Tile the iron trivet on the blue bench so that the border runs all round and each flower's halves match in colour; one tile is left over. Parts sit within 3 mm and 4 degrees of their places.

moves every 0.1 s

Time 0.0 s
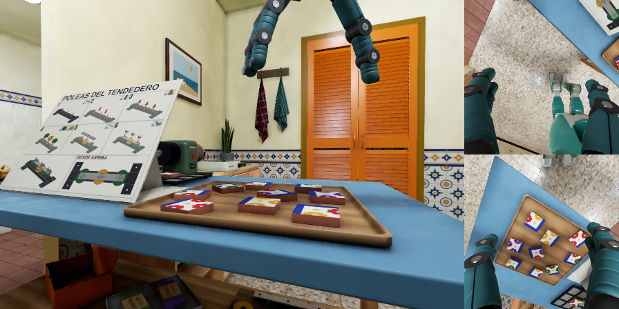C501 R521479312500600499403500475126t500425646i512574647m488574647e594433298 L405468312499600500597501524126t500575645i512426647m488426647e382430244 E486501

hold
R500497500e499504505 L500497500e497504502
R500489499501500500500e498508511 L500489499e494506506
R500480500e497505513 L500480499501500500500e494502508
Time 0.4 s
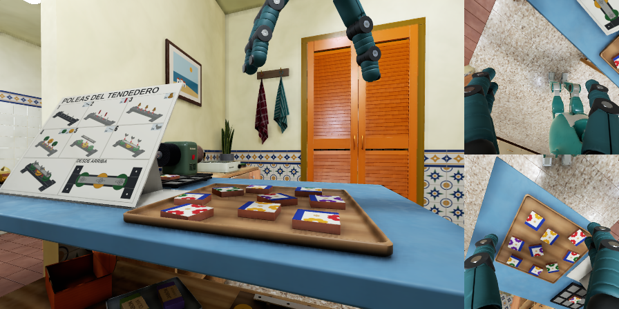C501 R521478311500600500403500475126t500425646i512574647m488574647e594438300 L405467312499600501597501524126t500575645i512426647m488426647e381434245 E486501

R501474500e495500511 L500474499e497496508
R501471499501500500500e493498510 L500471498e500493509
R500474499e493496508 L500473499e502492508
R500479500e493495506 L500479500e503490506
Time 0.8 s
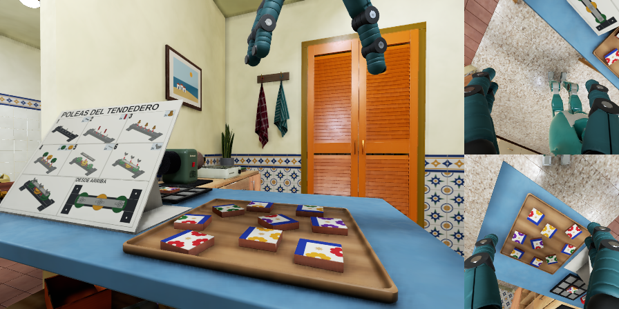C501 R522477310499600501403500475126t500425646i512574647m488574647e592447303 L405466310499600502597500524126t500575645i512426647m488426647e381442247 E486501

R500484501499500500500e493497505 L500486501499500500500e503488503
R500493502e495501504 L500495502e501490500
R499501502499500499500e497506504 L499501502499500500500
R500504501499500499500e496505503 L499504502
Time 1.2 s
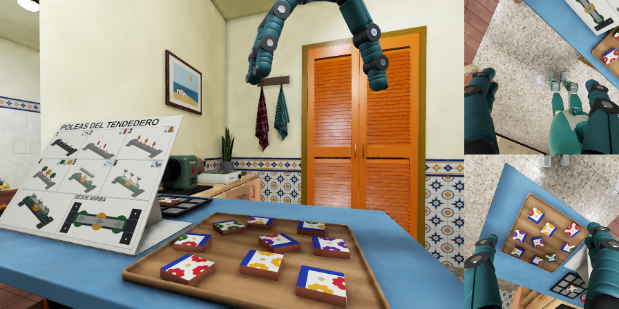C501 R522482309500600499403500475126t500425646i512574647m488574647e590455304 L405472310499600500597501524126t500575645i512426647m488426647e382445247 E486501

Re498504502
hold
R500499499
E493505
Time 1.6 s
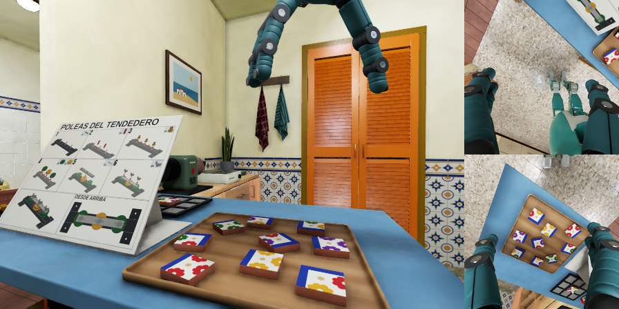C501 R522482309500600499403500475126t500425646i512574647m488574647e589456304 L405472310499600500597501524126t500575645i512426647m488426647e382446247 E486501

E471522
E439545
E411566
E398576
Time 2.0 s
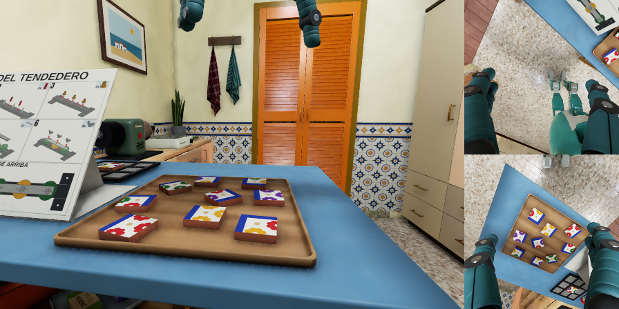C512 R500477311500600499413500451126t500425646i512574647m488574647e566451324 L387467282499600500588501548126t500575645i512426647m488426647e380441215 E471512

E406570
E434549
hold
hold
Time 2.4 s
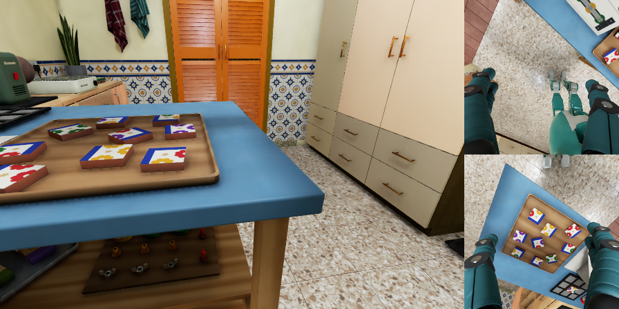C524 R475472308500600499430500429126t500425646i512574647m488574647e536446338 L375461248499600500571501571126t500575645i512426647m488426647e387436183 E455524

hold
hold
hold
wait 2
R500494500 L501494499
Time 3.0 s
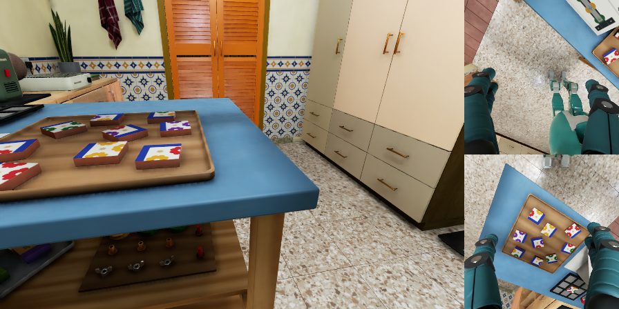C524 R475472308500600499431500428126t500425646i512574647m488574647e535446339 L375461247499600499570501571126t500575645i512426647m488426647e388435182 E454524

R501484499501500501500e499492497 L502483498501500501500e504487499
R502475498e502482493 L503473498e508477498
R502472498501500502500e506474490 L503470498501500501500e511472498
R501479499e506478490 L501479500500500500500e510478501
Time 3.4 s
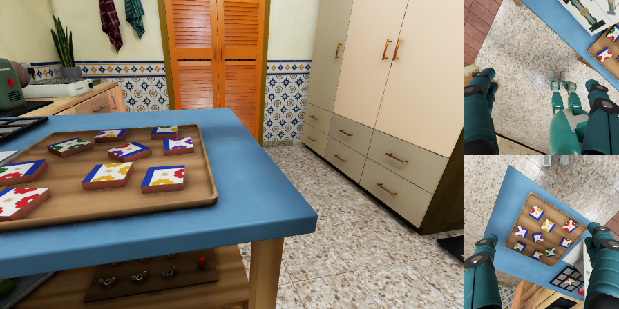C524 R476471307498600501431499428126t500425646i512574647m488574647e536448335 L377459245498600501570501571126t500575645i512426647m488426647e392437181 E454524

R499486501499500499500e504484490 L498488502e510484503
R497496503499500498500e503491492 L496499503499500499500e508491505
R497504503499500498500 L497507503498500498500
L498509502
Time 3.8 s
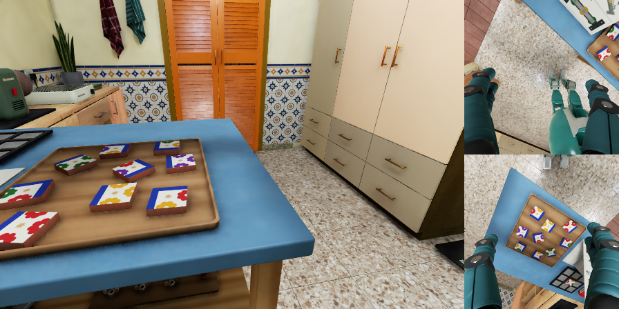C524 R476477307501600499431500428126t500425646i512574647m488574647e538451332 L376467246500600499570501571126t500575645i512426647m488426647e395440182 E454524

R499501500 L499501501500500500500
hold
R501498499500500501500
hold
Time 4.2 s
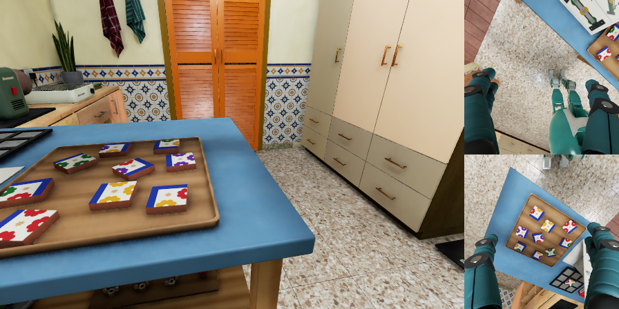C524 R476477307500600499431500428126t500425646i512574647m488574647e538452332 L376466246500600499570501571126t500575645i512426647m488426647e395440182 E454524

B499498502
R500499500 B499496503
B498493505
B497491507
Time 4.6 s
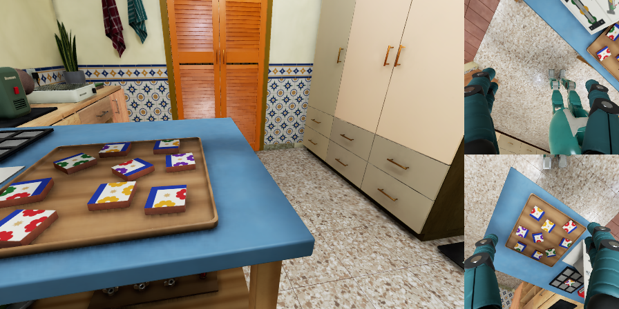C524 R476476307500600499431500428126t500425646i512574647m488574647e538451332 L376466246500600499570501571126t500575645i512426647m488426647e395440182 E454524

B496489509
L501499500 B495487510
B495484512
B494482513
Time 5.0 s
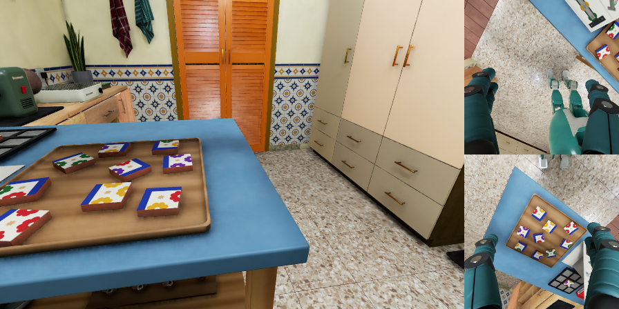C524 R476476307500600499431500428126t500425646i512574647m488574647e538452332 L376466246500600500570501571126t500575645i512426647m488426647e394440182 E454524

B493481515
B493479517
B493477518
B492475519
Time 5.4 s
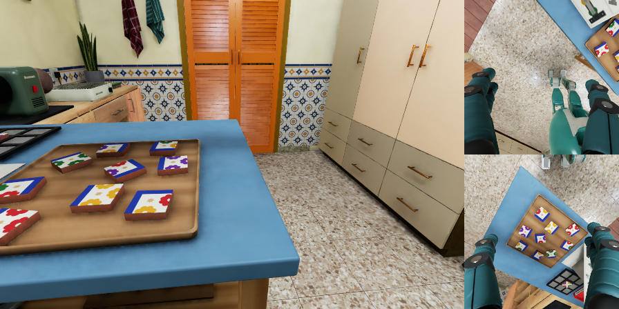C524 R476476307500600499431500428126t500425646i512574647m488574647e538451331 L376466246500600500570501571126t500575645i512426647m488426647e394440182 E454524

B491473521
B491472522
B490470523
B490469524
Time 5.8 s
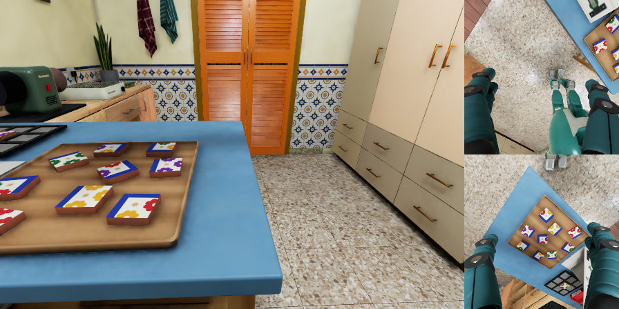C524 R476476307500600499431500428126t500425646i512574647m488574647e538451331 L376466246500600500570501571126t500575645i512426647m488426647e393440182 E454524

B489467526
B489466527
B488464527
B488463528
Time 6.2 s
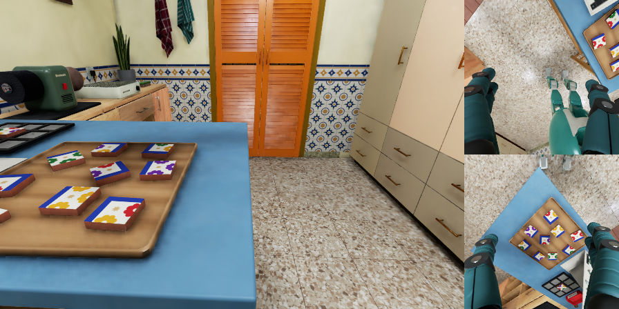C524 R476476307500600499431500428126t500425646i512574647m488574647e538451332 L376466246500600500570501571126t500575645i512426647m488426647e395440182 E454524

B488462529
B488461530
B488461530
B488461531
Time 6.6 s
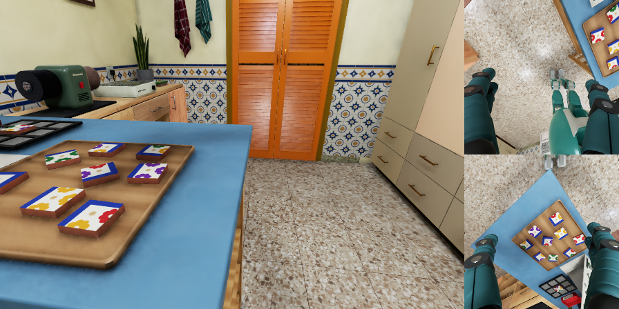C524 R476476307500600499431499428126t500425646i512574647m488574647e538451332 L376466246500600500570501571126t500575645i512426647m488426647e395440182 E454524

B487460531
B487459531
B487459531
B487459532
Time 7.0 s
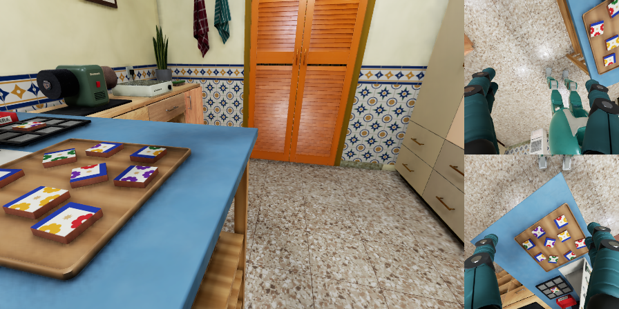C524 R476476307500600499431499428126t500425646i512574647m488574647e537451331 L376466246500600500570501571126t500575645i512426647m488426647e393440182 E454524

B487459532
B487460531
B487460531
B487460531
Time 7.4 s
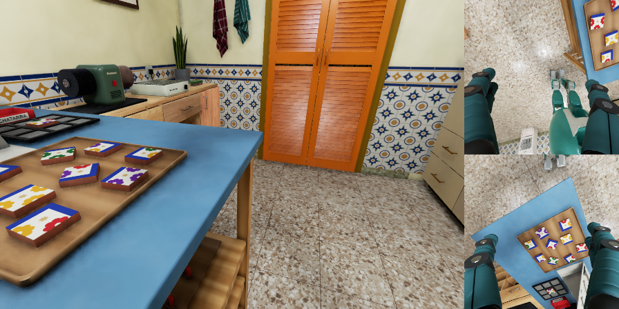C524 R476476307500600499431500428126t500425646i512574647m488574647e538451332 L376466246500600500570501571126t500575645i512426647m488426647e395440182 E454524

B488461531
B488461530
B488462530
B488463529
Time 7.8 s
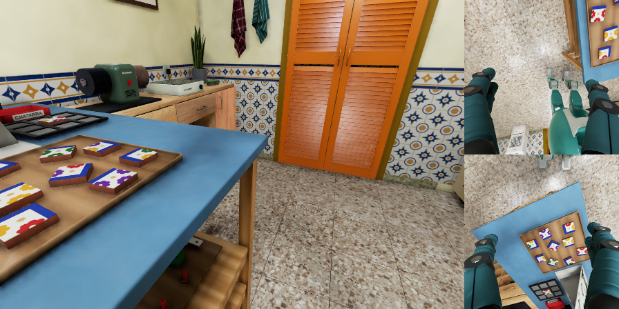C524 R476476307500600499431499428126t500425646i512574647m488574647e537451331 L376466246500600500570501571126t500575645i512426647m488426647e393440182 E454524

B488464528
B488464527
B489466526
B490468525
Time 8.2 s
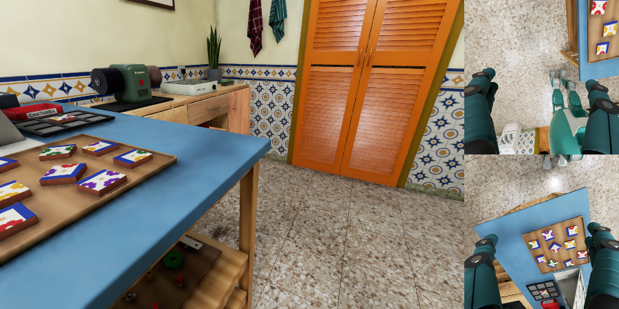C524 R476476307500600499431499428126t500425646i512574647m488574647e537451331 L376466246499600500570501571126t500575645i512426647m488426647e393440182 E454524

B490469524
B490470523
B491472522
B492474520
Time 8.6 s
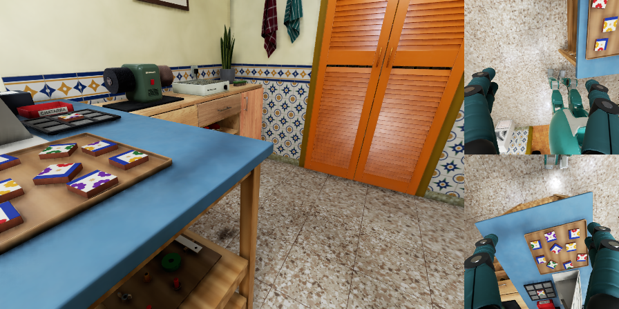C524 R476476307500600499431499428126t500425646i512574647m488574647e537451331 L376466246499600500570501571126t500575645i512426647m488426647e393440182 E454524

B492476519
B492478517
B493480516
B494481514
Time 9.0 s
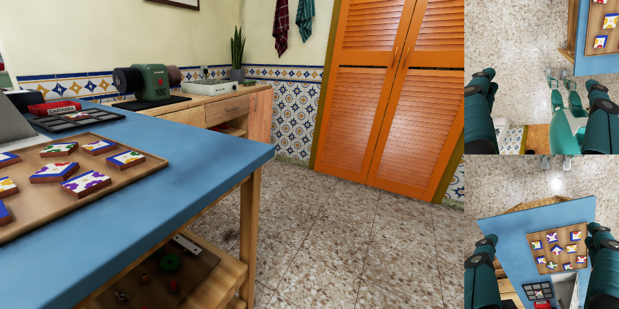C524 R476476307500600499431499428126t500425646i512574647m488574647e538451331 L376466246499600500570501571126t500575645i512426647m488426647e394440182 E454524

B495483513
B495486511
B496488509
B497490508
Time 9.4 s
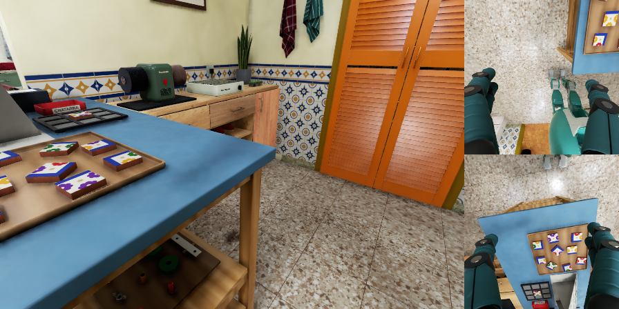C524 R476476307500600499431499428126t500425646i512574647m488574647e538451332 L376466246500600500570501571126t500575645i512426647m488426647e394440182 E454524

B497492506
B498495504
B499497503
hold
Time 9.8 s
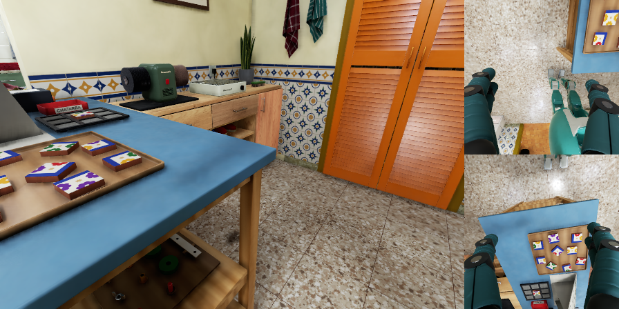C524 R476476307500600499431499428126t500425646i512574647m488574647e538451332 L376466246499600500570501571126t500575645i512426647m488426647e395440182 E454524

B500499501
B500497501
B500495502
B500494503
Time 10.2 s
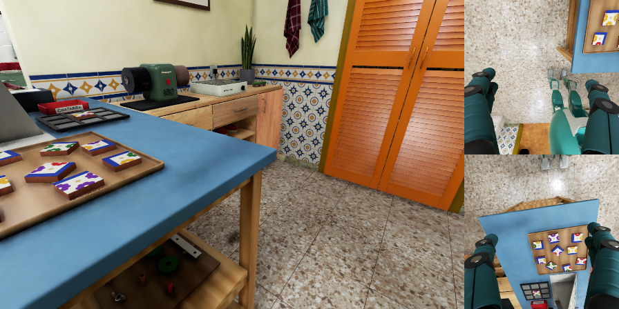C524 R476476307500600499431499428126t500425646i512574647m488574647e538451332 L376466246500600500570501571126t500575645i512426647m488426647e395440182 E454524

B499492504
B499491504
B500489505
B500487506
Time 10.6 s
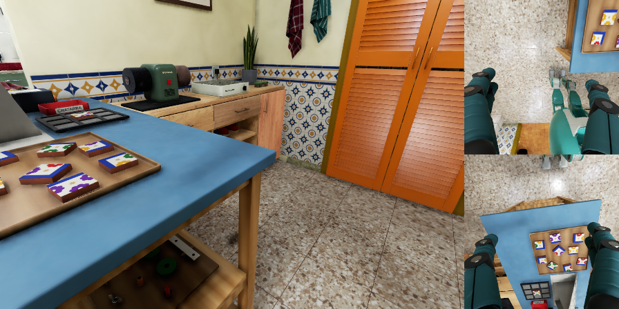C524 R476476307500600499431499428126t500425646i512574647m488574647e538451332 L376466246500600500570501571126t500575645i512426647m488426647e395440182 E454524

B500485507
B500484508
B500483509
B500481510
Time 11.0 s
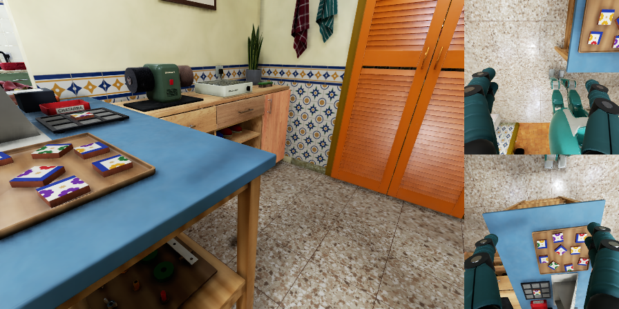C524 R476476307500600499431499428126t500425646i512574647m488574647e538451332 L376466246500600500570501571126t500575645i512426647m488426647e395440182 E454524

B500480510
B500478511
B499477511
B499475512
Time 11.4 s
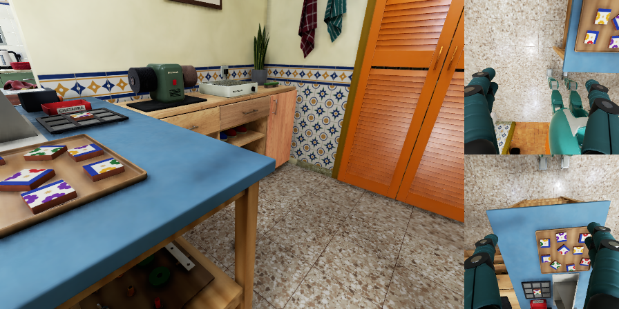C524 R476476307500600499431499428126t500425646i512574647m488574647e538451332 L376466246500600500570501571126t500575645i512426647m488426647e395440182 E454524

B500474513
B500473514
B500472514
B500470515
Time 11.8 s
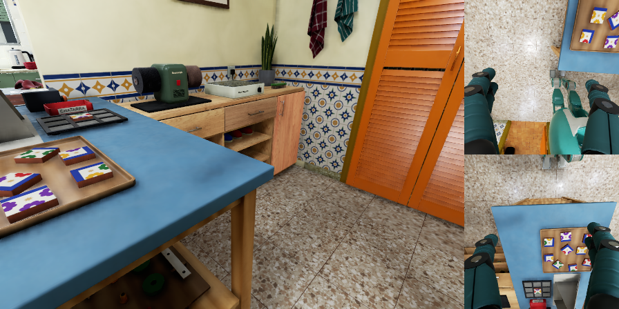C524 R476476307500600499431500428126t500425646i512574647m488574647e538451332 L376466246500600500570501571126t500575645i512426647m488426647e395440182 E454524

B500469515
B500468516
B500467516
B500466517
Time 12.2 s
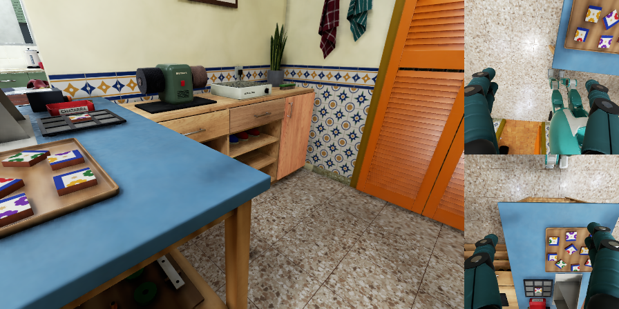C524 R476476307500600499431500428126t500425646i512574647m488574647e538451331 L376466246500600500570501571126t500575645i512426647m488426647e394440182 E454524

B500465517
B499464518
B499463518
B500463518
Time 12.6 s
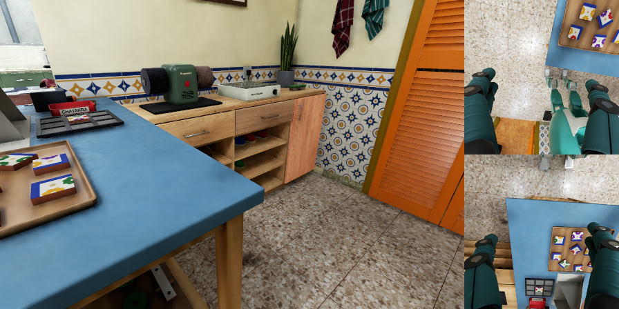C524 R476476307500600499431499428126t500425646i512574647m488574647e537451330 L376466246500600500570501571126t500575645i512426647m488426647e393440181 E454524

B500462519
B500461520
B500461520
B500460520
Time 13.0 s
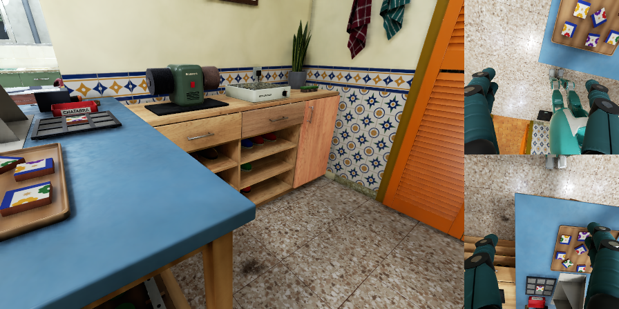C524 R476476307500600499431499428126t500425646i512574647m488574647e537451330 L376466246500600500570501571126t500575645i512426647m488426647e393440181 E454524

B500460520
B500459520
B500459520
B500459520
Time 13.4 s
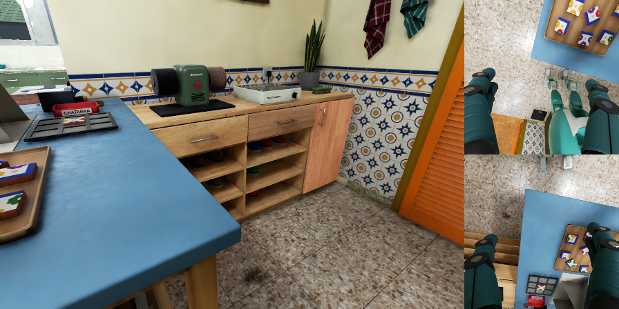C524 R476476307500600499431499428126t500425646i512574647m488574647e537451330 L376466246500600500570501571126t500575645i512426647m488426647e393440181 E454524

B500459520
B500459520
B500459521
B500459520
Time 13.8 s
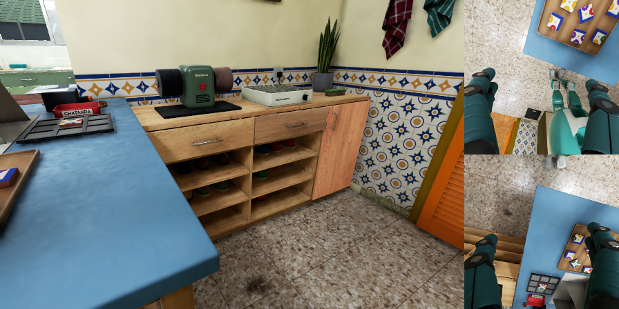C524 R476476307500600499431499428126t500425646i512574647m488574647e537451330 L376466246500600500570501571126t500575645i512426647m488426647e393440181 E454524

B500459520
B500459520
B500460520
B500460520
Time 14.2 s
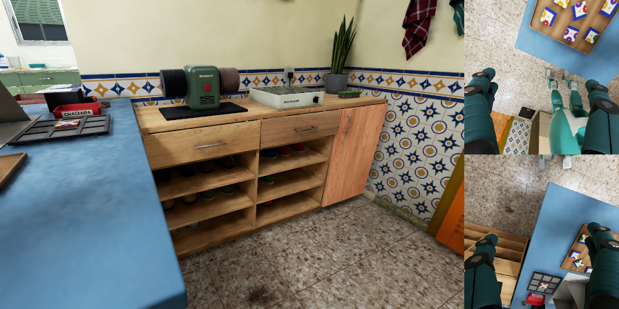C524 R476476307500600499431499428126t500425646i512574647m488574647e537451330 L376466246500600500570501571126t500575645i512426647m488426647e393440181 E454524

B500461520
B500461519
B500461519
B500463518
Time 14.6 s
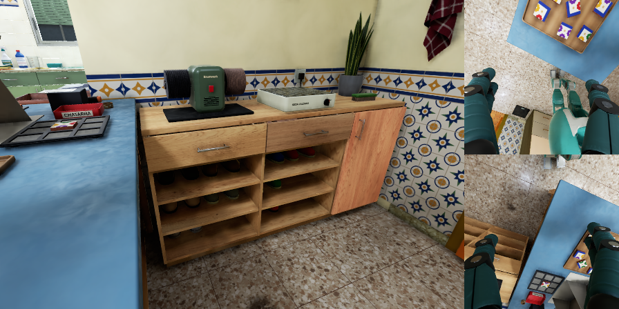C524 R476476307500600499431499428126t500425646i512574647m488574647e538451332 L376466246500600500570501571126t500575645i512426647m488426647e395440182 E454524

B500464518
B500464518
B499464518
B499466517
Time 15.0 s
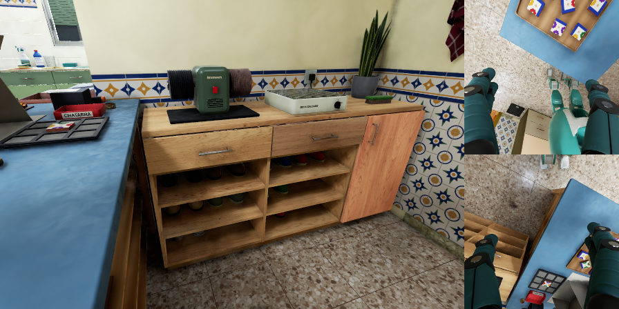C524 R476476307500600499431499428126t500425646i512574647m488574647e538451332 L376466246500600500570501571126t500575645i512426647m488426647e395440182 E454524

B500467517
B500467516
B500468516
B500470515
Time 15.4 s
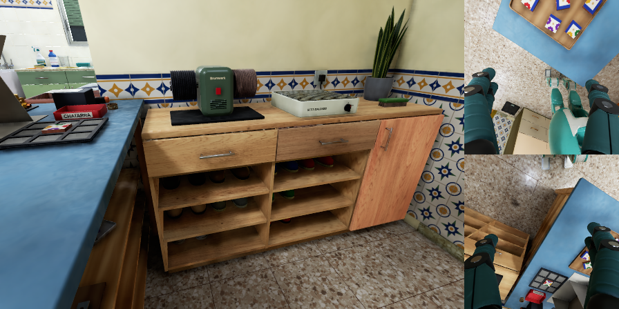C524 R476476307500600499431499428126t500425646i512574647m488574647e538451331 L376466246500600499570501571126t500575645i512426647m488426647e394440181 E454524

B500471514
B500472514
B500473513
B500475512
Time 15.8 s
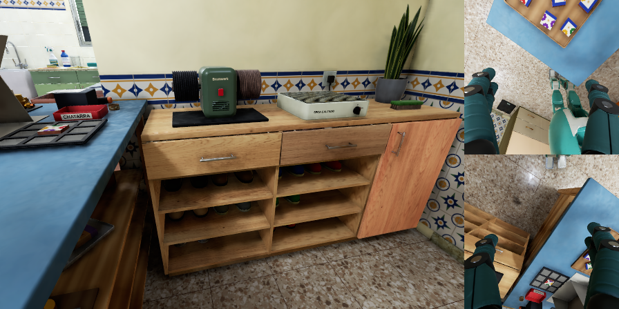C524 R476476307500600499431499428126t500425646i512574647m488574647e538451332 L376466246500600500570501571126t500575645i512426647m488426647e395440182 E454524

B499476512
B499478512
B500479511
B500480509
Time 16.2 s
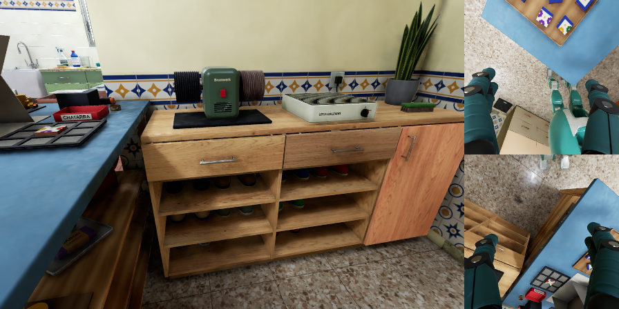C524 R476476307500600499431499428126t500425646i512574647m488574647e538451332 L376466246500600500570501571126t500575645i512426647m488426647e395440182 E454524

B500482508
B500484508
B500485508
B500487507
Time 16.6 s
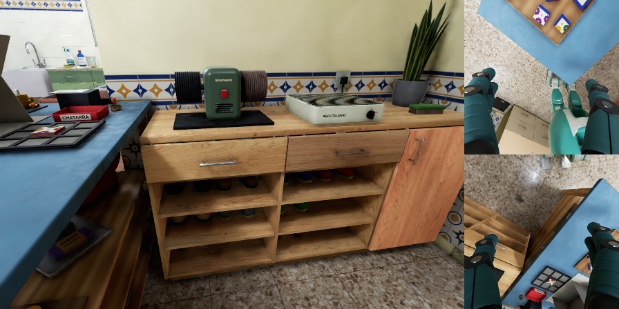C524 R476476307500600499431499428126t500425646i512574647m488574647e538451331 L376466246500600500570501571126t500575645i512426647m488426647e395440182 E454524

B500488506
B500490505
B500492504
B499493503
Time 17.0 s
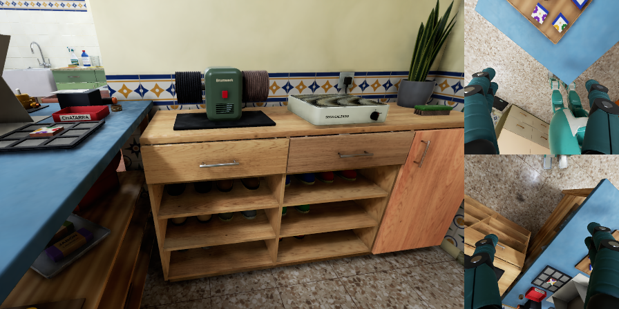C524 R476476307500600499431499428126t500425646i512574647m488574647e538451332 L376466246500600499570501571126t500575645i512426647m488426647e395440182 E454524

B499495502
B500497502
hold
hold
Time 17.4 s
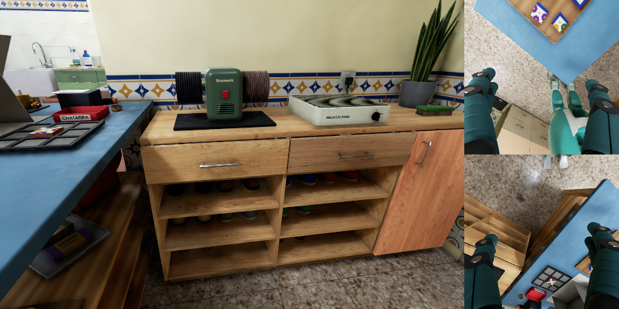C524 R476476307500600499431499428126t500425646i512574647m488574647e538451332 L376466246499600500570501571126t500575645i512426647m488426647e395440182 E454524

hold
hold
hold
hold
hold
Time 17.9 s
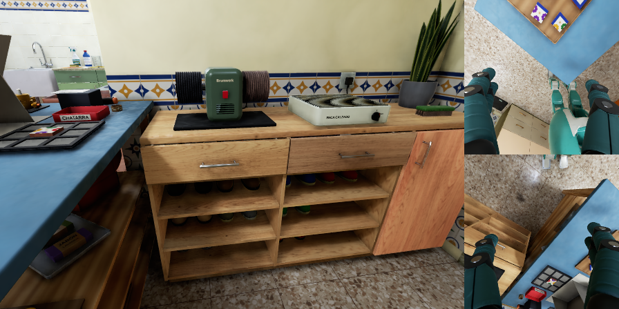C524 R476476307500600499431499428126t500425646i512574647m488574647e538451332 L376466246500600500570501571126t500575645i512426647m488426647e395440182 E454524

E503500
E519498
E545496
E577493
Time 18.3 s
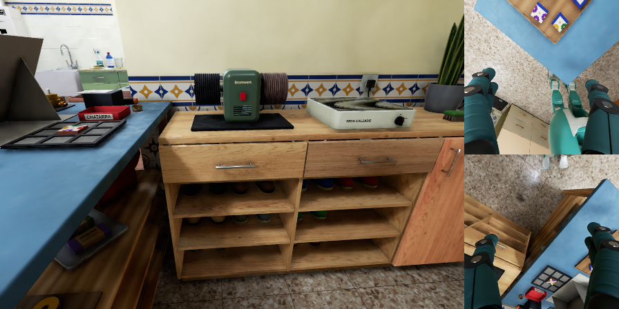C524 R485477309500600499423499436126t500425646i512574647m488574647e549452327 L379466259499600500577501563126t500575645i512426647m488426647e391440193 E460524

E608491
E633489
E649487
E655486
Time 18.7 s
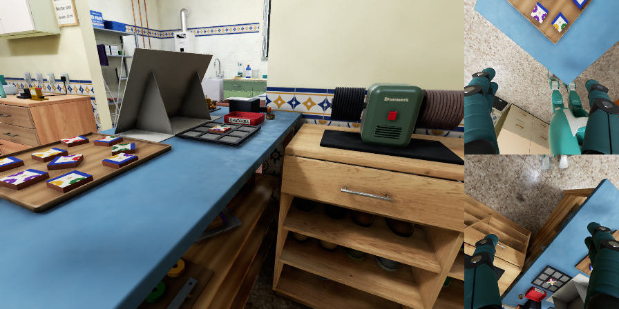C521 R532478303499600499401499487126t500425646i512574647m488574647e597453283 L417467318499600500599501512126t500575645i512426647m488426647e391442256 E493521

E651487
E637488
E615490
E585492
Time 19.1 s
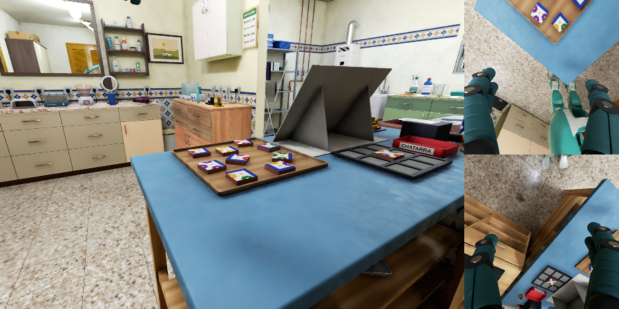C518 R570479271499600500410499544126t500425646i512574647m488574647e613454220 L481469347499600500590501456126t500575645i512426647m488426647e426443309 E526518

E550496
hold
hold
hold
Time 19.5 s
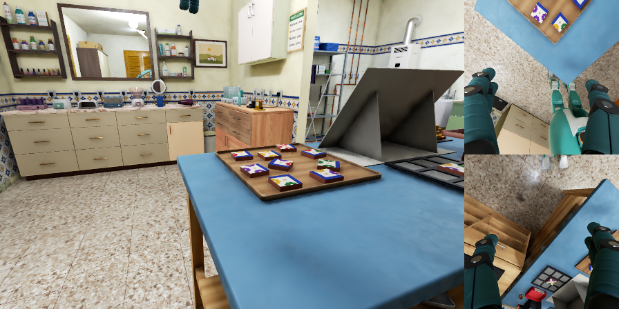C518 R575479262499600500416499554126t500425646i512574647m488574647e612454206 L496469348499600500583501445126t500575645i512426647m488426647e437443317 E533517

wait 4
B501499501
B503496502
B506493502
B509490503
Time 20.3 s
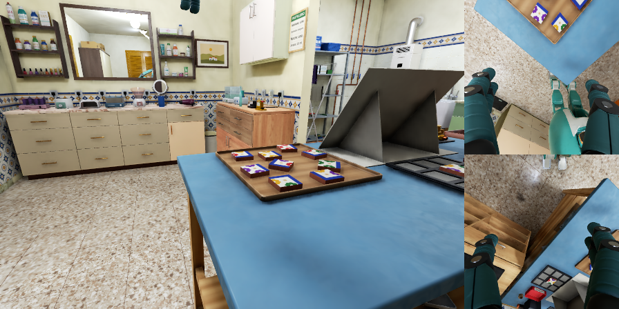C518 R575479262499600500416500554126t500425646i512574647m488574647e612454206 L496469348500600500583501445126t500575645i512426647m488426647e437443318 E533517

B511488505
B513485506
B516482507
B518480508
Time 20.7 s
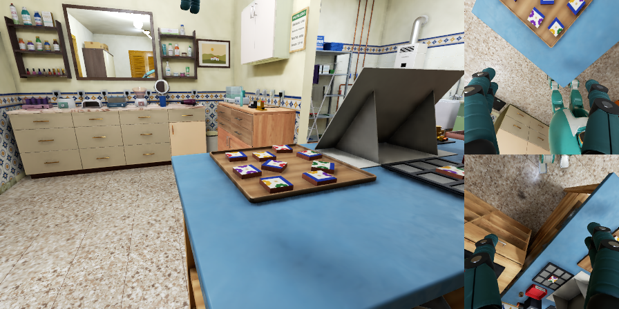C518 R575479262499600500416500554126t500425646i512574647m488574647e612454206 L496469348500600500583501445126t500575645i512426647m488426647e437443318 E533517

B520478509
B522476510
B523473511
B525471512
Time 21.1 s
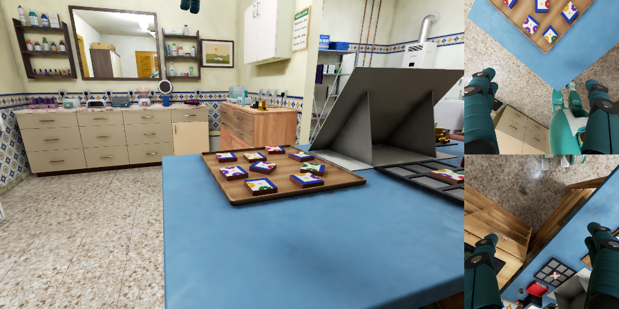C518 R575479262499600500416500554126t500425646i512574647m488574647e612454206 L496469348500600500583501445126t500575645i512426647m488426647e437443317 E533517

B527470512
B529468512
B530466513
B531465514
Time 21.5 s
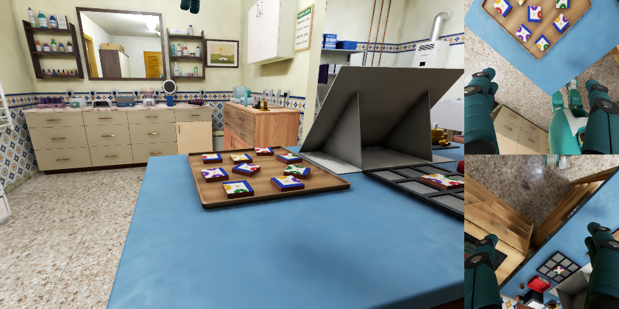C518 R575479262499600500416500554126t500425646i512574647m488574647e612454206 L496469348500600500583501445126t500575645i512426647m488426647e437443317 E533517

B532465515
B534463515
B535462515
B535461516
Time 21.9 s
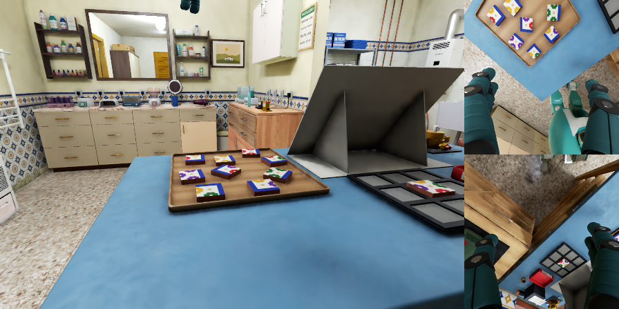C518 R575479262499600500416500554126t500425646i512574647m488574647e614454207 L496469348500600500583501445126t500575645i512426647m488426647e439443318 E533517

B535461516
B535461516
B535461516
B535461516
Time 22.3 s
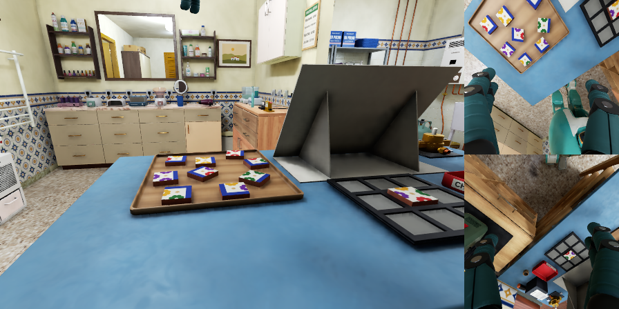C518 R575479262499600500416500554126t500425646i512574647m488574647e612454206 L496469348500600500583501445126t500575645i512426647m488426647e437443318 E533517

B535461515
B534462515
B533463515
B532464515
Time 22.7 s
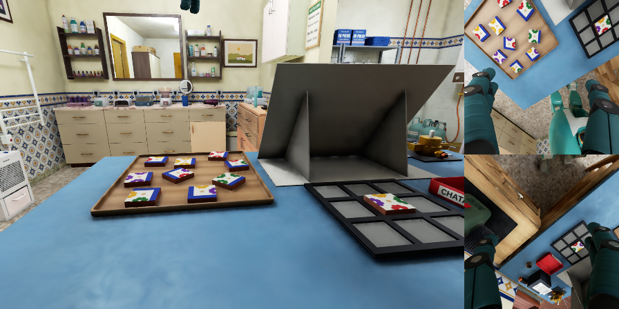C518 R575479262499600500416499554126t500425646i512574647m488574647e611454206 L496469348499600500583501445126t500575645i512426647m488426647e437443317 E533517

B532465514
B531466514
B530467513
B528469513
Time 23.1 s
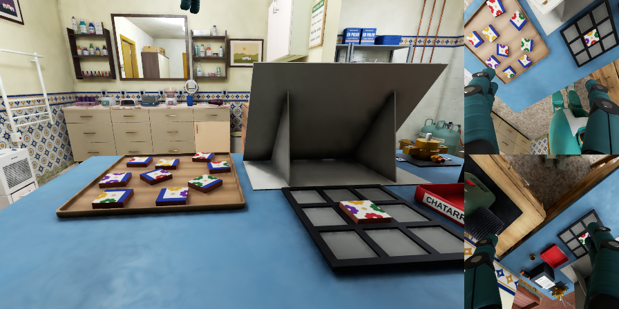C518 R575479262499600500416499554126t500425646i512574647m488574647e611454206 L496469348499600500583501445126t500575645i512426647m488426647e437443317 E533517

B526471512
B524473511
B522475510
B520477509
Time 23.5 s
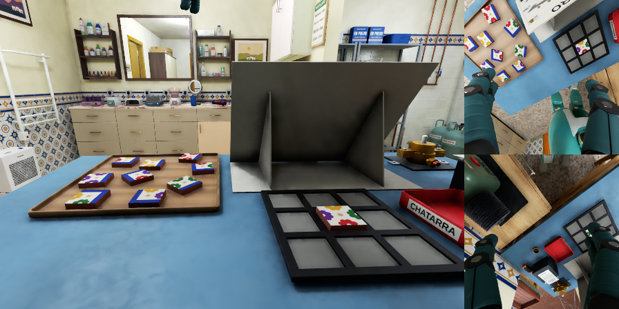C518 R575479262499600500416499554126t500425646i512574647m488574647e613454206 L496469348499600500583501445126t500575645i512426647m488426647e438443318 E533517

B518479508
B516482507
B514484506
B512487505
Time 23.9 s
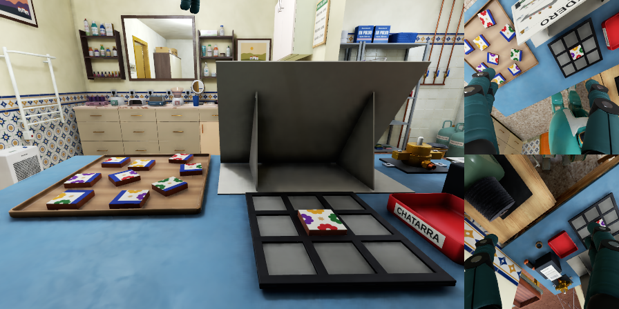C518 R575479262499600500416499554126t500425646i512574647m488574647e612454206 L496469348499600500583501445126t500575645i512426647m488426647e438443318 E533517

B509490504
B506492503
B504495502
hold
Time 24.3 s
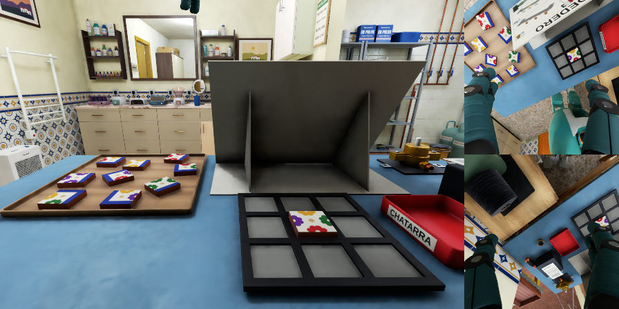C518 R575479262499600500416499554126t500425646i512574647m488574647e612454206 L496469348499600500583501445126t500575645i512426647m488426647e437443317 E533517

hold
hold
hold
hold
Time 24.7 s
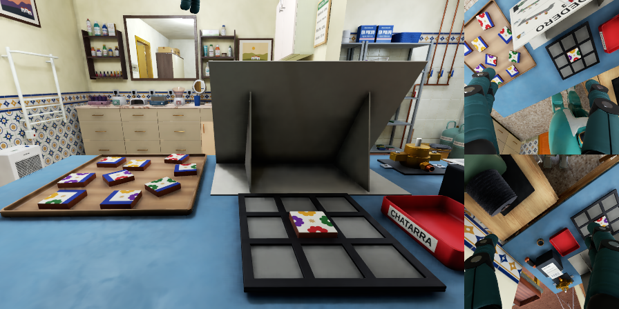C518 R575479262499600500416499554126t500425646i512574647m488574647e612454206 L496469348499600500583501445126t500575645i512426647m488426647e437443317 E533517

hold
hold
hold
L497500500t500492500i500508500m500508500
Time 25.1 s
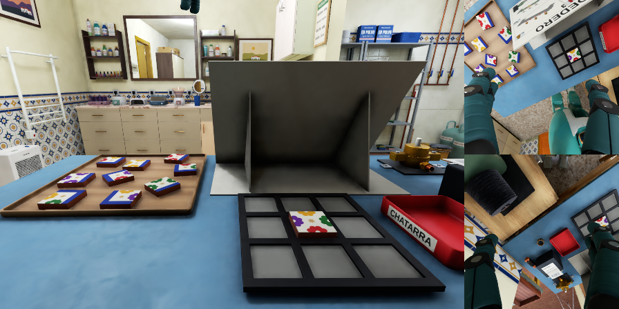C518 R575479262499600500416499554126t500425646i512574647m488574647e612454206 L496469348499600500583501445126t500575645i512426647m488426647e437443317 E533517

L493501500500499500500t500488500i500512500m500512500e491497498
L484504499500496500500t500489500i500511500m500511500e480493496
L475507498500494500500t500491500i500511500m500511500e469492493
L469513499500494500500t500493500i500511500m500511500e463493491
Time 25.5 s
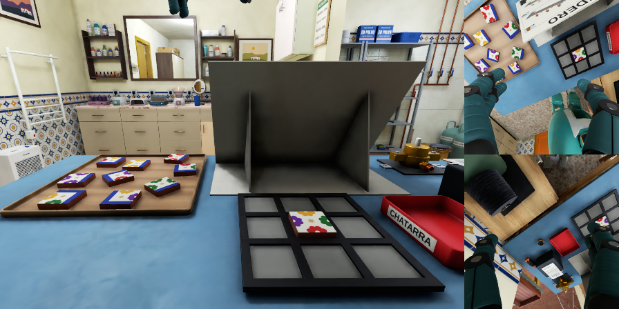C518 R575479262499600500416499554126t500425646i512574647m488574647e611455206 L488472348499600500587501450103t500561646i512441647m488441647e429441316 E533517

L466518499500493499500t500494500i500511500m500511500e460499491
L464527498500492500500t500494500i500511500m500511500
L464532498500492500500t500494500i500511500m500511500
L465539499500493500500t500493500i500504500m500504500
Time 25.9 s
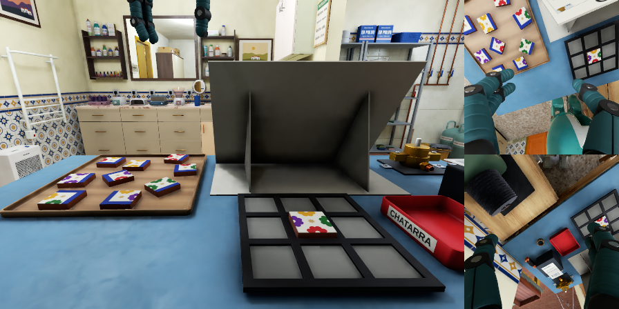C518 R575479262499600500416499554126t500425646i512574647m488574647e612455206 L473484347500600501592500460083t500554646i512454647m488454647e412443312 E533517

L465544499500493500500t500492500i500504500m500504500
L465548499500492500500t500491500i500504500m500504500
L464552499500492500500t500501500i500502500m500502500
L464553499500493500500t500492499i500509499m500509499
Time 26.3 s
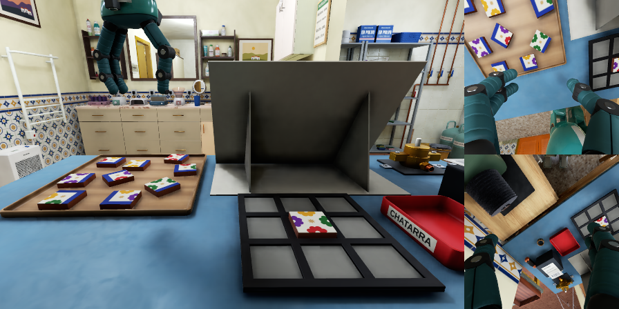C518 R575479262499600500416499554126t500425646i512574647m488574647e612455206 L457506346500600500596500471074t500548646i512457647m488457647e396449306 E533517

L464553499500493500500t500498500i500501500m500501500
L464551499500492500500t500496500
L465547499500492500500t500499500
L465541499500493500500i500499500m500499500
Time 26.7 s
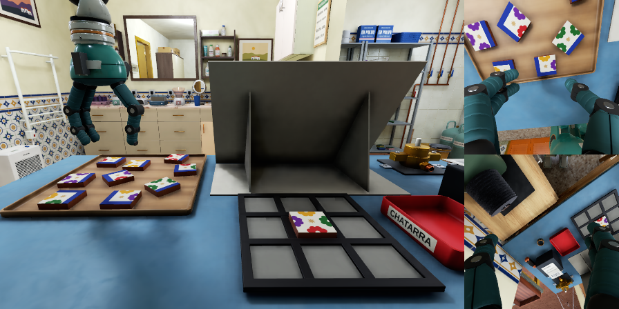C518 R575479262499600500416499554126t500425646i512574647m488574647e612455206 L442527346500600500598500482068t500543646i512459647m488459647e386453300 E533517

L464536498500493500500
L464528498500493500500
L465522498500493500500
L468515499501493500500
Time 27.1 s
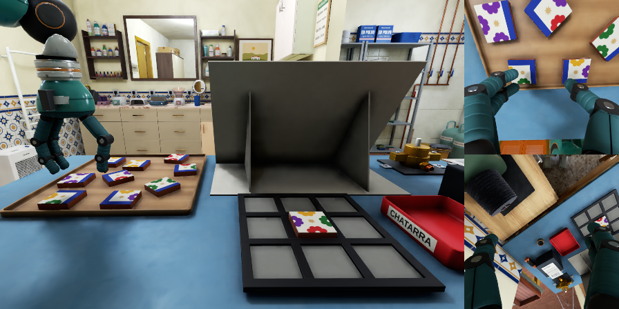C518 R575479262499600500416499554126t500425646i512574647m488574647e612455206 L427539345500600500600500492067t500543646i512459647m488459647e380453294 E533517

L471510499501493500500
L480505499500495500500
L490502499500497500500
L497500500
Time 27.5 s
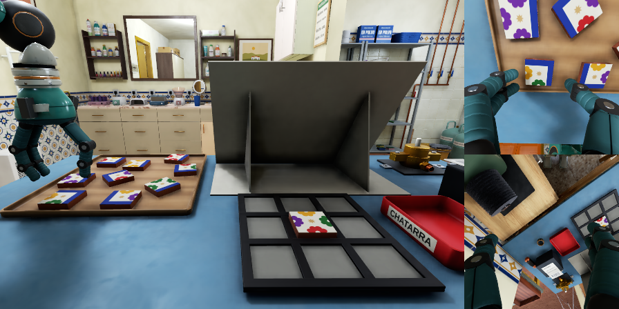C518 R575479262499600500416499554126t500425646i512574647m488574647e612455206 L419541344501600500600499499067t500543646i512459647m488459647e378452290 E533517

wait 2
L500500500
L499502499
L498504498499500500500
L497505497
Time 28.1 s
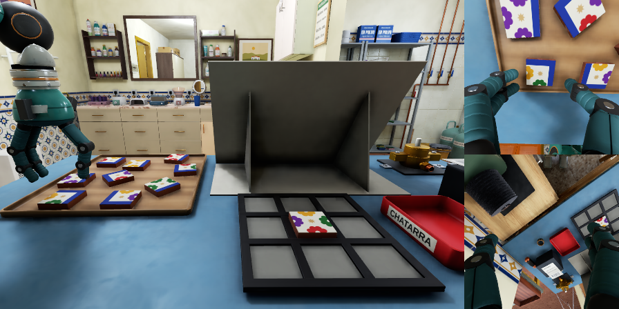C518 R575479262499600500416499554126t500425646i512574647m488574647e611455206 L419541344500600500600500499067t500543646i512459647m488459647e377452290 E533517

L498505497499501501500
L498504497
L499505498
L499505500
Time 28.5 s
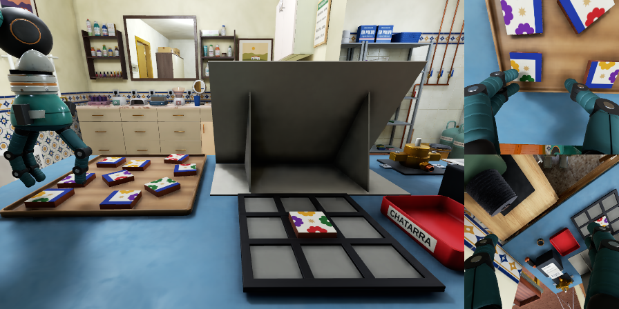C518 R575479262499600500416499554126t500425646i512574647m488574647e611454206 L418543343499600499600500498067t500543646i512459647m488459647e377452290 E533517

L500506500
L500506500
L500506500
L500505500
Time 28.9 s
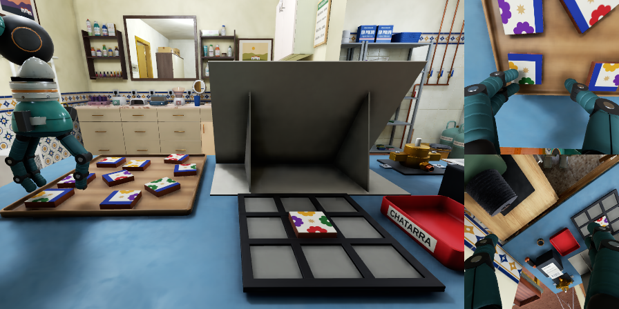C518 R575479262499600500416499554126t500425646i512574647m488574647e612455206 L418546343500600499600500498067t500543646i512459647m488459647e378453291 E533517

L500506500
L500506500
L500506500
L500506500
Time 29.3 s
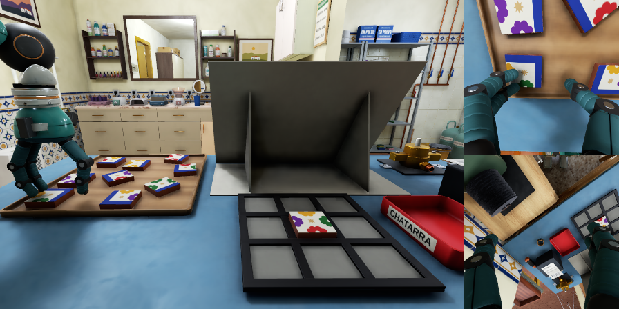C518 R575479262499600500416499554126t500425646i512574647m488574647e612455206 L418548343500600499600500498067t500543646i512459647m488459647e378453292 E533517

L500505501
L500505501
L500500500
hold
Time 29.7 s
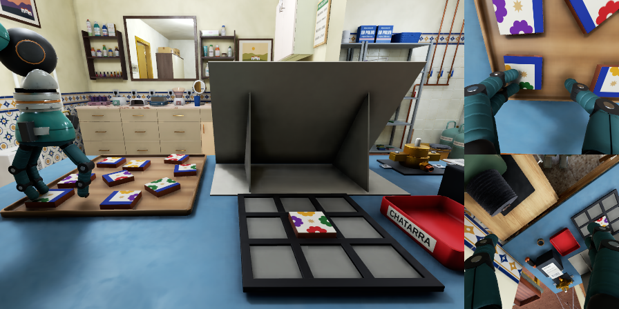C517 R575480262499600500416499554126t500425646i512574647m488574647e611455206 L418550343499600499600501498067t500543646i512459647m488459647e379454292 E533517

hold
hold
hold
hold
L500496500
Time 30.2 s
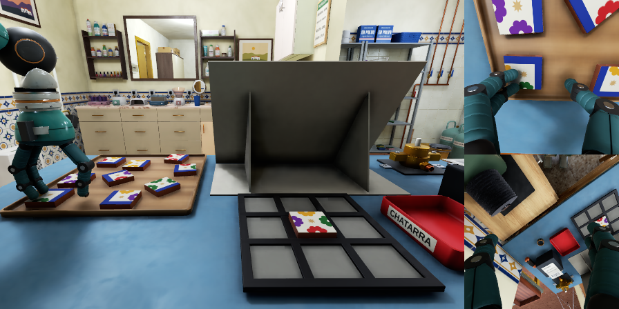C518 R575479262499600500416499554126t500425646i512574647m488574647e611455206 L418549343500600499600500498067t500543646i512458647m488459647e379454292 E533517

L500492500
L500489501
L502488503500502500500
L506490511500509500500
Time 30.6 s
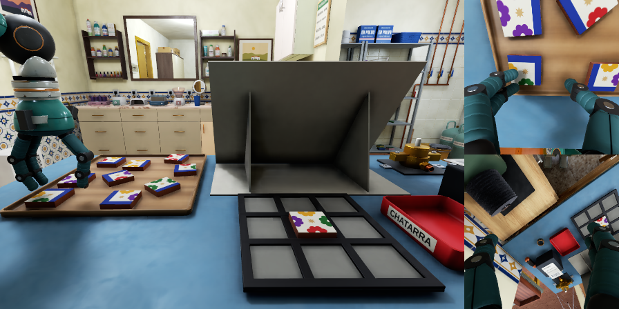C518 R575479262499600500416499554126t500425646i512574647m488574647e612455206 L418545344500600499600500495067t500543646i512458647m488459647e378453291 E533517

L510493518500516500500
L513496525500522499500
L515498529500525499500
L516499531500526500500
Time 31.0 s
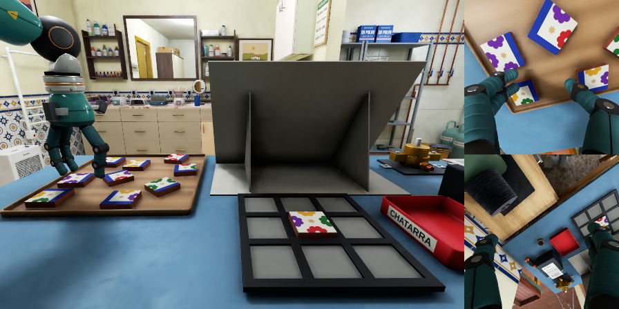C518 R575479262499600500416499554126t500425646i512574647m488574647e612455206 L424543355500600499593500463067t500543646i512458647m488459647e383456298 E533517

L517499531501526500500
L516500529501527500500
L513501524500525500500
L509500517500518499500
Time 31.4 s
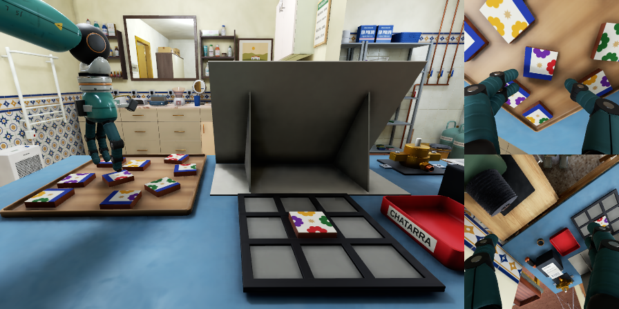C518 R575479262499600500416499554126t500425646i512574647m488574647e611454206 L430543367500600499573499431067t500543646i512458647m488459647e391462306 E533517

L504500509501511499500
L501500503501505500500
hold
hold
hold
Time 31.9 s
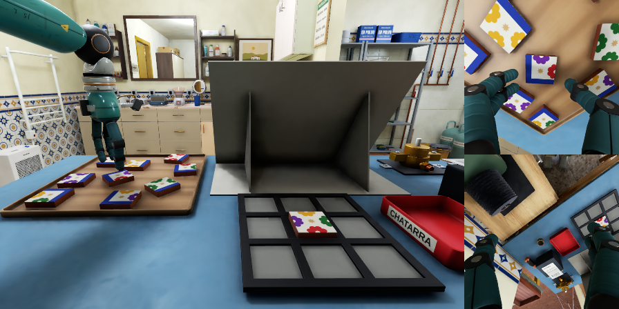C518 R575479262499600500416499554126t500425646i512574647m488574647e611455206 L431543368501600500568500427067t500543646i512458647m488459647e393463308 E533517

L500501501
L500503502500501500500
L500505502
L500506502500501501500
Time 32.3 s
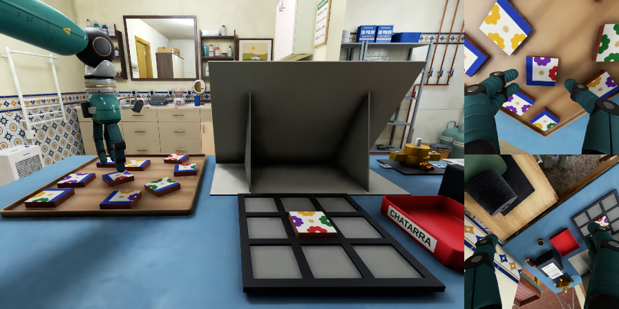C518 R575479262499600500416499554126t500425646i512574647m488574647e612455206 L431545369500600500567500426067t500543646i512458647m488459647e394463308 E533517

L500506502
L500505501
L500505501
L500506501
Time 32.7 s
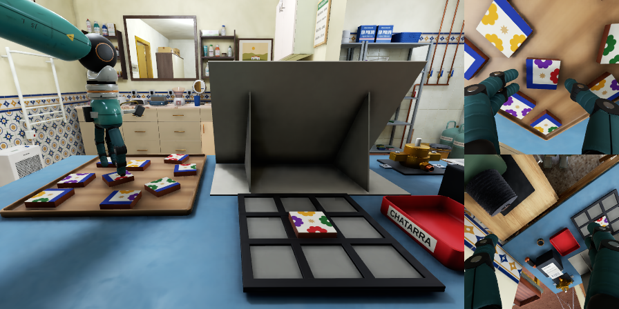C518 R575479262499600500416499554126t500425646i512574647m488574647e612455206 L431547370500600500567500426067t500543646i512458647m488459647e394465309 E533517

L500506500
L500506500
L500506500
L500506500
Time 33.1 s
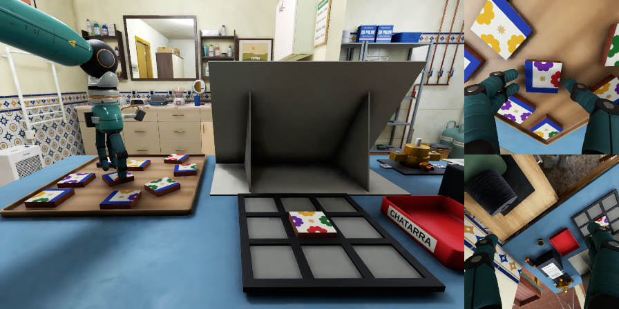C518 R575479262499600500416499554126t500425646i512574647m488574647e612455206 L431550370500600500567500426067t500543646i512458647m488459647e395466309 E533517

L500505500
L500505500
L500505500e503499502
L500505500
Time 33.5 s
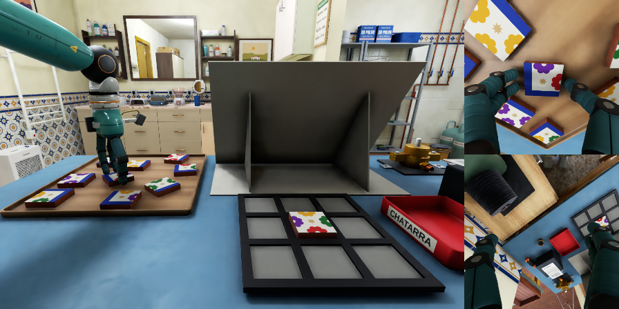C518 R575480262499600500416499554126t500425646i512574647m488574647e611455206 L431552370500600500567500426067t500543646i512458647m488459647e395466310 E533517

L500504500
L500505500
L500503500
L500500500
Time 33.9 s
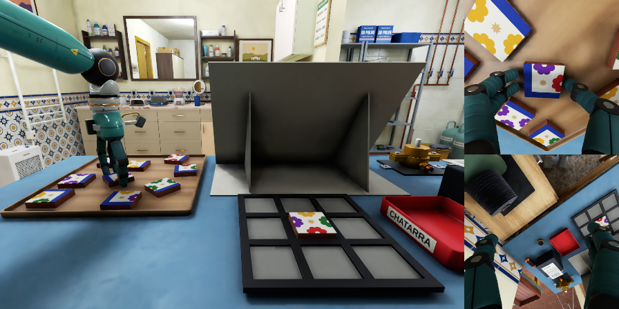C518 R575480262499600500416499554126t500425646i512574647m488574647e611455206 L431553370499600500567501426067t500543646i512459647m488459647e396467310 E533517

hold
hold
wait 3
L501499500t500494500i500507500m500507500
L501498500499501500500t500488500i500512500m500512500
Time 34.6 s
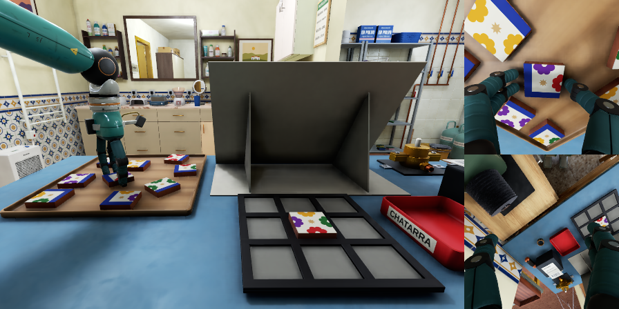C518 R575480262499600500416499554126t500425646i512574647m488574647e611455206 L431553370500600500567500426065t500542646i512460647m488460647e396467310 E533517

L501498500t500488500i500512500m500512500
Lt500498500i500502500m500502500
Lt500494498i500504499m500504499
Lt500487497i500508498m500508498
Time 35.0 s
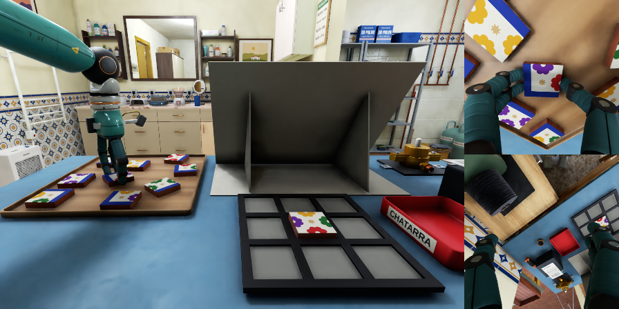C518 R575480262499600500416499554126t500425646i512574647m488574647e611455206 L431552370500600499566500425052t500536646i512466647m488466647e396467310 E533517

L500498500t500483496i500512497m500512497
L500493500t500485496
L500487499t500483496i500514497m500514497
L501483498500499500500
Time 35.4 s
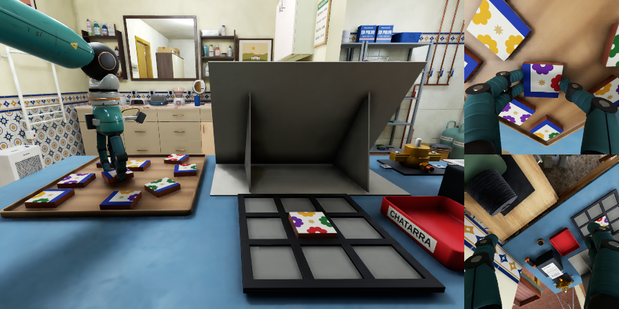C518 R575480262499600500416499554126t500425646i512574647m488574647e611455206 L431550369500600499566500425050t500534645i512467646m488467646e395465310 E533517

L505481496
L515482487500496500500
L528483478500492500500
L538486470500488500500
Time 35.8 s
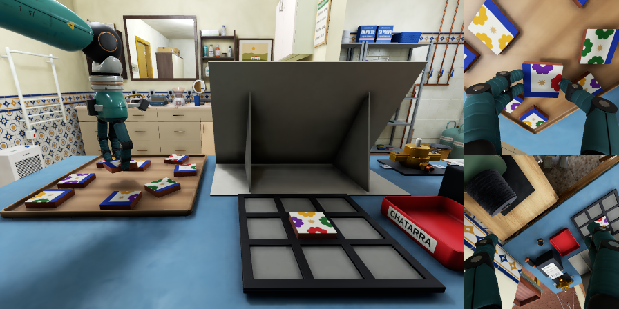C518 R575480262499600500416499554126t500425646i512574647m488574647e611455206 L438542364500600499571500430050t500534645i512467646m488467646e394462308 E533517

L544490465500486500500
L546495463499486500500
L548497462499486500500
L548499462500486500500e517499510
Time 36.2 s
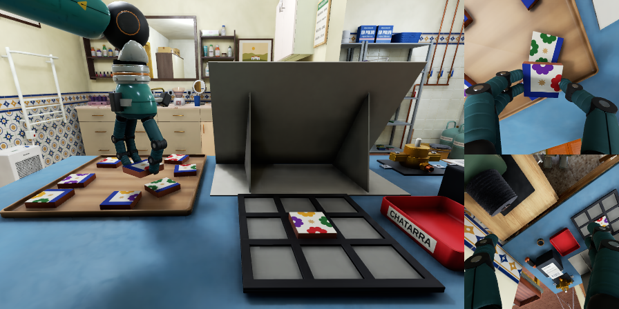C518 R575480262499600500416499554126t500425646i512574647m488574647e611455206 L458539348500600499584500446050t500534645i512467646m488467646e397461310 E533517

L547500462500486499500e520499511
L548501462500485499500e524502513
L547503462500485500500e529506515
L548504462500486500500e535507516
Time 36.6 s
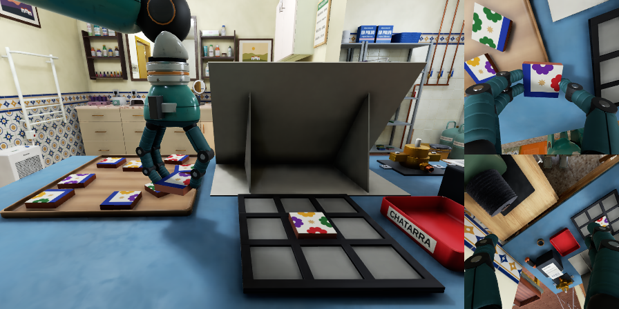C518 R575480262499600500416499554126t500425646i512574647m488574647e611455206 L476539333500600500593500462050t500534645i512467646m488467646e408462316 E533517

L547506463500486499500e538508514
L547508462499486499500e543510513
L547507462500486499500e546510511
L543509464500486500500e547510509
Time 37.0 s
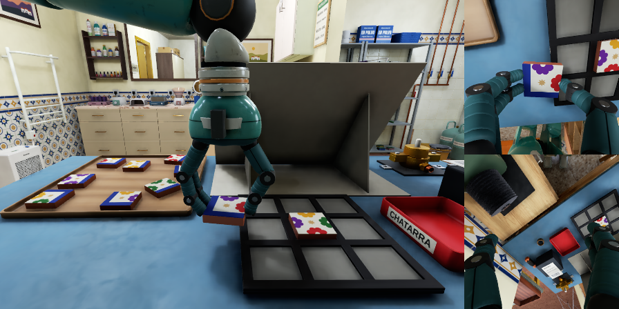C518 R575480262499600500416499554126t500425646i512574647m488574647e611455206 L498543315501600500599499484050t500534645i512467646m488467646e426466321 E533517

L538506469500486500500
L526503479500490500500
L514501489500494499500
L505500496
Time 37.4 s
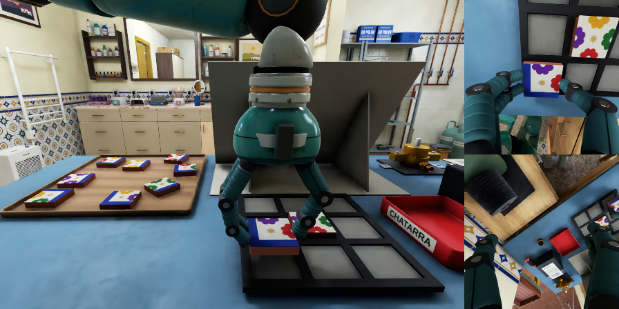C518 R575480262499600500416499554126t500425646i512574647m488574647e611455206 L510544305501600500600499499050t500534645i512467646m488467646e439468323 E533517

hold
hold
hold
L500501499
L501502498499501501500
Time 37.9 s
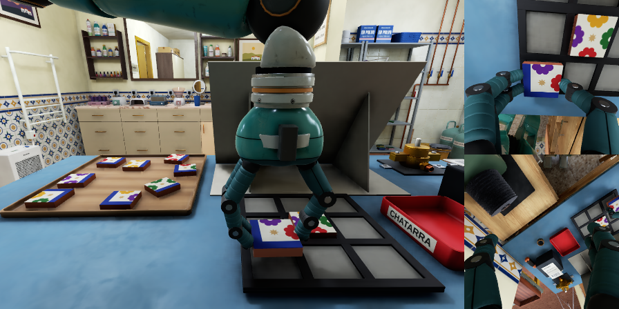C518 R575480262499600500416499554126t500425646i512574647m488574647e611455206 L511544304501600500600499500050t500534645i512467646m488467646e440468323 E533517

L501503496
L501504497
L500504498
L500504500
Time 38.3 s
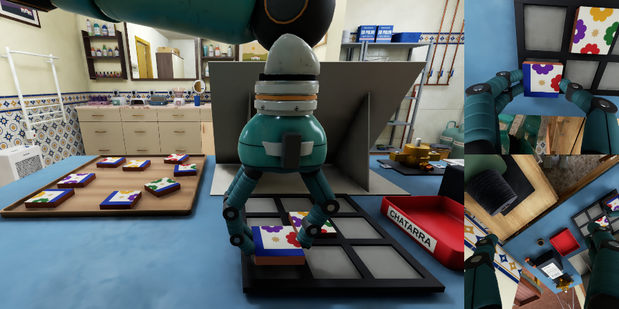C518 R575480262499600500416499554126t500425646i512574647m488574647e611455206 L511546303500600499600500499050t500534645i512467646m488467646e441469323 E533517

L500505500
L500505500
L500504500
L500504500
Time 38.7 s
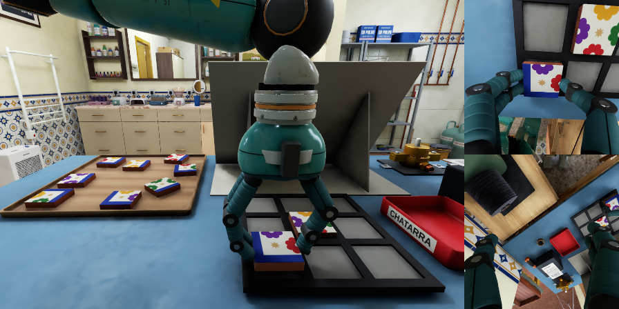C518 R575480262499600500416499554126t500425646i512574647m488574647e611455206 L511548303500600499600500499050t500534645i512467646m488467646e441471323 E533517

L500505500
L500505500
L500505500
L500504500
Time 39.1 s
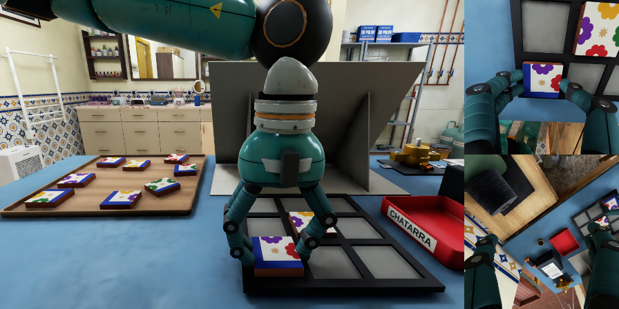C518 R575480262499600500416499554126t500425646i512574647m488574647e611455206 L511550303500600499600500499050t500534645i512467646m488467646e441472323 E533517

L500504500
L500500500
hold
hold
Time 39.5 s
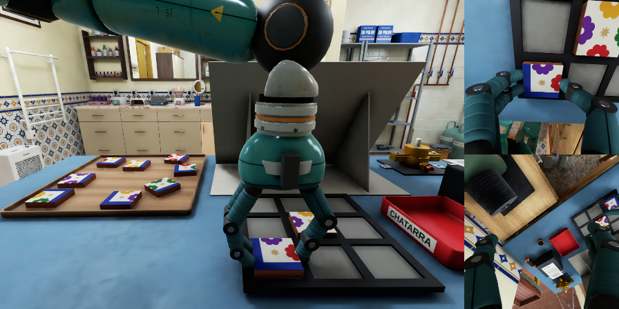C518 R575480262499600500416499554126t500425646i512574647m488574647e611455206 L511550303500600499600500499049t500534645i512467646m488468646e442472323 E533517

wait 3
Lt500488498i500510499m500509499
Lt500496500i500503500m500503500
Lt500501500i500499500m500499500
Lt500502500i500498500m500498500
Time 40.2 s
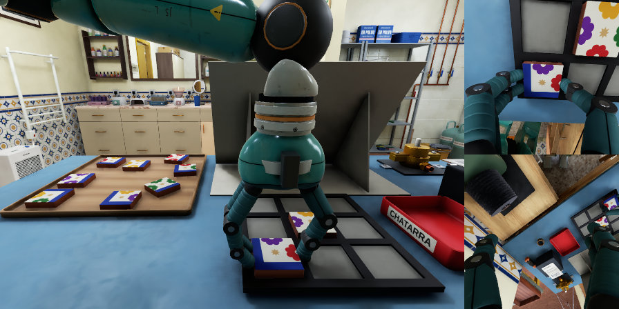C518 R575480262499600500416499554126t500425646i512574647m488574647e611455206 L511550303500600499600500499052t500535646i512467647m488467647e441472323 E533517

Lt500502500i500497500m500497500
hold
hold
Li500498500
L500499500
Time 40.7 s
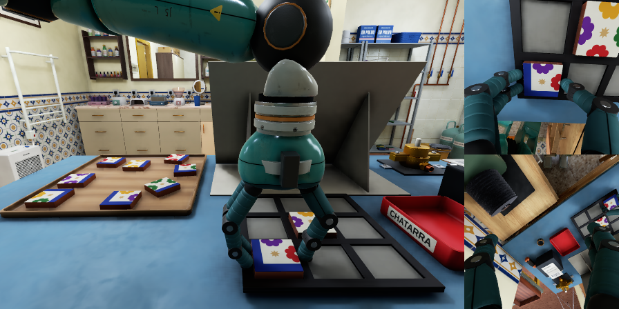C518 R575480262499600500416499554126t500425646i512574647m488574647e611455206 L511550303500600499600500499056t500537646i512464646m488464646e441472323 E533517

L500494500
L500488500
L498484501500501501500m500499500
L495483506500503500500t500503500i500498500m500497500
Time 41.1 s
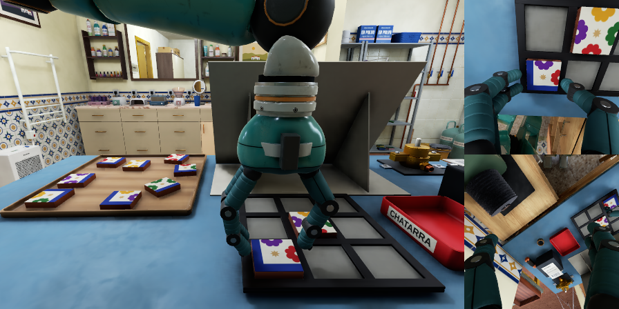C518 R575480262499600500416499554126t500425646i512574647m488574647e611455206 L510545304500600499600500498057t500537646i512463646m488464647e441470323 E533517

L485483516500508500500
L473485527500514500500i500498500
L462488535500519500500
L455492539500522500500
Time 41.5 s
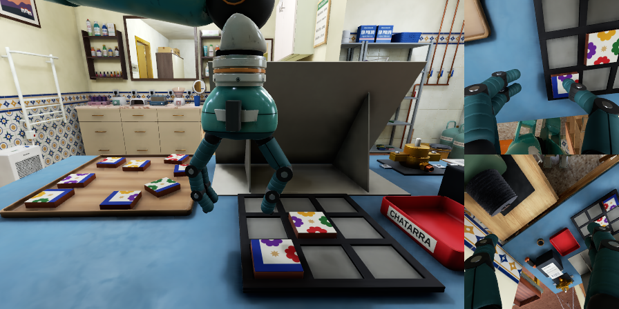C518 R575480262499600500416499554126t500425646i512574647m488574647e611455206 L498539316500600500597500475061t500540646i512462646m488462647e428465322 E533517

L452495539500523500500
L451498539500523500500e457491486
L451500539500524501500e462491485
L450500539500524501500e466493485
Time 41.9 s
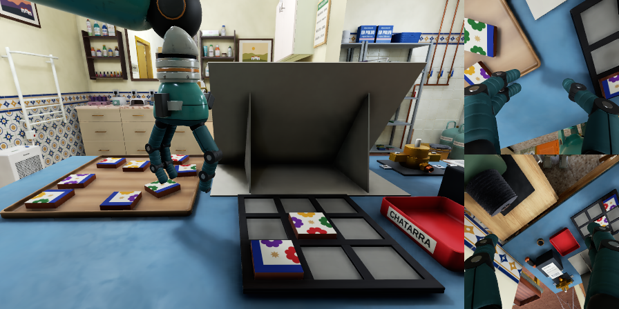C518 R575480262499600500416499554126t500425646i512574647m488574647e611455205 L479539331500600500585500448061t500540646i512462646m488462647e409462316 E533517

L451500539500524500500
L453501540500524500500
L455500543501524500500
L457503545500524500500
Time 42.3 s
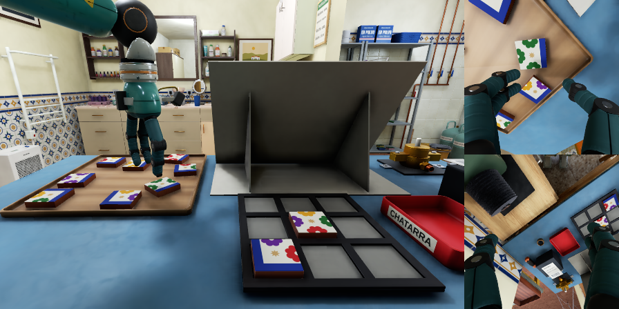C518 R575479262499600500416499554126t500425646i512574647m488574647e612454206 L457539351500600500559500419061t500540646i512461646m488462647e398461311 E533517

L460506547500524500500
L463509549501524500500
L468510552501523500500
L472510552501523500500e523515514
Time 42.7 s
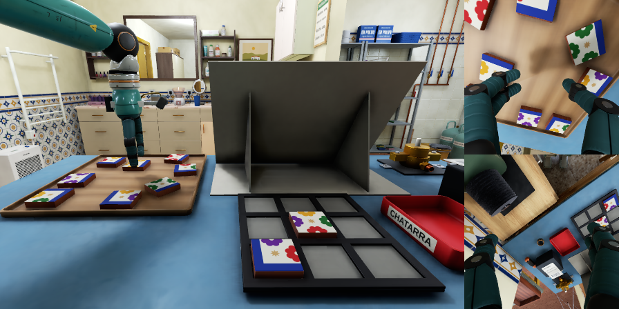C518 R575480262499600500416499554126t500425646i512574647m488574647e612455206 L441542374500600500528499404061t500540646i512461646m488462647e400465312 E533517

L477508548501522500500e529516516
L483505543501520500500e533518516
L489505530500516500500e530516513
L495503518501511500500e520510507
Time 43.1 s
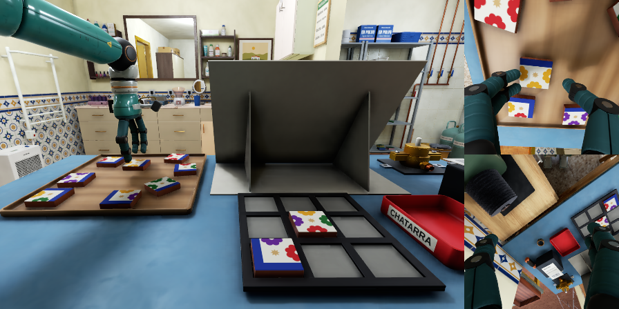C518 R575479262499600500416499554126t500425646i512574647m488574647e612455206 L434545389500600499502499400061t500540646i512461646m488462647e413473319 E533517

L498499508
L499500502
L500501500500501501500
hold
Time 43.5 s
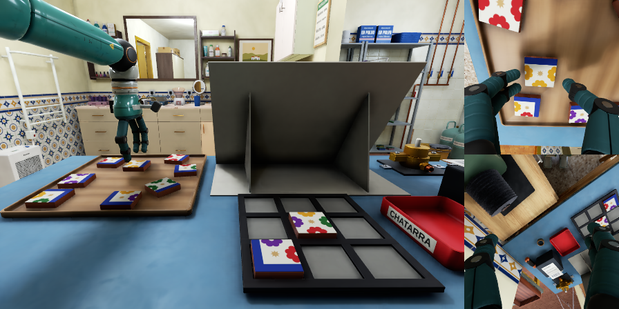C518 R575480262499600500416499554126t500425646i512574647m488574647e611455206 L434545391500600500498500400061t500540646i512461646m488462647e415474319 E533517

L501500501500500500500
L500500500
hold
L500507501
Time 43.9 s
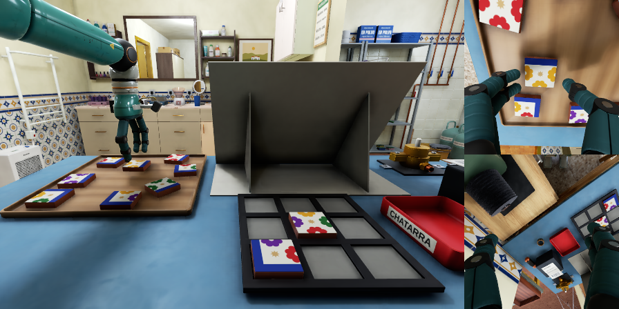C518 R575480262499600500416499554126t500425646i512574647m488574647e611455206 L434545391500600500499500400061t500540646i512461646m488462647e416474319 E533517

L500514503500501500500
L501517502
L500514501t500497500i500502500m500502500
L500509501t500490500i500510500m500510500
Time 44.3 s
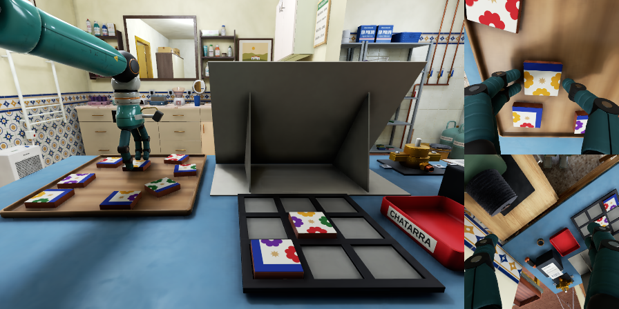C518 R575480262499600500416499554126t500425646i512574647m488574647e611455206 L434552392500600500498500400059t500539646i512462646m488462647e418478320 E533517

Lt500496499i500503500m500503500
L500501500t500491498i500507499m500507499
Lt500487497i500509498m500509498
Lt500485497i500511498m500511498
Lt500483497i500513498m500514498
Li500514498
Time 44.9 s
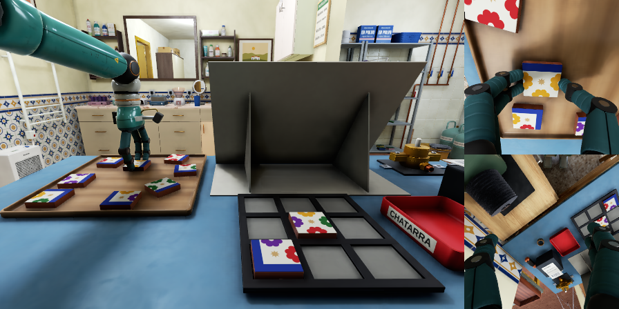C518 R575480262499600500416499554126t500425646i512574647m488574647e611455206 L434552392500600500498500400050t500533645i512467646m488467646e419478320 E533517

L500495500t500484496
L500489500
L500483498
L501480496
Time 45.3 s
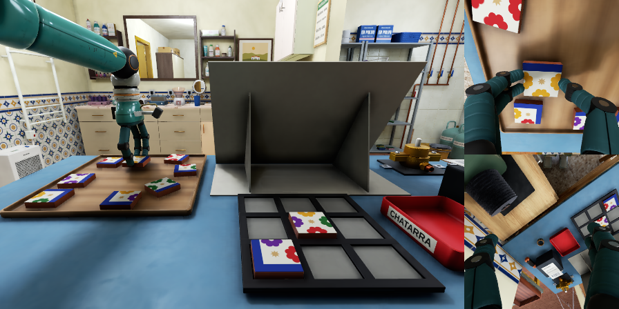C518 R575480262499600500416499554126t500425646i512574647m488574647e611455206 L434548391500600500498500400049t500534645i512467646m488467647e417476320 E533517

L505480485
L510482472
L515485461
L520489455500500500500
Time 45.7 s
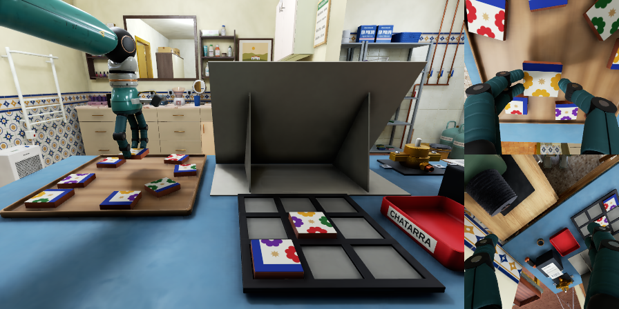C518 R575480262499600500416499554126t500425646i512574647m488574647e611455206 L438540380500600500498500400049t500534645i512467646m488467647e405467315 E533517

L526493452500496500500
L531496452500491500500
L535499455499484500500
L539500457499477500500e502493500
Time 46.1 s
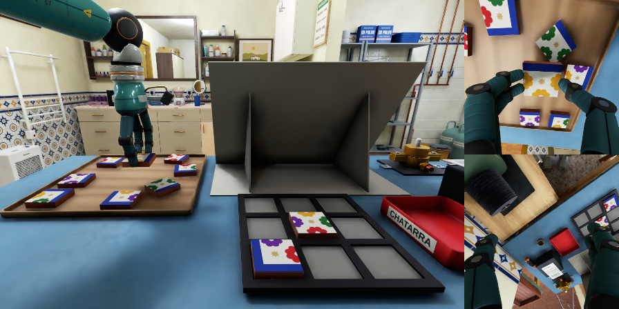C518 R575480262499600500416499554126t500425646i512574647m488574647e611455206 L448538362500600501507501400049t500534645i512467646m488467647e397462310 E533517

L543500461499473500500
L546500465499472499500
L548500469499472499500
L550500472500472500500
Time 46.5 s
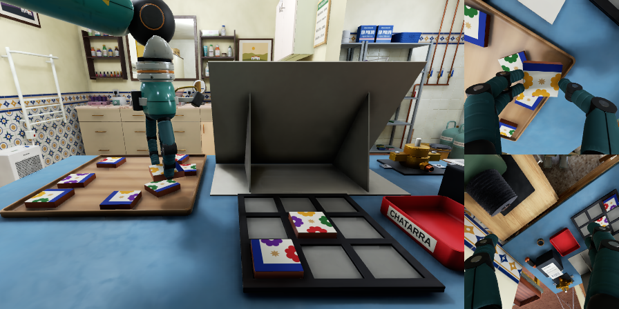C518 R575480262499600500416499554126t500425646i512574647m488574647e611455206 L467538346500600500545500411049t500534645i512467646m488467647e404462314 E533517

L552502477500472500500
L554503481499472499500e542505515
L556505485500472499500
L557507489500472500500
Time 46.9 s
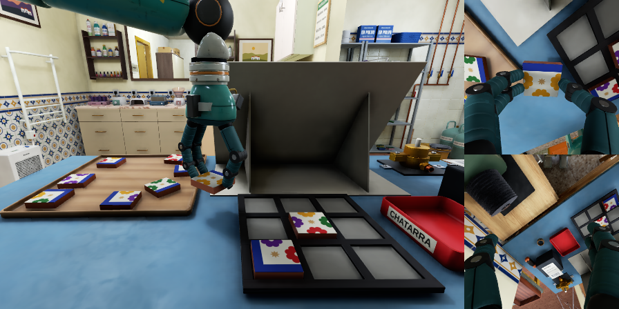C518 R575480262499600500416499554126t500425646i512574647m488574647e611455205 L493540335500600500580500440049t500534645i512467646m488467647e421465320 E533517

L557511494500472500500
L557510499500472499500
L553509503500473499500
L548507507500474500500
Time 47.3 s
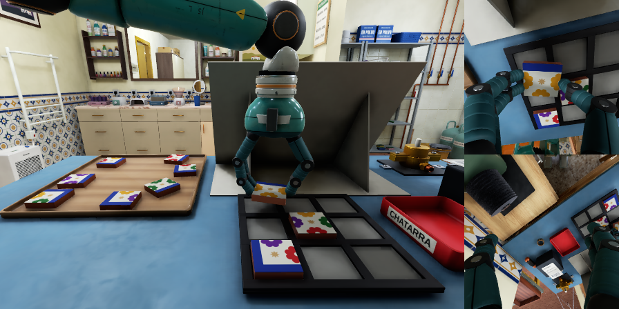C518 R575480262499600500416500554126t500425646i512574647m488574647e611455205 L517544334500600500597500478049t500534645i512467646m488467647e445471322 E533517

L536505508501479500500
L519502505501486499500
L507501503501493499500
hold
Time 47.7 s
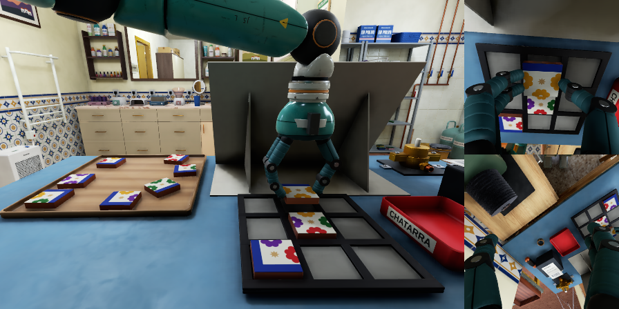C518 R575480262499600500416499554126t500425646i512574647m488574647e611455206 L528546337500600501600500500049t500534645i512467646m488467647e456473321 E533517

L500500500
hold
hold
L500501501
L501503502500501499500
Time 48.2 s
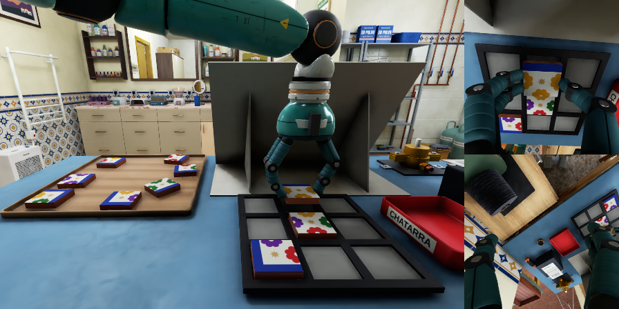C518 R575480262499600500416499554126t500425646i512574647m488574647e611455205 L528546337500600501600500501049t500534645i512467646m488467647e456473321 E533517

L502505502500502499500
L501505501
L500505501
L500505501
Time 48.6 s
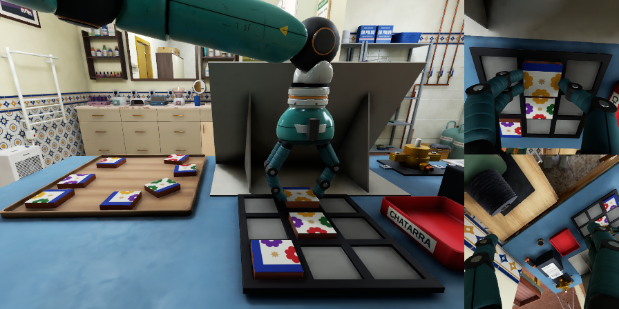C518 R575480262499600500416499554126t500425646i512574647m488574647e611455205 L528548338501600501600499499049t500534645i512467646m488467647e456474321 E533517

L500505500
L500505500
L500505500
L500505500
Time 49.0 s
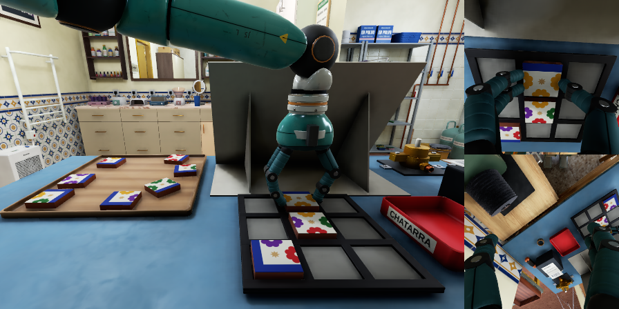C518 R575480262499600500416499554126t500425646i512574647m488574647e611455205 L528550338501600501600499499049t500534645i512467646m488467647e457476321 E533517

hold
L500500500
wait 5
Lt500485497i500512498m500512498
Lt500493499i500505499m500505499
Lt500501500i500499500m500499500
Lt500502500i500498500m500498500
Lt500503500i500497500m500497500
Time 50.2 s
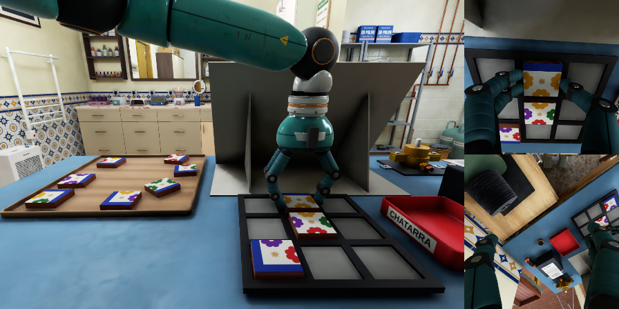C518 R575480262499600500416499554126t500425646i512574647m488574647e611455206 L529551338501600501600499499053t500536646i512466647m488466647e457476321 E533517

Lm500497500
Li500498500
L500496500m500498500
L500490500
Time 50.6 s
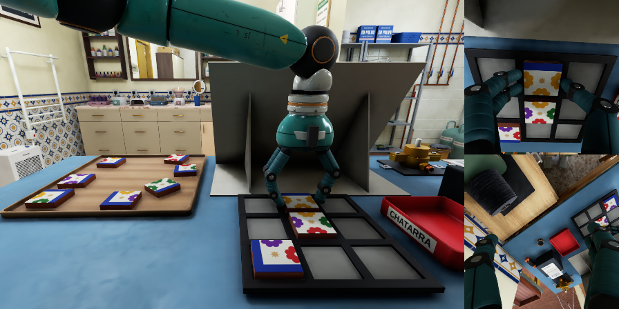C518 R575480262499600500416499554126t500425646i512574647m488574647e611455205 L528549338501600501600499499057t500537646i512464646m488463646e457476321 E533517

L498485499
L496484498500499500500t500502500i500499500m500499500
L486484495499494500500
L471485490499488500500
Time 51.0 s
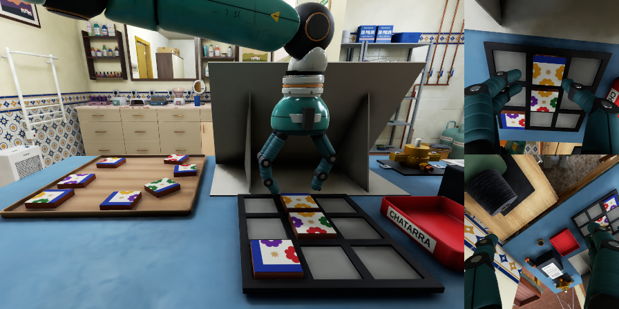C518 R575480262499600500416499554126t500425646i512574647m488574647e611455205 L524543336501600501600499505059t500539646i512463646m488463646e453472321 E533517

L456487488500483500500i500499500
L445490488500479500500
L440494491499477501500
L438498496499476501500
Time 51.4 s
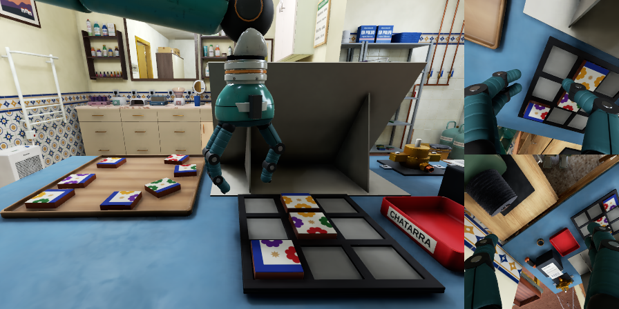C518 R575480262499600500416499554126t500425646i512574647m488574647e611455205 L500539332501600501593499536059t500539646i512463646m488463646e430466322 E533517

L438500501500477500500
L438500504500477500500
L438500508499477501500
L440500510499477501500e455487477
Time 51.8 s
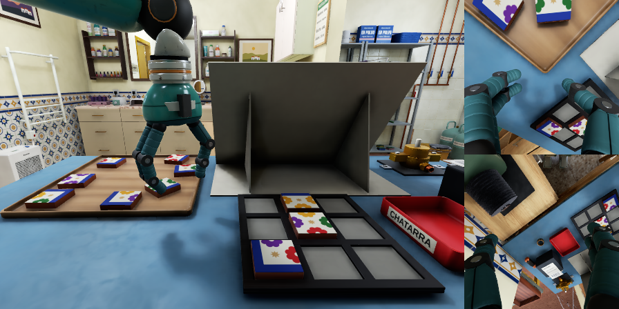C518 R575480262499600500416499554126t500425646i512574647m488574647e611455205 L473539334501600501575499566060t500539646i512463646m488463646e406462315 E533517

L439501512499477500500e458486474
L439502513500477500500
L439506514500477500500
L439507515499477500500
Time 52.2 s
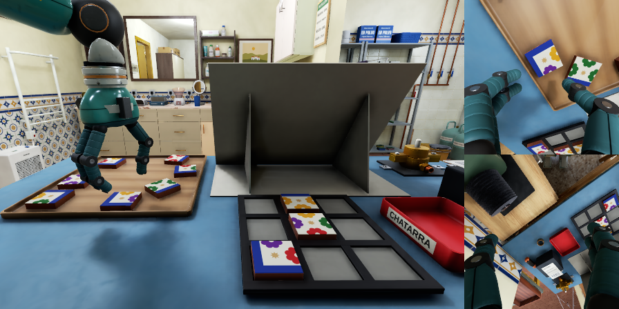C518 R575480262499600500416499554126t500425646i512574647m488574647e611455205 L447541340501600501548499588060t500539646i512463646m488463646e389458303 E533517

L439508514499477500500
L439509513500477501500
L443508510500477501500
L448507507500478500500
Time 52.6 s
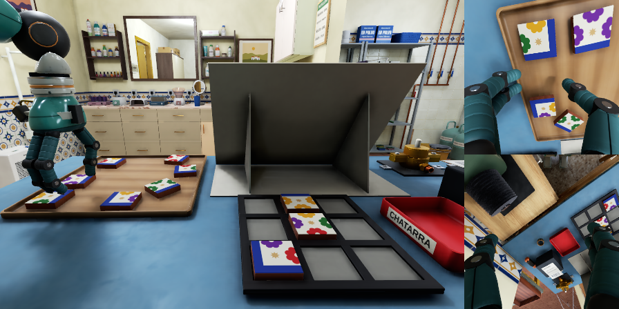C518 R575480262499600500416499554126t500425646i512574647m488574647e611455205 L422544345500600500515500599060t500539646i512463646m488463646e380454293 E533517

L461504505500483500500
L478502503500489500500
L491501501500494500500
hold
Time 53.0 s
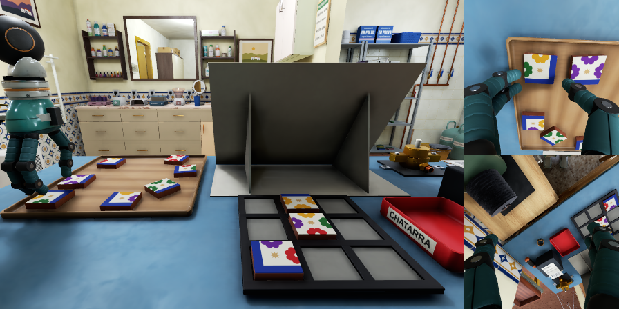C518 R575480262499600500416499554126t500425646i512574647m488574647e611455205 L413545346501600500500500600060t500539646i512463646m488463646e377453290 E533517

L500500500
L500500500
hold
L498503499500501501500
L496508498
L496512498
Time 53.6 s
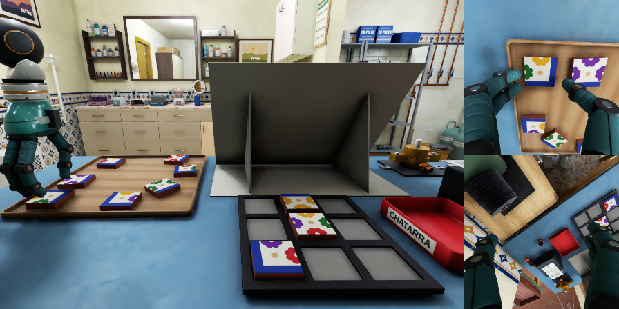C518 R575480262499600500416499554126t500425646i512574647m488574647e611455205 L412547345500600500501500600060t500539646i512463646m488463646e377453290 E533517

L498512499
L500511500
L500510500t500498500i500502500m500502500
L500507500t500495500i500505500m500505500
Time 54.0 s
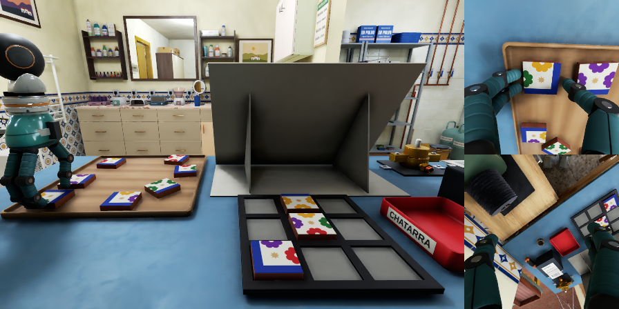C518 R575480262499600500416499554126t500425646i512574647m488574647e611455205 L411552345500600500501500600059t500539646i512463646m488463646e378454291 E533517

L500504499
Lt500495500i500505500m500505500
Lt500499500i500505500m500505500
Lt500495499i500503500m500503500
Lt500488498i500507499m500507499
Lt500482496i500512498m500512498
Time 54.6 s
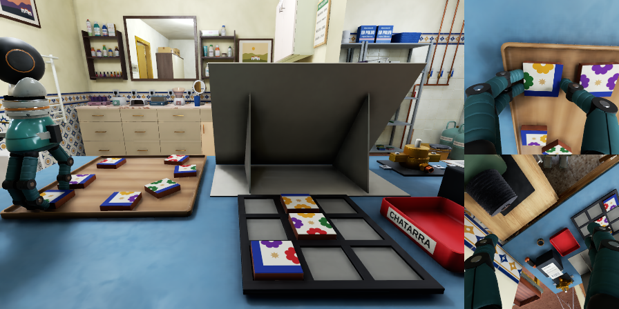C518 R575480262499600500416499554126t500425646i512574647m488574647e611455205 L411553345500600500501500600051t500535646i512467647m488467647e378454291 E533517

L500496500
L500489500t500482495i500514497m500514497
L501483500
L504481500
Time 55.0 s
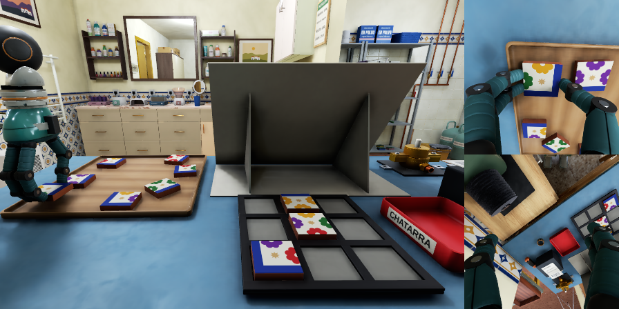C518 R575480262499600500416499554126t500425646i512574647m488574647e611455205 L412548345500600500501500600049t500534645i512467647m488467647e377453290 E533517

L517481499499500500500t500483496
L533483497
L548486496
L558489495
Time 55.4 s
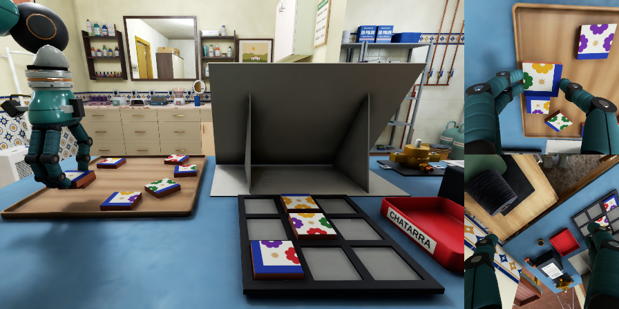C518 R575480262499600500416499554126t500425646i512574647m488574647e611455205 L428541343500600499501501600049t500534645i512467647m488467647e379454292 E533517

Re500500501 L563492493e522508526
L564496492
L564498492
L563500491
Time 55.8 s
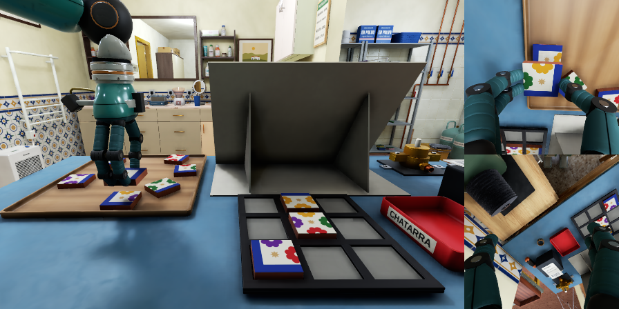C518 R575480262499600500416500554126t500425646i512574647m488574647e611455205 L455539340499600499501501600049t500534645i512467647m488467647e391458305 E533517

L564500491
L564500491
L565500492e550508524
L563500492
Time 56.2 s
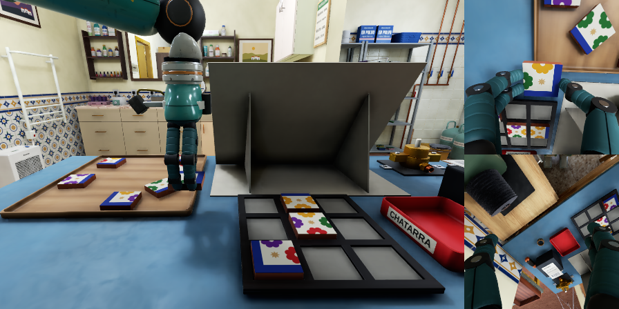C518 R575480262499600500416500554126t500425646i512574647m488574647e611455205 L483539336499600499501501600049t500534645i512467647m488467647e410463317 E533517

L564501493
L564504494
L564505497
L564507499
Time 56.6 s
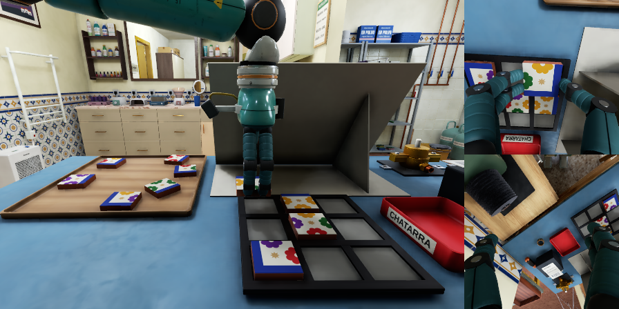C518 R575480262499600500416500554126t500425646i512574647m488574647e611455205 L511541334499600499501501600049t500534645i512467647m488467647e435468322 E533517

L564509501
L564510503
L559510505
L554508507
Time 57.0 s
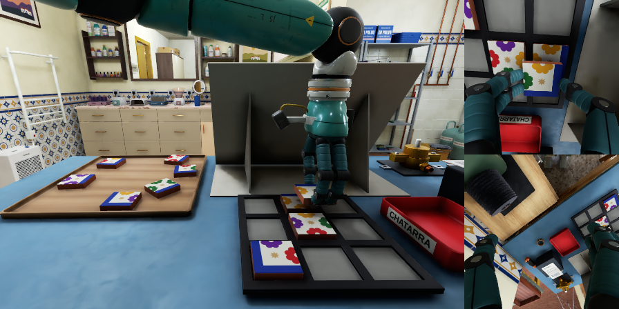C518 R575480262499600500416500554126t500425646i512574647m488574647e611455205 L535545335499600499501501600049t500534645i512467647m488467647e463474319 E533517

L539504506
L522502504
L509501503
hold
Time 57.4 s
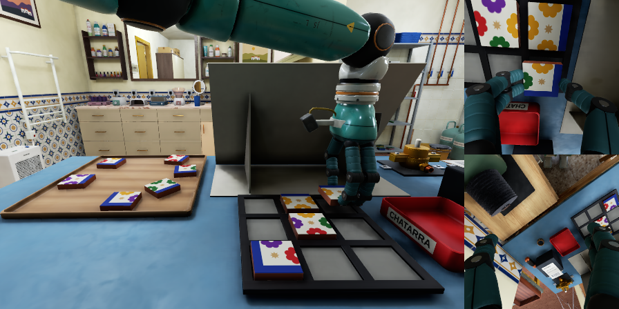C518 R575480262499600500416499554126t500425646i512574647m488574647e611455205 L547546337499600500501500600049t500534645i512467647m488467647e477477313 E533517

hold
hold
L499500501
L499501502
L499503504501500500500
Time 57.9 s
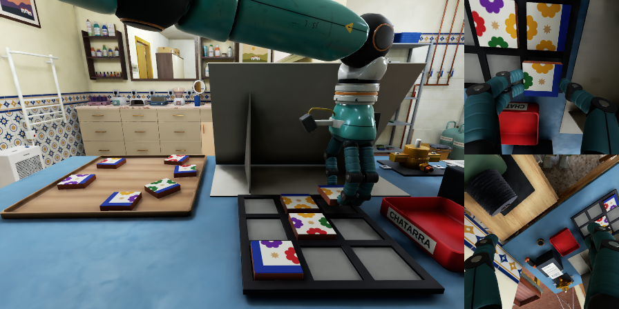C518 R575480262499600500416499554126t500425646i512574647m488574647e611455205 L546546338500600500501500600049t500534645i512467647m488467647e477477313 E533517

L499504504
L499505502
L500505500
L500505500
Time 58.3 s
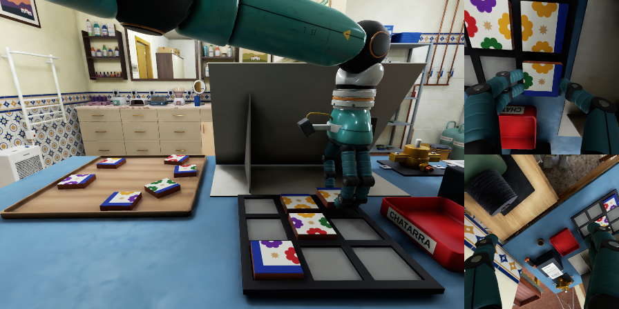C518 R575480262499600500416499554126t500425646i512574647m488574647e611455205 L546549339500600501501499600049t500534645i512467647m488467647e477478313 E533517

L500505500
L500505500
L500504500
L500504500
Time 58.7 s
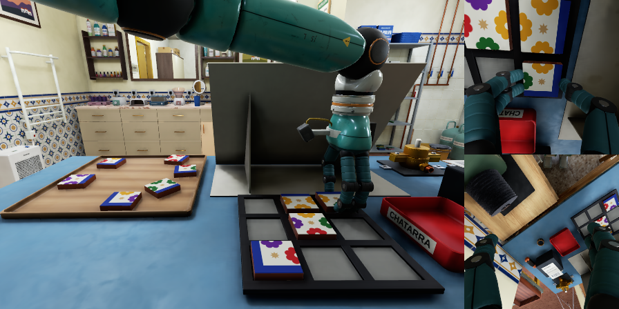C518 R575480262499600500416499554126t500425646i512574647m488574647e611455205 L546551339500600501501499600049t500533645i512467647m488467647e478479312 E533517

L500503500
hold
L500500500
hold
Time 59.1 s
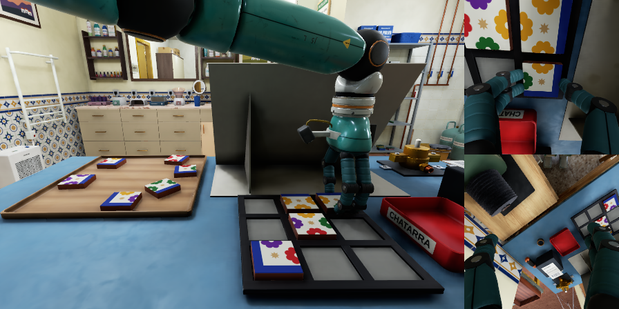C518 R575480262499600500416499554126t500425646i512574647m488574647e611455205 L546551339500600501501499600049t500534645i512467647m488467647e478479312 E533517

hold
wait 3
Lt500490498i500509498m500509498
Lt500498500i500502500m500502500
Lt500501500i500499500m500499500
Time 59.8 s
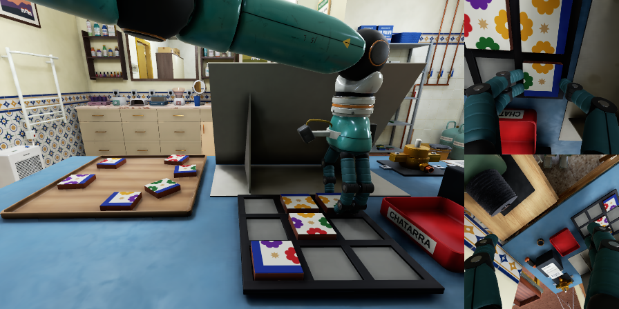C518 R575480262499600500416499554126t500425646i512574647m488574647e611455205 L546551339500600501501499600050t500535645i512467647m488467647e478479312 E533517

Lt500502500i500497500m500497500
Lt500502500i500497500m500497500
hold
Lm500498500
Li500499500
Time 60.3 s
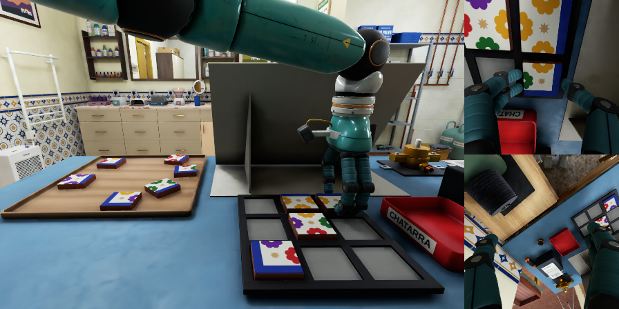C518 R575480262499600500416499554126t500425646i512574647m488574647e611455205 L546551339500600501501499600056t500537646i512464647m488464647e478479312 E533517

L500498500m500499500
L500493500
L499487500
L497484500t500501500
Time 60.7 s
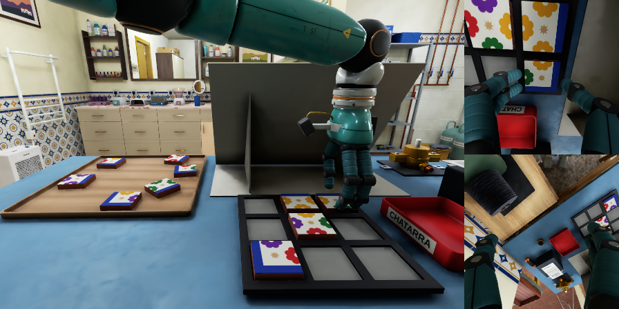C518 R575480262499600500416499554126t500425646i512574647m488574647e611455205 L546547339500600501501499600057t500537646i512464647m488463647e477477313 E533517

L490484499500496500500t500503500i500497500m500498500
L477484498500489500500
L462486498500482500500i500498500m500498500
L449488498500477500500
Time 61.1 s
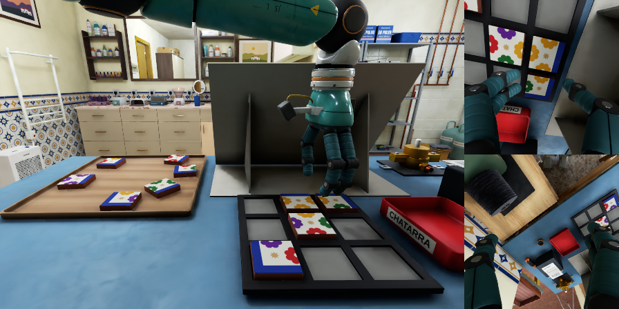C518 R575480262499600500416499554126t500425646i512574647m488574647e611455205 L534541338500600501481499598061t500540646i512461647m488462647e465472318 E533517

L442492499499475500500
L440496500499474500500
L441499502499473501500
L441500503499473501500
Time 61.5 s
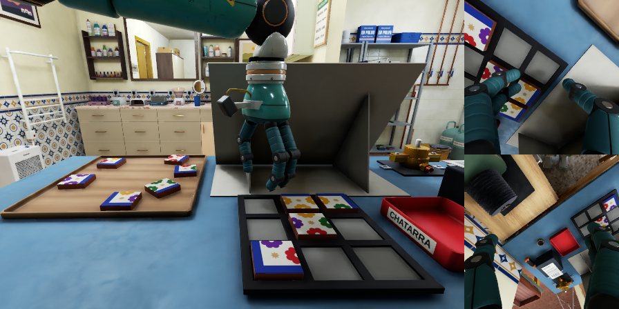C518 R575480262499600500416499554126t500425646i512574647m488574647e611455205 L511539338500600501449499586061t500540646i512461647m488461647e439468322 E533517

L441501504500474500500
L441502506500474500500
L440504506499474501500
L441507506499474500500
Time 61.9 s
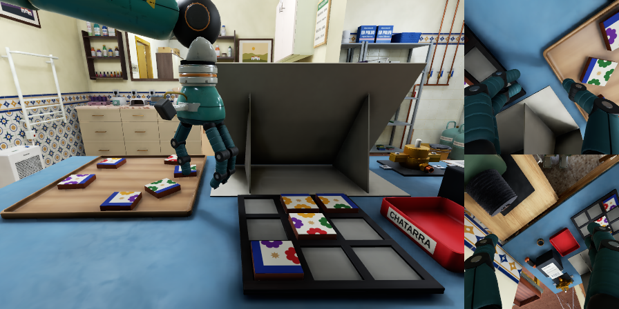C518 R575480262499600500416499554126t500425646i512574647m488574647e611455205 L482540340500600500417500555061t500540646i512461647m488461647e416465319 E533517

L442508507500474500500
L441509506500474500500e460491480
L442509505500474500500e463489478
L447508504500474500500
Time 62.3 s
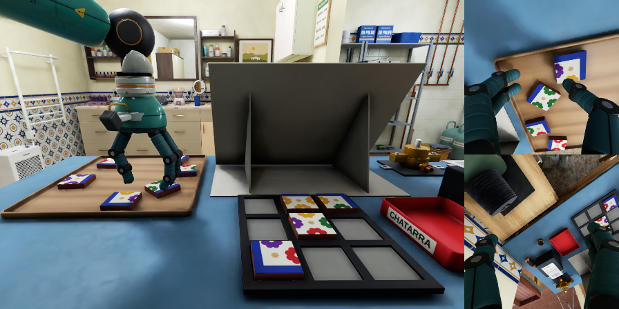C518 R575480262499600500416499554126t500425646i512574647m488574647e611455205 L457544343500600500402500519061t500540646i512461647m488461647e397461310 E533517

L457506503500478500500
L472504502500485501500
L487501502500491501500
L495500501
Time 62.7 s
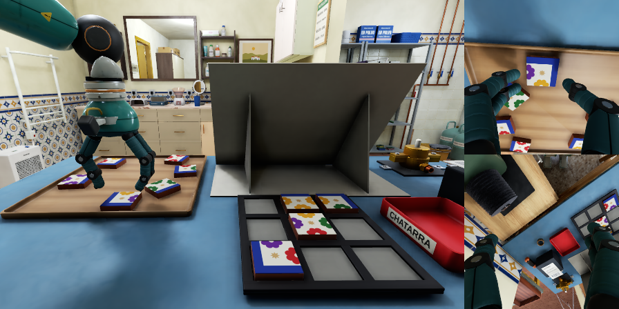C518 R575480262499600500416499554126t500425646i512574647m488574647e611455205 L446545343500600500400500498061t500540646i512461647m488461647e389459304 E533517

hold
hold
L501509499500501500500
L502516499499502500500
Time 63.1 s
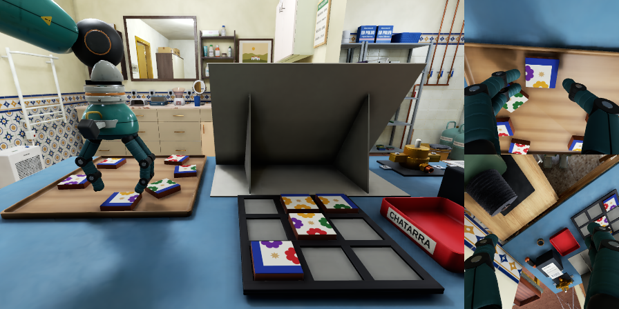C518 R575480262499600500416499554126t500425646i512574647m488574647e611455205 L446548343499600500400499499061t500540646i512461647m488461647e389460304 E533517

L501517499
L500513500t500496500i500504500m500504500
L500508500t500493500i500506500m500506500
Lt500495500i500504500m500504500
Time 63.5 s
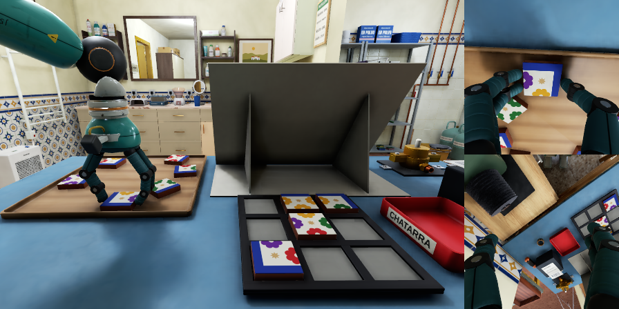C518 R575480262499600500416499554126t500425646i512574647m488574647e611455205 L446553343500600499400500499054t500536646i512465647m488465647e391462306 E533517

L500501500i500503500m500503500
Li500501500m500501500
Lt500492498i500506499m500506499
Lt500485497i500511498m500511498
L500499500t500482496i500513498m500513498
L500494500
L501487500t500483496i500514498m500514498
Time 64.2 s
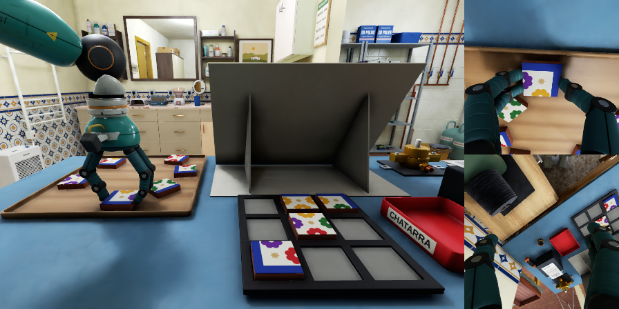C518 R575480262499600500416499554126t500425646i512574647m488574647e611455205 L446552343499600499400499499050t500533645i512466647m488466646e390462305 E533517

L502482499501501500500i500514497
L505481499500503500500m500514497
L515481499500509500500
L526483498500517500500
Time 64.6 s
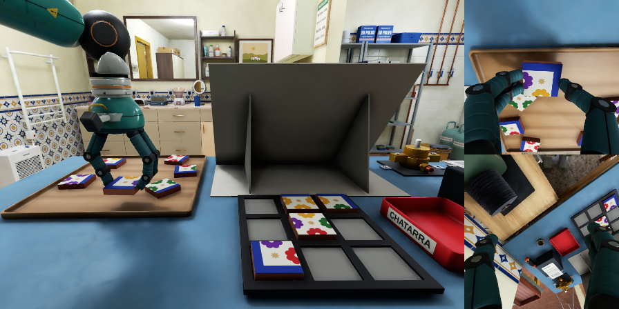C518 R575480262499600500416499554126t500425646i512574647m488574647e611455205 L451543343500600500400500509049t500533645i512467647m488467647e391460305 E533517

L537486498500524500500
L542490497499528500500e527503518
L545493497499530500500
L545496497500530500500
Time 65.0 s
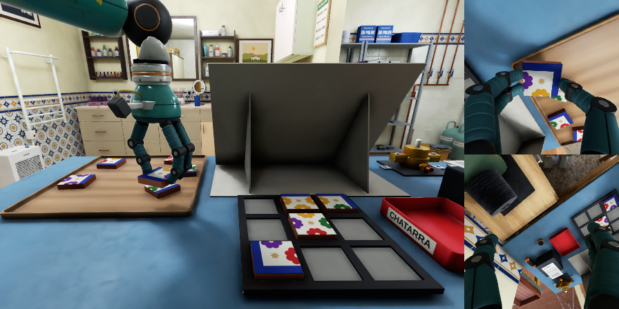C518 R575480262499600500416499554126t500425646i512574647m488574647e611455205 L469539341499600499413500549049t500533645i512467647m488467647e401461312 E533517

L545500497500530500500
L546502497500530499500
L546504497500530499500
L544507497500529500500
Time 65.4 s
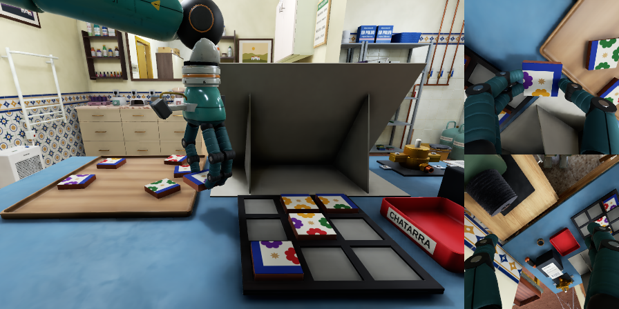C518 R575480262499600500416500554126t500425646i512574647m488574647e611455205 L486540340500600499439500579049t500533645i512467647m488467647e417466319 E533517

L544510497500529500500
L544511497500529500500
L541510497500529499500e539508505
L536508497500528499500
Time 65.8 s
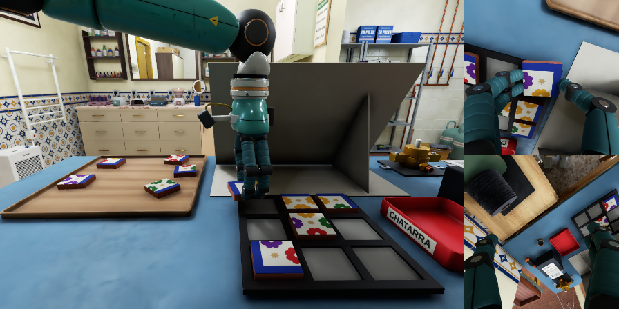C518 R575480262499600500416500554126t500425646i512574647m488574647e611455205 L507545339499600499484501599049t500533645i512467647m488467647e434471322 E533517

L524505498501520500500
L513502499501512500500
L505500500500505499500
L501500500500502499500
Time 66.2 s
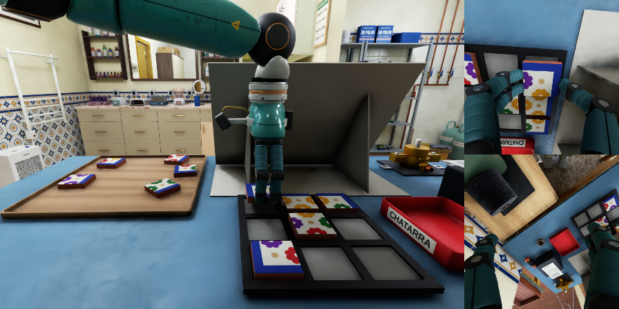C518 R575480262499600500416499554126t500425646i512574647m488574647e611455205 L512546338500600500500500600049t500533645i512467647m488467647e441472322 E533517

hold
L500500500
hold
L499502499
L499504498501501501500
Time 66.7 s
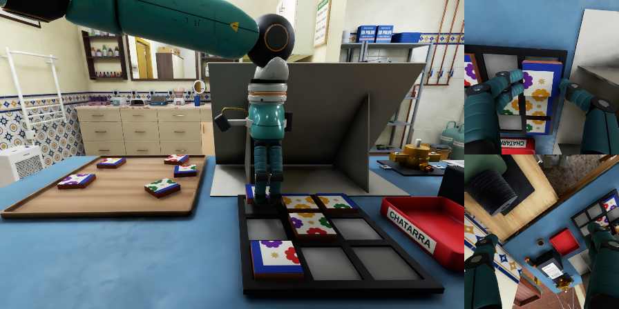C518 R575480262499600500416499554126t500425646i512574647m488574647e611455205 L512547338500600500500500600049t500533645i512467647m488467647e441472322 E533517

L499505499
L500505500
L500506500
L500506500
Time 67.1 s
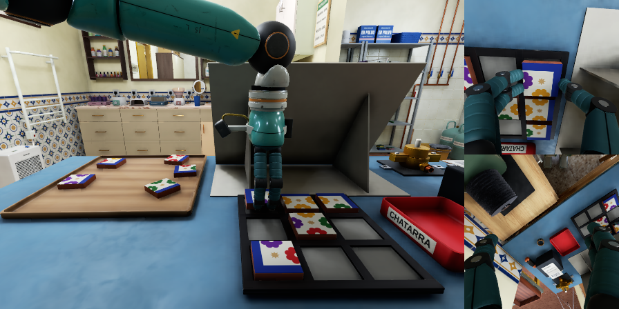C518 R575480262499600500416499554126t500425646i512574647m488574647e611455205 L512549338499600501501499600049t500533645i512467647m488467647e441473322 E533517

L499505500
L499505500
L500505500
L500504500
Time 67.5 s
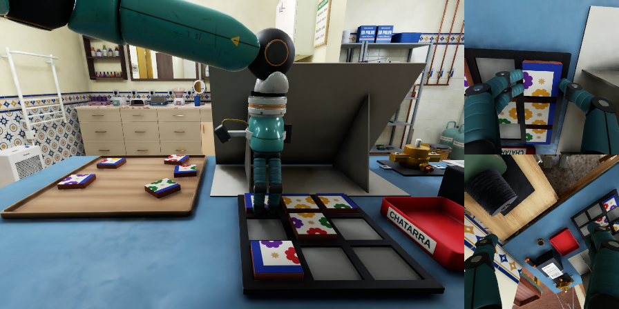C518 R575480262499600500416499554126t500425646i512574647m488574647e611455205 L512551338499600501501499600049t500533645i512467646m488467646e442474323 E533517

L500500500
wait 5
Lt500486497i500511498m500511498
Lt500495499i500504499m500504499
Lt500501500i500499500m500499500
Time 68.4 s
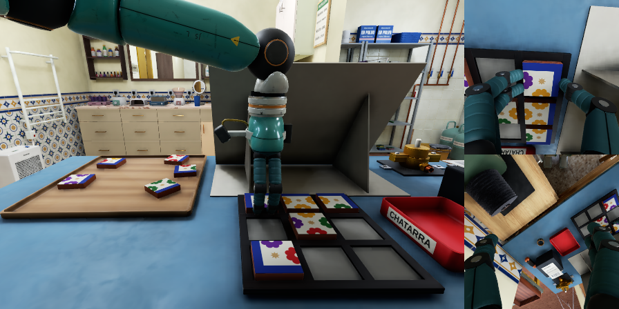C518 R575480262499600500416499554126t500425646i512574647m488574647e611455205 L512551338499600501501499600051t500534645i512467646m488467646e441474322 E533517

Lt500502500i500498500m500498500
Lt500503500i500497500m500497500
hold
L500499500m500498500
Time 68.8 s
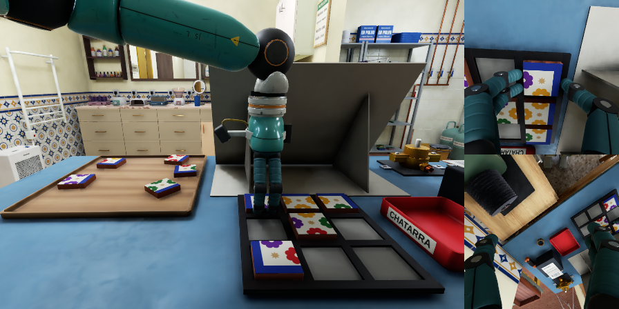C518 R575480262499600500416499554126t500425646i512574647m488574647e611455205 L512551338499600501501499600056t500537646i512464646m488464646e441474323 E533517

L500495500
L500489500
L498485500
L494484501500498500500t500503500i500497500m500497500
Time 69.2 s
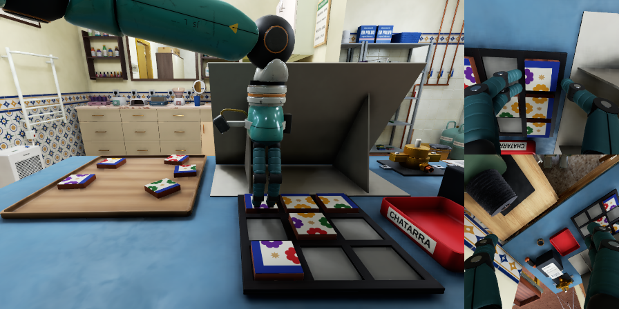C518 R575480262499600500416499554126t500425646i512574647m488574647e611455205 L511546338499600501501499600057t500538645i512464646m488463646e441472323 E533517

L482483505500492500500
L467484509500484500500
L452488512500478499500t500501500
L442491513499474499500
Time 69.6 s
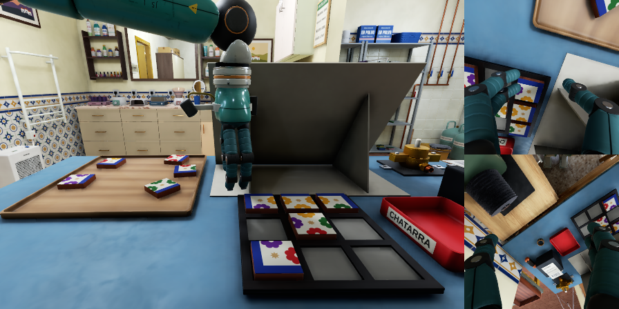C518 R575480262499600500416499554126t500425646i512574647m488574647e611455205 L495540342500600501475499597062t500540645i512461646m488461646e428468322 E533517

L439495513499472500500
L439498513500472500500
L439500513500472500500
L438500514500472500500
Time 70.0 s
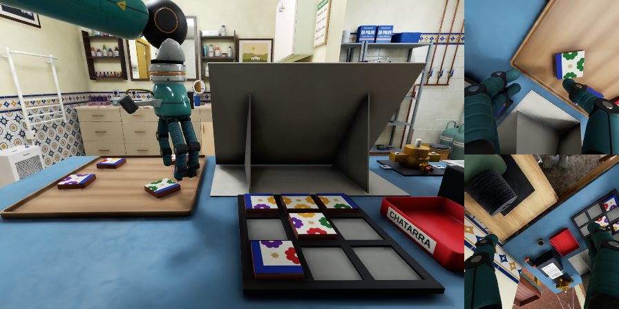C518 R575480262499600500416499554126t500425646i512574647m488574647e611455205 L468539348500600501437500578062t500540645i512461646m488461646e406464315 E533517

L438501514500473500500
L439502514500473500500e468489479
L440505515499472500500e474491481
L440507517500472500500e479492483
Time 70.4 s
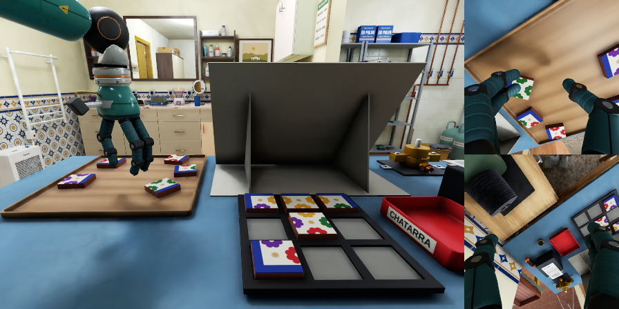C518 R575480262499600500416499554126t500425646i512574647m488574647e611455205 L442540355500600500411500545062t500540645i512461646m488461646e392460306 E533517

L440509518500473500500e482497485
L442509519500473500500e487499489
L445510519500473501500
L453505519501475500500
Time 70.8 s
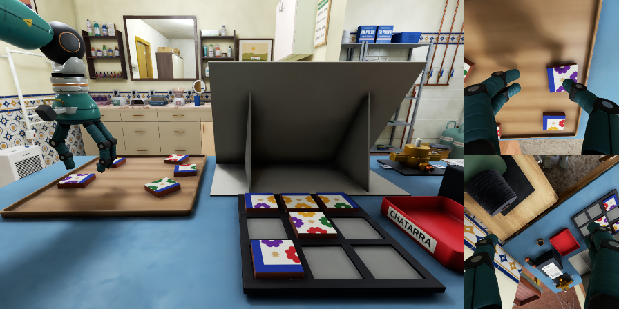C518 R575480262499600500416499554126t500425646i512574647m488574647e611455205 L417544363500600500400500506062t500540645i512461646m488461646e386459301 E533517

L466505513500481500500
L481502508500488500500
L494501503501494501500
hold
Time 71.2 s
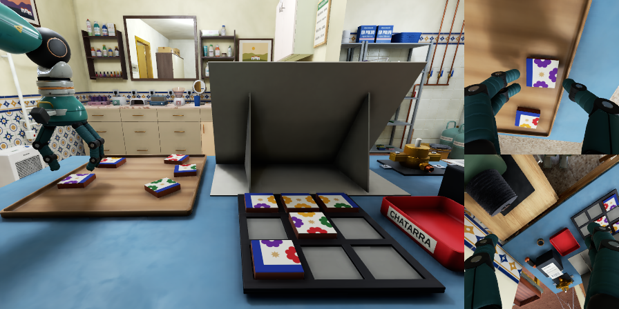C518 R575480262499600500416499554126t500425646i512574647m488574647e611455205 L410545366500600500401500490062t500540645i512461646m488461646e385459301 E533517

L500500500500500500500
hold
L500500500
L501501500
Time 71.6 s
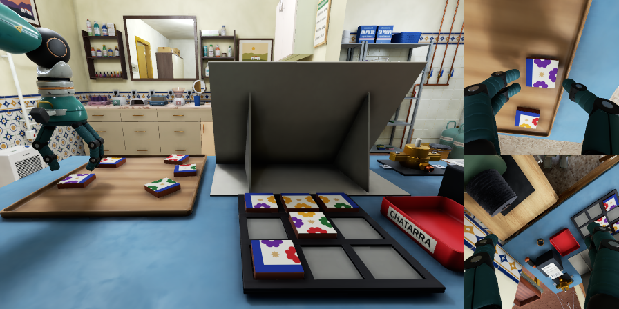C518 R575480262499600500416499554126t500425646i512574647m488574647e611455205 L410545366500600500401500490062t500540645i512461646m488461646e385459301 E533517

L502508501500501500500
L504517502500502501500
L503517501500502501500
L502510501
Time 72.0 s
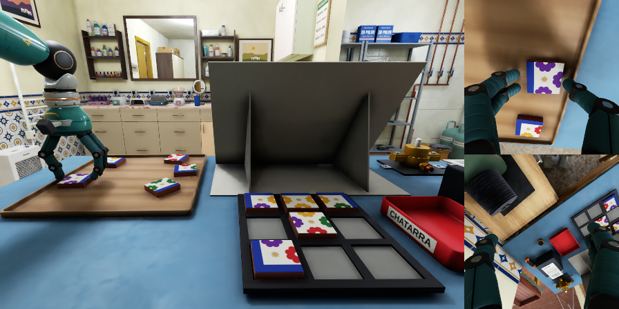C518 R575480262499600500416499554126t500425646i512574647m488574647e611455205 L411551366499600500400499492062t500540645i512461646m488461646e387462302 E533517

L503503501
L506501500
L507500500
L506500500
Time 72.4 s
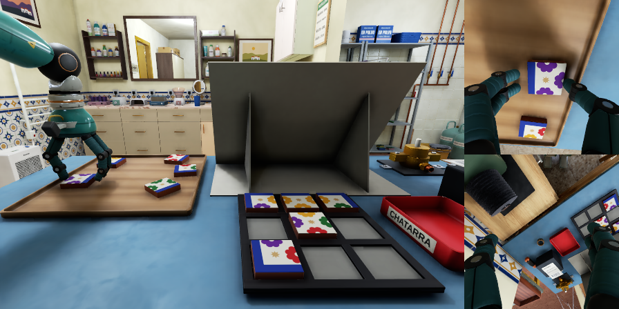C518 R575480262499600500416499554126t500425646i512574647m488574647e611455205 L413551367499600500400499492062t500540645i512461646m488461646e387462303 E533517

L500499500
L495497500
L494497500
hold
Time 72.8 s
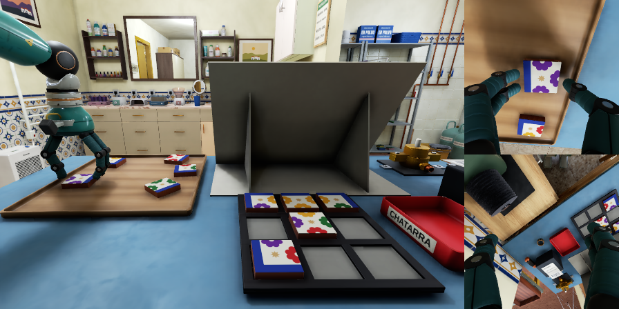C518 R575480262499600500416499554126t500425646i512574647m488574647e611455206 L412550367499600500400499492062t500540645i512461646m488461646e387462303 E533517

hold
hold
L501499499500500499500
L501498499
L500502499
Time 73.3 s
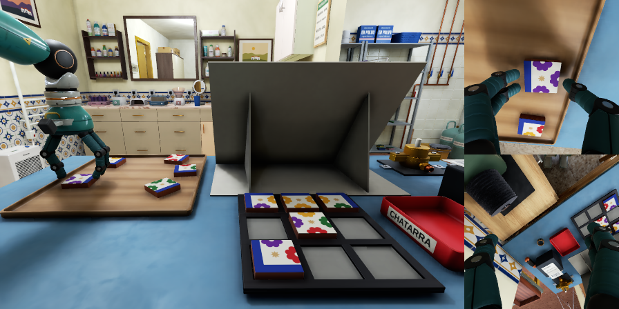C518 R575480262499600500416499554126t500425646i512574647m488574647e611455206 L412550366500600500400500492062t500540645i512461646m488461646e387462303 E533517

L500508499t500496500i500504500m500504500
L500508500t500492500i500507500m500507500
L500504500t500495499i500504500m500504500
L500501500t500498500i500502500m500502500
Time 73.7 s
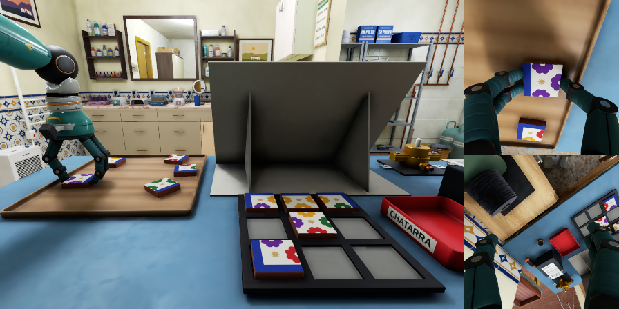C518 R575480262499600500416499554126t500425646i512574647m488574647e611455205 L412552366500600500400500492053t500535645i512465646m488465646e387463303 E533517

Lt500499500
Lt500492499i500506500m500505500
Lt500485497i500510498m500510498
Lt500483496i500513498m500513498
L500494500
L500487500t500483496i500514498m500514498
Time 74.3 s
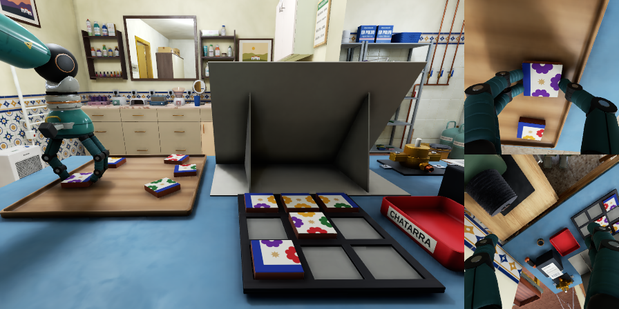C518 R575480262499600500416499554126t500425646i512574647m488574647e611455205 L412551366500600500400500492050t500533645i512467646m488467646e387462303 E533517

L501482500
L504481498500502500500
L512480495500510500500
L519482491500518500500
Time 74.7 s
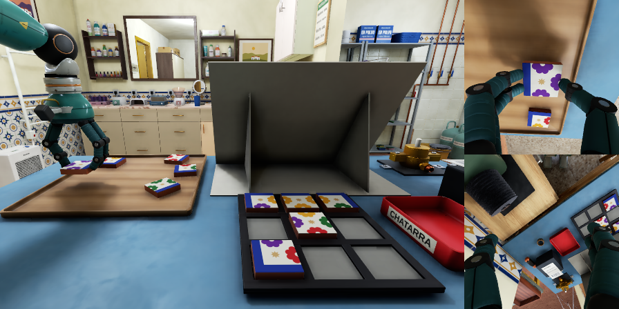C518 R575480262499600500416499554126t500425646i512574647m488574647e611455205 L415544365500600501400500498050t500533645i512467647m488467646e386459301 E533517

L526486488500525500500
L531489486500529500500
L533494485500530500500
L534497485500530500500
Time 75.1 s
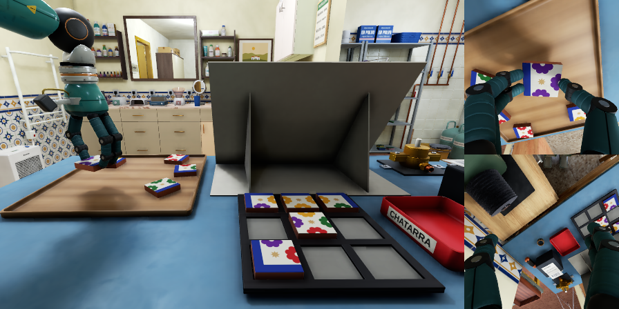C518 R575480262499600500416499554126t500425646i512574647m488574647e611455205 L429539358500600501410500544050t500533645i512467647m488467646e386458301 E533517

L533499486499530500500
L533500485499531500500
L533500485500530500500e511500509
L533500485500530500500
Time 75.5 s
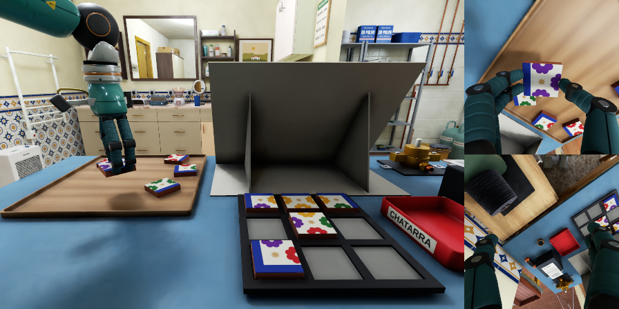C518 R575480262499600500416499554126t500425646i512574647m488574647e611455205 L442539353500600500434500575050t500533645i512467647m488467646e389459304 E533517

L533500485500530499500
L533501485500530500500
L533499485500530500500
L533499485499530500500
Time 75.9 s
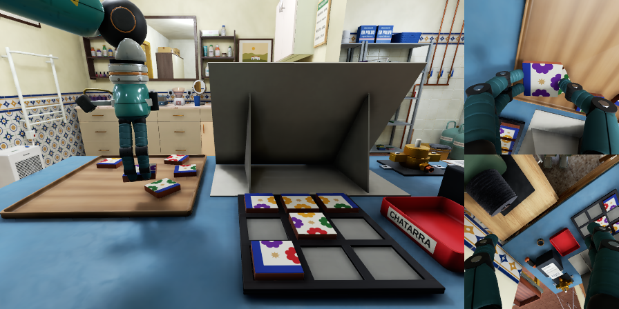C518 R575480262499600500416499554126t500425646i512574647m488574647e611455205 L458539345500600500480500598050t500533645i512467647m488467646e395460308 E533517

L533500485500530500500
L533500485500530500500
L533500485500530500500
L534500485500530500500e521503511
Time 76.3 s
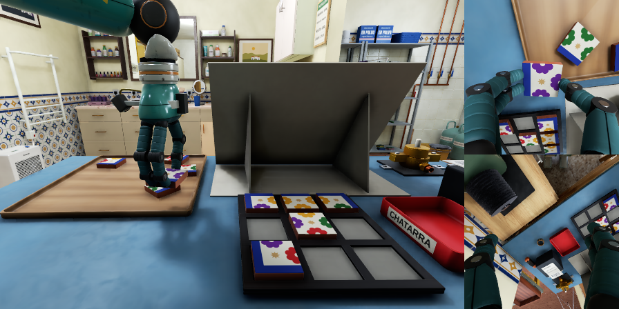C518 R575480262499600500416499554126t500425646i512574647m488574647e611455205 L472539339500600500526500597050t500533645i512467647m488467646e403463313 E533517

L534500485500530500500e524502511
L533500485500530500500
L532502485500530500500
L533504485500530500500
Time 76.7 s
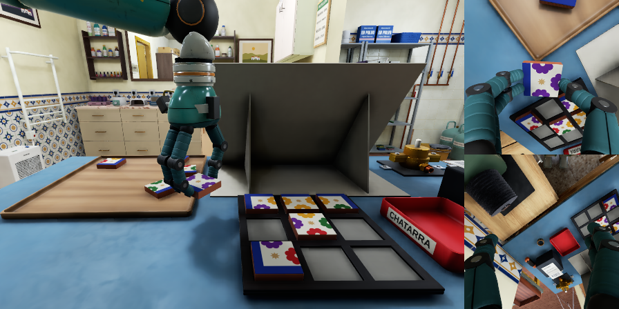C518 R575480262499600500416499554126t500425646i512574647m488574647e611455205 L486540332500600500566500575050t500533645i512467647m488467646e413465318 E533517

L533506485500530500500
L533508485500530500500
L533509485500530500500
L533510485500530500500
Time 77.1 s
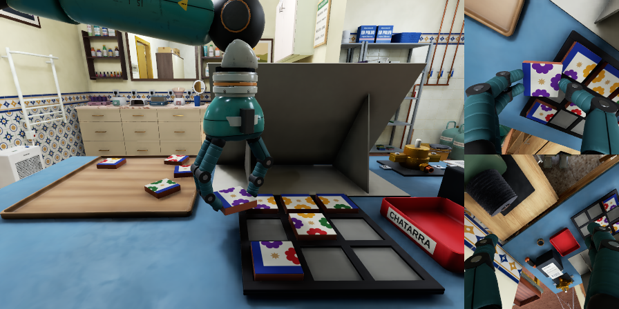C518 R575480262499600500416499554126t500425646i512574647m488574647e611455205 L501544325499600500592501538050t500533645i512467647m488467646e426470321 E533517

L531509486500530500500
L526507488500528500500e526504502
L518504492500520499500
L510501495500512499500
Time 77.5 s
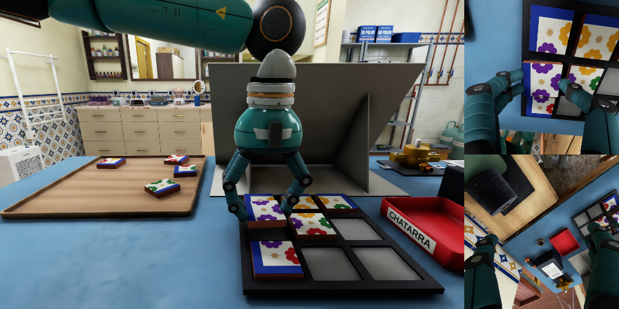C518 R575480262499600500416499554126t500425646i512574647m488574647e611455205 L511546321500600500600500504050t500533645i512467647m488467646e437472322 E533517

L503500498500506500500
hold
hold
L500500500
L500502500500500500500
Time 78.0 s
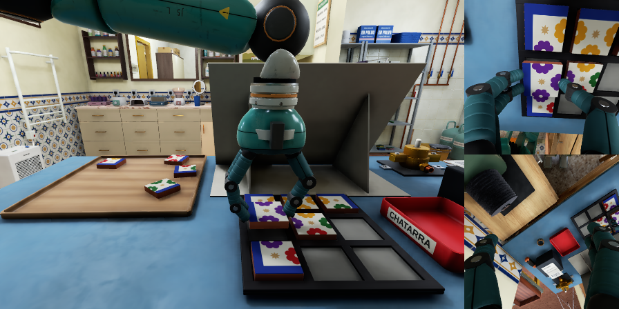C518 R575480262499600500416499554126t500425646i512574647m488574647e611455205 L511546321500600500600500500050t500533645i512467647m488467646e438472322 E533517

L500504499500501500500
L500505499
L500505500
L500505500500500501500
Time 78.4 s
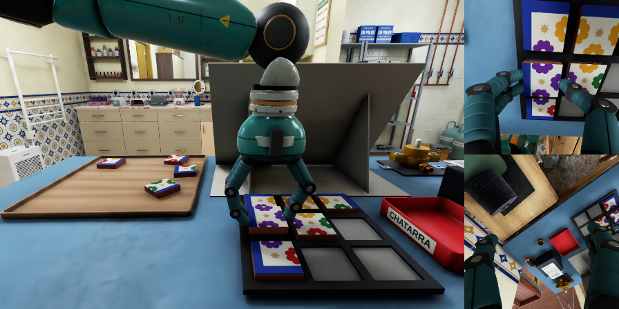C518 R575480262499600500416499554126t500425646i512574647m488574647e611455205 L511549320499600500600501499050t500533645i512467647m488467646e439473322 E533517

L500505500
L500505500
L500505500
L500505500
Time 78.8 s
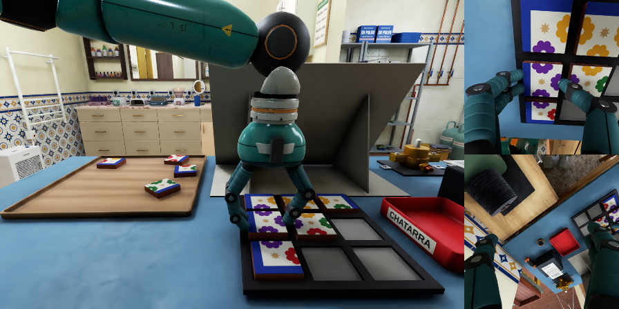C518 R575480262499600500416499554126t500425646i512574647m488574647e611455205 L511551320499600500600501499049t500533645i512467647m488467646e439475322 E533517

L500504500
hold
L500500500
hold
hold
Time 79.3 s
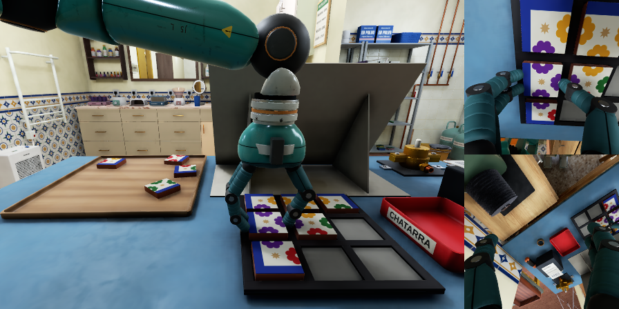C518 R575480262499600500416499554126t500425646i512574647m488574647e611455205 L511551320499600500600501499049t500533645i512467647m488467646e439475322 E533517

hold
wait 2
Lt500492499i500507499m500507499
L499500500t500499500i500501500m500501500
Lt500502500i500498500m500498500
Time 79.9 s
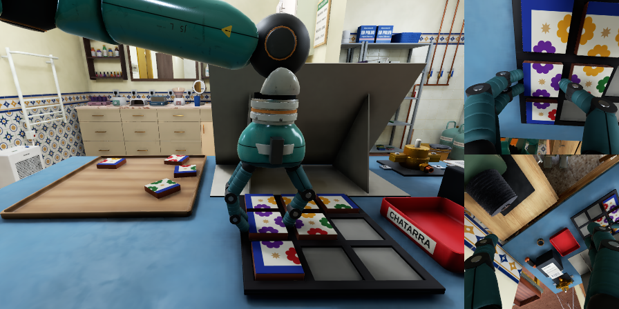C518 R575480262499600500416499554126t500425646i512574647m488574647e611455205 L511551320499600500600501499051t500534645i512467647m488467647e439475322 E533517

Lt500502500i500497500m500497500
hold
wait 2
Lt500502500
L500497500
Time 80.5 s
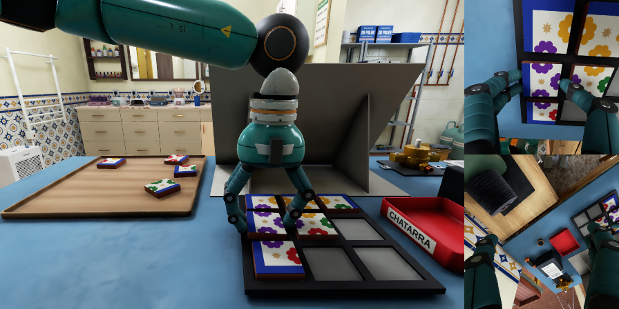C518 R575480262499600500416499554126t500425646i512574647m488574647e611455205 L511551320499600500600501499054t500535645i512464647m488464646e439475322 E533517

L500490500
L499484500
L497482501
L490482507500496500500t500503500i500497500m500497500
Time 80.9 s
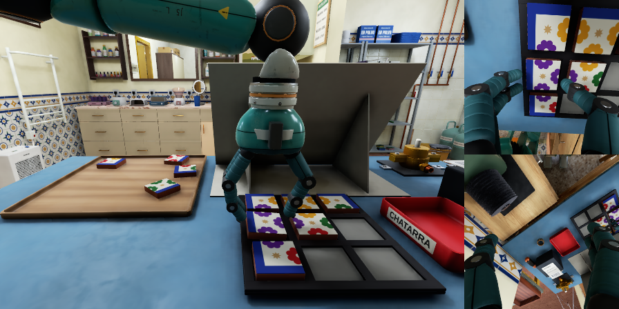C518 R575480262499600500416499554126t500425646i512574647m488574647e611455205 L510545321499600500600501499056t500537645i512464647m488464646e438472322 E533517

L478484515500490499500
L464487523500484499500
L455492528499480500500
L450496531499478500500
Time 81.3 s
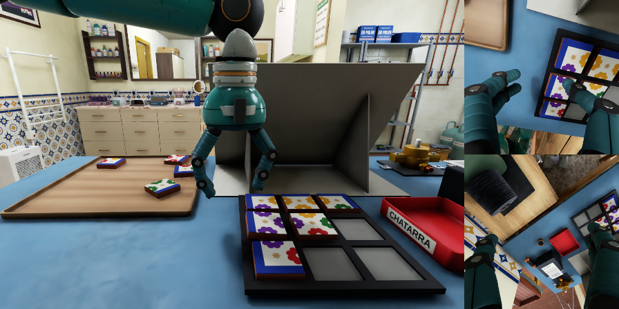C518 R575480262499600500416499554126t500425646i512574647m488574647e611455205 L496540330500600500598500521061t500540645i512462647m488462646e424468321 E533517

L450500532500478500500
L449504533500478500500
L451509534500478500500e470495488
L455512535501478500500e477496490
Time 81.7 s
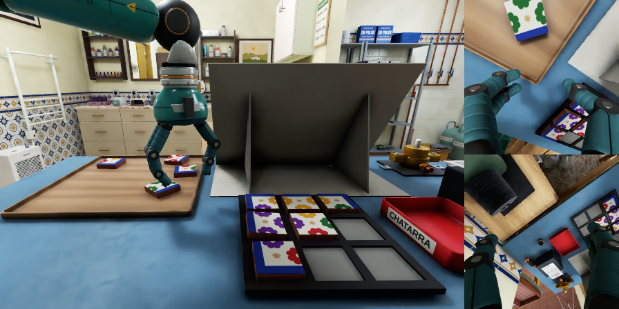C518 R575480262499600500416499554126t500425646i512574647m488574647e611455205 L475541344500600499586500552061t500540645i512461647m488461646e408466316 E533517

L460512535501478500500
L470511527500482500500
L483505518501488500500
L493502508501494500500
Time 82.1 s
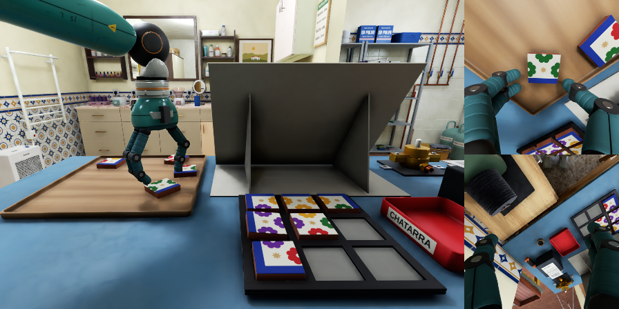C518 R575480262499600500416499554126t500425646i512574647m488574647e611455205 L462545356501600500569499573061t500540645i512461647m488461646e403466314 E533517

L497501502
hold
hold
L501500500
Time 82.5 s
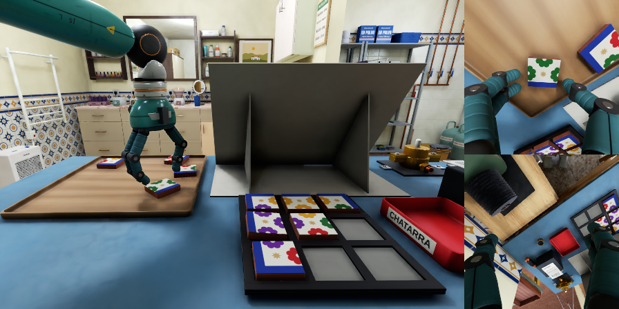C518 R575480262499600500416499554126t500425646i512574647m488574647e611455205 L461546357501600501568499574061t500540645i512461647m488461646e403466314 E533517

hold
hold
L501500500
hold
hold
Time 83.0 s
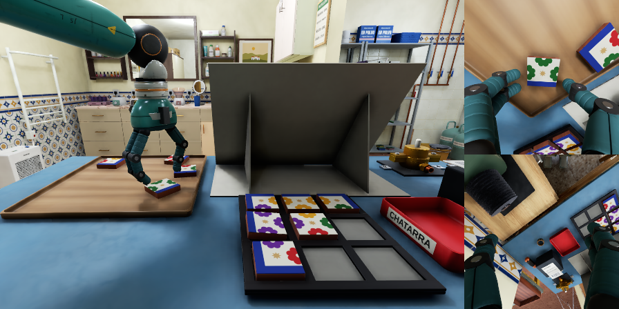C518 R575480262499600500416499554126t500425646i512574647m488574647e611455205 L461546357501600501568499574061t500540645i512461647m488461646e403467314 E533517

hold
L501508501499501501500
L501516502499502501500
L500517502
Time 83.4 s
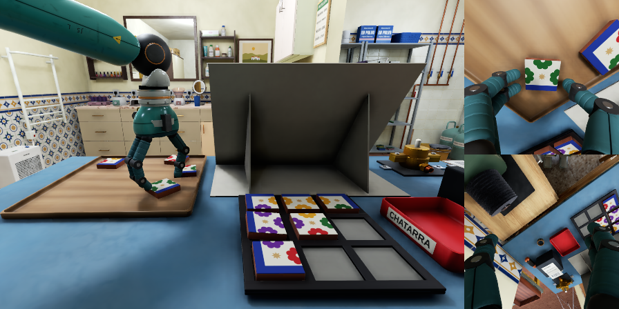C518 R575480262499600500416499554126t500425646i512574647m488574647e611455205 L462550357499600500569501572061t500540645i512461647m488461646e405468315 E533517

L500513501t500496500i500504500m500504500
L500508500i500502500m500502500
Lt500495500i500504500m500504500
L500501500i500503500m500503500
Lt500495500i500505500m500505500
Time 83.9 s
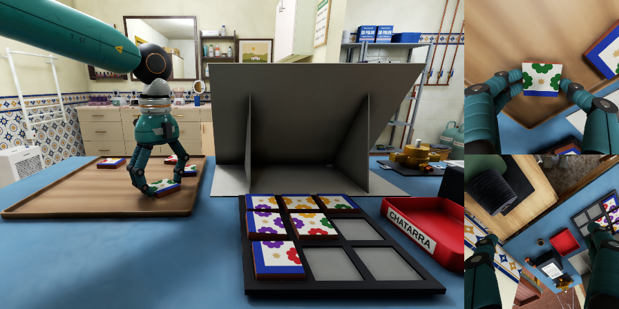C518 R575480262499600500416499554126t500425646i512574647m488574647e611455205 L462553357500600500569500572053t500535645i512465647m488465647e405470315 E533517

Lt500500501i500505500m500505500
Lt500496500i500503500m500502500
Lt500490498i500507499m500507499
L500500500t500482496i500511498m500511498
L499500500t500482495i500512497m500512497
Lt500482495i500514497m500514497
L499500500
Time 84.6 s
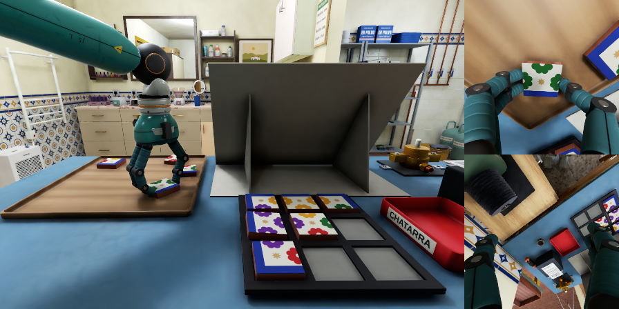C518 R575480262499600500416499554126t500425646i512574647m488574647e611455205 L461553357500600500569500572049t500533645i512466647m488467646e405470315 E533517

hold
hold
L500493500
L500486500
L502482498
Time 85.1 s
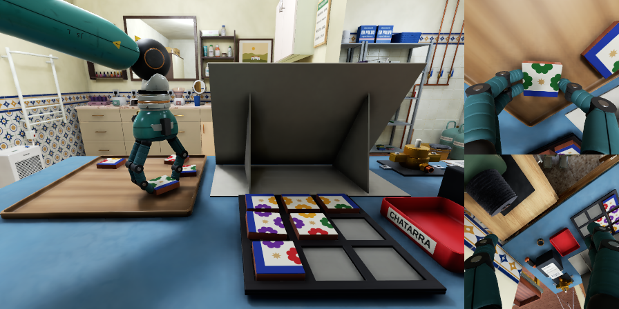C518 R575480262499600500416499554126t500425646i512574647m488574647e611455205 L461550357500600500569500572049t500533645i512466647m488467646e404469315 E533517

L505481494500499500500
L515481485500495500500
L526483475500491500500
L540487468499488500500
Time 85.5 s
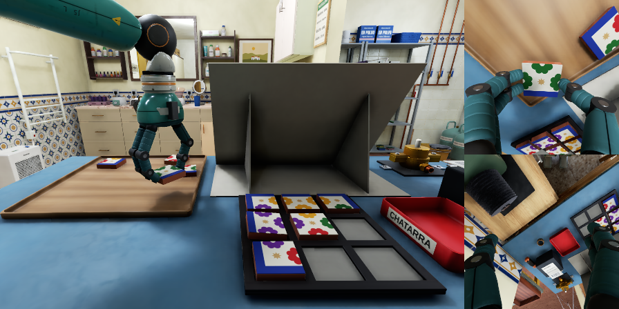C518 R575480262499600500416499554126t500425646i512574647m488574647e611455205 L468542351500600500564500577049t500533645i512466647m488467646e405466315 E533517

L550489467499487500500e527498511
L557493469500486500500e538500514
L559497474500485500500e545504514
L560500478499485500500e551507512
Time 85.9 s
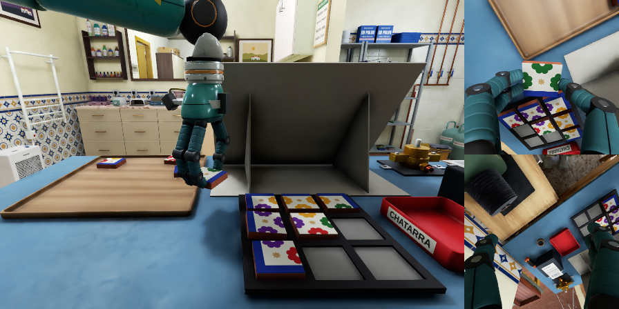C518 R575480262499600500416500554126t500425646i512574647m488574647e611455205 L491539337500600500546500589049t500533645i512466647m488467646e420466320 E533517

L561501482499486500500
L562505483500486500500
L562508483500485500500
L562510484500485500500
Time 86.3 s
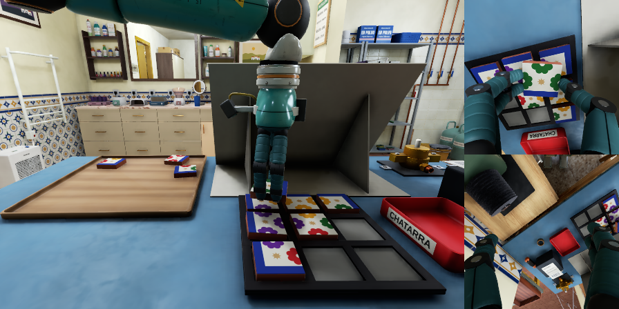C518 R575480262499600500416500554126t500425646i512574647m488574647e611455205 L518541330499600499526501597049t500533645i512466647m488467646e445471322 E533517

L561511484500486499500
L556511483500486499500
L549509483500487499500
L533505488501490500500
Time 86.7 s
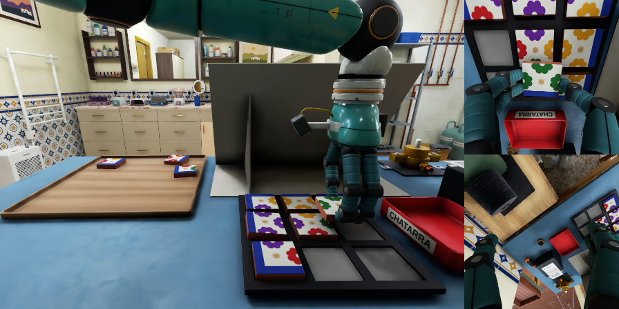C518 R575480262499600500416500554126t500425646i512574647m488574647e611455205 L542546323500600498505502600049t500533645i512466647m488467646e469475317 E533517

L517502494501494500500
L506501498
hold
L500500500
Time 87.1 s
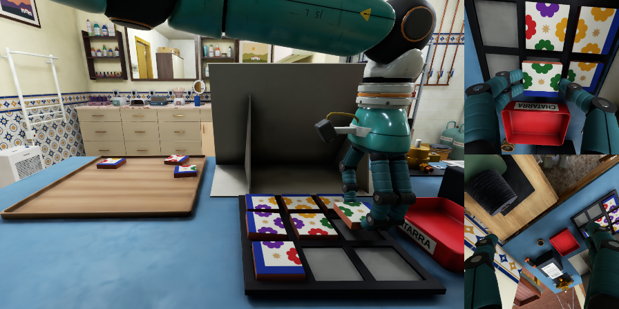C518 R575480262499600500416499554126t500425646i512574647m488574647e611455205 L547546321500600499500501600049t500533645i512466647m488467646e473476315 E533517

hold
L500500500
L499502501500501499500
L499504502
L499505501500501500500
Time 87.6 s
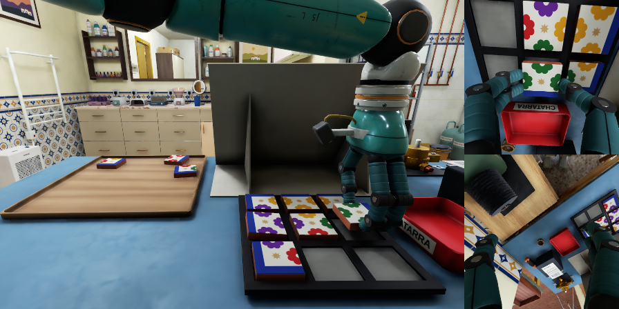C518 R575480262499600500416499554126t500425646i512574647m488574647e611455205 L547547321501600499501501600049t500533645i512466647m488467646e473477315 E533517

L500506500
L500506500
L500505500
L500505500
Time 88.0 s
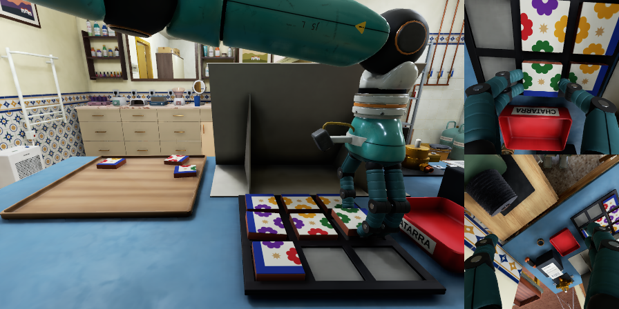C518 R575480262499600500416499554126t500425646i512574647m488574647e611455205 L546550321501600499501501600049t500533645i512466647m488467646e473478315 E533517

L500505500
L500504500
L500504500
hold
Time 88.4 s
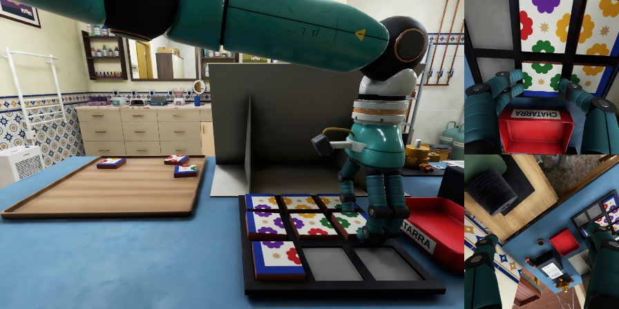C518 R575480262499600500416499554126t500425646i512574647m488574647e611455205 L547551321501600499501501600049t500533645i512466647m488466646e473479315 E533517

L500500500
hold
hold
hold
hold
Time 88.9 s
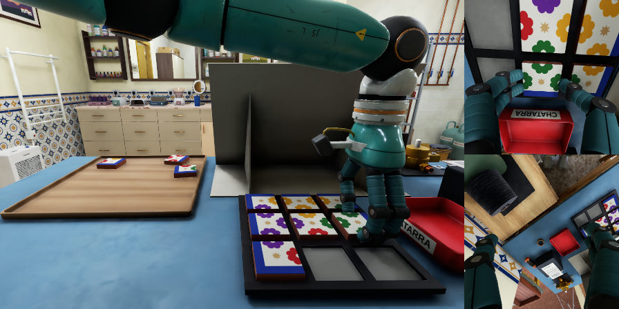C518 R575480262499600500416499554126t500425646i512574647m488574647e611455205 L547551321501600499501501600050t500533645i512466647m488466646e473479315 E533517

hold
Lt500486497i500511498m500511498
Lt500495499i500504499m500504499
Lt500501500i500499500m500499500
L500499500t500502500i500498500m500498500
L500491501t500502500i500498500m500498500
L499482501t500502500
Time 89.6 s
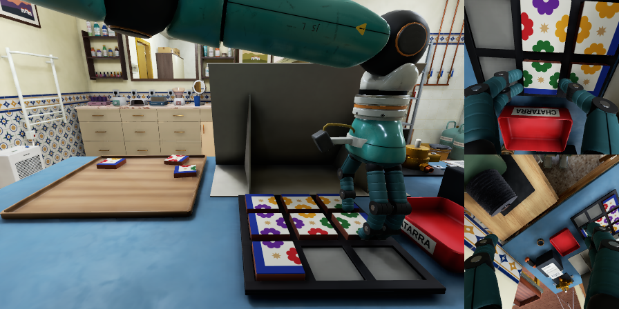C518 R575480262499600500416499554126t500425646i512574647m488574647e611455205 L547549321501600499501501600054t500535645i512464647m488464646e473478315 E533517

L498476500t500502500
L494477499t500501500i500501500m500501500
L482483500i500501500m500501500
L467489500
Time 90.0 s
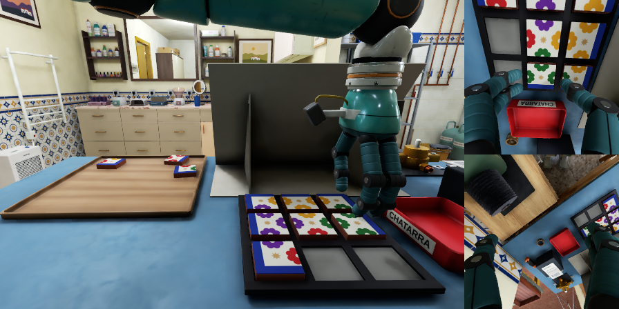C518 R575480262499600500416499554126t500425646i512574647m488574647e611455205 L541540321501600500501500600055t500536645i512464647m488464646e468473317 E533517

L453496500
L447502500500499500500
L448508500
L454511500500499501500
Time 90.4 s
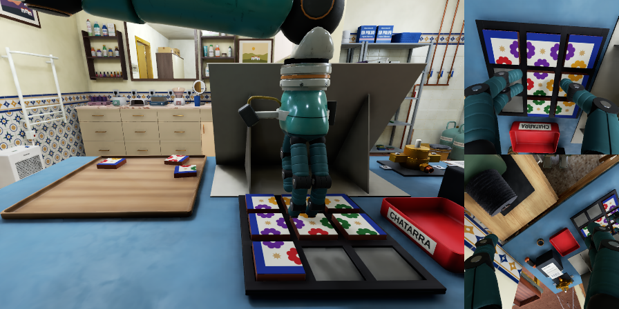C518 R575480262499600500416499554126t500425646i512574647m488574647e611455205 L521541321501600500500500600054t500536645i512465647m488465646e447471322 E533517

L469510499
L484506500
L494503500
hold
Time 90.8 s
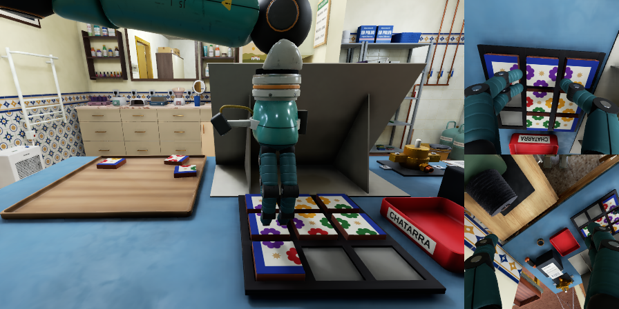C518 R575480262499600500416499554126t500425646i512574647m488574647e611455205 L512544321501600500500500600054t500536645i512465647m488465646e439471322 E533517

hold
hold
L497497502t500504500i500496500m500496500
L490495506
L477493513501499500500
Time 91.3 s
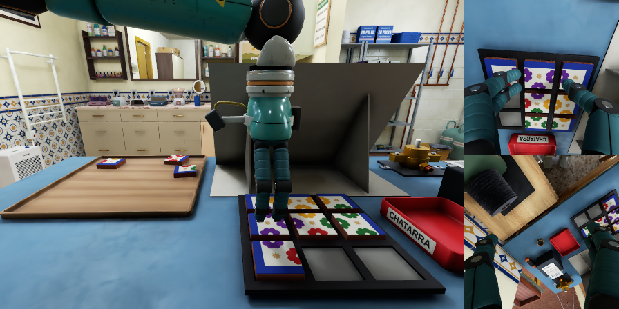C518 R575480262499600500416499554126t500425646i512574647m488574647e611455205 L510543322500600500500500600059t500538645i512462647m488462647e437471322 E533517

L463493520500498500500
L454494525500497500500
L451495528500497500500
L451495531500497500500e461489489
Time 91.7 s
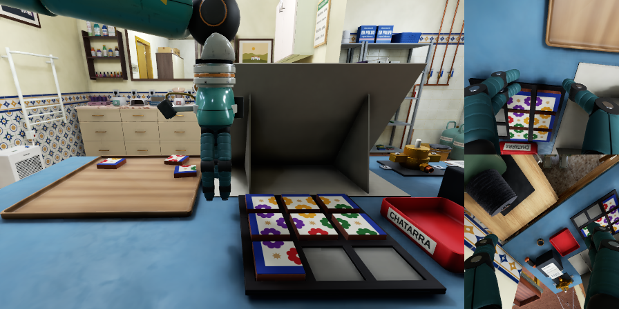C518 R575480262499600500416499554126t500425646i512574647m488574647e611455205 L489540334501600500495500600062t500540645i512461647m488461646e420468320 E533517

L452497533500497500500e467490489
L454498535500497500500
L455501538500497501500
L461501543500497500500
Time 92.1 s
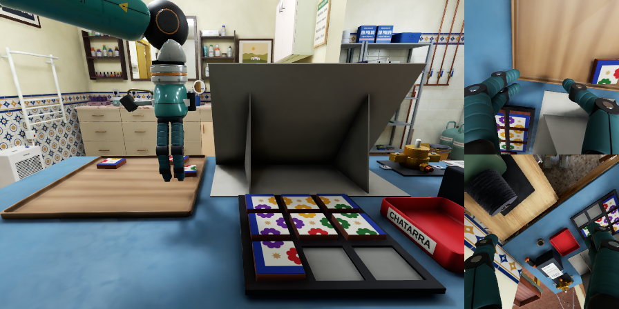C518 R575480262499600500416499554126t500425646i512574647m488574647e611455205 L470539350500600500491500600062t500540645i512461647m488461646e407465315 E533517

L467505547500496500500
L480509551500496500500
L493511553501497501500
L509512548501497501500
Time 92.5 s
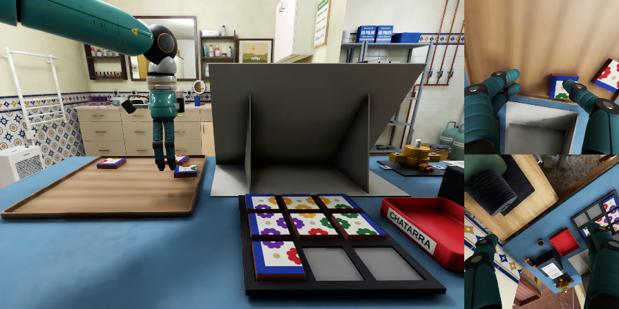C518 R575480262499600500416499554126t500425646i512574647m488574647e611455205 L463543372500600500485500599062t500540645i512461647m488461646e411469318 E533517

L520510541501497500500
L519506527
L512503513501499500500
L506501505
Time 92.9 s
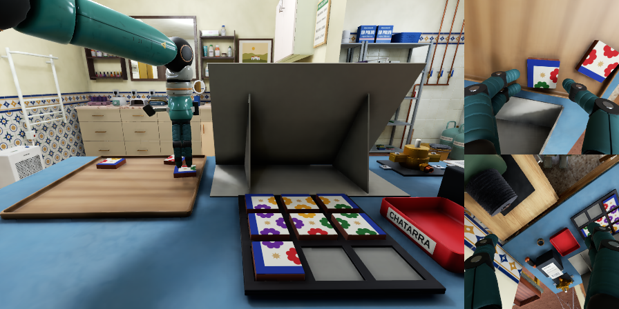C518 R575480262499600500416499554126t500425646i512574647m488574647e611455205 L469546382500600500483500599062t500540645i512461647m488461646e427475322 E533517

hold
L501500500
hold
L500501500
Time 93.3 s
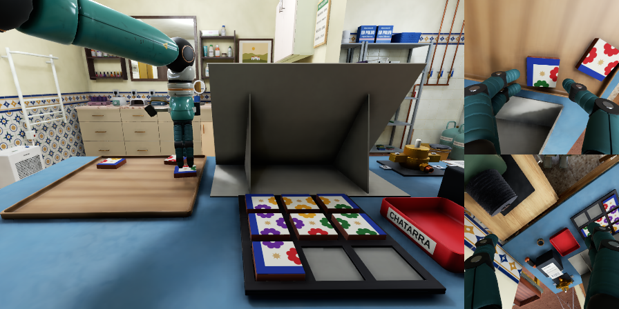C518 R575480262499600500416499554126t500425646i512574647m488574647e611455205 L469546383500600500483500599062t500540645i512461647m488461646e427475322 E533517

L500508501500501500500
L500514501499502501500
L501516500
L500513500t500496500i500504500m500504500
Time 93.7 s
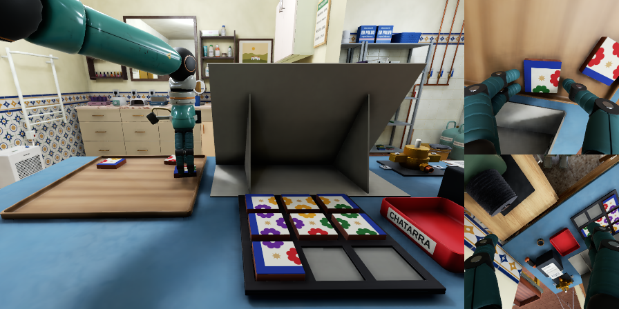C518 R575480262499600500416499554126t500425646i512574647m488574647e611455205 L469550383499600500485500599062t500540645i512461647m488461646e430478322 E533517

L500508500t500493500i500507500m500507500
L500503500t500495500i500504500m500504500
Li500503500m500502500
Lm500501500
Lt500492499i500506499m500506499
Lt500486497i500511498m500511498
Lt500483496i500513497m500513497
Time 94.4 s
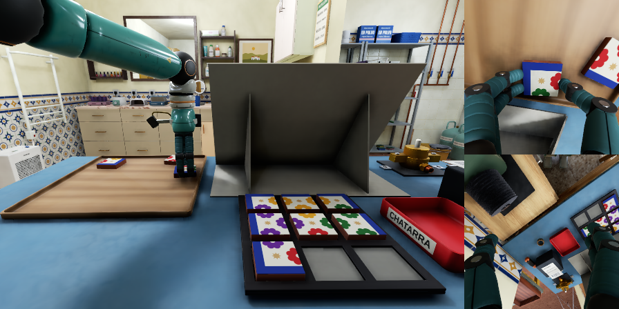C518 R575480262499600500416499554126t500425646i512574647m488574647e611455205 L469553383499600500485500599050t500534645i512466646m488466646e430479322 E533517

L500494500m500513498
L500487500t500483496i500514497m500514497
L500482499i500513498m500513498
L499481497500502500500
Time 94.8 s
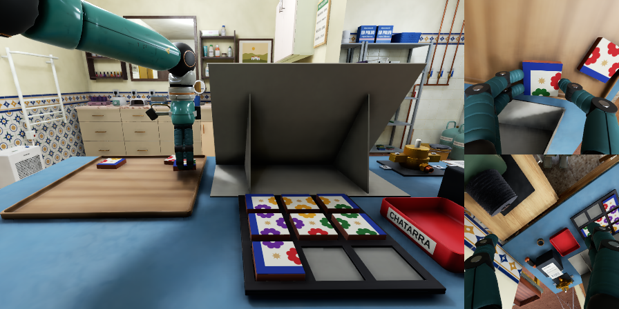C518 R575480262499600500416499554126t500425646i512574647m488574647e611455205 L469547382499600500485500599049t500533645i512467646m488467646e429476322 E533517

L498482492500510500500
L497483485500518500500
L496486480500524500500
L496490476500527500500e476486494
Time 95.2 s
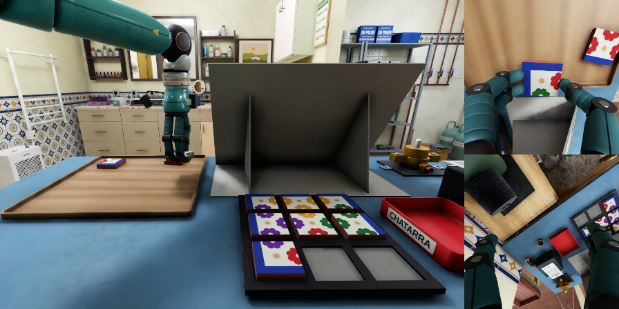C518 R575480262499600500416499554126t500425646i512574647m488574647e611455205 L468540376499600500514500599049t500533645i512467646m488467646e421471320 E533517

L496495474499529500500
L497497474499530500500
L498499475500529500500
L499499474500529500500
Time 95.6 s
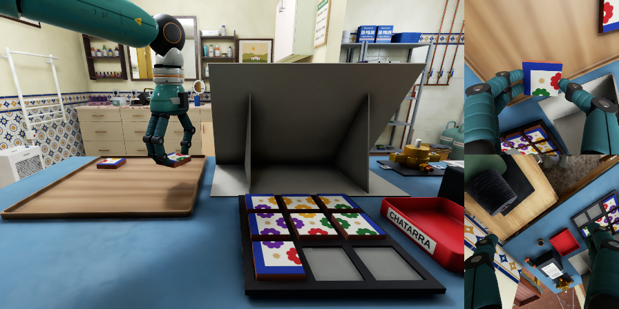C518 R575480262499600500416499554126t500425646i512574647m488574647e611455205 L467539364499600501555500584049t500533645i512467646m488467646e412467317 E533517

L501500474499529500500
L503500474499529500500
L505500475500529500500
L507500475500529500500
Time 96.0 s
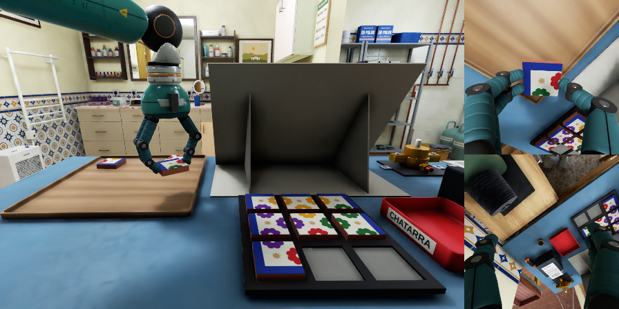C518 R575480262499600500416499554126t500425646i512574647m488574647e611455205 L468539353499600501585500552049t500533645i512467646m488467646e406466315 E533517

L509500476499529500500
L511500476499529500500
L513500478500528500500
L515500479500529499500e504497501
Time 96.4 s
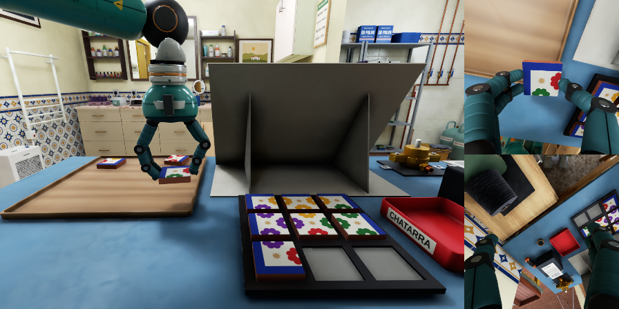C518 R575480262499600500416499554126t500425646i512574647m488574647e611455205 L472539344499600501599501517049t500533645i512467646m488467646e405466315 E533517

L517500480499529499500
L518499481499529500500
L520500483500529500500
L522499485500529500500
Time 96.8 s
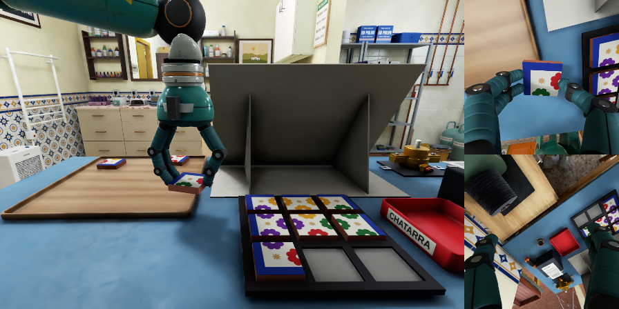C518 R575481262499600500416499554126t500425646i512574647m488574647e611455205 L481540334500600500594500467049t500533645i512467646m488467646e409466316 E533517

L522500486500528500500
L523500487500529500500
L523500488500529500500
L524500489500529500500
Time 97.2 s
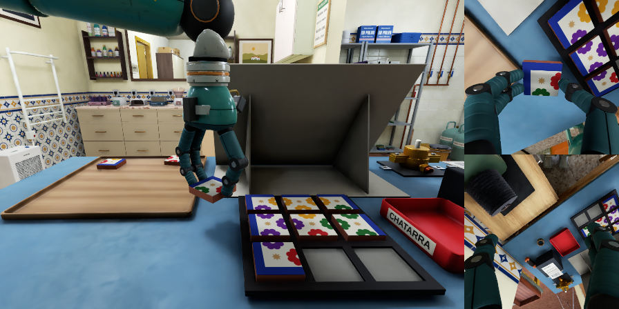C518 R575481262499600500416499554126t500425646i512574647m488574647e611455205 L491540329500600501572500430049t500533645i512467646m488467646e417468319 E533517

L524500489500529500500
L525499490500529500500e522501505
L525499491500529500500e523500505
L525500492500529500500
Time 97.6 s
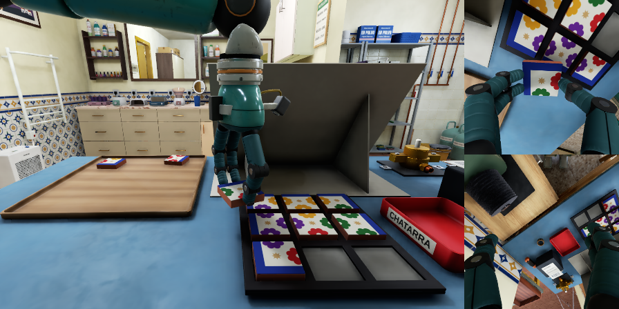C518 R575480262499600500416499554126t500425646i512574647m488574647e611455205 L502539325500600500535500406049t500533645i512467646m488467646e427469321 E533517

L525500492499529500500
L525499492500529499500
L525500491500529499500
L525500491500529500500
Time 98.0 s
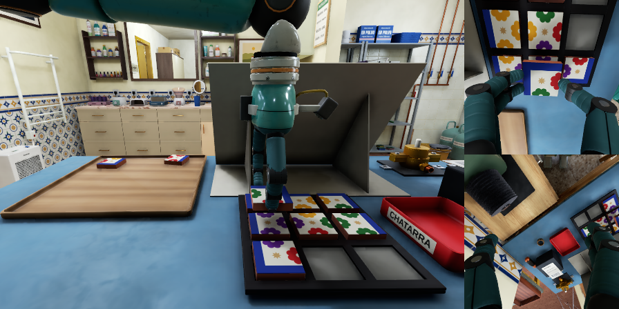C518 R575480262499600500416499554126t500425646i512574647m488574647e611455205 L512539322501600500497500400049t500533645i512467646m488467646e437471322 E533517

L525500492500529500500
L525500492500529500500
L525499491500529500500
L524500491500529500500
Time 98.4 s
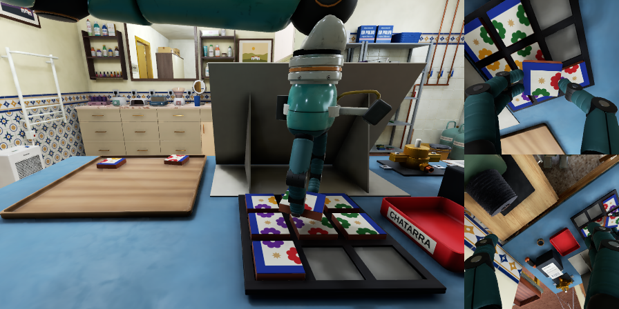C518 R575480262499600500416499554126t500425646i512574647m488574647e611455205 L524539317500600500450500413049t500533645i512467646m488467646e449472322 E533517

L524502491500529500500
L524504490500530500500
L524506489500529499500
L523508488500529499500
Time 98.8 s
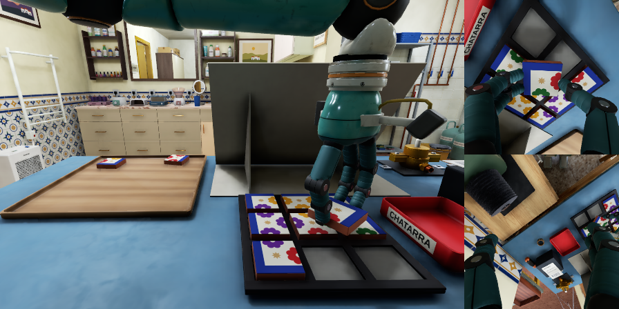C518 R575480262499600500416499554126t500425646i512574647m488574647e611455205 L534541313500600500418500443049t500533645i512467646m488467646e459474320 E533517

L522509487500529500500
L522509486500529500500
L520508485500529500500
L517507486500527500500
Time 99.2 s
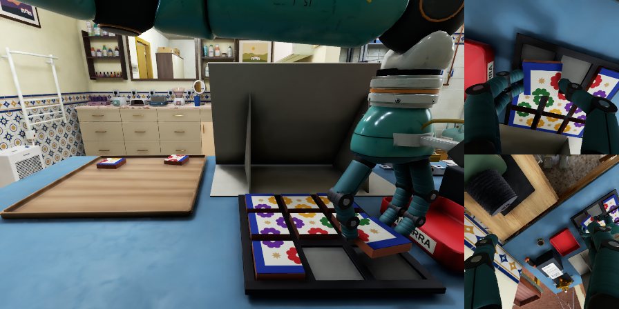C518 R575480262499600500416499554126t500425646i512574647m488574647e611455205 L543545307500600500401500484049t500533645i512467646m488467646e469477317 E533517

L511504491500520500500
L505502495500512499500
hold
L500500499500501500500
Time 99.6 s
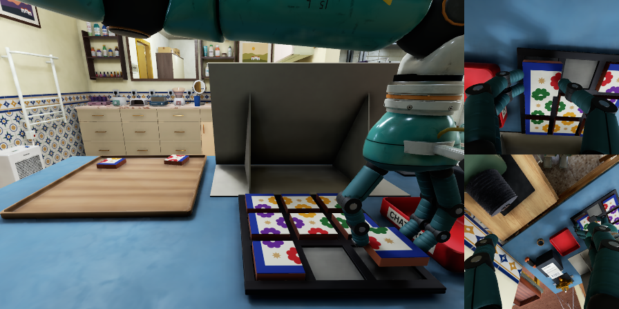C518 R575480262499600500416499554126t500425646i512574647m488574647e611455205 L546546305500600500400500499049t500533645i512467646m488467646e472478315 E533517

hold
hold
L501501500500501500500
L502503500
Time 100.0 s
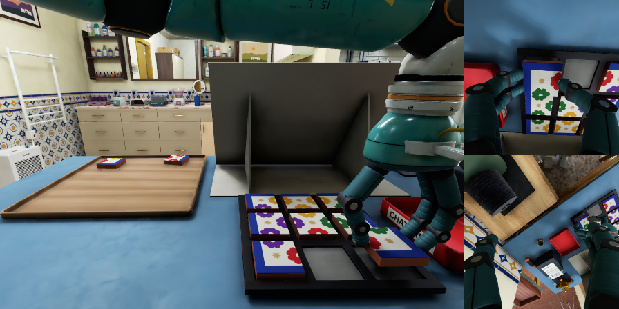C518 R575480262499600500416499554126t500425646i512574647m488574647e611455205 L546546305500600500400500500049t500533645i512467646m488467646e472478315 E533517

L502505500500501501500
L501505500
L500505500
L499505500
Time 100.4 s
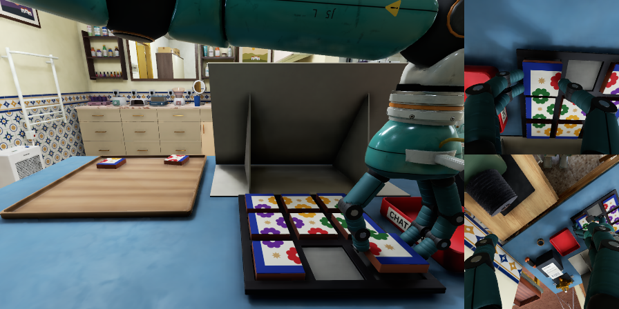C518 R575480262499600500416499554126t500425646i512574647m488574647e611455205 L546549305499600500400499501049t500533645i512467646m488467646e473479314 E533517

L499506500
L500505500
L500505500
L500504500
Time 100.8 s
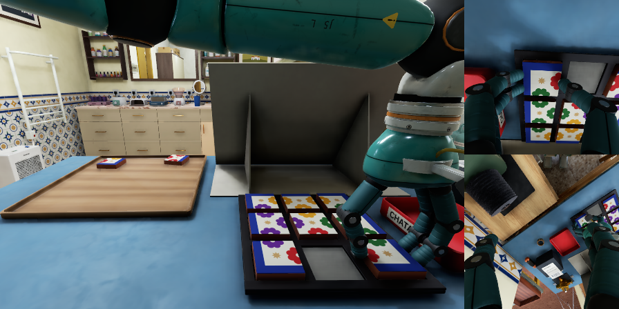C518 R575480262499600500416499554126t500425646i512574647m488574647e611455205 L546551305499600500400499501049t500533645i512467646m488467646e473480314 E533517

L500503500
hold
L500500500
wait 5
Lt500484496
Lt500492498i500506499m500506499
Lt500501500i500499500m500499500
Lt500502500i500498500m500498500
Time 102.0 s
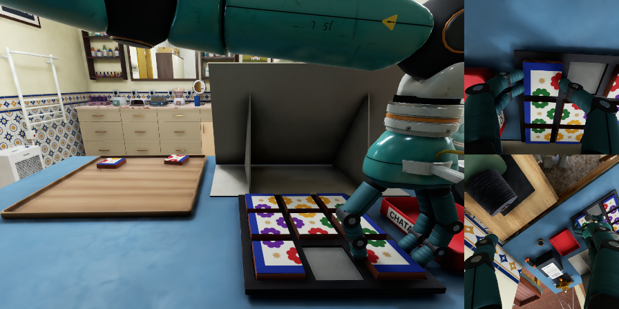C518 R575480262499600500416499554126t500425646i512574647m488574647e611455205 L546551305499600500400499501051t500535645i512467646m488467646e473481314 E533517

Lt500502500i500497500m500497500
hold
Lt500501500i500498500m500498500
L500497500i500498500
L500491500
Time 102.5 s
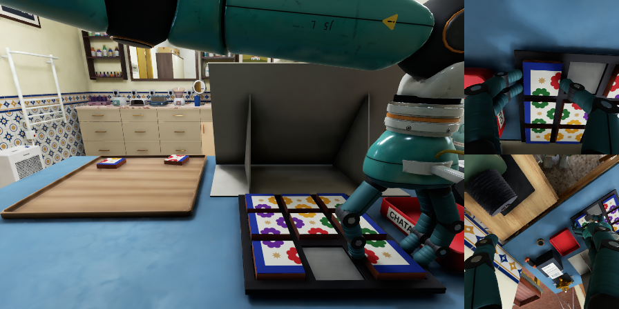C518 R575480262499600500416499554126t500425646i512574647m488574647e611455205 L546551305499600500400499501056t500537645i512464646m488464646e473480314 E533517

L500486501t500501500
L499484501500499500500
L495484504500492500500t500503500i500498500m500497500
L489484509500481500500
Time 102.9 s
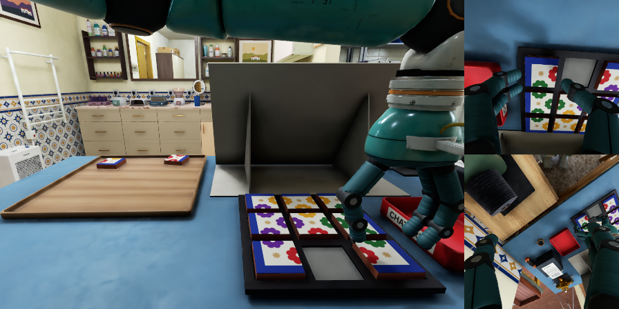C518 R575480262499600500416499554126t500425646i512574647m488574647e611455205 L545544306499600500400499496058t500538645i512463646m488463646e472477315 E533517

L483487513500472500500
L479490516500466500500
L476494516500462500500
L475497515500461500500
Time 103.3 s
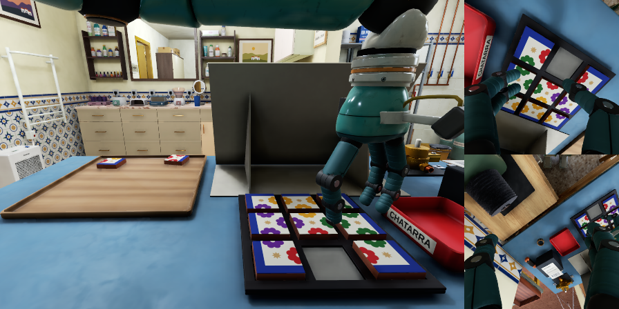C518 R575480262499600500416499554126t500425646i512574647m488574647e611455205 L537539312500600500414500449061t500540645i512462646m488461646e463474319 E533517

L474499514500461500500
L474500513500462500500
L473500512500462500500
L473500510500462500500
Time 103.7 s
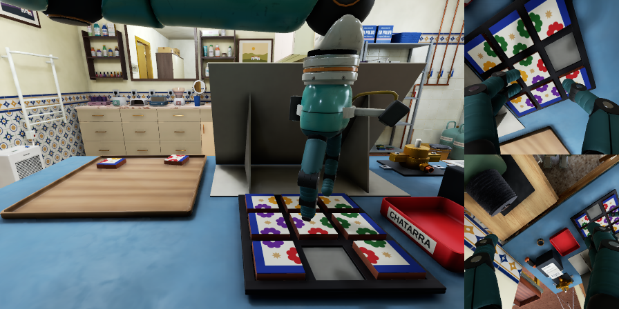C518 R575480262499600500416499554126t500425646i512574647m488574647e611455205 L525539317500600500455500411061t500540645i512462646m488461646e451473322 E533517

L472500510500461500500
L472500510500461501500
L473500509500462501500
L473500509500462500500
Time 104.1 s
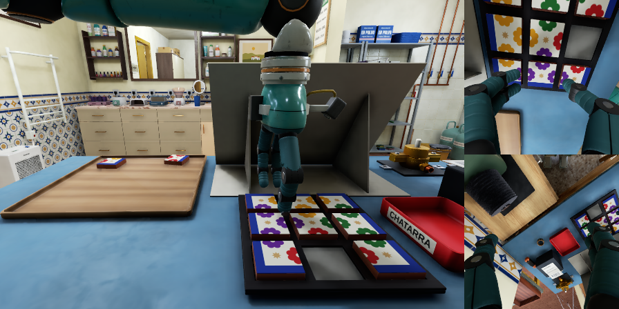C518 R575480262499600500416499554126t500425646i512574647m488574647e611455205 L513539322500600500512500401061t500540645i512462646m488461646e439473323 E533517

L472500510500461500500
L472500510500461500500e474493498
L473500510500462500500
L474500511500462500500
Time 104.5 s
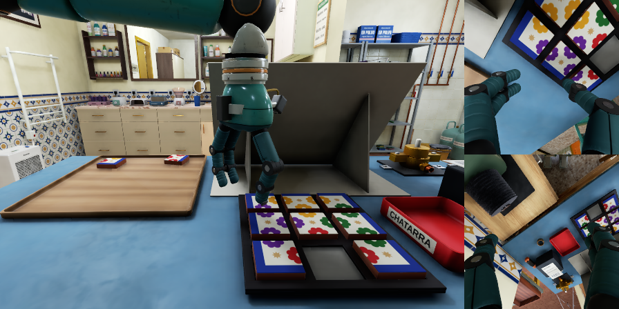C518 R575480262499600500416499554126t500425646i512574647m488574647e611455205 L501539326501600500564500423061t500540645i512462646m488461646e427470322 E533517

L473500512500462500500
L474500513500462500500
L475500514500461501500
L476500516500461501500
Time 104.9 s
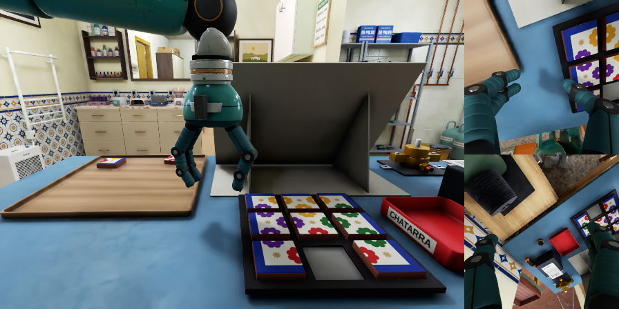C518 R575480262499600500416499554126t500425646i512574647m488574647e611455205 L490539332500600500596500471061t500540645i512462646m488461646e417469319 E533517

L476500517500462500500
L477500519500462500500
L478500520500462500500e487494495
L480500520500462500500e490494495
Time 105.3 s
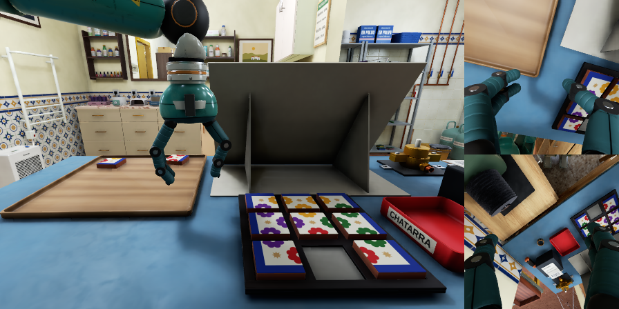C518 R575480262499600500416499554126t500425646i512574647m488574647e611455205 L480539340500600500596500528061t500540645i512462646m488461646e410467317 E533517

L481500522500461500500
L482499523500462500500
L482502523500462500500
L484500524500462500500
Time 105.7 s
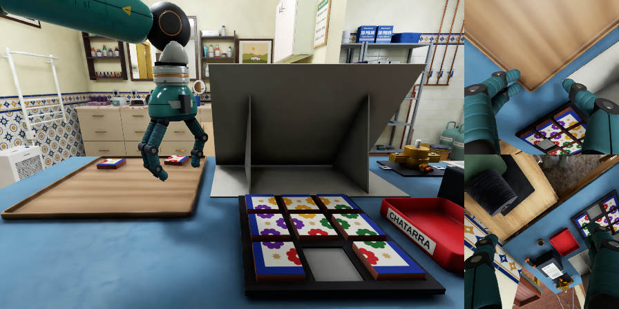C518 R575481262499600500416499554126t500425646i512574647m488574647e611455205 L472540349500600500565500576061t500540645i512462646m488461646e407467316 E533517

L485499525500462500500
L486500525500462501500
L487500525500462501500
L488501525500462500500
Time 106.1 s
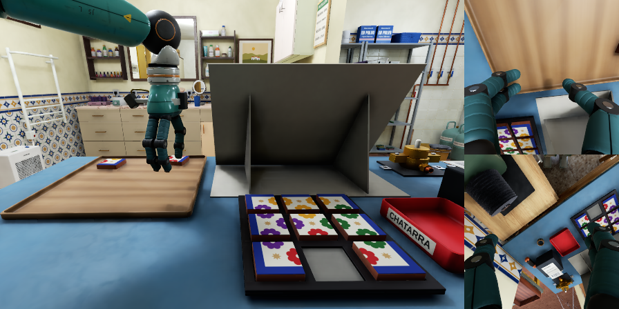C518 R575481262499600500416499554126t500425646i512574647m488574647e611455205 L466539361500600500513500599061t500540645i512462646m488461646e408468316 E533517

L488501526500462500500
L489502527500462500500e510501504
L490504527500462500500
L490506527500462500500
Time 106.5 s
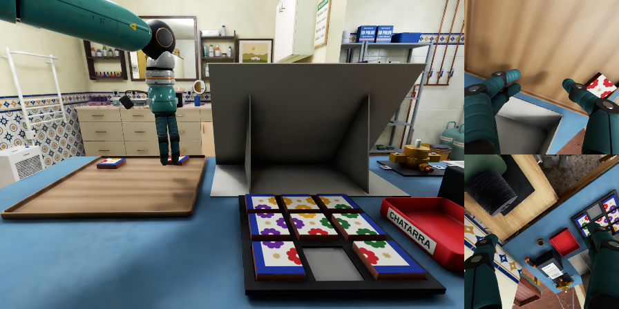C518 R575480262499600500416499554126t500425646i512574647m488574647e611455205 L461540372500600499457501590061t500540645i512462646m488461646e412469318 E533517

L491508527500462500500
L491510527500461501500
L492509526501462501500
L493507524501463500500
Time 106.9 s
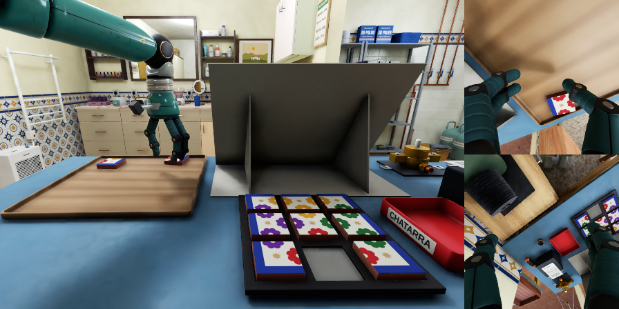C518 R575480262499600500416499554126t500425646i512574647m488574647e611455205 L457544384500600499414500552061t500540645i512462646m488461646e421474320 E533517

L495505518500470500500
L497503510500481500500
L499501505501490500500
hold
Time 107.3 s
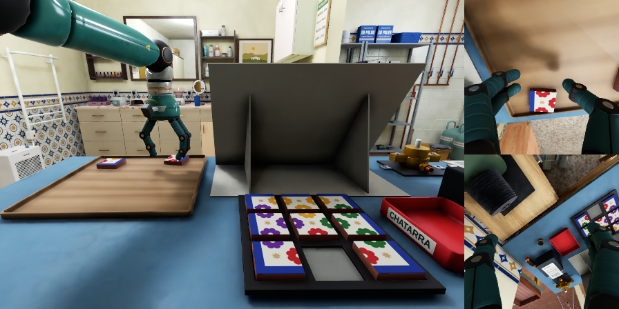C518 R575480262499600500416499554126t500425646i512574647m488574647e611455205 L456545390501600500402501522061t500540645i512462646m488461646e426476321 E533517

hold
hold
B505502500
B517507500
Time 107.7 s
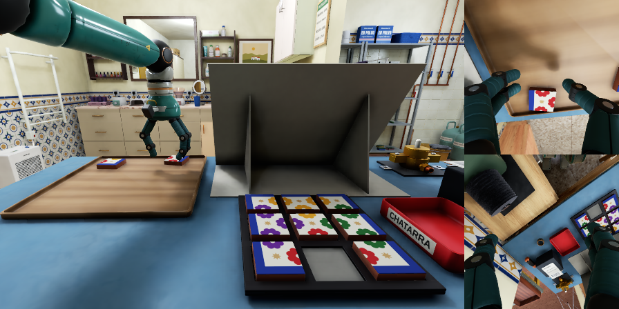C517 R575480262499600500416499554126t500425646i512574647m488574647e611455206 L456545390501600501402501521061t500540645i512462646m488461646e426476322 E533517

L500501502 B530512500
B536515500
B530513500
B516507500
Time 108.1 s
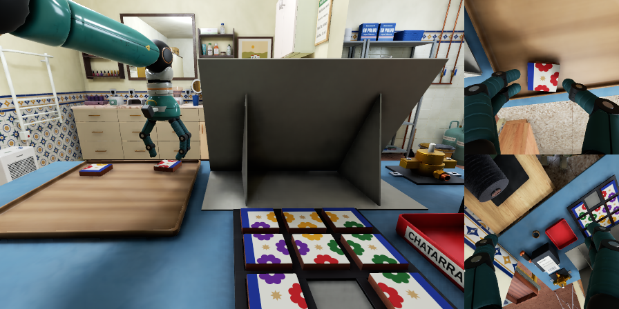C518 R575481262499600499416499554126t500425646i512574647m488574647e611455206 L455546390500600500402500521061t500540645i512462646m488461646e426476322 E533517

L499495495500500500500
hold
hold
hold
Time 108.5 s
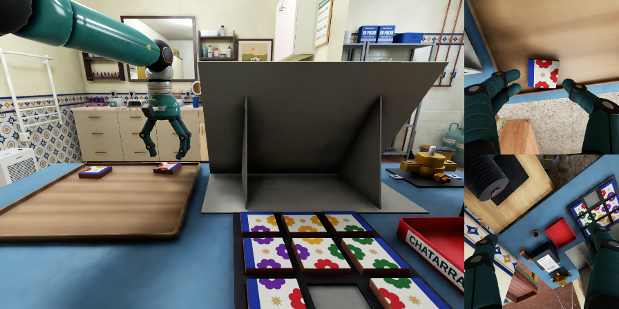C517 R575480262499600500416499554126t500425646i512574647m488574647e611455206 L456545390500600500402500521061t500540645i512462646m488461646e427476322 E533517

hold
hold
hold
hold
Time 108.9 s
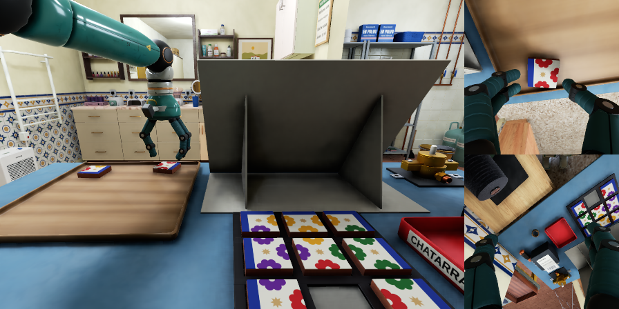C518 R575480262499600500416499554126t500425646i512574647m488574647e611455205 L456545390500600500402500521061t500540645i512462646m488461646e427476322 E533517

hold
L499509502501501500500
L499516502501502501500
L499517501501501501500
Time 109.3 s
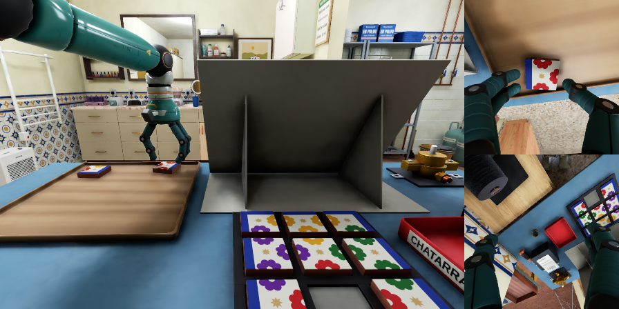C518 R575480262499600500416499554126t500425646i512574647m488574647e611455205 L455548390500600500403500522061t500540645i512462646m488461646e428478322 E533517

L500513501t500496500i500504500m500504500
L499508500t500493500i500506500m500507500
L500504500t500495500i500504500m500504500
Lm500502500
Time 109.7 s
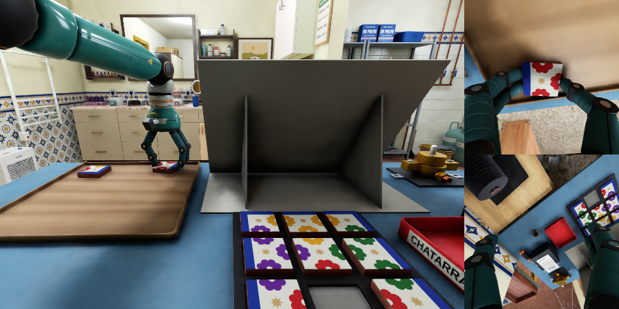C518 R575480262499600500416499554126t500425646i512574647m488574647e611455205 L455553390500600501403499523053t500535645i512465646m488465646e428480322 E533517

Lt500498500i500502500m500502500
Lt500491498i500507499m500507499
Lt500485497i500511498m500511498
L500499500t500483496i500513498m500513498
L500493500i500513498m500513498
L500487500t500483496i500514498
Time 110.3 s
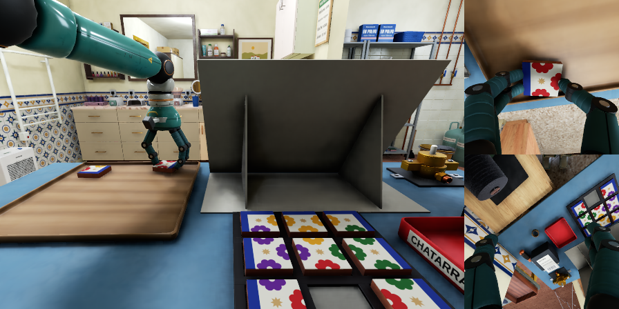C518 R575480262499600500416499554126t500425646i512574647m488574647e611455205 L455551390500600501403499523050t500533645i512467646m488467646e428479321 E533517

L500482498i500513498
L499481493500501500500
L498481482500505500500
L498484469500510500500
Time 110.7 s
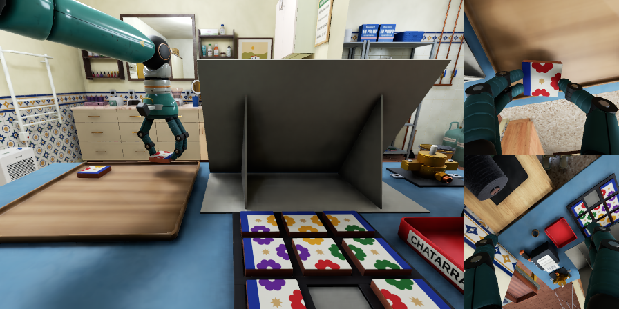C518 R575480262499600500416499554126t500425646i512574647m488574647e611455205 L455543385500600502404499528050t500533645i512467647m488467646e421474320 E533517

L499487456500513500500
L502489447499515500500
L506493442499516500500
L512497441499517500500
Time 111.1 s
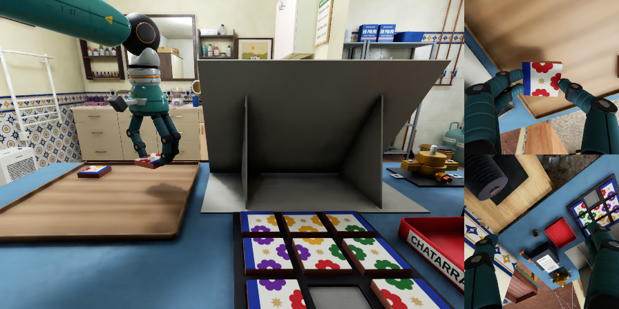C518 R575480262499600500416499554126t500425646i512574647m488574647e611455205 L456539362500600502413499548050t500533645i512467647m488467646e403466314 E533517

L518499441499518500500
L524500442499518500500
L530500444499518500500
L536500448499518500500e513500507
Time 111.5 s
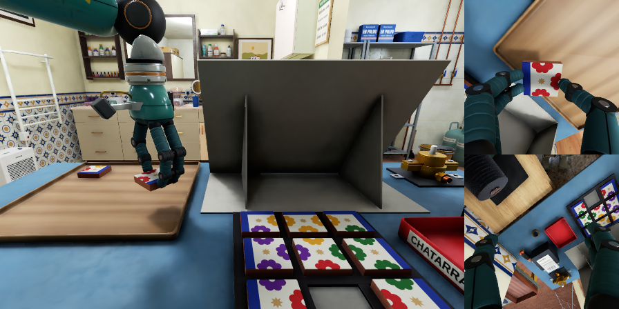C518 R575480262499600500416499554126t500425646i512574647m488574647e611455205 L467539337500600502429499570050t500533645i512467647m488467646e398463311 E533517

L540500452499518500500e522502512
L544501454499517501500e531506516
L547502457499517501500e539510518
L549502460499517500500e545511517
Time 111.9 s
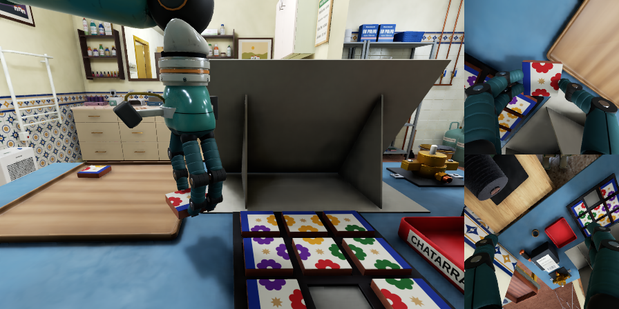C518 R575480262499600500416500554126t500425646i512574647m488574647e611455205 L484539319499600501447499585050t500533645i512467647m488467646e411465317 E533517

L551505462499518500500e551513515
L552508464499518500500e556514512
L553509465500517499500e559513507
L552511465500517500500
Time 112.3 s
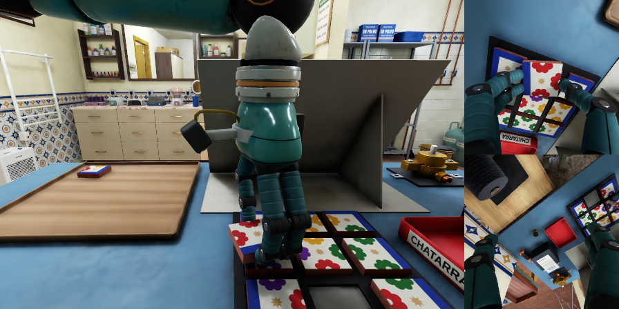C518 R575480262499600500416500554126t500425646i512574647m488574647e611455205 L509543301500600500474499597050t500533645i512467647m488467646e435471322 E533517

L549508467500517500500
L545508468499517500500
L533505475499514499500
L519503484500509499500
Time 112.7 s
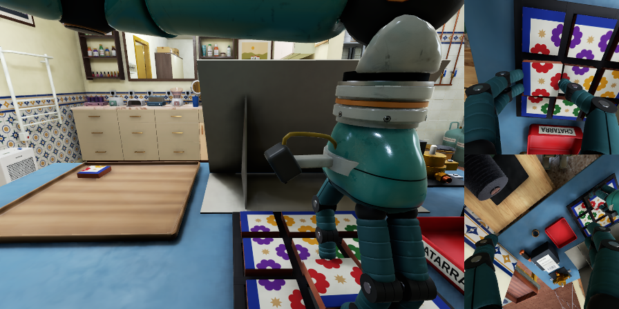C518 R575480262499600500416499554126t500425646i512574647m488574647e611455205 L526546289500600500496500600050t500533645i512467647m488467646e458476320 E533517

L507501494500504499500
L502500498
L500500500500500500500
L500500500
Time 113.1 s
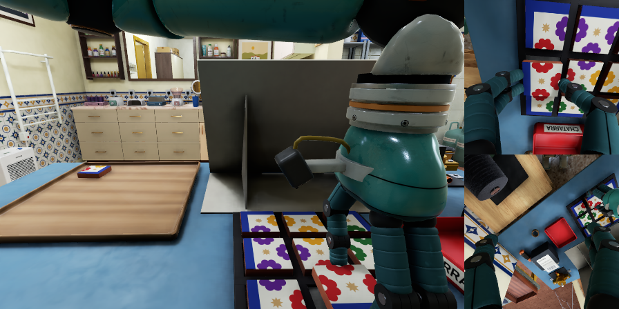C518 R575480262499600500416499554126t500425646i512574647m488574647e611455205 L527546288500600500499500600050t500533645i512467647m488467646e460477319 E533517

hold
L500501500500501500500
L499503501500502500500
L498505501
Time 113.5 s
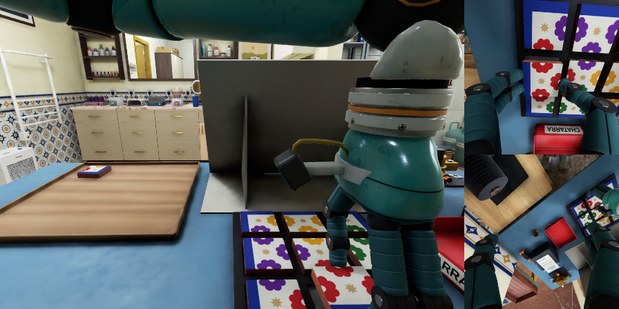C518 R575480262499600500416499554126t500425646i512574647m488574647e611455205 L527547288500600500500500600050t500533645i512467647m488467646e460477319 E533517

L499505500500501500500
L500505500
L500505500
L500505500
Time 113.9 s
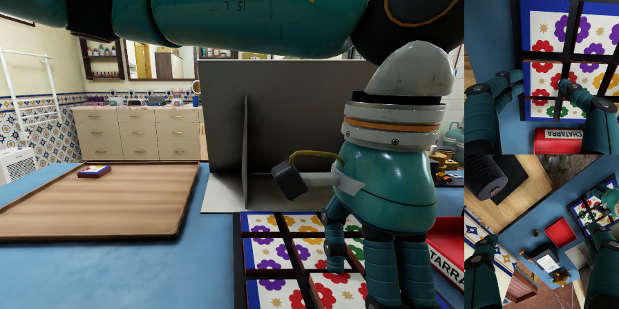C518 R575480262499600500416499554126t500425646i512574647m488574647e611455205 L526550288500600500501500600050t500533645i512467647m488467646e460478319 E533517

L500504500
L500504500
L500504500
hold
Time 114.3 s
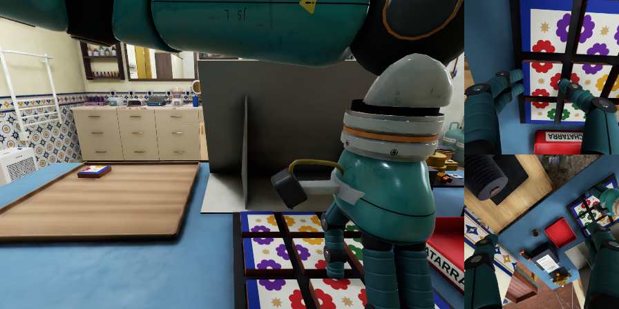C518 R575480262499600500416499554126t500425646i512574647m488574647e611455205 L527551288500600500501500600049t500533645i512466647m488466646e460479319 E533517

L500500500
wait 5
Lt500487497i500511498m500511498
Lt500495499i500504499m500504499
Lt500501500i500499500m500499500
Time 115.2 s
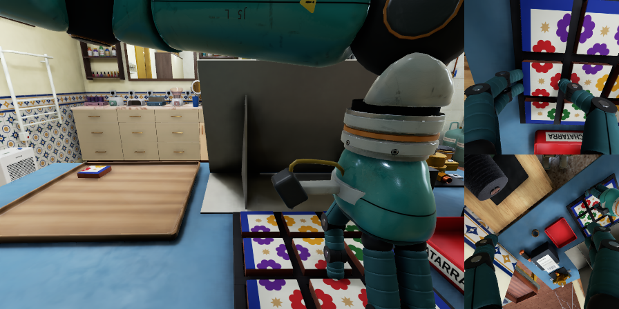C518 R575480262499600500416499554126t500425646i512574647m488574647e611455205 L526551288500600500501500600050t500533645i512466647m488466646e460479319 E533517

L500497500t500502500i500498500m500498500
L500481500t500502500i500498500m500498500
L500462500t500502500
L499450500t500502500
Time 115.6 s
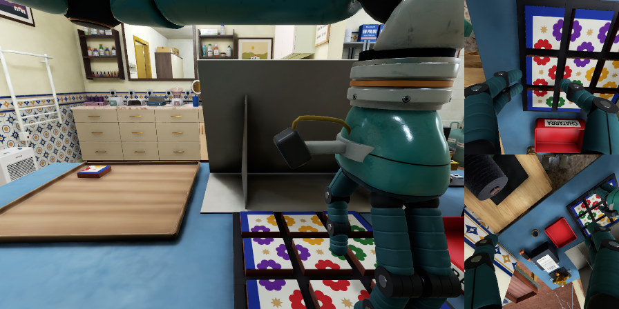C518 R575480262499600500416499554126t500425646i512574647m488574647e611455205 L526540288500600500501500600054t500535645i512464647m488464646e460475320 E533517

L497448502t500505500i500497500m500497500
L492455508t500513500i500488500m500488500
L485465515499500501500t500520500i500480500m500480500
L479479522t500523501i500476500m500475500
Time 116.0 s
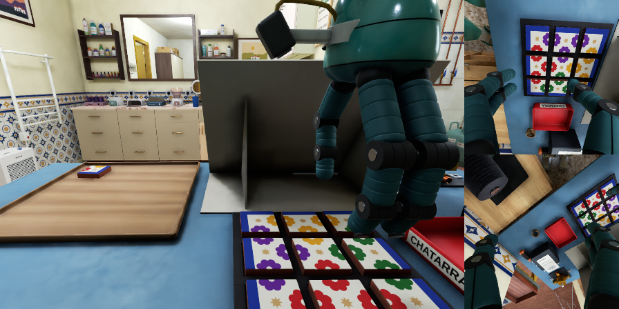C518 R575480262499600500416499554126t500425646i512574647m488574647e611455205 L522522293499600500501500600083t500550645i512450647m488450647e454464320 E533517

L477490526t500528500i500473500m500473500
L475497527500500500500t500521500i500484500m500484500
L475499526t500512499i500489499m500489499
L477501524t500504500i500495500
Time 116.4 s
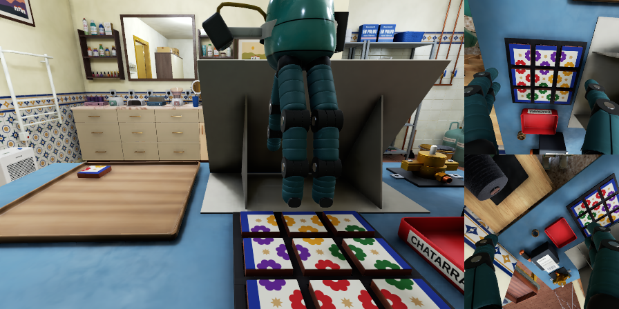C518 R575480262499600500416499554126t500425646i512574647m488574647e611455205 L511521304500600500501500600126t500574646i512429647m488428647e440463322 E533517

L480501522t500501500i500496500m500497500
L487500515
L493500508
L498500503
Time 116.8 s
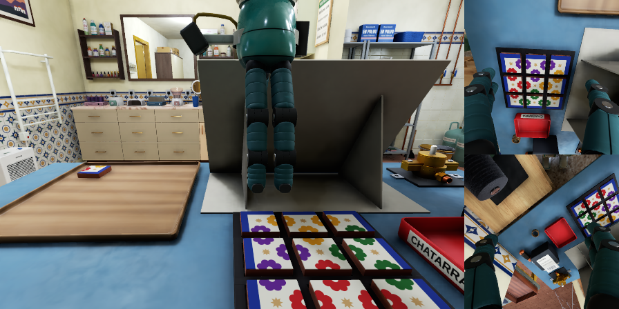C518 R575480262499600500416499554126t500425646i512574647m488574647e611455205 L506521310499600500501500600126t500575646i512425647m488426647e433463321 E533517

L500500501
hold
hold
hold
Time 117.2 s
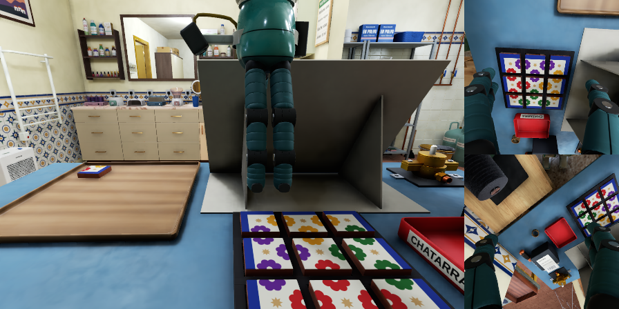C518 R575480262499600500416499554126t500425646i512574647m488574647e611455205 L506521310499600500501500600126t500575646i512425647m488426647e433463322 E533517

hold
hold
hold
hold
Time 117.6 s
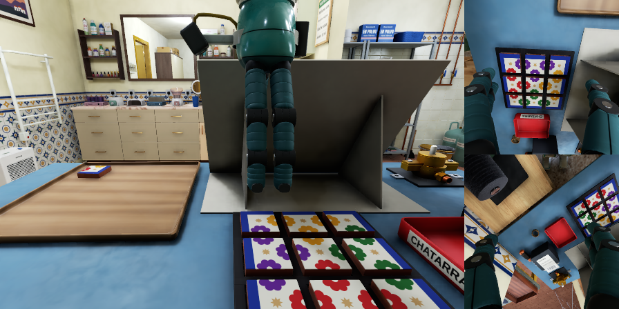C518 R575480262499600500416499554126t500425646i512574647m488574647e611455205 L506521310499600500501500600126t500575646i512425647m488426647e433463322 E533517

done
